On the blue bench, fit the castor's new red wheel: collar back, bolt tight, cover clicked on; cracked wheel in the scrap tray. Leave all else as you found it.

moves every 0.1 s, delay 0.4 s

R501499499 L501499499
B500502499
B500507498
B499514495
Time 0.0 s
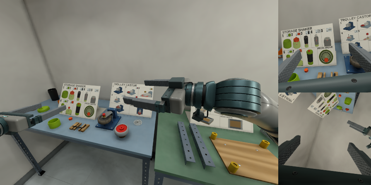C523 R495534332420515557445519418128e625561303 L386565354510517598599503490128e360632263

B499522493
B498530490
B498537488
B498543486
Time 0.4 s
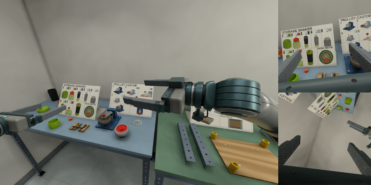C523 R495534332419515557445519418128e625561303 L385565354510517598599503490128e360632262

B498548484
B498554482
B498559480
B498564479
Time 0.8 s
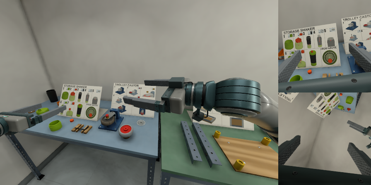C522 R495534332419515557445519418128e624561303 L385565354510517598599503490128e360632263

B498567478
B497570477
B497572476
B497574475
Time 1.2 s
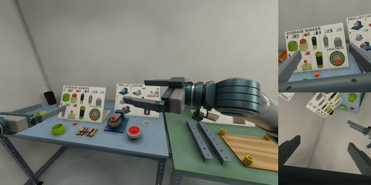C523 R495534332419515557445519418128e627561304 L386565354510517598599503490128e363632261

B498575475
B498575475
B497574476
B497572476
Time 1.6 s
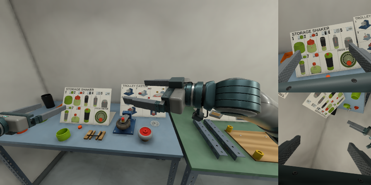C522 R495534332420515557445519418128e625561303 L386565354510517598599503490128e360632263

B497570477
B498567477
B498563479
B498559480
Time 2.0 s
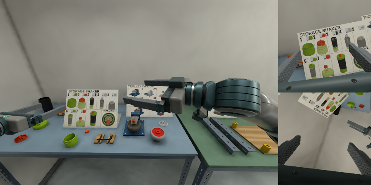C523 R495534332420515557445519418128e625561303 L386565354510517598599503490128e360632263

B498554482
B498549484
B498543486
R502499498 B498536488
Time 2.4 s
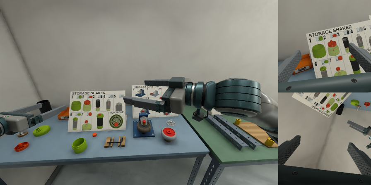C523 R496534332420515557445519418128e628561304 L386565354510517598599503490128e363632262

B499529490
B499522493
B499515495
hold
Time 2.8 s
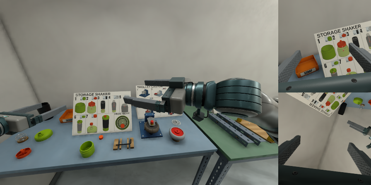C523 R496534332420515557445519418128e626561303 L386565354510517598599503490128e361632263

hold
L502498498
hold
hold
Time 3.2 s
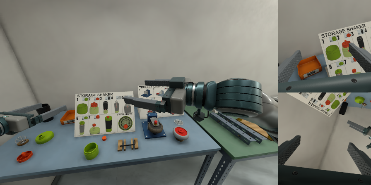C523 R496534332420515558445519418128e626561303 L386565354510517598599503490128e361632263

hold
hold
R501497499500500501500
R500494499500500503500e501499499
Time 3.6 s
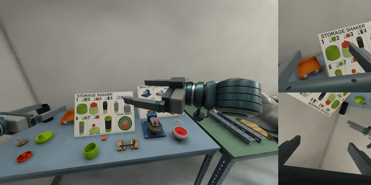C523 R495534332419515557445519418128e625561303 L385565354510517598599503490128e360632263

R498489500500500505500e501499500
R496485500499500508500e500497500
R495480501499499510500e500497500
R494476500499498512500e501495499
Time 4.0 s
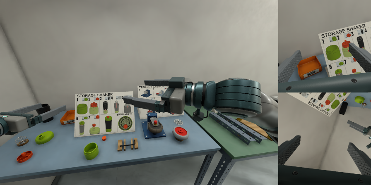C523 R495533332419514557445518418128e625561303 L386565354510517598599503490128e360632263

R493472499499498514500e501495500
R492469498499497515500e500493500
R490466496499495516500e500492500
R489464494499493517500e498491500
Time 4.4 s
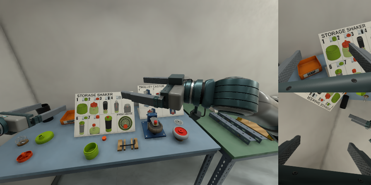C523 R494528333418507557444512418128e625560303 L386565354510517598599503490128e360632263

R489462491499492518500e499490500
R488462487499490518500e499489500
R488463483498487518500e500489499
R487465479498485516500e499487499
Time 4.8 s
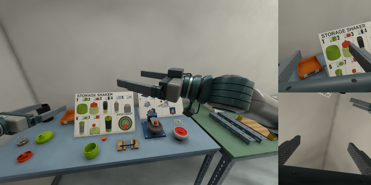C523 R490517332415492552448501415128e624557303 L386565354510517598599503490128e360632263

R486469475498483514500e500487499
R485474471498481512500e500486499
R485480468498479509500e499484498
R484488465497477505500e499484498
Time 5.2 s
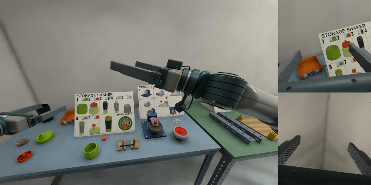C523 R486507328412479543458491410128e624552303 L386565354510517598599503490128e360632263

R484498464496476501500e499484498
R485507464495476496500e498485498
R485517464494477491500e498482497
R487527467493478486500e497482497
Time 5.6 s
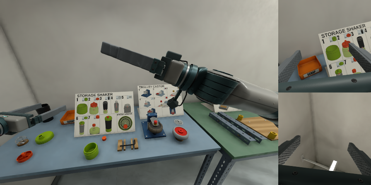C523 R481500319408469524480485403128e624547302 L386565354510517598599503490128e360632263

R489537470492479482500
R492549476492482477500e497481496
R495560483490485471500e498479495
R501565491490490468500e498478494
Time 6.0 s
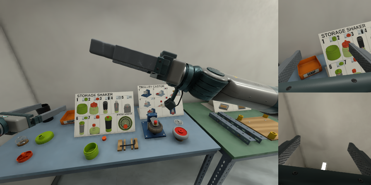C523 R475504308403477499506479402128e623542302 L386565354510517598599503490128e360632263

R507569500489495466500e498479494
R514572508489500464500e499479493
R521574517489504462500e498480494
R528573525489509461500e497480494
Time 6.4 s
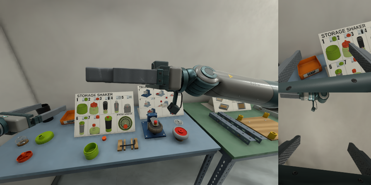C523 R473520303401501485514468406128e622536300 L386565354510517598599503490128e360632263

R534571533490514461500e497480494
R541566539491519462500e497481494
R547560543493522464500e497482494
R552553546495525466500e497482494
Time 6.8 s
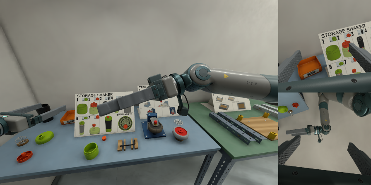C523 R478543307408536484497454411128e622530299 L386565354510517598599503490128e360632263

R556546548496528468500e497483494
R559538548498529470500e496483494
R561530547499530472500e496484494
R561523545501530475500e496484494
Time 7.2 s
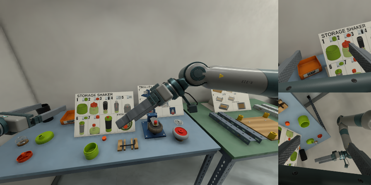C523 R492563320427568496461454421128e622525297 L386565354510517598599503490128e360632263

R560516542502530478500e497487495
R557510538504529481500e497489496
R553505534505527483500e497489496
R549502530505525485500e497490497
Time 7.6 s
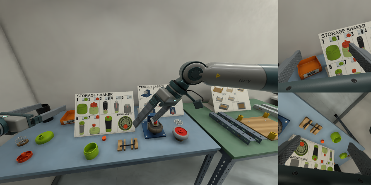C523 R510574335452587513426469440128e621521294 L386565354510517598599503490128e360632263

R544499526505522488500e497492497
R538497521505519490500e497493498
R532496516504516492500e498495498
R525496512504513494500
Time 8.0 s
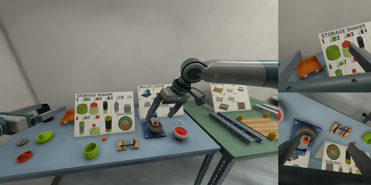C523 R527577346476593528407487464128e621517293 L386565354510517598599503490128e360632263

R519497508503509495500
R512498505502506497500
hold
hold
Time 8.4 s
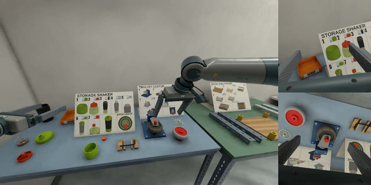C523 R539576353492593535401498484128e620515292 L386565354510517598599503490128e360632263

hold
hold
hold
R501499498
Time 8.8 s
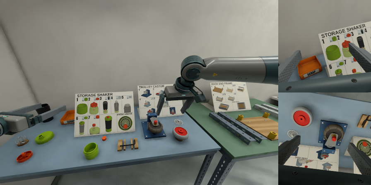C523 R541576354495593537401500488128e620514291 L386565354510517598599503490128e360632263

R502498497
hold
hold
R501499498
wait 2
R497505503500499500460 L508496505499502500490
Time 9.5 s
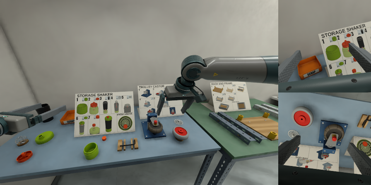C523 R541575354495593537401500488128e620514291 L386565354510517598599503490128e360632263

R493511509500499500460 L516493513498504500500
R485523519499498500460 L529487525495507501500
R478533528499497500460 L541484535493509501500
R473540533499496500461 L550481541491511501500
R473541534499495500500 L555482541490512501500
R478533527 L552486533489510501500
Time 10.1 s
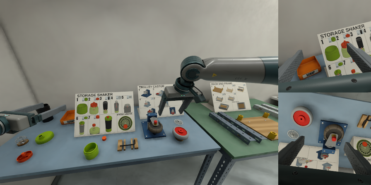C522 R540577356495593536401500487083e618516294 L388564357512518598599503487118e358628266

R485523518 L547490524489508502500
R490514511501498500500 L542493517489507502500e490441527
R494508506 L541496512488506502500e496446529
R497505504 L539499507487504502500e505456535
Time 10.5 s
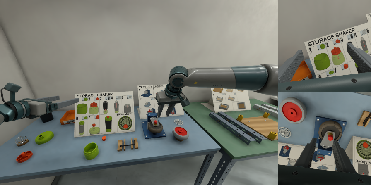C523 R531591366494594534402500482044e610523303 L405559370524529593597502475118e350607278

L540502504486503502500e516470544
L541505500485503503500
L546509494482502504500
L549513487479500506500e540472560
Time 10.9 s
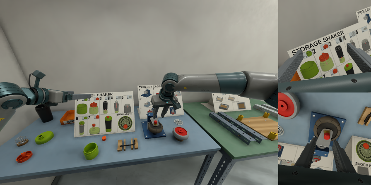C523 R528595370494594534402500481044e607526306 L416557375528540587595501469118e348590288

L551516480477498507500e539461555
L549517476476497508500e537455548
L547518473476496508500e535452541
Re499503502 L546519472476496508500e536454537
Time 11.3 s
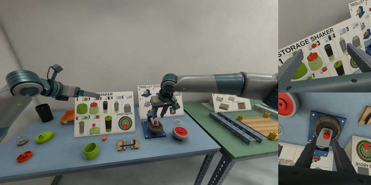C523 R528595370494594534402500481044e607526306 L431561375528558577595498468118e357582304

Re499503502 L545519471477496508500e538454533
L542518473478496508500e537458529
L535515477482496507500e530462521
L526510482486497505500e522471514
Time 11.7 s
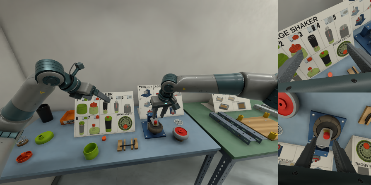C523 R528595370494594535402500481044e607526306 L446567367519578560596498472118e369568318

L515505488e514480507
hold
L503500497
hold
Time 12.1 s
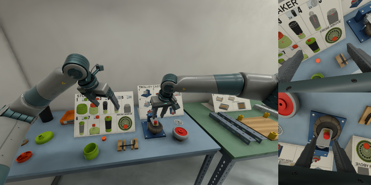C523 R528595370494594535402500481044e607526306 L456572361511589545597500476118e378555326

hold
hold
hold
hold
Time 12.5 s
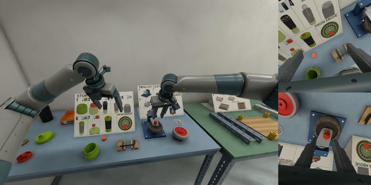C523 R528595370493594535402500481044e607526306 L459573359509591540597500477118e380553326

L501498498
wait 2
R498504499 L501498498
R496511500
R495520502e495510507
R496526503e495513508
R498527504e496514507
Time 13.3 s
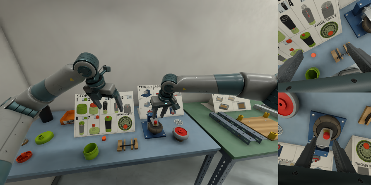C523 R528595370493594535402500481044e607526306 L459573359510591540597500477118e380553326

R499523503
R500515501
hold
hold
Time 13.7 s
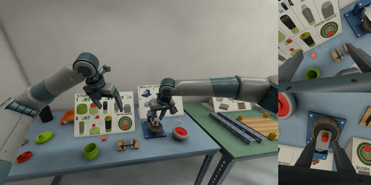C523 R526603371494594534402500481044e605529309 L459573359510591540597500477118e380553326

R500500499
hold
R501499499500500501460
R501499499500500501460
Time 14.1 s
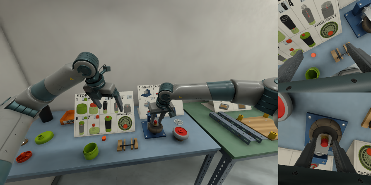C523 R526606372493594535402500481044e605531309 L459573359510591540597500477118e380553326

R501499499500500500460
R500499499500500500490
R500499499500500500490
R500499499500500500490
hold
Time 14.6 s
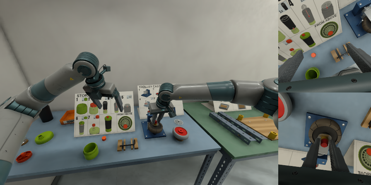C523 R526606372493594534402500481020e606531309 L459573359510591540597500477118e380553326

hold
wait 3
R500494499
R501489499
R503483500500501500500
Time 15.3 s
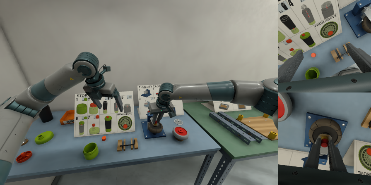C523 R526606372493594534402500481020e605531309 L459573359510591540597500477118e380553326

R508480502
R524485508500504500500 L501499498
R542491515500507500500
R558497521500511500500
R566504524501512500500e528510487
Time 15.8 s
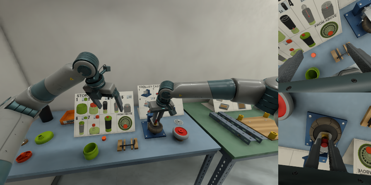C523 R527602372493594534402500481020e606529309 L459573359510591540597500477118e380553326

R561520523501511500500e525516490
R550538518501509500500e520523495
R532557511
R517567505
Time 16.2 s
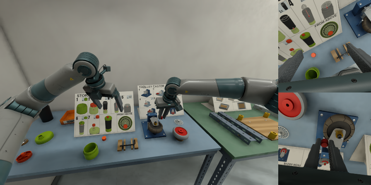C523 R541601378496594535400500490020e613531305 L459573359510591540597500477118e380553326

R507565501
R502556499
R500541499
R500528499
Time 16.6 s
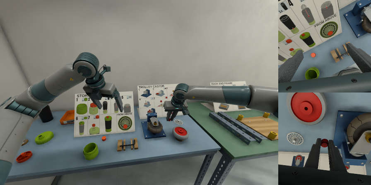C523 R554616383499594535400500498020e618539304 L459573359510591540597500477118e380553326

R500515499
R500507498500500500520
hold
hold
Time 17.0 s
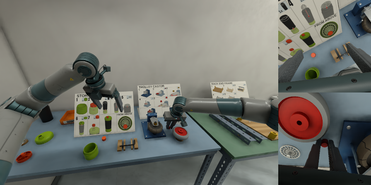C523 R554632383499594535400500498020e618548306 L459573358510591540597500477118e380553326

hold
hold
hold
hold
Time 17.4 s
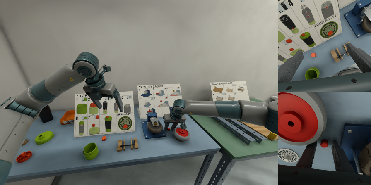C523 R554633383499594535400500498040e618549306 L459573359510591540597500477118e380553326

hold
R500499500
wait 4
R500489499
R500478499e498487499
R500459499500501500500e498478497
R499444498499502501479e497469495
R496433497498505502500
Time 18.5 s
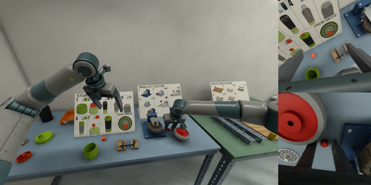C523 R554633383499594535400500498040e618549306 L459573359510591540597500477118e380553326

R492431496497509503500
R487440494495514505500
R483452492494518506500
R481468491493521506500
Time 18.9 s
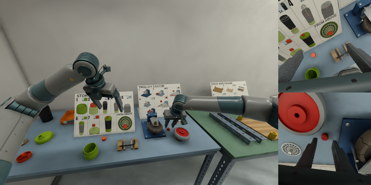C523 R554618383499594535400499500019e618540304 L459573358510591540597500477118e380553326

R480481491492522506500
R480491491492523506500
R480496491492523506500
R480498491492524505500
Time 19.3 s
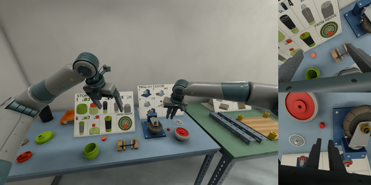C523 R549602381499595530402494517019e614532305 L459573359509591540597500477118e380553326

R479499490492524504500
R479499490493524504500
R480499490493524503500e477496510
R480499491493524503500e477496509
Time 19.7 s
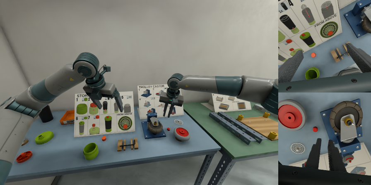C523 R544600379499597522408490539019e607530308 L459573359509591540597500477118e380553326

R481499491492524503500e476496509
R480499491492524503500e476498509
R480498491493524502500e476499509
R480499490493524501500
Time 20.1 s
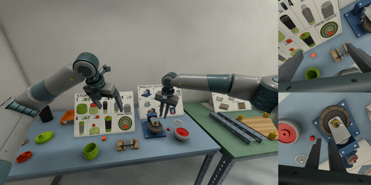C523 R537600376500599515422491562019e601528311 L460573358510591540597500477118e380553326

R481501490493523501500
R485508492494518501500
R490514495496512500500
R496514497498506500500
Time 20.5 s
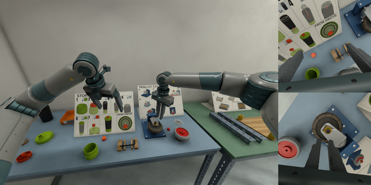C523 R531599374500600506441495581019e594527313 L459573358510591540597500477118e380553326

hold
hold
hold
hold
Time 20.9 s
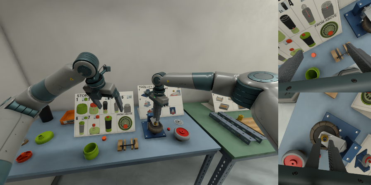C523 R526602372500600500457500590019e589529315 L460573358510591540597500477118e380553326

hold
R500503499
R500506499
R501509499
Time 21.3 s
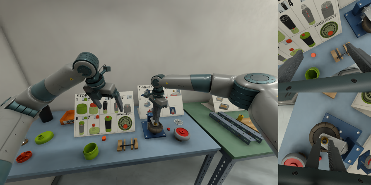C523 R526604372500600500458500591019e589529315 L460573358510591540597500477118e380553326

R501510499
R501508499
hold
hold
R501499499500500500481
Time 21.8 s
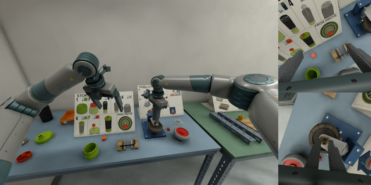C523 R526606372500600500458500591019e589530316 L460573358510591540597500477118e380553326

hold
hold
hold
R501499500501496500500
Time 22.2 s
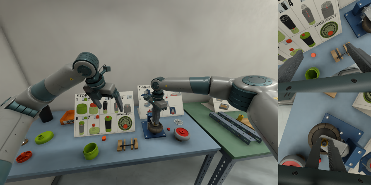C523 R526608372500600500458500591012e590531316 L460573358510591540597500477118e380553326

R501499500501477500500
R501499500501455500500
R501499500501437501500
R500499500500428501500
R500499500500424501500
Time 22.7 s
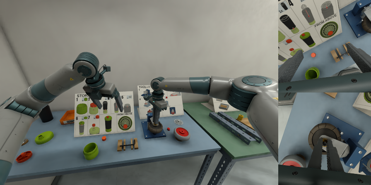C523 R526608372500600500457500590012e590531316 L459573359510591540597500477118e380553326

R500499500500423501500
R500499500501423501500e501511503
R500499500501423501500
R500499500501423501500
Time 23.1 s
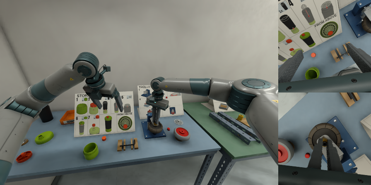C523 R526608372500600499407501537012e590535317 L459573359510591540597500477118e380553326

R499499500501423501500
R499499500500423501500
R499499500500423501500
R499499500500422501500
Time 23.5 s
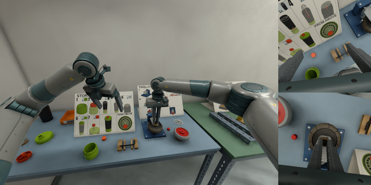C523 R526608372501600500406501467012e591538318 L459573359510591540597500477118e380553326

R499499500500422501500
R499498499500422501500
R499498499499423501500e499508502
R499498499499423501500
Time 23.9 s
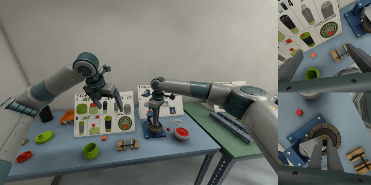C523 R526608372501600500460501408012e592542318 L459573359510591540597500477118e380553326

R499498499499423501500
R499498499500423501500
R499498498500422501500
R499498498500422501500
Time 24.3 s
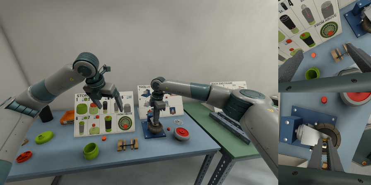C523 R526608372501600500541500409012e592544318 L459573358510591540597500477118e380553326

R499498498500423501500
R499498498500423501500
R499498498500427500510
R500498498500446500507
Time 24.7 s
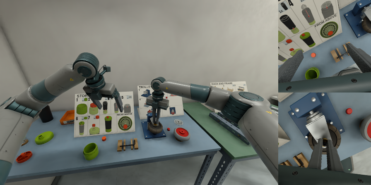C523 R526608372500600500598500478012e592547319 L459573358510591540597500477118e380553326

hold
R501500499
R501500499500499500500e500499499
R501500499500521500500e498496500
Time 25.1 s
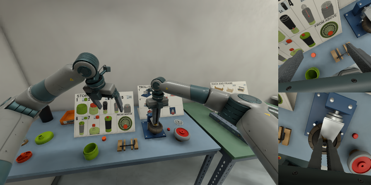C523 R526607372500600500585500553019e592549319 L459573358510591540597500477118e380553326

R501499499500544500500
R501498499500563500500
R500498499500572500500
R501499498500575500500
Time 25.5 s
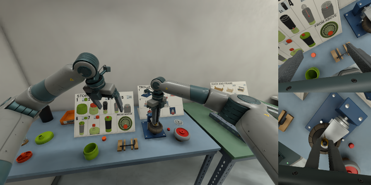C523 R526608372500600500581500558019e592549319 L459573358510591540597500477118e380553326

R501499499500576500500
R501499499500576500500
R501499499500576500500
R500499498500576500500
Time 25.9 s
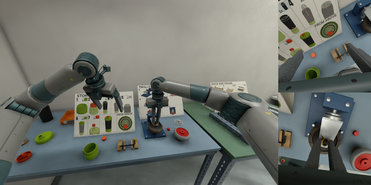C523 R526607372500600500600500491019e592547319 L459573358510591540597500477118e380553326

R500499498500576500500e498492499
R501499498501576500500
R501499499501576500500
R501499499500576500500
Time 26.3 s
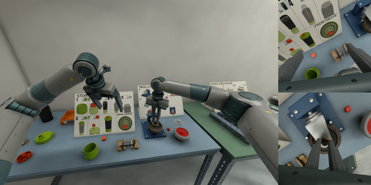C523 R526608372500600500562499421019e592545319 L459573358510591540597500477118e380553326

R501499499500576500500
R501499499500576500500
R500499499500576500500
R500499498500576500500e497491499
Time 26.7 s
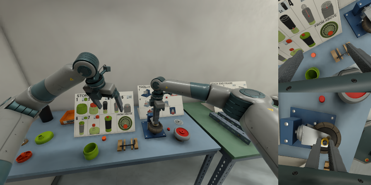C523 R526607372500600500495500400019e592542318 L459573358510591540597500477118e380553326

R501499498500576500500
R501499499501576500500
R501499499500576500500
R501499499500576500500
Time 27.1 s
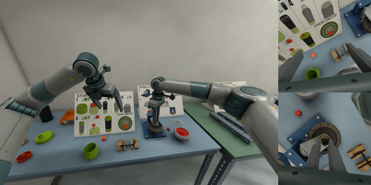C523 R526607372500600500423500436019e591540318 L460573358510591540597500477118e380553326

R501499499500576500500
R501498499500576500500e494486498
R501499499500576500500
R501499499500576500500
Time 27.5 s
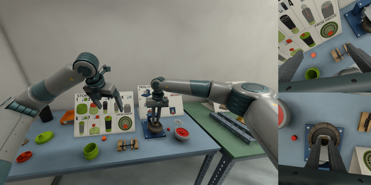C523 R526608372500600500401500512019e591536317 L460573358510591540597500477118e380553326

R501499499500576500500
R501499498500576500500
R501498499500572500500
R501499498500553500500
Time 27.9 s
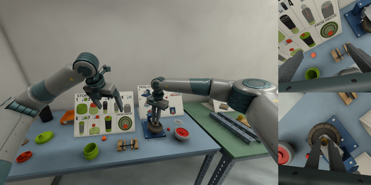C523 R526607372500600500441500581019e590532316 L459573358510591540597500477118e380553326

R501499499500531500500
hold
hold
hold
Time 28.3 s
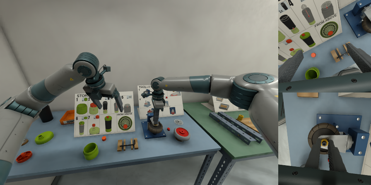C523 R526607372500600500517500598019e589527315 L459573358510591540597500477118e380553326

hold
R501499498500500500481
R501499498500496500500
R501499499500477500500
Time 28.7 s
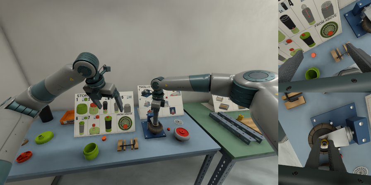C523 R526607372500600500535500594019e588527315 L460573358510591540597500477118e380553326

R501499499500455500500
R501499499500437500500
R501499499500429500500
R501499499500426500500
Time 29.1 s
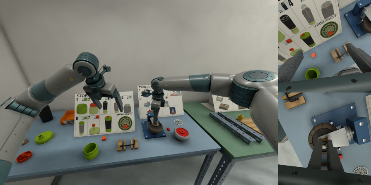C523 R526607372500600500530500595012e588527315 L460573358510591540597500477118e380553326

R501499499500425500500
R501499500500424501500
R501499500500424501500e502513503
R501499500500424501500
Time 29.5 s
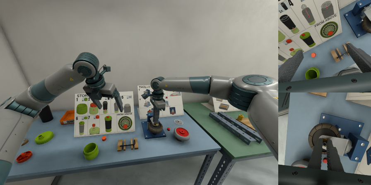C523 R526607372500600500461500592012e590532316 L460573358510591540597500477118e380553326

R500499500500424501500
R500499500501424501500
R500499500500424501500
R500499500500424501500
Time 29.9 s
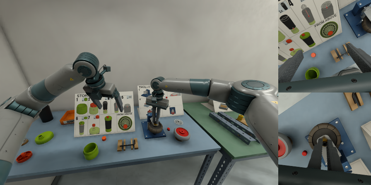C523 R526607372500600499406501534012e591536317 L459573359510591540597500477118e380553326

R499499500500425501500
R499499500500425502500
R499499500500424502500e500508502
R499499500500424502500
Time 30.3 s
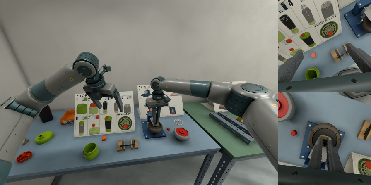C523 R526607372501600499411501455012e591539318 L459573359510591540597500477118e380553326

R499499500500424501500
R499499499500424501500
R498499499500424501500
R498499499500424501500
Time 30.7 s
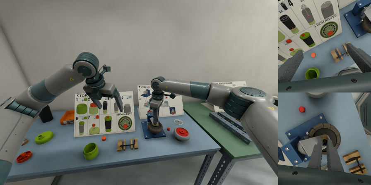C523 R526607372501600500472500404012e592542318 L459573359510591540597500477118e380553326

R498499499500424501500
R499499498500424501500
R499499498499424501500
R499499498499424501500
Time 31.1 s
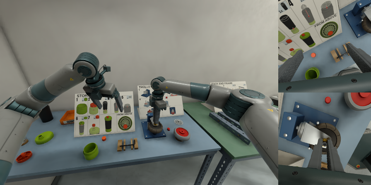C523 R526607372501600500551500414012e592544319 L459573358510591540597500477118e380553326

R499499498499424501500
R499499498500424501500e497504502
R499499498500428501510
R500499498500447501507
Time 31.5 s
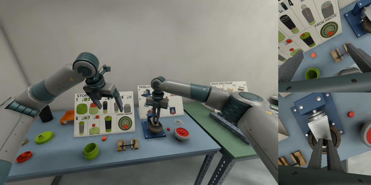C523 R526607372500600500598500478012e592547319 L459573358510591540597500477118e380553326

R500499498500469500500
R501499499
R501499499500499500500
R501499499500521500500
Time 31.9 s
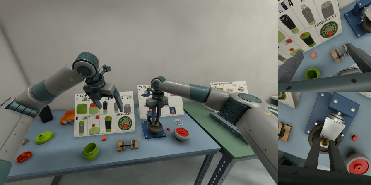C523 R526607372500600500586500552019e592548319 L459573358510591540597500477118e380553326

R501499499500544500500
R501499499500563500500
R501499498500572500500
R501499498500575500500
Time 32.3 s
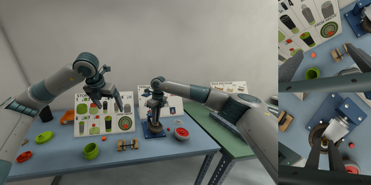C523 R526607372500600500582500557019e592548319 L459573358510591540597500477118e380553326

R501499498500575500500
R501499499500576500500
R501499499500576500500
R501499499500576500500
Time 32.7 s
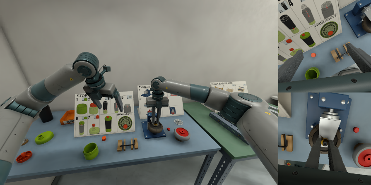C523 R526607372500600500600500490019e592547319 L459573358510591540597500477118e380553326

R501499498500576499500e497490499
R501499498500576499500
R500498499500576500500
R500499499500576500500
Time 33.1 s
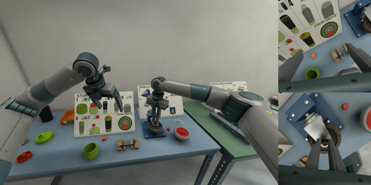C523 R526607372500600500552500415019e592546319 L460573358510591540597500477118e380553326

R501499499500576500500
R501499499500576500500
R501499498501576500500
R501499498501576500500
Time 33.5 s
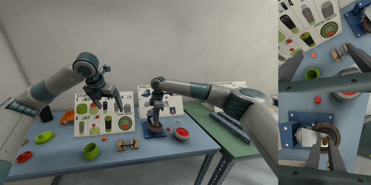C523 R526607372500600499484499401019e592542318 L460573358510591540597500477118e380553326

R501499498500576499500
R501499499500576500500e495488499
R500499499500576500500
R501499499500576500500
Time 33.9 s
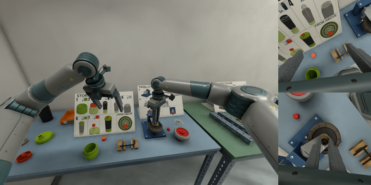C523 R526607372500600500411500454019e592540318 L460573358510591540597500477118e380553326

R501499499500576500500
R501498499500576500500
R501499499500576499500
R501498498500576499500
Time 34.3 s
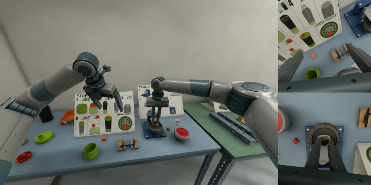C523 R526607372500600500403500523019e591536317 L460573358510591540597500477118e380553326

R501499498500576499500
R501499498500576500500
R501499499500572500500
R501499499500553500500
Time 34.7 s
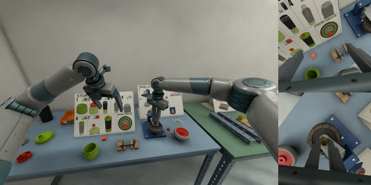C523 R526607372500600500451500587019e590532316 L459573358510591540597500477118e380553326

R501499499500531500500
hold
hold
hold
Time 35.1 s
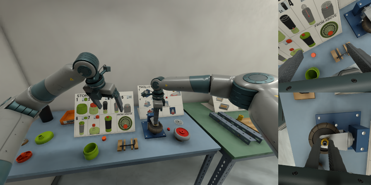C523 R526607372500600500525500597019e589528315 L459573358510591540597500477118e380553326

hold
R500499499500500500481
R500499499501496500500
R500499498501477500500
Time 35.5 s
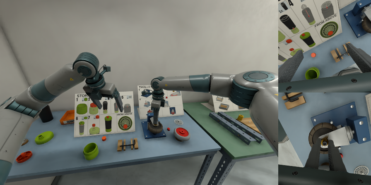C523 R526607372500600500536500593019e588527315 L460573358510591540597500477118e380553326

R500499498501455500500
R500499498500437500500
R500499498500429500500
R500499498500425501500e503515504
R500499498500424501500
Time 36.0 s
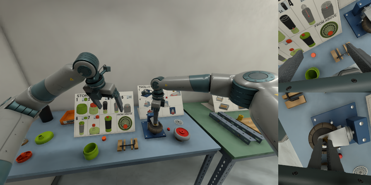C523 R526607372500600500518500598012e589528315 L459573358510591540597500477118e380553326

R500499498500424501500
R500499498500424500500
R500499498500424500500
R500499498500424500500
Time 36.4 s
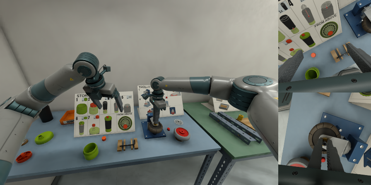C523 R526607372500600500453500588012e590532316 L459573358510591540597500477118e380553326

R500499498499423500500
R500499498499423500500
R500499498500423500500e499512504
R500499498500424500500
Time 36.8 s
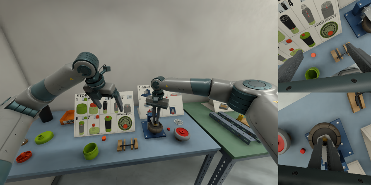C523 R526607372500600501403500526012e591536317 L459573358510591540597500477118e380553326

R500499498500424501500
R500499498500424500500
R500499498500424500500
R500499498500424500500
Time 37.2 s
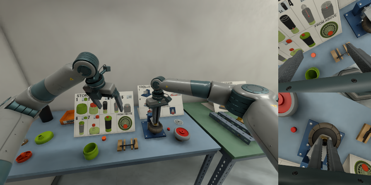C523 R526607372500600500421501438012e592540318 L459573358510591540597500477118e380553326

R500499498500424500500
R500499498499424500500e498508502
R500499498499424500500
R500499498500423500500
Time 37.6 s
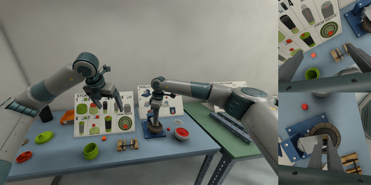C523 R526607372500600501491501400012e592543318 L459573358510591540597500477118e380553326

R500499498500423500500
R500499498500423500500
R500499498500424500500
R500499498500424500500
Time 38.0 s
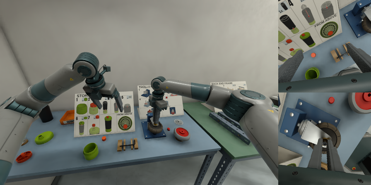C523 R526607372500600501559500419012e593545318 L459573358510591540597500477118e380553326

R500499498500424500500
R500499498500428500510
R500499498500447500507
R501499498500472500500
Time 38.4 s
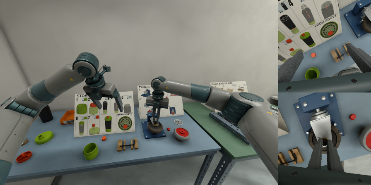C523 R526607372500600501599500488012e593548319 L459573358510591540597500477118e380553326

R501499499500509500500e497498501
R501499499500540500500
R501499499500562500500
R501499499500571500500
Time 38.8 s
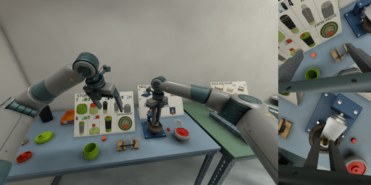C523 R526607372500600500583500555019e593549319 L459573358510591540597500477118e380553326

R501499499500575500500
R501499499500576500500
R501499498500576500500e497492500
R501499498500576500500
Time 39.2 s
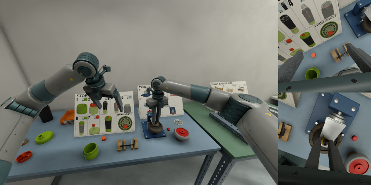C523 R526607372500600500598500520019e593548319 L459573358510591540597500477118e380553326

R501499499500576500500
R501499499500576500500
R501499499500576500500
R500499499500576500500
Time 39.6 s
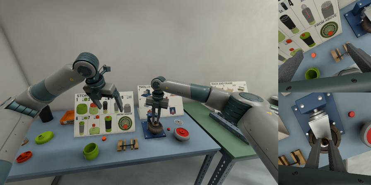C523 R526607372500600500582500443019e592545319 L459573358510591540597500477118e380553326

R500499499500576500500
R500499499501576500500
R501498499501576500500e499490498
R501498498501576500500
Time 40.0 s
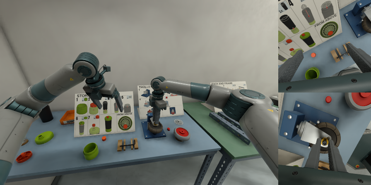C523 R526607372501600500504500400019e592543318 L459573358510591540597500477118e380553326

R501499498500576500500
R501499498500576501500
R501499499500576500500 L501499499
R501499499500576500500
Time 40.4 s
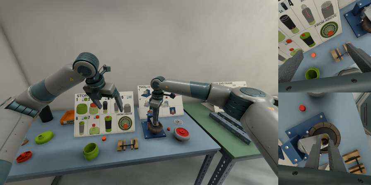C523 R526607372501600500437500422019e592540318 L460573358510591540597500477118e380553326

R501499499500576500500
R501499499500576500500e496488498
R501499499501576500500
R501499498500576500500
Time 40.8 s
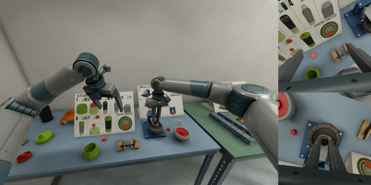C523 R526607372500600500400500503019e591537317 L459573359510591540597500477118e380553326

R501499498500576500500
R501498499500576500500
R501499499500576500500
R501499499500572500500
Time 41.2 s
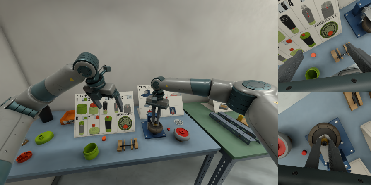C523 R526607372500600500427500568019e591533316 L460573359510591540597500477118e380553326

R501499499500553500500
R500499499500531500500
hold
R501499499
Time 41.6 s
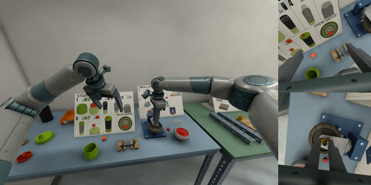C523 R526607372500600500500500600019e590529315 L460573359510591540597500477118e380553326

hold
hold
R501499498500500500481
R501499498500496500500
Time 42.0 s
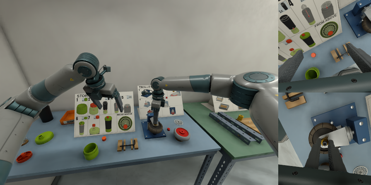C523 R526607372500600500536500593019e589528315 L460573359510591540597500477118e380553326

R500499498500477500500
R500499498500455500500
R500499498500437500500
R500499498500428500500
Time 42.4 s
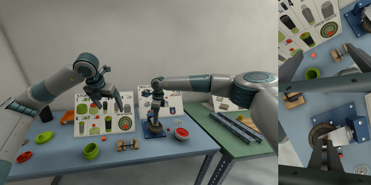C523 R526607372500600500534500594012e589528315 L460573359510591540597500477118e380553326

R501498498500425501500e502514504
R501498498500424501500
R501498498500424501500
R500498498500424500500
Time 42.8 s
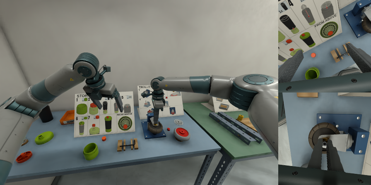C523 R526607372501600500471500596012e590531316 L460573358510591540597500477118e380553326

R500498498500424500500
R500498499500424500500
R500498499500424501500
R500498499500424501500
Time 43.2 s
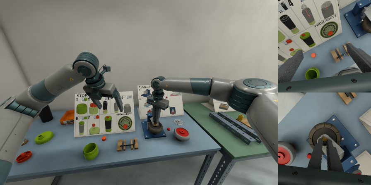C523 R526607372500600500410500544012e591534316 L459573358510591540597500477118e380553326

R500498499500424501500
R500498499500424500500e498509503
R500498498500424500500
R500498498500424500500
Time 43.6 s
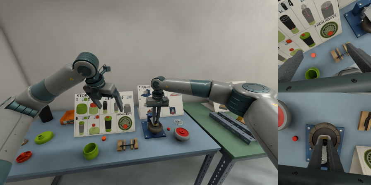C523 R526607372500600500403500474012e592539317 L459573358510591540597500477118e380553326

R500498498500424501500
R500498498500424501500
R500498498500424500500
R500498498500424500500
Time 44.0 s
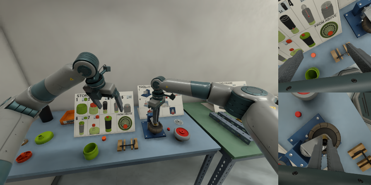C523 R526607372500600500453500412012e592541318 L460573358510591540597500477118e380553326

R500498498500424500500
R500498498500424500500
R500498498500424500500e498507502
R500498498500424500500
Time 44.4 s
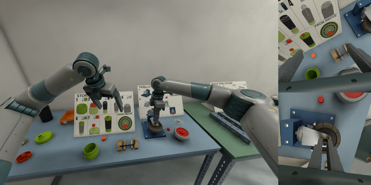C523 R526607372500600500532500405012e592544318 L459573358510591540597500477118e380553326

R500498498500424500500
R500498498500423500500
R500498498500423500500
R500498498500427500510
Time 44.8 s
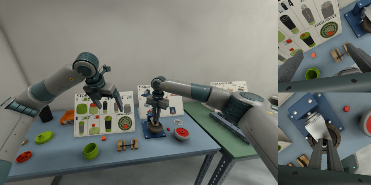C523 R526607372500600501591500459012e593547319 L459573358510591540597500477118e380553326

R500498498500447500507
R501499498500469500500
hold
R501500499500499500500
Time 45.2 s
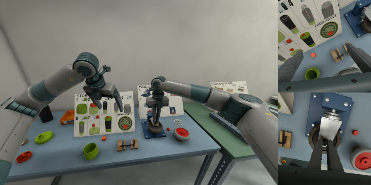C523 R526606372500600500592500539022e593549319 L459573358510591540597500477118e380553326

R501499499500522500500e498496500
R501499499500545500500
R501499499500563500500
R501499499500571500500
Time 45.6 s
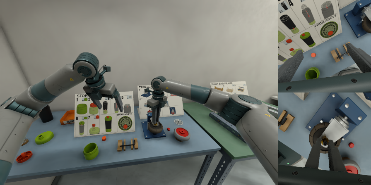C523 R526606372500600500580500561019e593549319 L460573359510591540597500477118e380553326

R501499499500574500500
R501499498500576500500
R501499498500576500500
R500499498500576500500
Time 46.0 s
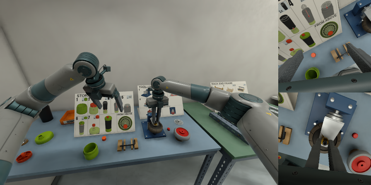C523 R526606372500600500599500511019e593547319 L460573359510591540597500477118e380553326

R500499499500576500500e497494500
R500499499500576500500
R501499499500576500500
R501499499500576500500
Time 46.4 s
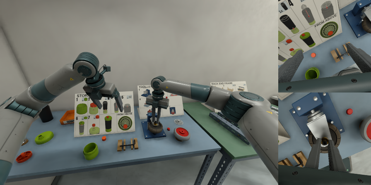C523 R526606372500600500576500435019e592546319 L460573359510591540597500477118e380553326

R501499499500576500500
R501499499500576500500e499491498
R501499498501576500500
R501498499501576500500
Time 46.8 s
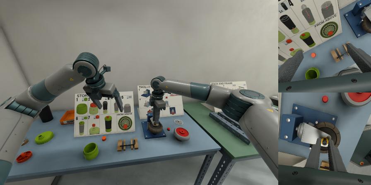C523 R526606372500600500494500400019e592544318 L460573359510591540597500477118e380553326

R501499498501576500500
R501499499500576500500
R501499499500576500500
R500498499500576500500
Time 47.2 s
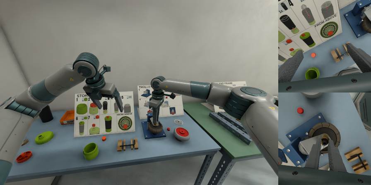C523 R526607372500600500430500429019e592540318 L460573359510591540597500477118e380553326

R500499499500576500500
R501499498500576500500e496488498
R501499499500576500500
R501499499500576500500
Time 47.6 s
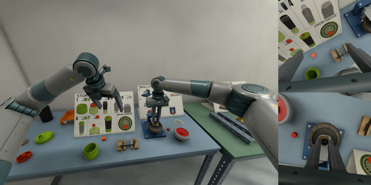C523 R526606372500600500400500502019e591538317 L460573359510591540597500477118e380553326

R501499499500576500500
R501498499500576500500
R501499499500576500500
R501499498500572500500
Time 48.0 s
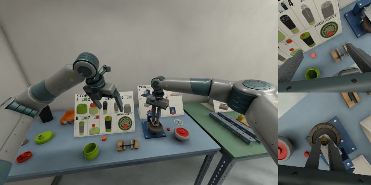C523 R526607372500600500434500575019e591534316 L460573359510591540597500477118e380553326

R501499498500553500500
R501499498500531500500
hold
hold
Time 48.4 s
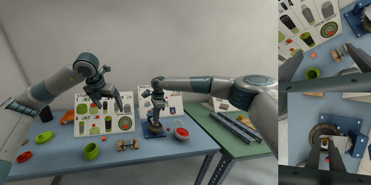C523 R526607372500600500509500600019e590529315 L460573359510591540597500477118e380553326

R501499499
hold
R501499499500500500481
hold
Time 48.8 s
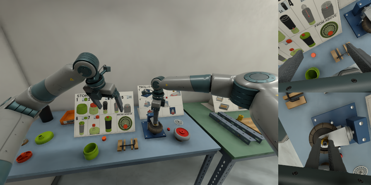C523 R526607372500600500535500594019e589528315 L460573359510591540597500477118e380553326

R501499499500496500500
R501499499500477500500
R501499499500455500500
R501499499500438500500
R501499498500429500500
R501499498500426500500e501513504
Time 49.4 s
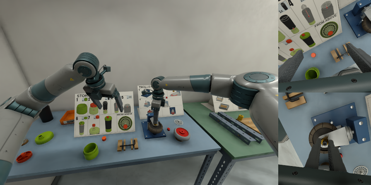C523 R526606372500600500530500595013e589528315 L460573359510591540597500477118e380553326

R501499498500424500500
R501499498500424500500
R501499499500424501500
R501498499500424501500
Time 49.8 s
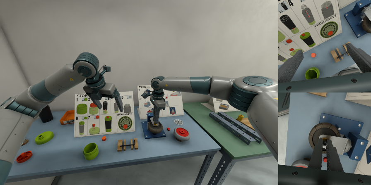C523 R526606372500600500461500592011e590532316 L460573359510591540597500477118e380553326

R500498499500424501500
R500498499500424501500
R500498499500424500500
R500498499500424501500
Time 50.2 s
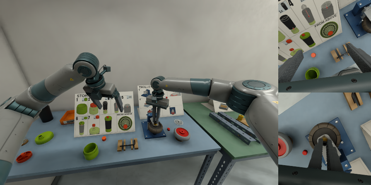C523 R526606372500600500403500525011e591536317 L460573358510591540597500477118e380553326

R500498499500424501500e500509502
R500498499500424501500
R500498499500424501500
R500498499500424501500
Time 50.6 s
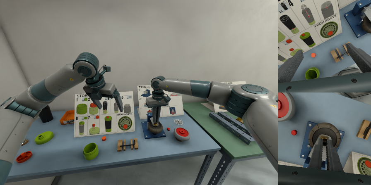C523 R526606372501600500411501455011e592540318 L459573358510591540597500477118e380553326

R500498498500424501500
R500498498500424500500
R500498498500424500500
R500498498500424500500
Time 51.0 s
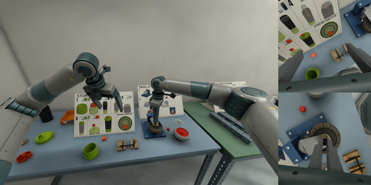C523 R526606372500600500472500404011e592542318 L459573358510591540597500477118e380553326

R500498498499424500500
R500498498499424500500
R500498498499424500500e496505502
R500499498500424500500
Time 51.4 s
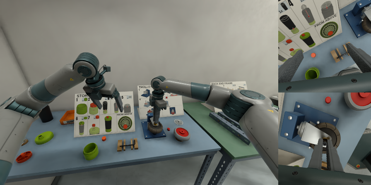C523 R526606372500600500551500414011e592545318 L459573358510591540597500477118e380553326

R500499498500424501500
R500499498500424501500
R500499498499428500500
R500497498500447500500
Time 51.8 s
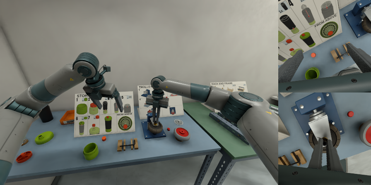C523 R526606372501600500598499479011e592547319 L459573358510591540597500477118e380553326

R501496498500469500500
hold
hold
R501498499
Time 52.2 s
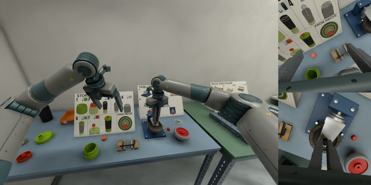C523 R526605372500600500585500552011e592548319 L459573358510591540597500477118e380553326

R501498499
hold
hold
R501491499
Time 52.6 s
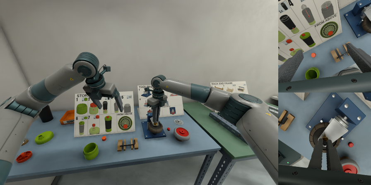C523 R526605372500600500579500562011e592548319 L460573359510591540597500477118e380553326

R501483499
R500471499
R500463498
R500463498
R501468499
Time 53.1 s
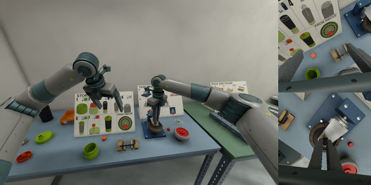C523 R526603372500600500579500562011e592547319 L460573359510591540597500477118e380553326

R501478499
hold
hold
hold
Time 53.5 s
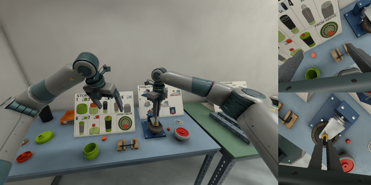C523 R526592372500600500579500562011e590541319 L460573359510591540597500477118e380553326

hold
hold
hold
hold
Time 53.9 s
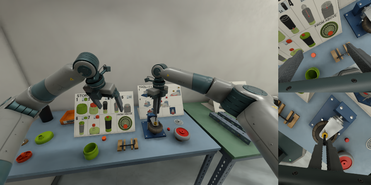C523 R526590372500600500579500562011e590540318 L460573359510591540597500477118e380553326

R502500498
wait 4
R507495498501501499500 L510502500499498500500e505494503
R516491497502502499500 L521505502499497500500e514487507
R534487494503506499500 L539511505498494500500e526475512
R552487491505509499500 L554515508498492500500e538466516
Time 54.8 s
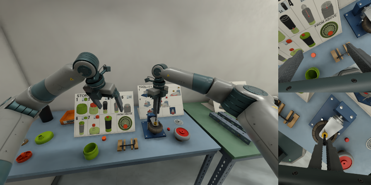C523 R526590372500600500579500562011e590540318 L460573359510591540597500477118e380553326

R564487490506511498500 L564518510498491500500e548461518
R570487489506512498500 L568520511498490500500e559471522
R571487488506512498500 L569521511499490500500e565483524
R571487488507513498500 L569522511499489500500
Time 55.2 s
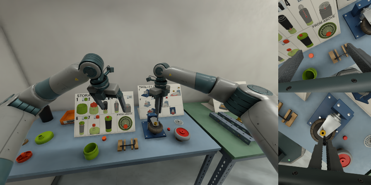C523 R532587371501600502581498559011e598538315 L467575360508592539598499481118e387546329

R571487488507513498500 L570521512499489500500
R571487488507513498500e547498464 L570521511498489500500
R571487488507513498500e544498463 L570521511499490499500
R571487489507512498500e542499461 L569523510499490499500
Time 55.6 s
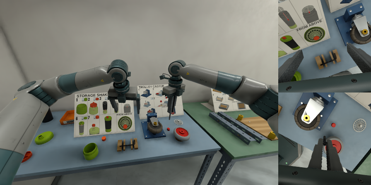C523 R556583368504599510588492546011e614537306 L489583364503593537600500493118e405538336

R570487489508512499500 L563530510499491499500
R570486489508512499500 L554537509500492500500
R569486489508513499500 L537539506500494500500
R569486488508513499500 L521535503
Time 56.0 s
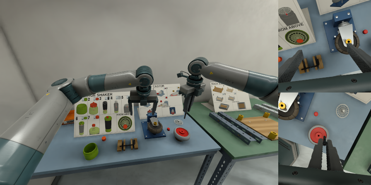C523 R575580365507598516593488534011e629536294 L508589367499594535600500503118e429540341

R568486489508512499500 L508524501
R566486489508512500500
R556488490507510500500
R544491492505508500500
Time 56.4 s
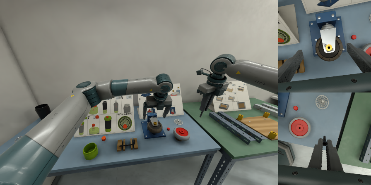C523 R597576361510597523597485521011e640538280 L524599370495594534599501512118e444545343

R526495495 L499500499
R512497497502502499500
R503498499501501499500
R500498499
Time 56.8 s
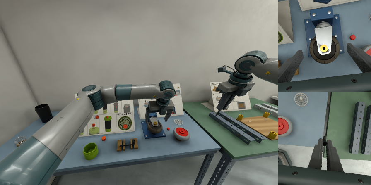C523 R617573358513595530598484507011e648540269 L526604370495594534599500513118e444548343

hold
hold
hold
hold
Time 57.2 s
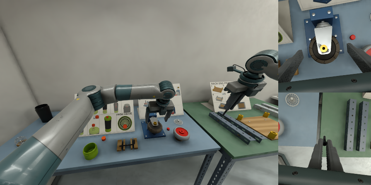C523 R622572358515594531598483504011e650540267 L526604370495594534599500513118e444548343

R497498499 L497499499
R496498499
hold
hold
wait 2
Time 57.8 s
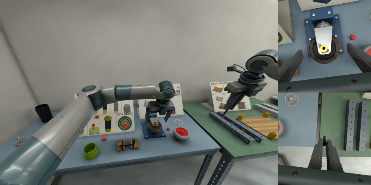C523 R622572358515594531598483504011e649540268 L526604370495594534599500513118e444548343

L498508501
L498517502
L498528503
L498535504
L498535504
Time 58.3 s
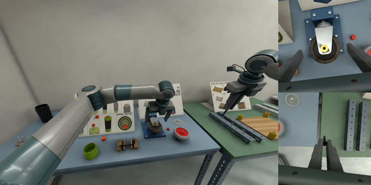C523 R621572358515594531598483504011e649540268 L525605371495594534599500513118e444548344

L498531504500501499500
L498521502
hold
hold
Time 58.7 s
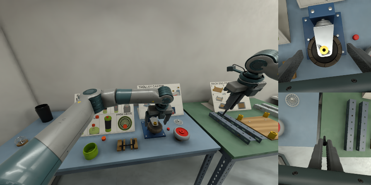C523 R621572358515594531598483504011e649540268 L525614372495594534599500513118e443554344

hold
hold
L499499499500500500460
L499499499500500500460
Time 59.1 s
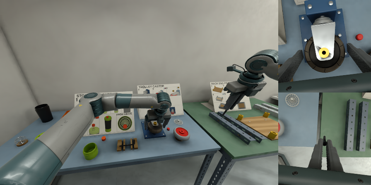C523 R621572358515594531598483504011e649540268 L525620372496594534599500512118e443557344

L499499499500500500460
L499499499501500500490
L499499499501500500490
L499499499500500500490
hold
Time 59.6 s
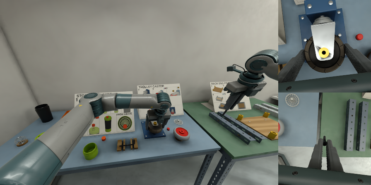C523 R621572358515594531598483504011e649540268 L525620372496594534599500512099e443557344

hold
hold
hold
hold
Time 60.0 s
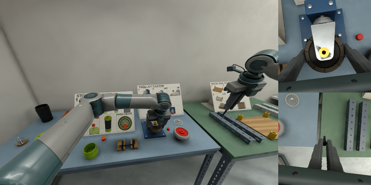C523 R621572358515594531598483504011e649540268 L525620372496594534599500512099e443557344

L500498491
L502498480
L504498465
L505498453
L505495446e512495499
Re499497501 L505488446
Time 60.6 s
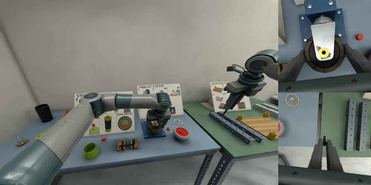C523 R621572358515594531598483504011e649540268 L525620371496594534599500512099e443557344

L503469459e513469496
L502449474e508451493
L500433487e504440490
L499425494e500433486
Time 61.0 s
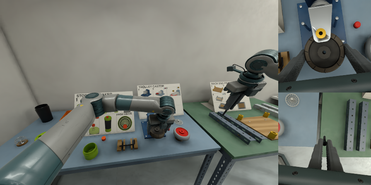C523 R621572358515594531598483504011e649540268 L527619356496594534599500512099e445556344

L498422498e498436484
L498421499e498440482
L495421500e495438477
L492421501e492442476
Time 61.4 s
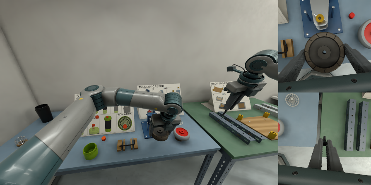C523 R621572358515594531598483504011e649540267 L528605350496594534599500512099e447540342

L484423504e486449477
L475427507501501500500e478451475
L464435512e468460478
L453443517500502500500e459471482
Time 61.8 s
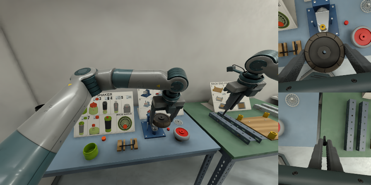C523 R621572358515594531598483504011e649540267 L527581350496594534599500512099e445520335

L444455520500502500500e451478483
L436466523500503500500e444484483
L432477525e441494486
L429486526500502500500e440504490
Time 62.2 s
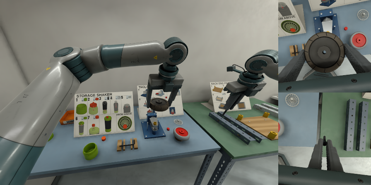C523 R621572358515594531598483504011e649540268 L518557354496594534599500511099e436506328

L428492526500502500500
L427497527500503500500
L427499527
L427499527500503500500
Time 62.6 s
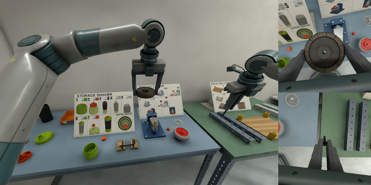C523 R621572358515594531598483504011e649540268 L501548360497594534600500508099e418503324

L427499527
L427499526500503501500
L426499527e457519486
L426499526501503501500e460518485
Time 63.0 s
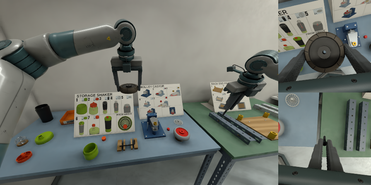C523 R622572358515594531598483504011e650540267 L479548369499594534600499505099e400509321

L427499527501502500500e463518484
L427499526501503500500e467518486
L427499527e471517487
L427499527500503500500
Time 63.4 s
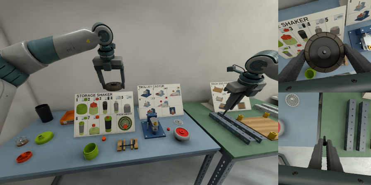C523 R622572358515594531598483504011e650540267 L456548378499594533600500502099e385515317

L427499527
L428499526501503501500
L428499526501502501500
L428499526501502501500
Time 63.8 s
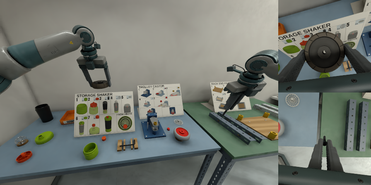C523 R622572358515594531598483504011e650540267 L434548387501594534600499499099e375521312

L428500527501502500500
L428503527501503500500
L429508526
L430513526501502501500
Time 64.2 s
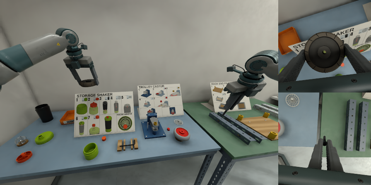C523 R622572358515594531598483504011e650540267 L412548396502594534600499496099e370525310

L433520525501502501500
L436527524501502501500
L440536523501502501500
L446545521501502501500
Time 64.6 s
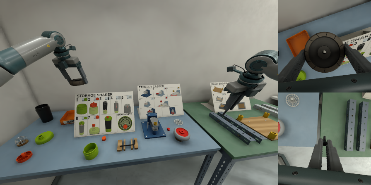C523 R622572358515594531598483504011e650540267 L389550405504594533600499493099e369527310

L453553518
L460559516501501501500
L468565512501501501500
L475569510
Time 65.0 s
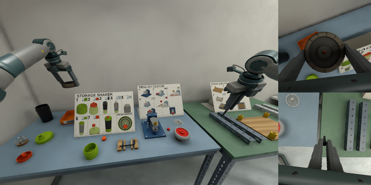C523 R622572358515594531598483504011e650540267 L369559413504594533600499490099e370532313

L483572506
L489573504
L494574502
L496572500
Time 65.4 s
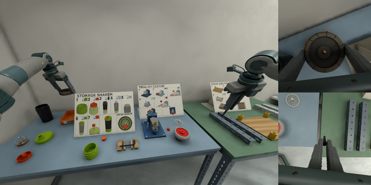C523 R622572358515594531598483504011e650540267 L356578418504594533599500489099e369541315

L499562499
L500547498
L501528498
hold
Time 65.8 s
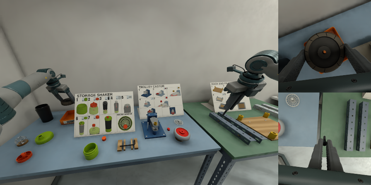C523 R622572358515594531598483504011e650540267 L353602420504594534599500488099e365553314

hold
hold
hold
hold
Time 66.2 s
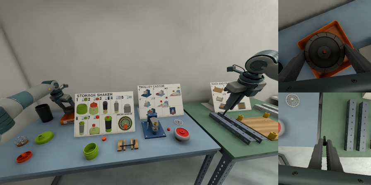C523 R622572358515594531598483504011e650540267 L352617420504594534599500488099e363559313

hold
L502498498
hold
L502498498
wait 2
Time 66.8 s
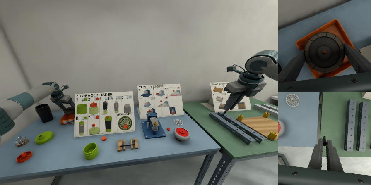C523 R622572358515594531598483504011e650540267 L352617420504594534599500488099e363559313

L504503498
L506510498500501500500
L506521498
L504530498
L502531498
L501529498
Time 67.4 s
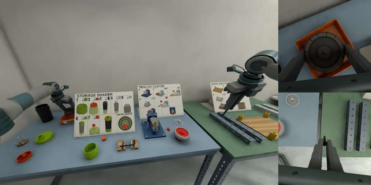C523 R622572358515594531598483504011e650540267 L353618420504594534599500488099e362560312

L501521498
L501515498
L501508499
L501504499501500500510
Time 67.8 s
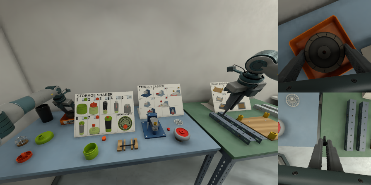C523 R622572358515594531598483504011e650540267 L354627420504594534599500488099e362564312

L501500499501500500509
hold
hold
hold
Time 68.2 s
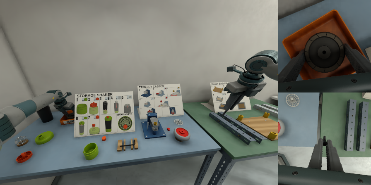C523 R622572358515594531598483504011e650540267 L354633420504594534599500488099e362566312

hold
L501488499
Re499501502 L501476499e504487504
L501456499
L501440498
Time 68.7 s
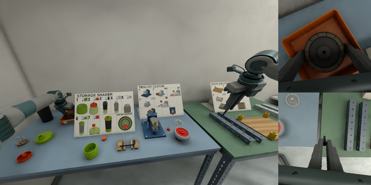C523 R622572358515594531598483504011e650540267 L354633420504594534599500488108e361566311

L502428498
L504424497
L507423497
L511423495
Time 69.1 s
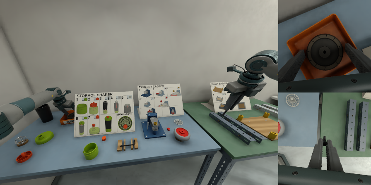C523 R622572358515594531598483504010e650540267 L354622420505594535599500488108e361561311

L516424494
L521425493
L527427491
L533430490499500500514
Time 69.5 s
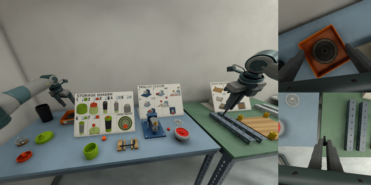C523 R622572358515594531598483504010e650540267 L356599419505594535599500488108e363551312

L541435488
L547440487
L553447485
L558453483500501500500e511476500
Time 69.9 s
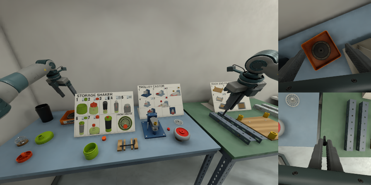C523 R622572358515594531598483504010e650540267 L363576417505594535599500488120e367540313

L563461482
L567467481
L571474480
L572480479
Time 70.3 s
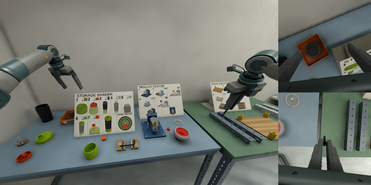C523 R622572358515594531598483504010e650540267 L378559413504594534599500488122e370532313

L573486479
L574490479499501500500
L574494479
L575496479e522489512
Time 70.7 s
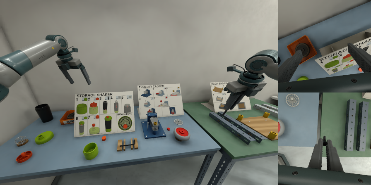C523 R622572358515594531598483504010e650540267 L400550408504594535599500487122e373527313

L575498479e524488512
L575499479500501499500
L574499479
L574499479
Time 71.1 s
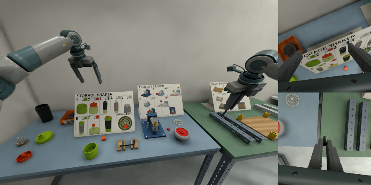C523 R622572358515594531598483504010e650540267 L423548402504594534599501487122e378524316

L574499479
L575500479500501500500
L574500479
L574500479500502500500
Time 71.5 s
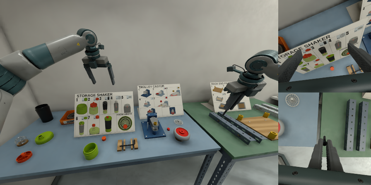C523 R622572358515594531598483504010e650540267 L446548396505594534599500486122e386520320

L574499479e550486514
L574499479e553486512
L574499479e556486511
L574499479e558489510
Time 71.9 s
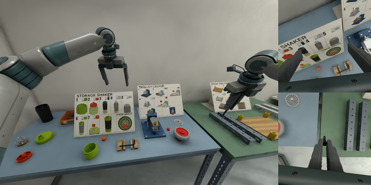C523 R622572358515594531598483504010e650540267 L469548389504594534599501485122e399516325

L574499480e560490508
L574500479500501499500
L573500479
L573501479
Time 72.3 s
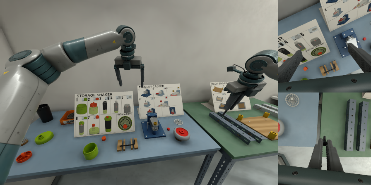C523 R622572358515594531598483504010e650540267 L493548383505594534599501484122e415512328

L573504479
L572508479500501500500
L571514480
L569520480
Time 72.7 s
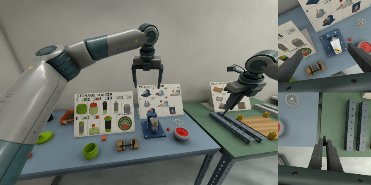C523 R622572358515594531598483504010e650540267 L516548377505594534599500484122e434509330

L566528481
L562536482501501499500
L555546485
L547555487
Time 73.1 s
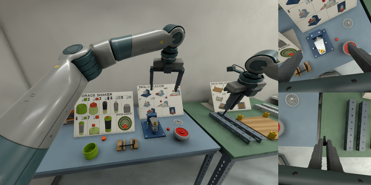C523 R621572358515594531598483504010e649540268 L538552371505594533599501483122e455509328

L538562489
L530567491
L521571493
L514573494
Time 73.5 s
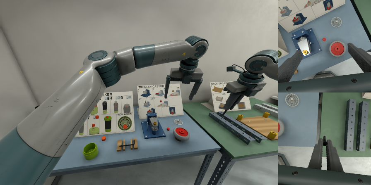C523 R621572358515594531598483504010e649540268 L557565366505594534599501483122e470515328

L508574496
L504573497
L501562498
L500548498
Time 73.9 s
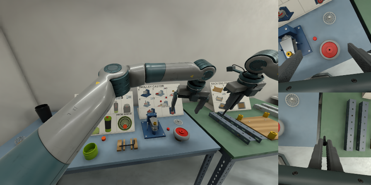C523 R621572358515594531598483504010e649540268 L565587364505594534598501483122e477526330

L499529498
hold
hold
hold
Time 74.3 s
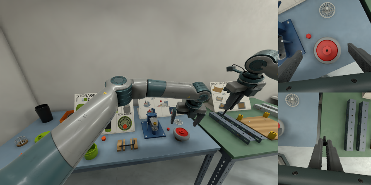C523 R621572358515594531598483504010e649540267 L566609363506594534598500483122e478537333

hold
hold
hold
L498499500
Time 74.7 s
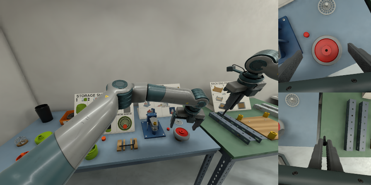C523 R621572358515594531598483504010e649540268 L566611363506594534598500482122e478539334

L497499500
hold
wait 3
L501507497
L503516495
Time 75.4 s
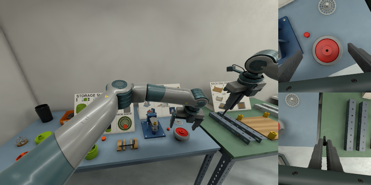C523 R621572358515594531598483504010e649540268 L566611363506594534598500482122e477539334

L504527496500501500500
L503533499
L501533502
L500528503
L499519502
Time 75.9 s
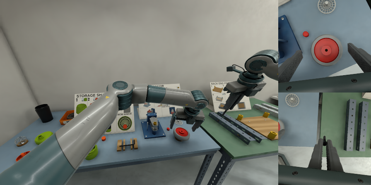C523 R621572358515594531598483504010e649540268 L567615363506594534598500482122e478541335

hold
hold
hold
hold
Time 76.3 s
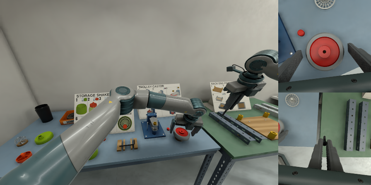C523 R621572358515594531598483504010e649540267 L568626363506594534598500482122e479547335

L499499499500500500460
L499499499500500500460
L499499499500500500460
L499499499500500500490
L499499499500500500490
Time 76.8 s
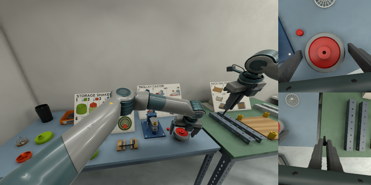C523 R621572358515594531598483504010e649540268 L568626364506594534598500482122e479548335

L499499499500500500490
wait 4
L499490499
L496482498500499499500
L483478494500496499500e487483502
L467480487500493500500
L450486481500490500500
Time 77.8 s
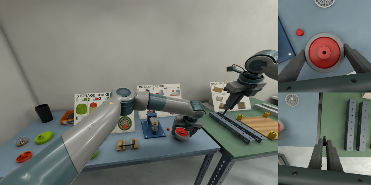C523 R621572358515594531598483504010e649540268 L568626363506594533598500482099e480548335

L439492477499487500500
L432496475499486500500
L430499475499485501500
L431499480500486501500
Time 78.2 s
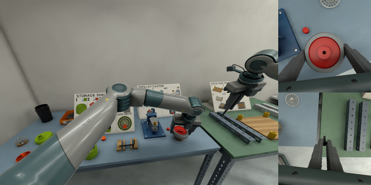C523 R621572358515594531599483504010e649540268 L560620361505594534599500487099e473542337

L435500488500486501500
L450500505
L466500521499493501500
L481499530
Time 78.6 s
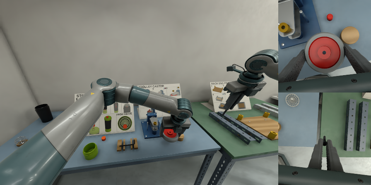C523 R621572358515594531598483504010e649540268 L537619353499594535600499504099e457537340

L489499529
L494499520e496501501
hold
L498498504
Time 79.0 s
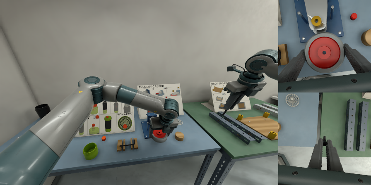C523 R621572358515594531598483504010e650540268 L527620358496594533599500511099e447537341

hold
hold
hold
hold
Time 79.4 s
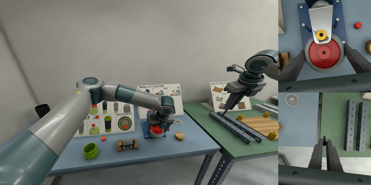C523 R621572358515594531598483504010e649540267 L526620363496594533599500512099e446538341

hold
hold
L499499498
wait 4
L499498500
L499498501
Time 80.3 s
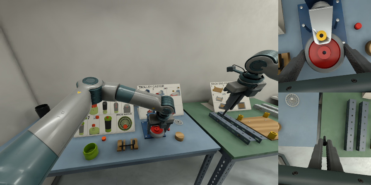C523 R621572358515594531598483504010e649540267 L526620363496594534599500512099e446538341

L499498503
L498498504
L498499506
L498499506
L498499507
L498498507
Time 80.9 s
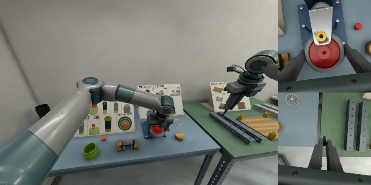C523 R621572358515594531598483504010e649540267 L526620364496594533599500512099e446538341

L498498507501500499500
L498498507
L498498507
L497498507
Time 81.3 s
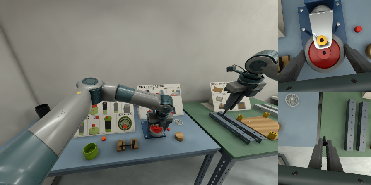C523 R621572358515594531598483504010e649540267 L526620366496594533599500512099e445538341

L497499507
L498499507
L498499507
L498498507
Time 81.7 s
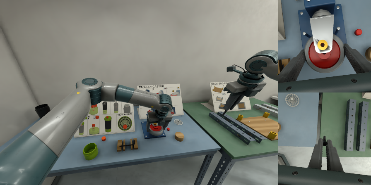C523 R621572358515594531598483504010e649540267 L525620369496594534599500512099e445539342

L498498506
L498498504
hold
hold
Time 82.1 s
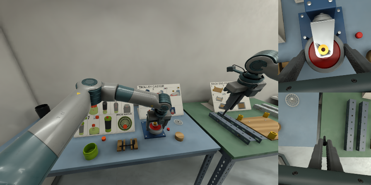C523 R621572358515594531598483504010e649540267 L525620371496594534599500512099e444539342

hold
L499499499500500500515
hold
L499499499
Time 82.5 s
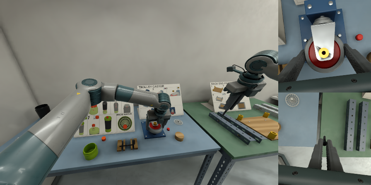C523 R621572358515594531598483504010e649540267 L525620373496594534599500512099e444540342

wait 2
R489500500499500500500 L499489497
R478502502498500501500 L499476495
R460504505496500502500 L495458491
R444506507495500502500 L487447486
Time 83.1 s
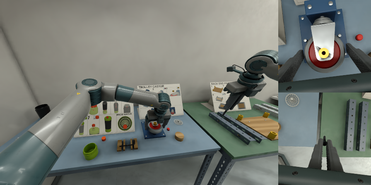C523 R621572358515594531598483504010e649540267 L525620373496594534599500512114e444540342

R433508508494500503500 L469449481
R427509509494500503500 L452457477499501500500e453472489
R426509509493500503500e464493543 L438467475
R426509509493500503500 L432471474498501500500
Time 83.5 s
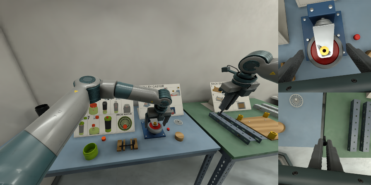C523 R609574360513595527599485504010e646539273 L523608370496594534599500512114e442534340

R426509509493500503500 L430473473
R426510509493500504500 L430473473498501501500
R426510509493500504500 L430473473
R427510509493500504500 L430473473498501501500
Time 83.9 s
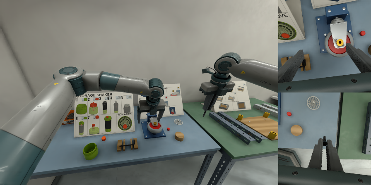C523 R590576363511597521599488505010e635536287 L508598364497594534599499511114e426525337

R426509508494500503500 L430473473e432494469
R426509508494500503500 L429474473e432497465
R426510508494499503500 L430474473498501500500e433499461
R427510509493499504500 L430474473
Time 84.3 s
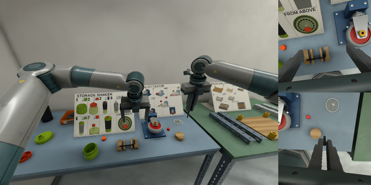C523 R568580366507599513600492506010e622535300 L487590356497594533600500510114e404522330

R428512509494500504500 L430473473
R432514508494500504500 L431474473498500501500
R449519506 L431473473498501501500
R469521503 L433474474
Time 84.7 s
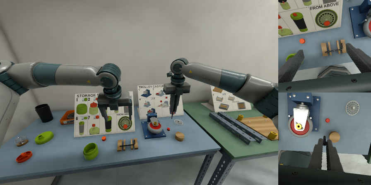C523 R542584370503600505600497507010e605536311 L463581347498595532600499509114e383521318

R487517501499500501500 L443478477e457515457
R496510499 L457482481
L474489488499500501500
L487494493
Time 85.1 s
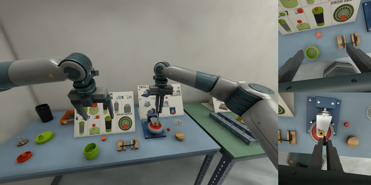C523 R527589372501600500600499507010e591539318 L444574341498595531600499508114e364525303

L495497497
hold
hold
hold
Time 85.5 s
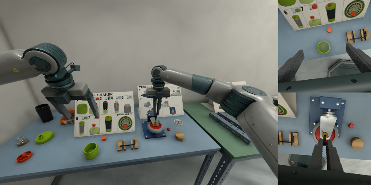C523 R526591372500600500600500507010e590541319 L433569337498595530600500507114e356528295

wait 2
R502499499 L502499499
R503499499 L503499499
hold
L502499499
hold
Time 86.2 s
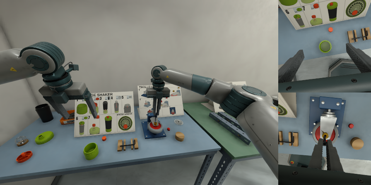C523 R526591372500600500600500507010e590540319 L432569336498595530600500507114e356528294

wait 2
R501501499
R501502499
R501504499
R501504499e501500499
R501504499
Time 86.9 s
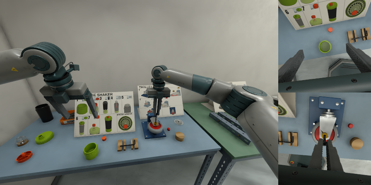C523 R526592372500600500600500507010e590541319 L433569336498596530600500507114e356528295

R501503498
R501503498
R501504498
R501504499
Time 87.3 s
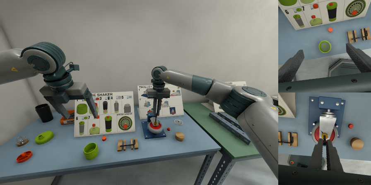C523 R526593372500600500600500507010e591541318 L433569336498596530600500507114e356528295

R501504499
R501504499
R501504499
R501504499
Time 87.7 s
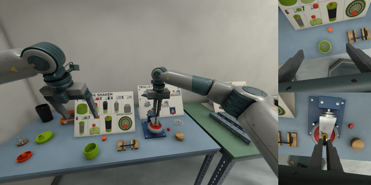C523 R526594372500600500600500507010e591541319 L433569336498596530600500507114e356528295

R501503498
R501504498
R501504498
R501505499
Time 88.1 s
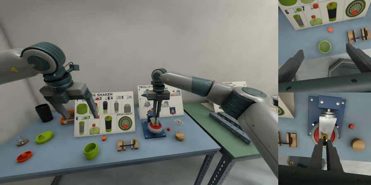C523 R526596372500600500600500507010e591542319 L433569336498596530600500507114e356528295

R500506499
R500507499
R500507498
R501507498
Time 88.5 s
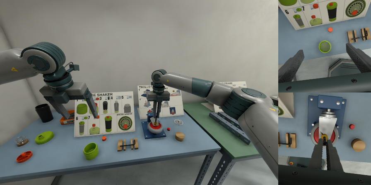C523 R526597372500600500600500507010e591543319 L433569336498596530600500507114e356528295

R501507499
R501507499
R501507499
R501507499
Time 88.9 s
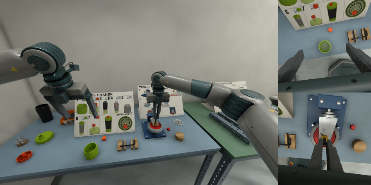C523 R526600372500600500600500507010e592544319 L433569336498596530600500507114e356528294

R501507499
R501507498
R501507498
R501507498
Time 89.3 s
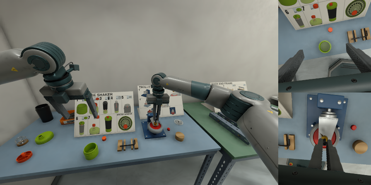C523 R526602372500600500600500507010e592546319 L433569336498596530600500507114e356528295

R501507499
R501506499
R501504499
R501499499
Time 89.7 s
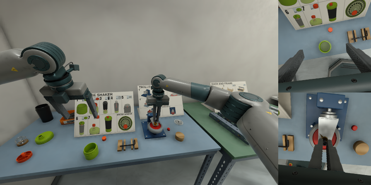C523 R526605372500600500600500507010e592547319 L433569336498596530600500507114e356528295

hold
hold
hold
hold
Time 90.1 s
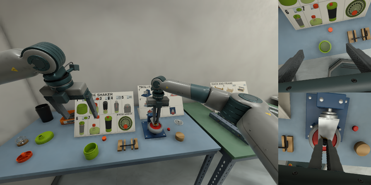C523 R526606372500600500600500507010e593548319 L433569336498595530600500507114e356528295

hold
R502499498500522500500
R502500498500544500500
R502500498500562500500
R501500499500569500500
R501500499500571500500
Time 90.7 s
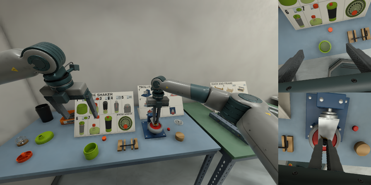C523 R526606372500600500600500503010e592548319 L433569337498596530600500507114e356528295

R501500499500572500500
R501500499500572500500
R501500499500572500500
R501500499500572500500e497492500
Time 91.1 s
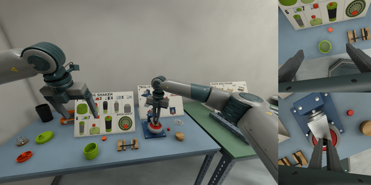C523 R526606372500600500579500439010e593547319 L433569336498595530600500507114e356528295

R501500499500572499500
R501500499500573499500
R501500499500573500500
R501500499500573500500
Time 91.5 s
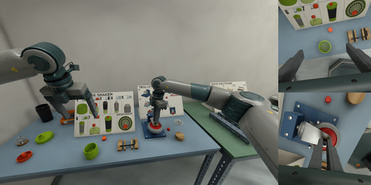C523 R526606372500600500513500401010e593545319 L433569337498595530600500507114e356528295

R501500499500572500500
R501500499500572500500
R501500499500572500500
R501500499500573500500
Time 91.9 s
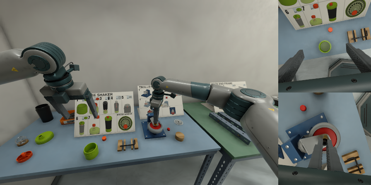C523 R526606372500600500439500420010e593542318 L433569337498595530600500507114e356528295

R501500499500573500500e496489499
R501500500500573499500
R502500500500572499500
R502500500500572500500
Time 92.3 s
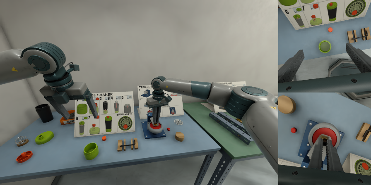C523 R526606372500600500401500486010e592540318 L433569337498595530600500507114e356528295

R502500499500572500500
R502500499500573499500
R502500499500573499500
R502500499500572499500
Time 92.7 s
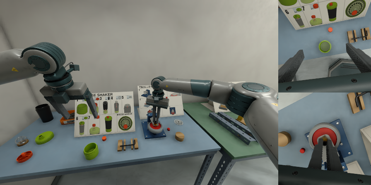C523 R526607372500600500420500560010e592536317 L433569337498595530600500507114e356528295

R502500499500569499510
R502500499500551499509
hold
hold
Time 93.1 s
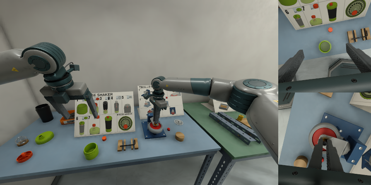C523 R526607372500600500485500599010e591533316 L433569337498596530600500507114e356528295

R500498499500500500500
R500499499500478500500
R501499499500455501500
R501499499500437501500
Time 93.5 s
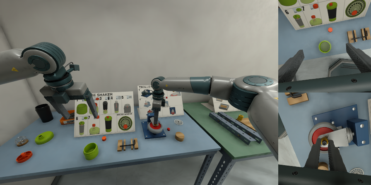C523 R527607372500600500529500596019e590531316 L433569337498596530600500507114e356528295

R501499498500429501500
R501500498500426500500e501512503
R501499498500425500500
R501500499501424500500
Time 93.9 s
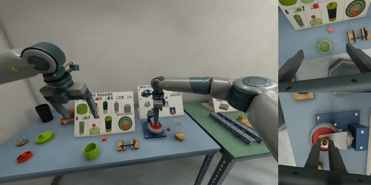C523 R526607372500600500494500600019e591533316 L433569336498595530600500507114e356528295

R501500499500424500500
R500499499500424501500
R501499499500424500500
R500499498500424501500
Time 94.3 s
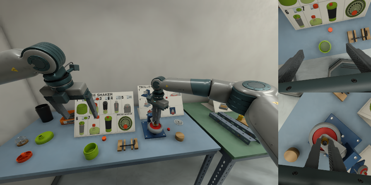C523 R527607372500600500418500557019e592536317 L433569336498595530600500507114e356528295

R501499499501424500500
R501499499500424500500
R501500499500424500500
R501500499500424500500e499508502
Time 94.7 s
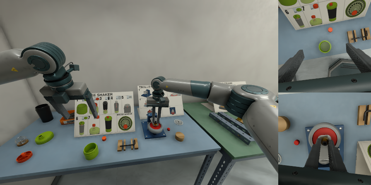C523 R526607372500600500401500488019e592540318 L433569336498596530600500507114e356528295

R500500498500424501500
R500499498500424501500
R501499498500424500500
R501499499500424500500
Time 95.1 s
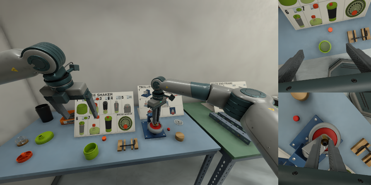C523 R527607372501600500441500419019e592543318 L433569336498596530600500507114e356528295

R501499499500424500500
R500499499500424500500
R500500499500424500500
R501500498500424500500
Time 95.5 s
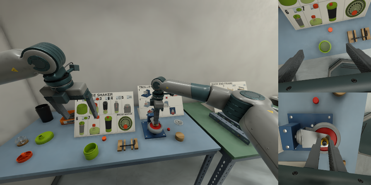C523 R526607372500600500529500404019e593546319 L433569336498596530600500507114e356528295

R501500498500424500500
R501499498500424500500e498503501
R501499499500424500500
R501499499500424500500
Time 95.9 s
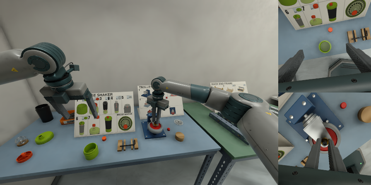C523 R526607372500600500585500447019e593548319 L433569336498596530600500507114e356528295

R500499499500428500500
R500499499500447500500
R501499499500469500500
hold
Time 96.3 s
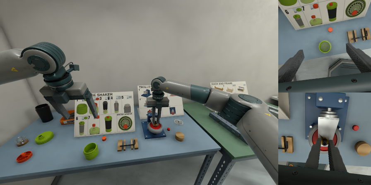C523 R526607372500600500597500525019e593549319 L433569336498596530600500507114e356528295

R501499498
hold
hold
R501499499500500500481
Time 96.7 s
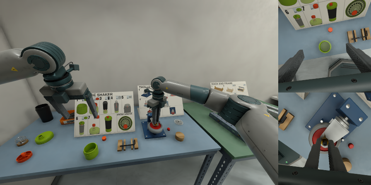C523 R526607372500600500575500566019e592550320 L433569336498596530600500507114e356528295

R501499499500504500500
R500499499500523501500
R500499499501545500500
R500499499501562500500
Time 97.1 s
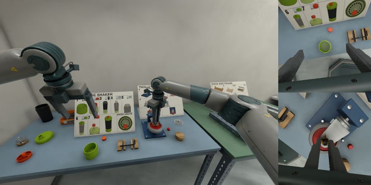C523 R526607372500600500575500566012e593550320 L433569336498595530600500507114e356528295

R501499499500571500500
R501499499500574500500
R501499499500576500500
R501499499500576500500e499493499
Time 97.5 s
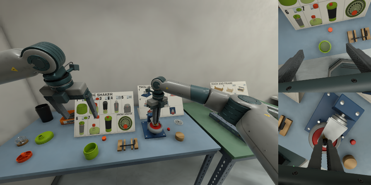C523 R526607372500600500593500535012e593549319 L433569336498595530600500507114e356528295

R501499499500576500500
R501499499500576500500
R501499499500576500500
R501499499500576500500
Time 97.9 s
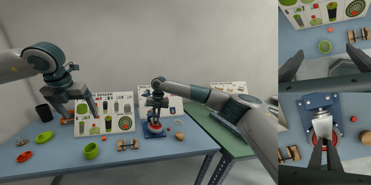C523 R526607372500600500590500457012e593548319 L433569337498595530600500507114e356528295

R501499498500576500500
R501499498500576500500
R501499498500576500500
R501499498500576500500
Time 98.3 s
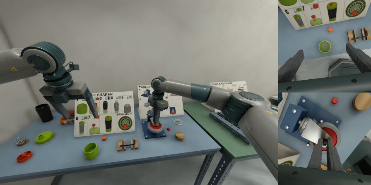C523 R526607372500600500531500405012e593546319 L433569337498596530600500507114e356528295

R501499498500575500500e498492499
R501499498500575500500
R501499498500576500500
R501499498500576500500
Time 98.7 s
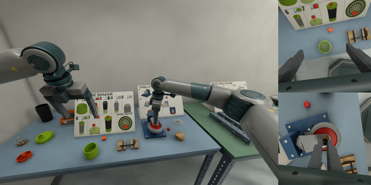C523 R526607372500600500451500413012e593544318 L433569336498596530600500507114e356527294

R501499498500576500500
R501499498500576500500
R501499498500576500500e496490499
R501499498500576500500
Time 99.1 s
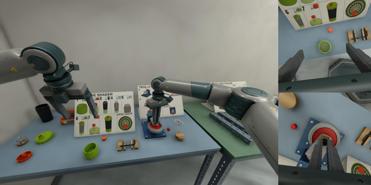C523 R526607372500600501403500476012e593541318 L433569336498596530600500507114e356528294

R501499498500576500500
R500500498500576501500
R500500498500575501500
R500500498500575501500e494486498
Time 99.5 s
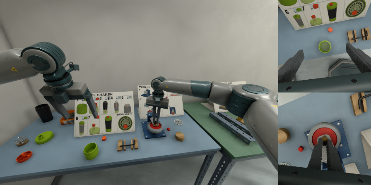C523 R526607372500600501416500554012e592538317 L433569336498596530600500507114e356528294

R500500498500572500510
R500499498500553500507
R501499499500531500500
hold
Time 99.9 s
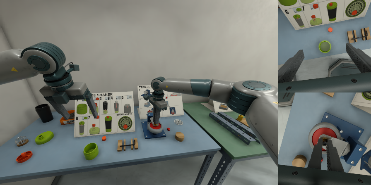C523 R526607372500600501482500598012e591534317 L433569336498596530600500507114e356528295

R502498499500501501500
R501498499500479500500
R501499499500456500500
R500499499500437500500
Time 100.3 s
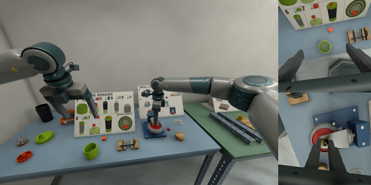C523 R526608372500600500528500596019e590531316 L433569337498596530600500507114e356528295

R501500499500428500500
R501499499500425500500
R501499499500425500500
R501499499500424500500
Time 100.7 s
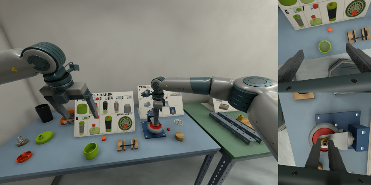C523 R526607372500600500493500600019e591533316 L433569337498595530600500507114e356528295

R501499498500424500500
R501499499501424501500
R501499498500424501500
R501500499500424500500
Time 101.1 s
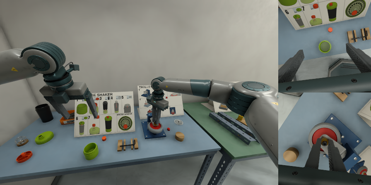C523 R526607372500600500423500564019e591537317 L433569336498595530600500507114e356528295

R501499499500424500500
R500500499500424500500
R500499499500424501500e499508502
R501499499500424500500
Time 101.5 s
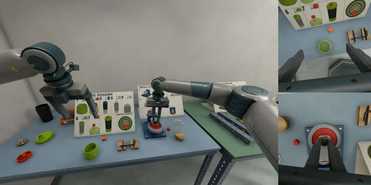C523 R526607372500600500403500477019e592541318 L433569336498595530600500507114e356528295

R501499498500424500500
R501499498500424500500
R501500499500424500500
R501499499500424501500
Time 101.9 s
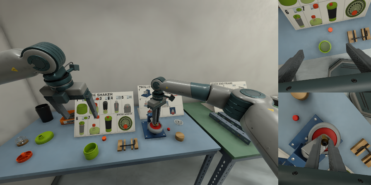C523 R526607372500600500442500419019e593544318 L433569336498596530600500507114e356528294

R501499499500424501500
R501499499500424500500
R501499499501424500500
R501499499501424500500
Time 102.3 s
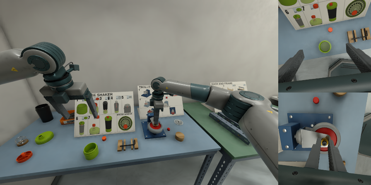C523 R526607372500600500520500402019e593546319 L433569336498596530600500507114e356528295

R501499498500424500500e497504502
R501499498500424500500
R500499499500424500500
R500499499500424500500
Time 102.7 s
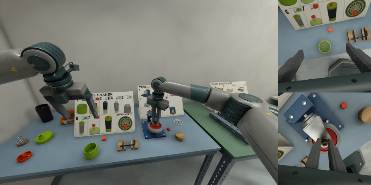C523 R526607372500600500585500447019e593548319 L433569336498596530600500507114e356528295

R500499499500428500500
R501500499500447500500
hold
R501499498501487500500
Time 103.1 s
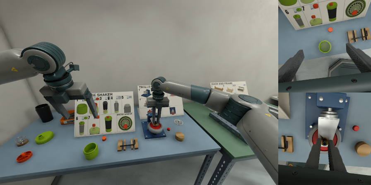C523 R526607372500600500596500526019e593550319 L433569336498596530600500507114e356528295

hold
hold
hold
R501499499500500500481
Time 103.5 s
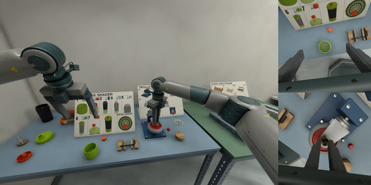C523 R526608372500600500575500566019e593551320 L433569336498596530600500507114e356528294

R501499499499504500500
R501499499499523500500
R500499498499545500500
R500499498500563500500
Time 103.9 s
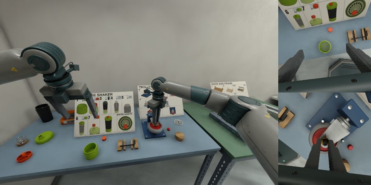C523 R526607372500600501574500567019e593551320 L433569336498595530600500507114e356528295

R501499498500571500500e498494500
R501499499500574500500
R501499499500575500500
R501499499500576500500
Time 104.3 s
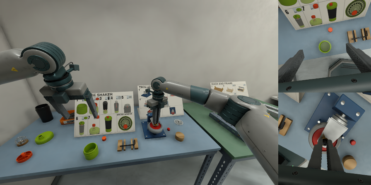C523 R526607372500600500593500536012e593550320 L433569336498596530600500507114e356528294

R501499499500576500500
R501499499500576500500
R501499498500576500500
R501499498500576500500
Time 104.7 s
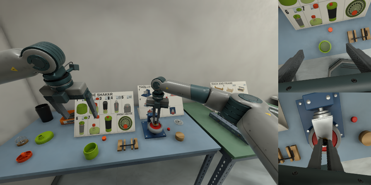C523 R526607372500600500586500449012e593548319 L433569336498595530600500507114e356528295

R501499498500576500500
R501499498500576500500e497492500
R501499498500576500500
R501499498499576500500
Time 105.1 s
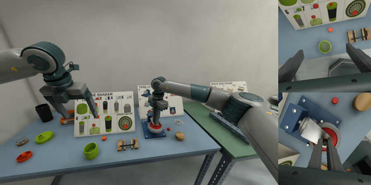C523 R526607372500600500531500405012e593546319 L433569336498596530600500507114e356528294

R501499498499576500500
R501499498499576500500
R501499498500576500500
R501499498500576499500
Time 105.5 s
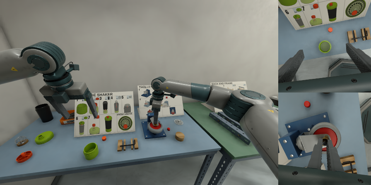C523 R526607372500600500452500412012e593544318 L433569336498596530600500507114e356528294

R501499498500576499500e495488499
R501499498499576500500
R501499498500575500500
R501499498500575500500
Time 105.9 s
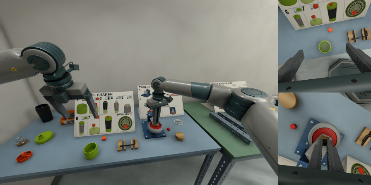C523 R526607372500600500403500475012e593542318 L433569336498596530600500507114e356528294

R501499498500576500500
R501499498499576500500
R500499498499576500500
R500499498499576500500
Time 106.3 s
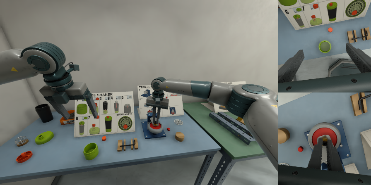C523 R526608372500600500415500553012e592538317 L433569336498596530600500507114e356528294

R500499498500572500510
R500499498500553499507
R501499498500531499500
R501499499
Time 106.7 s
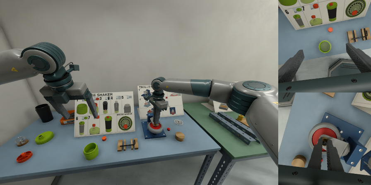C523 R526608372500600500482500598012e591535317 L433569336498596530600500507114e356528295

R502500499500501500500
R501499499500478501500
R501499499500455501500
R501499499500437500500
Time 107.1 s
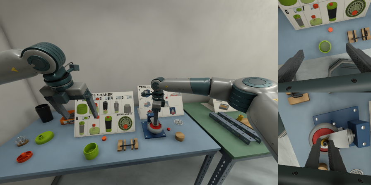C523 R526608372501600500527500596019e591532316 L433569336498596530600500507114e356528295

R501499499500429500500
R501499499500426500500e500511503
R501499499500425500500
R501499498500424500500
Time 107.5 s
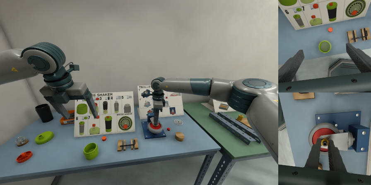C523 R526608372500600500492500600019e591534317 L433569337498596530600500507114e356528295

R501499499500424500500
R501499499500424501500
R501499499500424501500
R501499499500424501500
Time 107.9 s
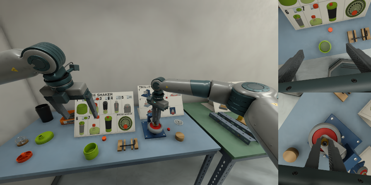C523 R526608372500600500423500564019e592538317 L433569336498596530600500507114e356528295

R501499499500424500500
R500499498500424500500
R500499499501424500500
R501499498500424501500e499507502
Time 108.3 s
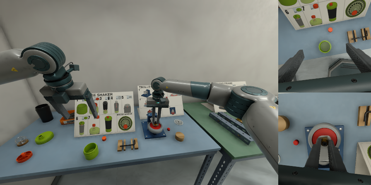C523 R526608372500600500401500487019e592541318 L433569336498596530600500507114e356528295

R501499498500424501500
R501499499500424500500
R501499499500424500500
R501499499500424500500
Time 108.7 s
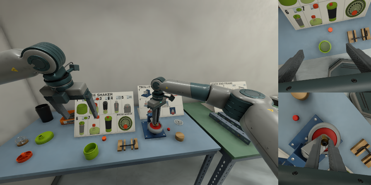C523 R526608372500600500442500418019e593544319 L433569336498596530600500507114e356528295

R501499499500424500500
R501499499500424501500
R501499499500424501500
R501499499500424500500
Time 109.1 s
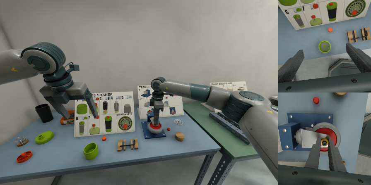C523 R526608372500600500520500402019e593546319 L433569336498595530600500507114e356528295

R501499498500424500500
R500499498500424500500
R500499498500424500500
R501499499500424500500e499503500
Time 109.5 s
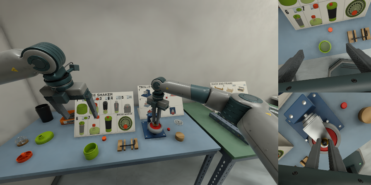C523 R526608372500600500590500457019e593549319 L433569336498596530600500507114e356528295

R501499499500428500500
R501498499500447500500
R501499499500469500500
hold
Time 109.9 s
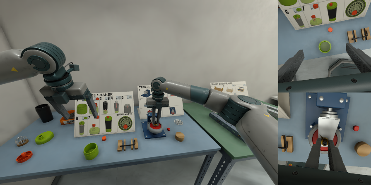C523 R526608372500600500596500527019e593550320 L433569336498596530600500507114e356528295

hold
hold
hold
R500499499501500501481
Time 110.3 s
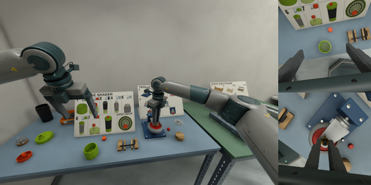C523 R526607372500600500574500567019e592550320 L433569336498596530600500507114e356528295

R500499499501504501500
R501499499500523500500
R501499498500545500500
R501499498500563500500
R501499498500571500500
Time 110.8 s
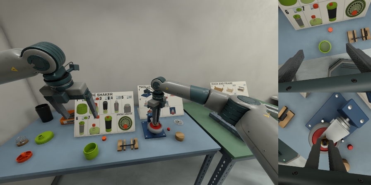C523 R526607372500600500574500568012e593550319 L433569336498596530600500507114e356528295

R501499498500574500500
R501499498500575500500
R501499498500576500500
R501499498500576500500e498493500
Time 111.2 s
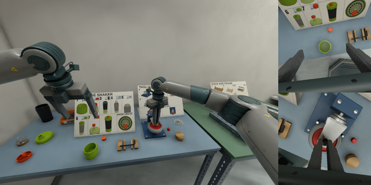C523 R526607372500600500596500528012e593550319 L433569336498596530600500507114e356528294

R501499498500576500500
R501499498500576500500
R501499498500576500500
R501499498500576500500
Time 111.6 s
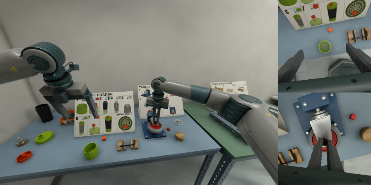C523 R526607372500600500581500441012e593548319 L433569336498596530600500507114e356528294

R501499498500576500500
R501499498500576500500
R501499498500576500500e498493499
R501499498500576500500
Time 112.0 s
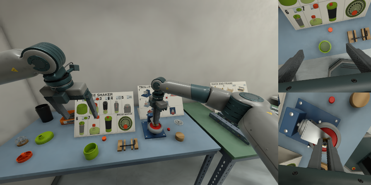C523 R526608372500600500512500401012e593546319 L433569336498596530600500507114e356528294

R501499498500576500500
R501499498500577500500
R501499498500577500500
R501499498500576501500e497490499
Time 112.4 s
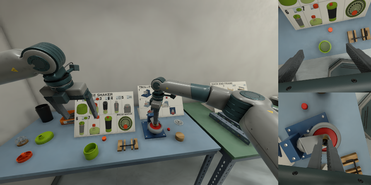C523 R526608372500600500444500417012e593544318 L433569336498596530600500507114e356528294

R501499498500576501500
R501499498500576501500
R501499498500576500500
R501499498499576500500
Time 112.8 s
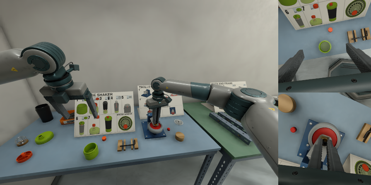C523 R526608372500600500401500485012e592541318 L433569336498596530600500507114e356528294

R501499498499576500500
R500499498499576500500
R500499498499576500500
R500499498499572500510
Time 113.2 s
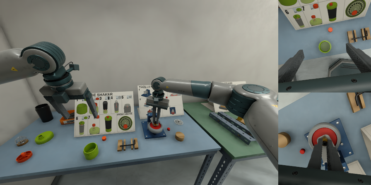C523 R526608372500600501422499562012e592537317 L433569336498596530600500507114e356528294

R501499498500553500507
R501498499500528500500
R501499499500491500500
R501499499500460500500
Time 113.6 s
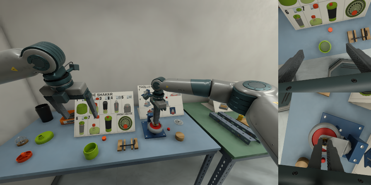C523 R526608372500600500492500600017e591534317 L433569336498595530600500507114e356528295

R501499499500438500500
R501499499500429500500e501511503
R501499499500425500500
R501500499500425500500
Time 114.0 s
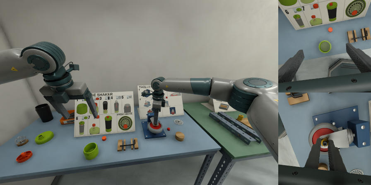C523 R526607372500600500518500598019e591534317 L433569337498595530600500507114e356528295

R501499498500424500500
R501499499501424500500
R501499499501424501500
R501499499500424501500
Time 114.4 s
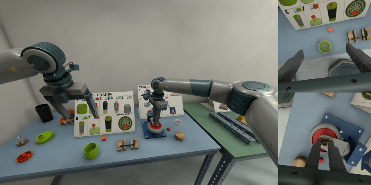C523 R526608372500600500446500584019e592537317 L433569336498596530600500507114e356528295

R501499499500424500500
R501500498500424500500
R500499499501424500500
R501499499501424500500e499507502
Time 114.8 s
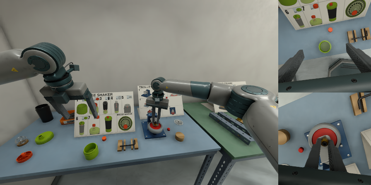C523 R526608372500600500402500518019e593541318 L433569336498596530600500507114e356528295

R501499498500424500500
R501499498500424500500
R501499499500424500500
R501499499500424500500
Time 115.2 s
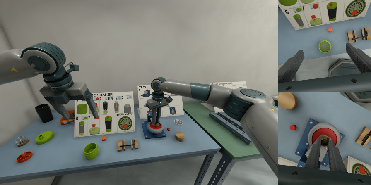C523 R526608372500600500420500440019e593544318 L433569336498596530600500507114e356528295

R501499499500424500500
R501500498500424500500
R501500499500424500500
R500499499500424500500
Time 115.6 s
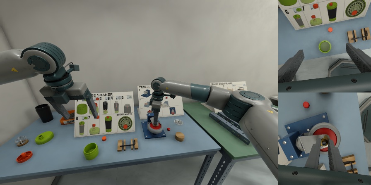C523 R526608372500600500489500401019e593546319 L433569336498595530600500507114e356528295

R501499499500424500500
R500499499500424500500
R501499499500424500500e498503501
R501499499500424500500
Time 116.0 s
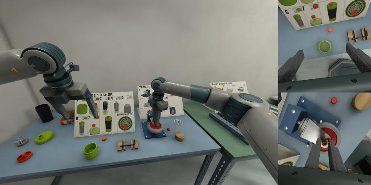C523 R526608372500600500565500424019e593549319 L433569336498596530600500507114e356528295

R501499499500424500500
R501499498500428500500
R501499498500447500500
R501499498500469500500
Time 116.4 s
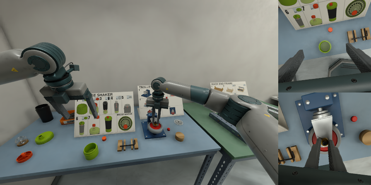C523 R526608372500600500600500506019e593550319 L433569336498596530600500507114e356528295

hold
hold
hold
hold
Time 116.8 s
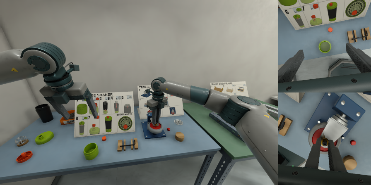C523 R526608372500600500577500564019e593551320 L433569336498596530600500507114e356528295

R500499499501500501481
R500499499501504501500
R500499499500523501500
R500499499500544500500
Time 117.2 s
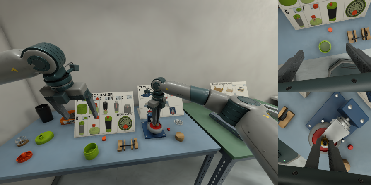C523 R526608372500600500574500567019e593551320 L433569336498596530600500507114e356528295

R500499499500562500500
R500499499500570500500
R500499499500574500500
R501499499500575500500
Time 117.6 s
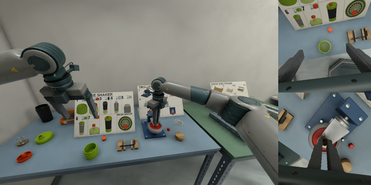C523 R526608372500600500585500552012e593551320 L432569336498595530600500507114e356528295

R501499499500575500500e499494499
R501499499500575501500
R501499499500575501500
R501499499500575501500
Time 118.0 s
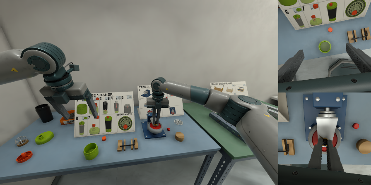C523 R526608372500600500598500478012e593550319 L432569337498595530600500507114e356528295

R501499499500575500500
R501499499500575500500
R501499499500576500500
R501499498500576500500e497492500
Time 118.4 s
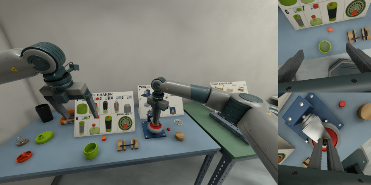C523 R526608372500600500552500414012e593547319 L433569336498596530600500507114e356528295

R501499498500576500500
R501499498499575500500
R501499498499575501500
R501499498500575501500
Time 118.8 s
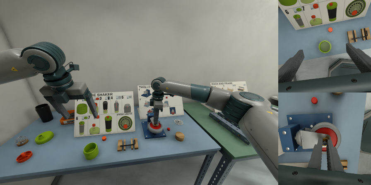C523 R526608372500600501473501404012e593546319 L433569336498596530600500507114e356528295

R501499498500575501500
R501499498500575500500
R501499498499575500500e496490499
R501499498499575500500
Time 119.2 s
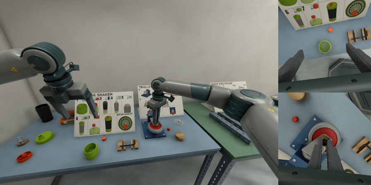C523 R526608372500600501407500462012e593543318 L433569336498596530600500507114e356528294

R501499498499575501500
R500499498499572500500
R500499498500553500500
R501499498500532500500
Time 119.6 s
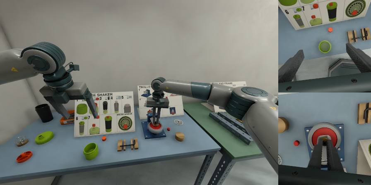C523 R526608372500600501405500532012e593540318 L433569336498596530600500507114e356528294

hold
hold
hold
hold
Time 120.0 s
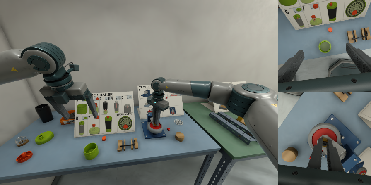C523 R526608372500600500442500581012e592538317 L433569336498595530600500507114e356528295

hold
R501499499500500500510
R501499499500500500507
hold
hold
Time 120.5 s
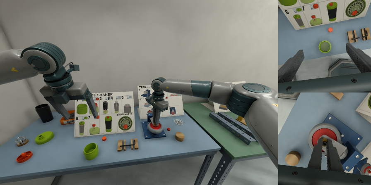C523 R526608372499600500445499584012e592538317 L433569336498596530600500507114e356528294

R500499499500489500500
R501499499500468500500
R501499499500448500500
R501499498501436500500
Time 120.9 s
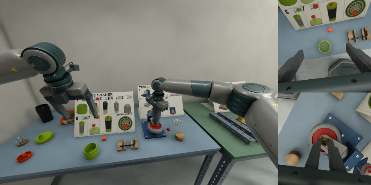C523 R526608372499600500445499584019e592538317 L433569336498595530600500507114e356528295

R501499498501431500500
R501499498501429500500
R500499499500428500500
R501500499500428500500
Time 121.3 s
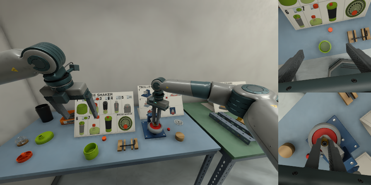C523 R526608372500600500415500553019e592540318 L433569336498596530600500507114e356528295

R501499499500428500500
R501499499501429500500e500506501
R501499499501429500500
R501499499501428500500
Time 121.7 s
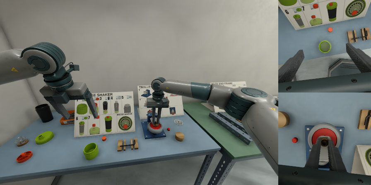C523 R526608372500600500402500479019e593543318 L433569336498595530600500507114e356528295

R501499499500428500500
R501499499500428500500
R500499499500428500500
R500499498500428500500
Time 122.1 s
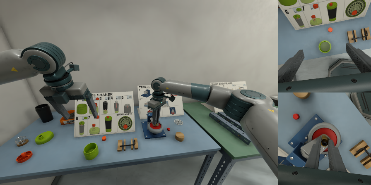C523 R526608372500600501444500417019e593545319 L433569336498596530600500507114e356528295

R501500498500428500500
R501499498500428500500
R501499499501429500500
R501499499501429500500
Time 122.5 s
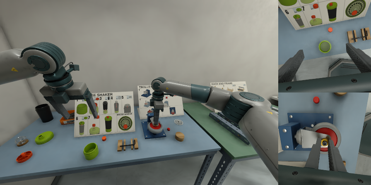C523 R526608372500600500519500402019e593547319 L433569336498596530600500507114e356528295

R501494499501440500500
R501484498500460500500
R498477497501476500497
R492475494503482500500e497484498
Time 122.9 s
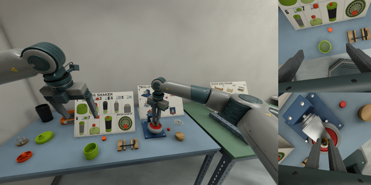C523 R526608372500600500582501443019e593549319 L433569336498596530600500507114e356528295

R487479491505480500500
R483487488506477500500
R482494487507476499500
R481498487507475499500
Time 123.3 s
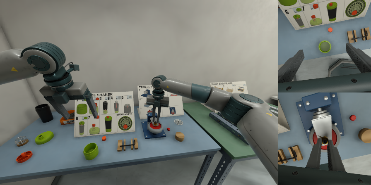C523 R525602371499600502598501480016e593547319 L433569336498596530600500507114e356528294

R481499487507475499500
R481499487507475499500
R481499487507475498500
R481499487507475497500
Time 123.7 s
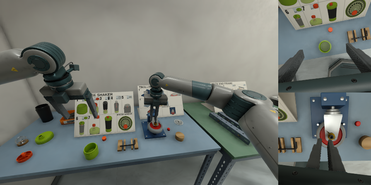C523 R520600368499600508600501502016e593544319 L433569337498596530600500507114e356528295

R481499487507475497500
R481499488507475497500
R481499487507475496500
R482499487508475496500
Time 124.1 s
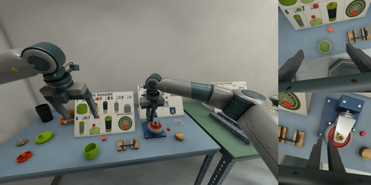C523 R514600365498599515596497529016e592544319 L433569337498596530600500507114e356528295

R482499487508476495500
R481499487508476495500
R481499487507476494500
R481499487507476494500
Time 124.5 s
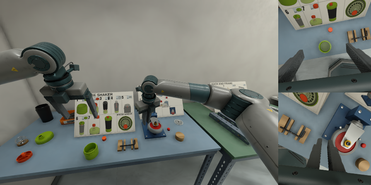C523 R507600361497597523582489556016e590543319 L433569337498596530600500507114e356528295

R481499487508476493500
R481499487508476493500
R481499487508476492500
R481499487508476492500
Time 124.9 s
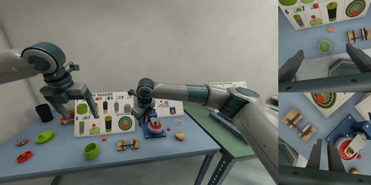C523 R501600358496596529566480572016e587542320 L433569337498596530600500507114e356528295

R481499487508477492500
R481499487508477491500
R481499487508477491500
R482499488508477490500
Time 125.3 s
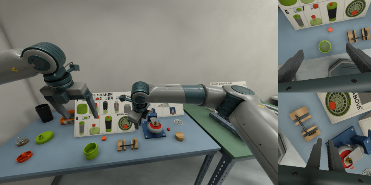C523 R495600354496593537544469584016e582540321 L433569337498596530600500507114e356528295

R482507487508477490500
R482519488508478490500
R484536488507481491500
R488552491505486493500
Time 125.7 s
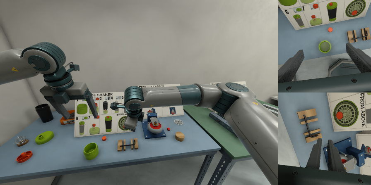C523 R489600350495590543518458589016e577538321 L433569337498596530600500507114e356528295

R493557494503491496500
R497551496
R499536498
R500521498
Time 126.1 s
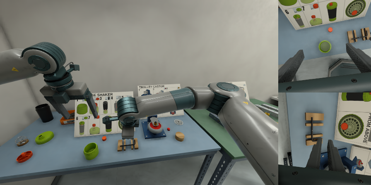C523 R484609347494587549494451587016e571540323 L433569337498595530600500507114e356528295

hold
hold
hold
hold
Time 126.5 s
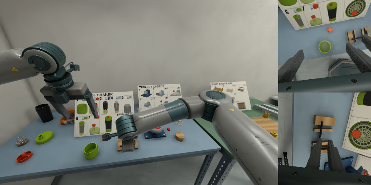C523 R483623347494587550490450586016e569548325 L433569337498596530600500507114e356528295

R501503500
R500507501
R500513502
R499517503
R500518503
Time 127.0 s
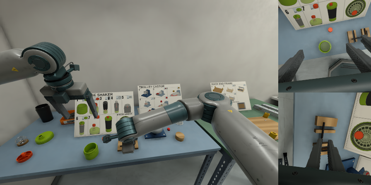C523 R483624347494587550490450586016e569549325 L433569337498595530600500507114e356528295

R500516503
R500510502
hold
hold
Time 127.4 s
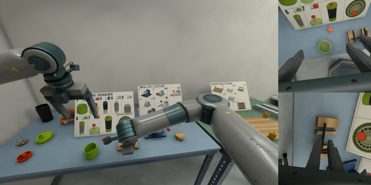C523 R482629348494587550490450586016e569552325 L433569337498596530600500507114e356528295

hold
R501499499500499499484
hold
hold
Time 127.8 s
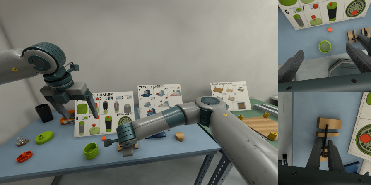C523 R482631349494587550490450586016e568554325 L433569337498596530600500507114e356528295

R501499499500500500500
hold
hold
R501489499
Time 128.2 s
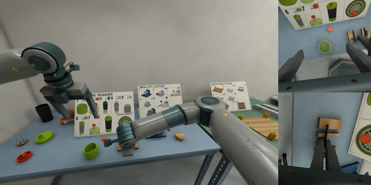C523 R482631349494587550489450586005e568554325 L433569337498596530600500507114e356528295

R501476499
R501456499500501501500
R502441500500501502500
R504430501500503504500
R506427503499505507500
R510433506498509512500e528475490
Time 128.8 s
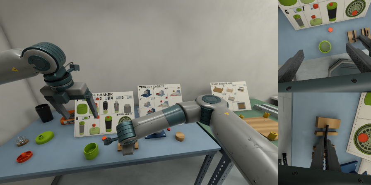C523 R482626349494587550489450586005e569550325 L433569337498596530600500507114e356528295

R513444509497512516500
R516460511496514519500
R517475512495515520500
R518487512494515521500
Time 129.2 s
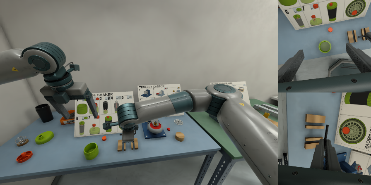C523 R484605350491587549497450587005e574538322 L433569337498595530600500507114e356528295

R518495513493515521500
R518498513493515521500
R518500513492515520500
R518500512491515520500
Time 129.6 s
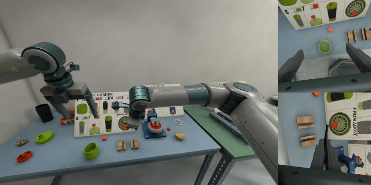C523 R489594354479586547523458588005e586539320 L433569337498596530600500507114e356528295

R518500512491515520500
R518500512490514520500
R518501512490514519500
R518500512489514519500
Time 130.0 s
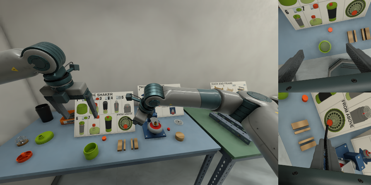C523 R494594358469584544543471586005e598548317 L433569337498595530600500507114e356528295

R518500512488514519500
R518499513487514519500
R518500513487513519500
R518499512486513518500
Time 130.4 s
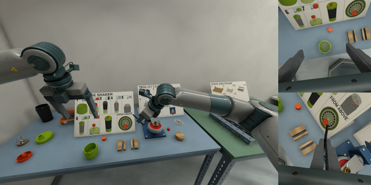C523 R500595362457581540561494579005e608556314 L433569337498595530600500507114e356528295

R518500512486513518500
R518499512485513518500
R518499512485513518500
R519499512484512517500
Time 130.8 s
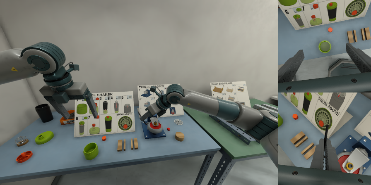C523 R504595366447577536570515570005e615564309 L432569337498595530600500507114e356528295

R518499512483512517500
R518500512483511516500
R518499512482511516500
R518499512482510516500
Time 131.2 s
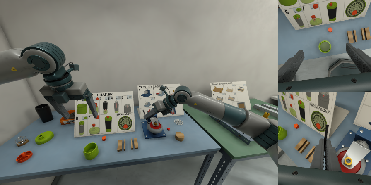C523 R510595370438571532573539555005e621571305 L432569337498596530600500507114e356528295

R519499512481510516500
R519499512481510516500
R519499512480510515500
R518499511480509514500
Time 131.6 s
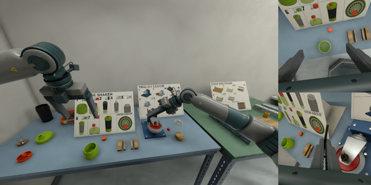C523 R515595374429565526570561537005e624576303 L432569337498595530600500507114e356528295

R518499511480508514500
R517499511481507513500
R516500510482506512500
R511504506487505508500
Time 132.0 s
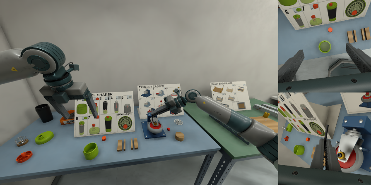C523 R521595378421558521561578515005e625581301 L432569337498595530600500507114e356528295

R507509503492503505500
R503508501
hold
hold
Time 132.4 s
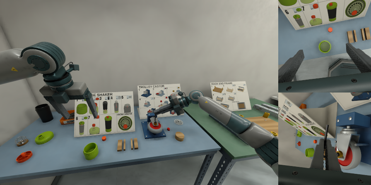C523 R526596382415551516551586495005e624585300 L432569337498595530600500507114e356528295

R500500499
hold
hold
hold
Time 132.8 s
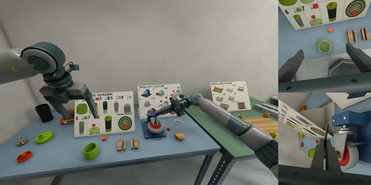C523 R527598382415550516549587491005e624587300 L432569337498595530600500507114e356528295

hold
R500499499
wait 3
R501501500
R501503500
R501504500
R501503499
R501503499
R500503499
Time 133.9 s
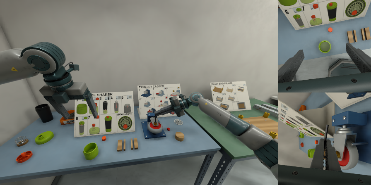C523 R526598382415550516549587491005e624587300 L432569337498595530600500507114e356528295

R500503499
R500502499
hold
hold
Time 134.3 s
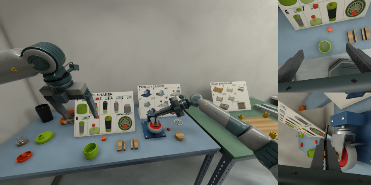C523 R527600383415550516549587491005e624588300 L432569337498595530600500507114e356528295

R500500499500500500510
hold
hold
hold
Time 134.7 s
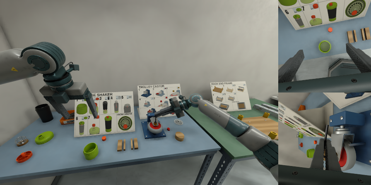C523 R527600383415550515549587491005e624588300 L432569337498595530600500507114e356528295

hold
R500499503
R500500509
R499500515
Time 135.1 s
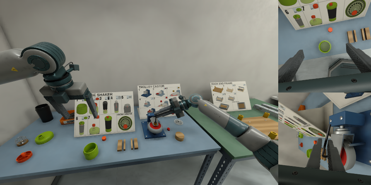C523 R527601383415550515549587491015e624588300 L432569337498596530600500507114e356528295

R498500520
R497500520
R498500517
R499499511
hold
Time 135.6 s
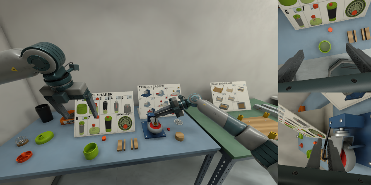C523 R526601386415550515549587491015e621588302 L432569337498595530600500507114e356528295

hold
hold
R500499499500500500485
hold
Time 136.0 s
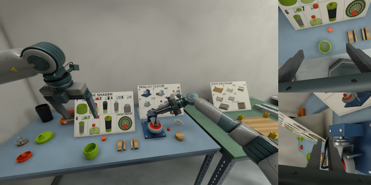C523 R526601391415550515549587491015e617587305 L432569336498596530600500507114e356528294

hold
hold
R500498498500501500500
R505499498500508500500e513498491
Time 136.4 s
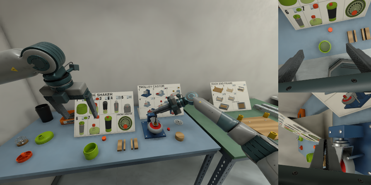C523 R526601391415550515549587491005e617587305 L432569336498596530600500507114e356528294

R510499498500516500500
R515499497500522500500
R517499496500524500500
R517499495499525500500
R517500493498525501500
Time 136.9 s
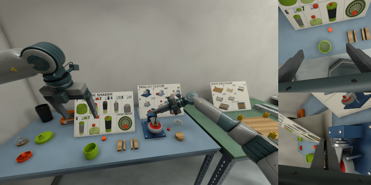C523 R526601391416550518549586490005e620586303 L432569336498596530600500507114e356528294

R517500492498525501500
R517500490498525501500
R517500488498525501500
R516500487498525501500
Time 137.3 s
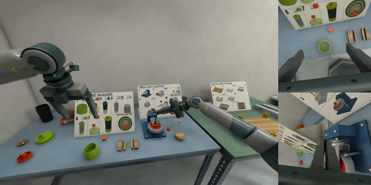C523 R531602391423550540546586479005e631585294 L432569337498596530600500507114e355528295

R516500485497525502500
R515500484497525502500
R514501483497526502500
R513501482497526502500
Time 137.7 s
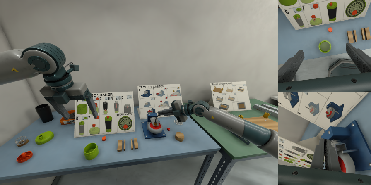C523 R536601389437550560538587468005e638582288 L432570337498596530600500507114e356528295

R512501481497526502500e492511507
R511501480497526502500
R510501479497526503500
R509501478497527503500
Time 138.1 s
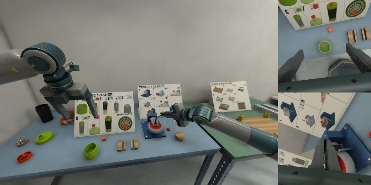C523 R540601386456549575528587460005e638585287 L432570336498596529600500507114e356528294

R508501478498527503500
R506501477498527503500
R505501476498527503500
R504501476498528503500e462500532
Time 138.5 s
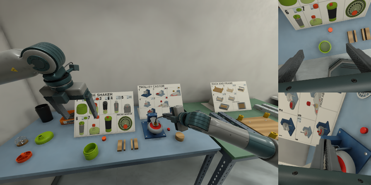C523 R543601381480549585514587453005e633588291 L432569336498596529600500507114e356528294

R502502475498528503500e459490534
R500502475498527503500e458482534
R499502475498525503500e461473532
R495502477498521503500e465454530
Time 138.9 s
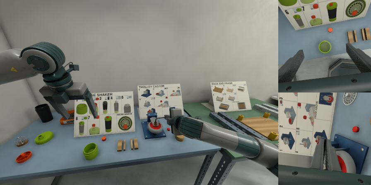C523 R545601376500548588503588452006e623590300 L432569336498596529600500507114e356528294

R495502478498519503500e467429527
R494502477498521503500e460405526
R493502475498523503500e446399523
R492502474498526503500e437408519
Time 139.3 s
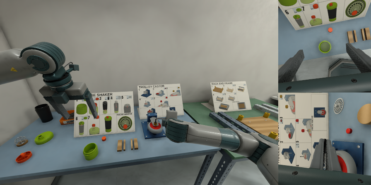C523 R545601372523548585489588453006e612581309 L432569336498596529600500507114e355528294

R491502474499526503500e434424513
R491501478499520503500e449452508
R492501482499513503500e468476505
Re485493503
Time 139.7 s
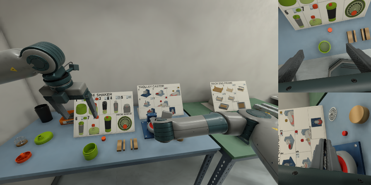C523 R544601367543548576478588457006e598551317 L432569336497596530600500507114e355528294

hold
hold
hold
R494501490499500503500e498499500
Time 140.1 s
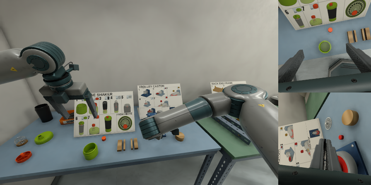C523 R544600364555548569472588461007e586538318 L432569336498596529600500507114e355527294

R494501491499498503500e500492498
R496501494499494503500e504483494
R497501496499491504500e507478491
R498501497499491504500e508477490
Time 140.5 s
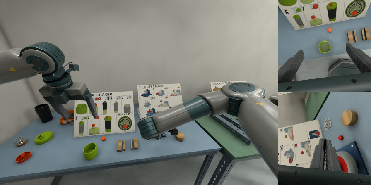C523 R544601364555548568472588462007e586537318 L432569336498596529600500507114e355528293

R498502498500493504515
R499502498500496503500e505490495
hold
R502499501
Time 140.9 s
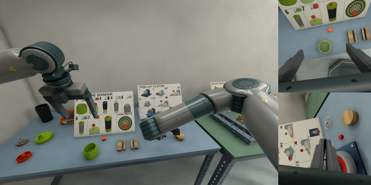C523 R544601365549548573475588459006e587531317 L432569336498595530600500507114e355528294

hold
hold
hold
hold
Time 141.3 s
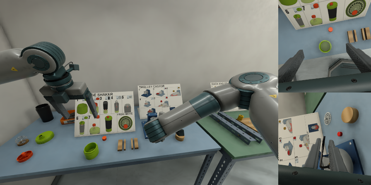C523 R544601365545549574475587458021e589528316 L433569337498595530600500507114e356528295

R497498501500497500497
R494498503500494500500
R487497508500490500500
R482497511500486501500
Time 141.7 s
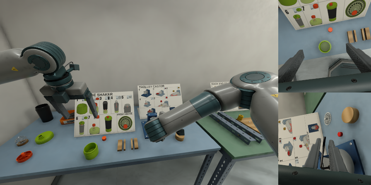C523 R544601365545550574474587458021e588528315 L433569337498596530600500507114e356528295

R482496511500486500500
R485497509500488500500
R491498505
hold
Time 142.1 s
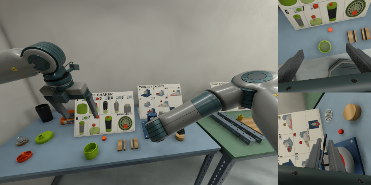C523 R541601367539550578478587455018e589527315 L433569337498596530600500507114e356528295

hold
hold
hold
R501499499500500501482
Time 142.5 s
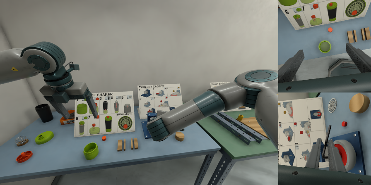C523 R537600370530550581483587453018e591526314 L433569337498596530600500507114e356528295

hold
hold
R501499498500500500500
hold
hold
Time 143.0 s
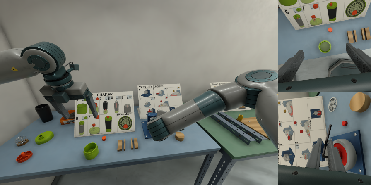C523 R537600370530550581482586453005e591527314 L433569337498596530600500507114e356528295

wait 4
R501498498
R501495498
R501494498
R501494498
hold
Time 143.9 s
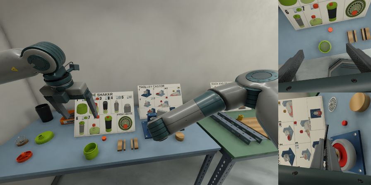C523 R537600370530550581482587453005e591527314 L433569337498596530600500507114e356528295

hold
R501499499
hold
hold
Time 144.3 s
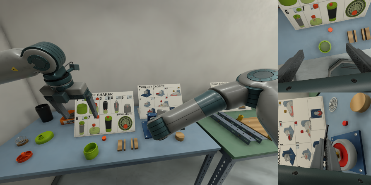C523 R537599370530550581483587453005e591526314 L433569337498595530600500507114e356528295

R501492499
R501486499500499500500
R499482498498497497500
R496484497496495494500
R492488495494492489500e491481495
R489493494492489486500e488482496
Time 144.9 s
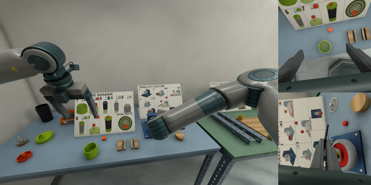C523 R537598370530550581483587453005e592525313 L433569337498596530600500507114e356528295

R488497494490486483500e486482496
R487498494490485482500e487483496
R488499494489484482500e488483495
R487499493490484482500
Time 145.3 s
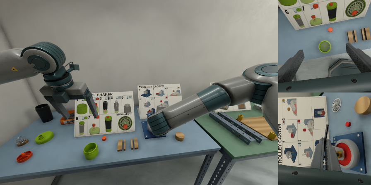C523 R535593369529552581492585448005e590519311 L433569337498595530600500507114e356528295

R487500493490484483500
R487499493490484483500
R487499493490484483500
R487499493490483482500
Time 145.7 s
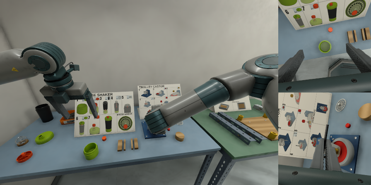C523 R531593368527555579517578440005e586514310 L433569337498596530600500507114e356528295

R487499493491483483500
R487499493491483483500
R487500493491482483500
R487499493491482483500e487487494
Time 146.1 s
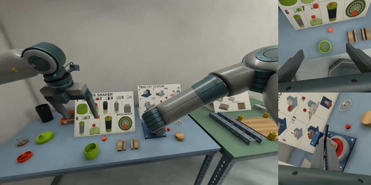C523 R527594366524559577541566437005e583509308 L433569337498596530600500507114e356528295

R487500493491482483500
R487499494492482483500
R487499493492482483500
R486499493492481484500
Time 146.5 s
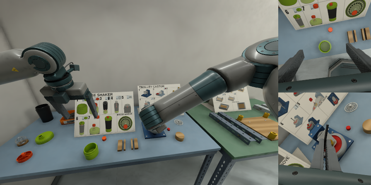C523 R522594364521562575564550441005e579505307 L433569337498596530600500507114e356528295

R487499493492481484500
R487498493492481484500
R487499493492481484500
R487499493493481484500
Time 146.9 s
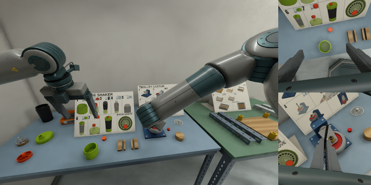C523 R518594363518566573582531452005e575501305 L433569337498596530600500507114e356528295

R486499493493480485500e489491495
R487499493493480485500e489491494
R487499493493480485500e490492495
R487499493493480485500
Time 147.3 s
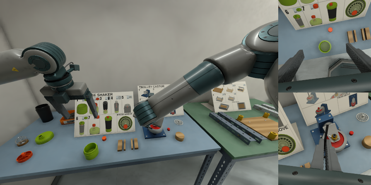C523 R514594361515569571594511468005e572499303 L433569337498596530600500507114e356528295

R487498493494480485500
R487499493494479485500
R487499493494479485500
R487499493494479486500
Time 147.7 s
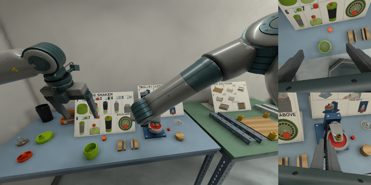C523 R509594359512572568599494489005e569496301 L433569337498596530600500507114e356528295

R487499493495479486500
R487499493495479486500
R487499493495478486500
R486499493495478486500e492497497
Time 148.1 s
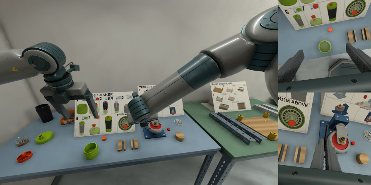C523 R505594357509575565597477512005e567494300 L433569337498596530600500507114e356528295

R487498493495478487500e492497497
R487498493495478487500
R487498493496478487500
R487499493496478487500
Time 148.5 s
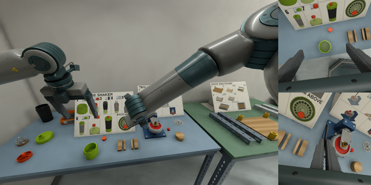C523 R501594356506578563586464536005e565493300 L433569337498596530600500507114e356528295

R487499493496478487500
R487499493496478488500
R487499493497477488500
R487499493497477488500
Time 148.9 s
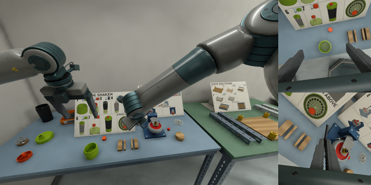C523 R496593354503580560569455557005e563492299 L433569337498595530600500507114e356528295

R487499493497477488500
R487499493497477488500
R487499493497477489500e495502502
R487500493497477489500
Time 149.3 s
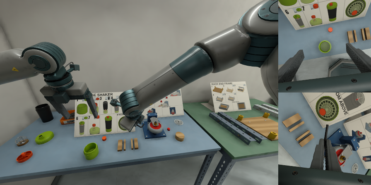C523 R492593352500582557547450573005e562492299 L433569337498596530600500507114e356528295

R487508493498476489500
R487519493498477490500
R489538494499481492500
R492555496499486494500
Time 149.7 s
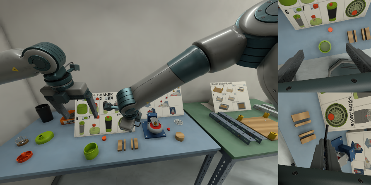C523 R488594350497585553521448583005e561493299 L433569337498596530600500507114e356528295

R496568496e478538527
R498571497e477542527
R500565497e480541525
R500555498500499500500e484538521
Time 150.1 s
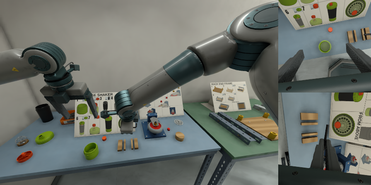C523 R483601349494586550495449586005e557498304 L433569337498595530600500507114e356528295

R501540498
R501528498
R501515499
hold
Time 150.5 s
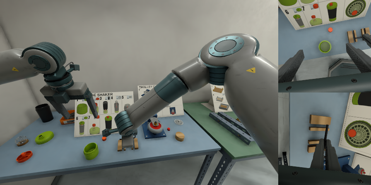C523 R483622348494587550490450586005e551510312 L433569337498596530600500507114e356527295

hold
hold
hold
hold
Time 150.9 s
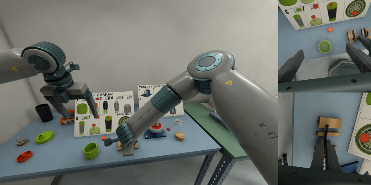C523 R482631348493587550490450586005e550515315 L433569337498595530600500507114e356527295

R501501498500500499510
R501501498500500499508
hold
R501498499
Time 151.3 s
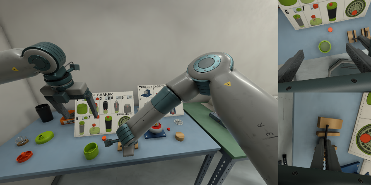C523 R482631348493587550490450586008e550515315 L433569337498595530600500507114e356527295

hold
hold
hold
hold
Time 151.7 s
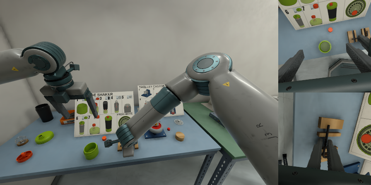C523 R483632348494587550489450586013e549515315 L433569337498596530600500507114e356527295

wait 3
R500499500
hold
hold
R501499499
hold
hold
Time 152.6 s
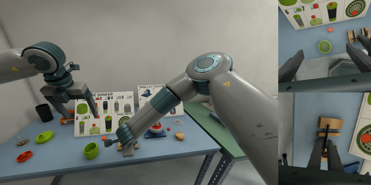C523 R482631349494587550489450586013e549515315 L433569337498596530600500507114e356527295

R501490495
R502479492
R502460491
R502445493
R503433496500501500500
R505430500499503501529e522458473
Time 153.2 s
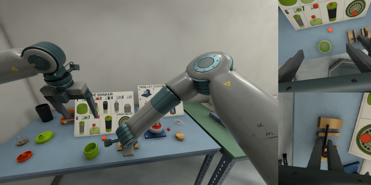C523 R482629348494587550489450586013e550514314 L433569337498596530600500507114e356527295

R513435505498507504500e529465476
R522446510498513507500
R531464514497518509500
R536479517497521511500
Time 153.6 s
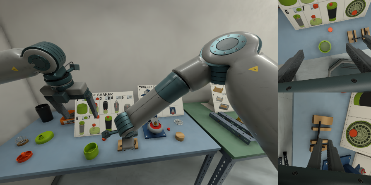C523 R483609347494587550491450586042e555502307 L433569337498595530600500507114e356527295

R538491518496522511500
R539497518496522511500
R539499518496523511500
R539499518497523511500e532507499
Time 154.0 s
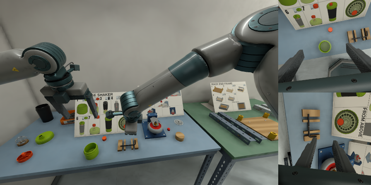C523 R491598350494587548508452588042e566495302 L433569337498595530600500507114e356528295

R539499518497523511500e530507498
R539499518497523510500
R539499518497523510500
R540499518497523510500
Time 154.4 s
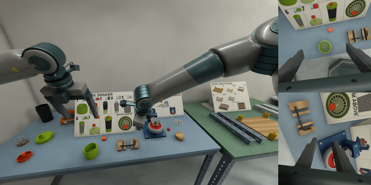C523 R503597356495589546535459584042e578498301 L433569337498596530600500507114e356528295

R540499518497523510500
R540499518497523510500
R539499518497524510500e524509497
R539499518497524510500e522509496
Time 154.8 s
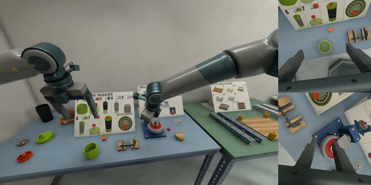C523 R515597362496590544559467574042e587500300 L433569337498595530600500507114e356528295

R538499518497524509500e520509497
R539499518497523509500e521510497
R539499518497523509500e520511498
R540500518498524509500e519510497
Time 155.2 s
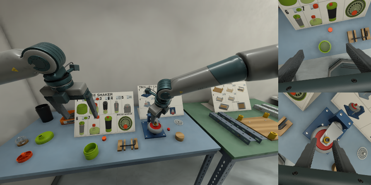C523 R527597368497591541579477557042e595502299 L433569337498595530600500507114e356528295

R539501518498524509500e517511498
R539506518498524509500e516513500
R537519517498522508500e515520505
R534534516498521507500e519534511
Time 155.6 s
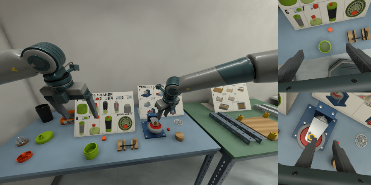C523 R540597375498592539594488532042e602505297 L432569337498595530600500507114e356528295

R527550512498516506500e516542516
R518559508499511504500e512543518
R510555504e509541517
R504544500e508537514
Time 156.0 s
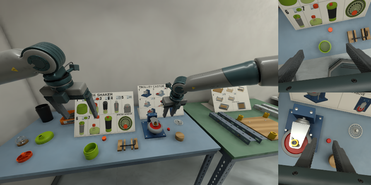C523 R550602380499593537599497512042e607510298 L432569337498595530600500507114e356528295

R502527499e506527509
Re504517505
R501504499
hold
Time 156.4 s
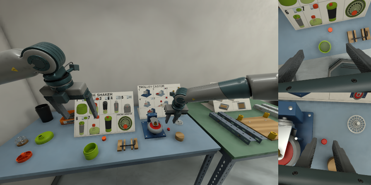C523 R554619382499593536600500502042e611523303 L432569337498595530600500507114e356528294

hold
R500505500
R500511501
R500519503
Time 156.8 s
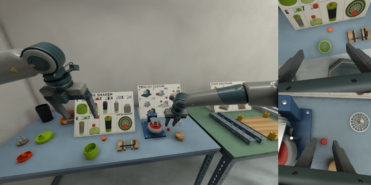C523 R554623382499593536600500502042e612527304 L432569337498595530600500507114e356528295

R501523504
R501523504
R500520504
R500514502
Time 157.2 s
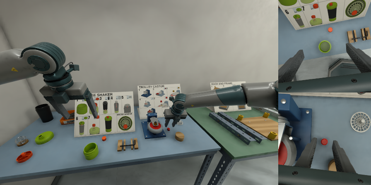C523 R554625383499593536600500502042e612529305 L432569337498595530600500507114e356528295

hold
hold
hold
hold
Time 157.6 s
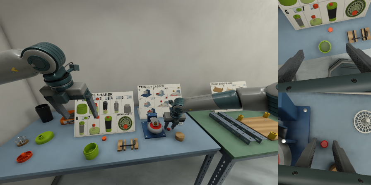C523 R554632384499593536600500502042e611533307 L432569337498596530600500507114e356528295

R500499499500500500460
R500499499500500500460
R500499499500500500460
hold
hold
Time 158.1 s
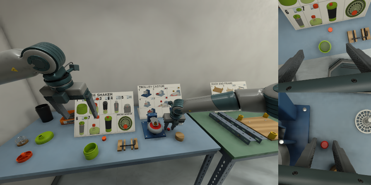C523 R554633384499593536600500502024e611534307 L432569337498595530600500507114e356528295

hold
R501491499
R501480499
R501462499
R500448498e501474489
R498437498e499468487
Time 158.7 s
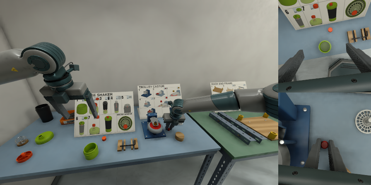C523 R554632384499593536600500502020e611533307 L432569337498596530600500507114e356528294

R494434496500499500500e497467487
R482439491500497500500e492470490
R468449486500494500500e486474495
R454466480500491500500e479479501
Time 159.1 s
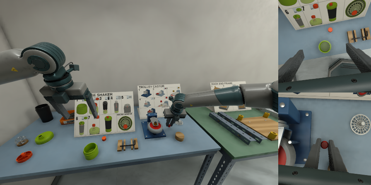C523 R554619384499593536600500502020e612526304 L432569336498596530600500507114e356528295

R444481476500489500500
R441493475500489500500
R445499476500490500500
R459505482500492500500
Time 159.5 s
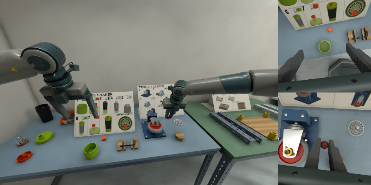C523 R544602381497593536600500509020e608517301 L432569337498596530600500507114e356528295

R476508488
R489508493
R497504497500499501500
R499501498
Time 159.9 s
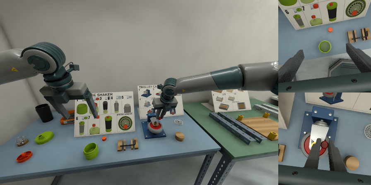C523 R529601375494593536598499518020e600514304 L432569337498596530600500507114e356528295

hold
hold
hold
hold
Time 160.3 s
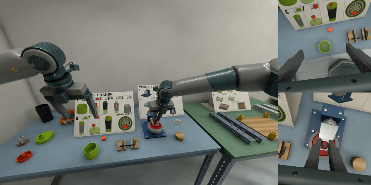C523 R526603373493593536598500520020e599515305 L433569337498596530600500507114e356528295

R501501499
R502503500
R502504500
R501503499
R501503499
R501503498
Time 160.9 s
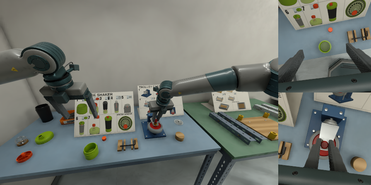C523 R526604373493593536598500520020e599515305 L432569337498595530600500507114e356528295

hold
R501499499
hold
hold
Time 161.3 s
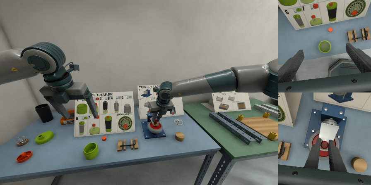C523 R526605373493593536598500520020e599516306 L432569337498596530600500507114e356528295

hold
hold
hold
R500500498
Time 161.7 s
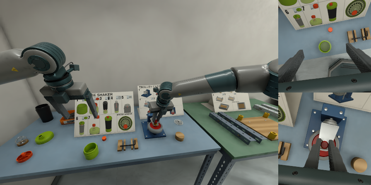C523 R526605373493593536598500520020e599516306 L433569337498596530600500507114e356528295

R499501498
R500501497
hold
R502501498
hold
R503501499
R503501500
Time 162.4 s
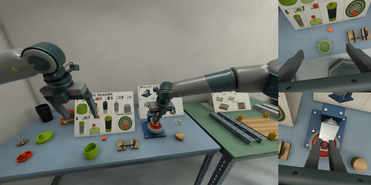C523 R526605373493593536598500520020e599516306 L432569337498595530600500507114e356528295

R503501501
R501501502
hold
R499499501
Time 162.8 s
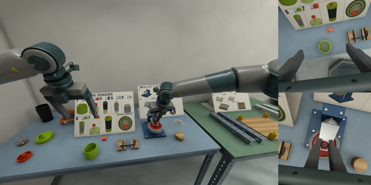C523 R526605373492593536598500520020e600516306 L433569337498595530600500507114e356528295

R499499500
hold
R499499499
R499499498
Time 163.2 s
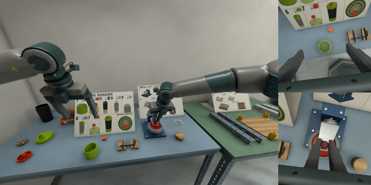C523 R526605374493593535598500520020e599516306 L433569337498595530600500507114e356528295

R500499498
R501499499
hold
hold
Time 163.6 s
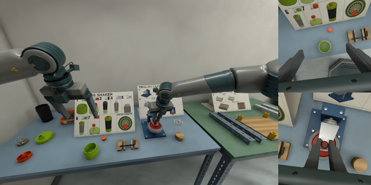C523 R526605373493593535598500520020e599516306 L432569337498596530600500507114e356528295

R501502499
R501506499
R501511499
R501513499
hold
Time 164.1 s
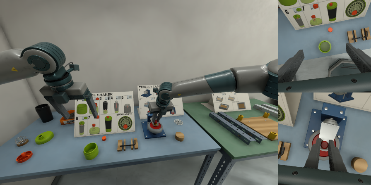C523 R526605373493593536598500520020e599516306 L432569337498596530600500507114e356528295

hold
R501504500
R501498500
R501497500
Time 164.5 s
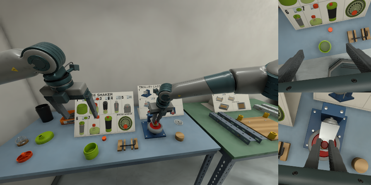C522 R526607374493593537598500520020e599517307 L432569337498595530600500507114e356528295

hold
hold
hold
hold
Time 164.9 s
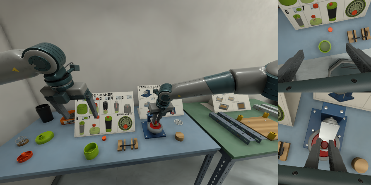C523 R526607374493593536598500520020e599517307 L432569337498596529600500507114e356528295

R500498500
R500499500500500501530
hold
hold
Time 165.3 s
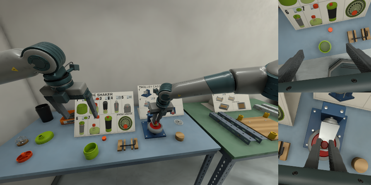C523 R526606373493593535598500520020e599517306 L433569337498595530600500507114e356528295

hold
R501498498
R501491497
R503482495
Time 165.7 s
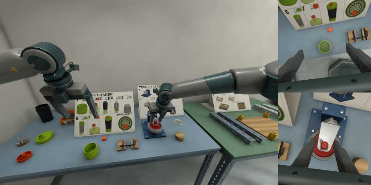C523 R526607374492593535598500520050e600517306 L433569337498596530600500507114e356528295

R509469489500500499500e507483487
R518460482e514477479
R532460474499500497500
R543465468
R551470465498501497500
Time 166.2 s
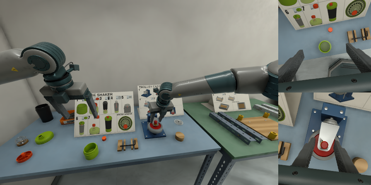C523 R526604373492593535598501520050e601515305 L432569337498596530600500507114e356528295

R554473464498501496500
R555474463497501496500e539489460
R555474463497501496500e538491459
R555474463497501496500e537493457
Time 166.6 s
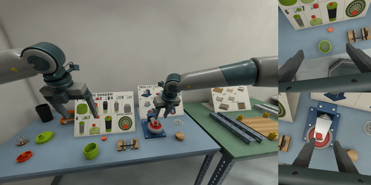C523 R538591364495594535598498520050e610508295 L433569337498596530600500507114e356528295

R553476464497500496500e535497459
R545480470498500496500
R534485477
R521490485
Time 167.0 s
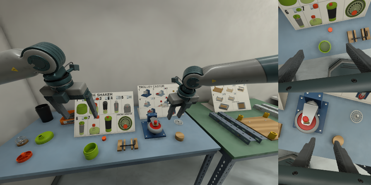C523 R554583353499594533598495519050e623505281 L432569337498596530600500507114e356528295

hold
hold
hold
hold
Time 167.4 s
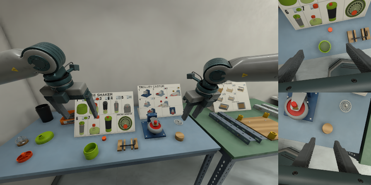C523 R565578346501595531598492519050e631505271 L432569337498595530600500507114e355528295

hold
hold
hold
hold
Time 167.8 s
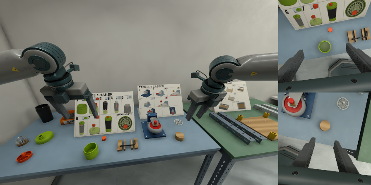C523 R567577345502595531598492519050e632505270 L432569337498596530600500507114e356528295

hold
hold
hold
hold
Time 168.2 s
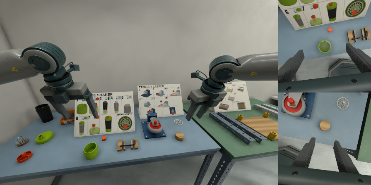C523 R567577345502595531598492519050e632505270 L432569337498595530600500507114e356528295

hold
hold
hold
hold
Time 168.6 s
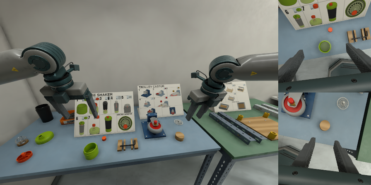C523 R567577345502595531598492519050e632505270 L432569337498595530600500507114e356528295

done
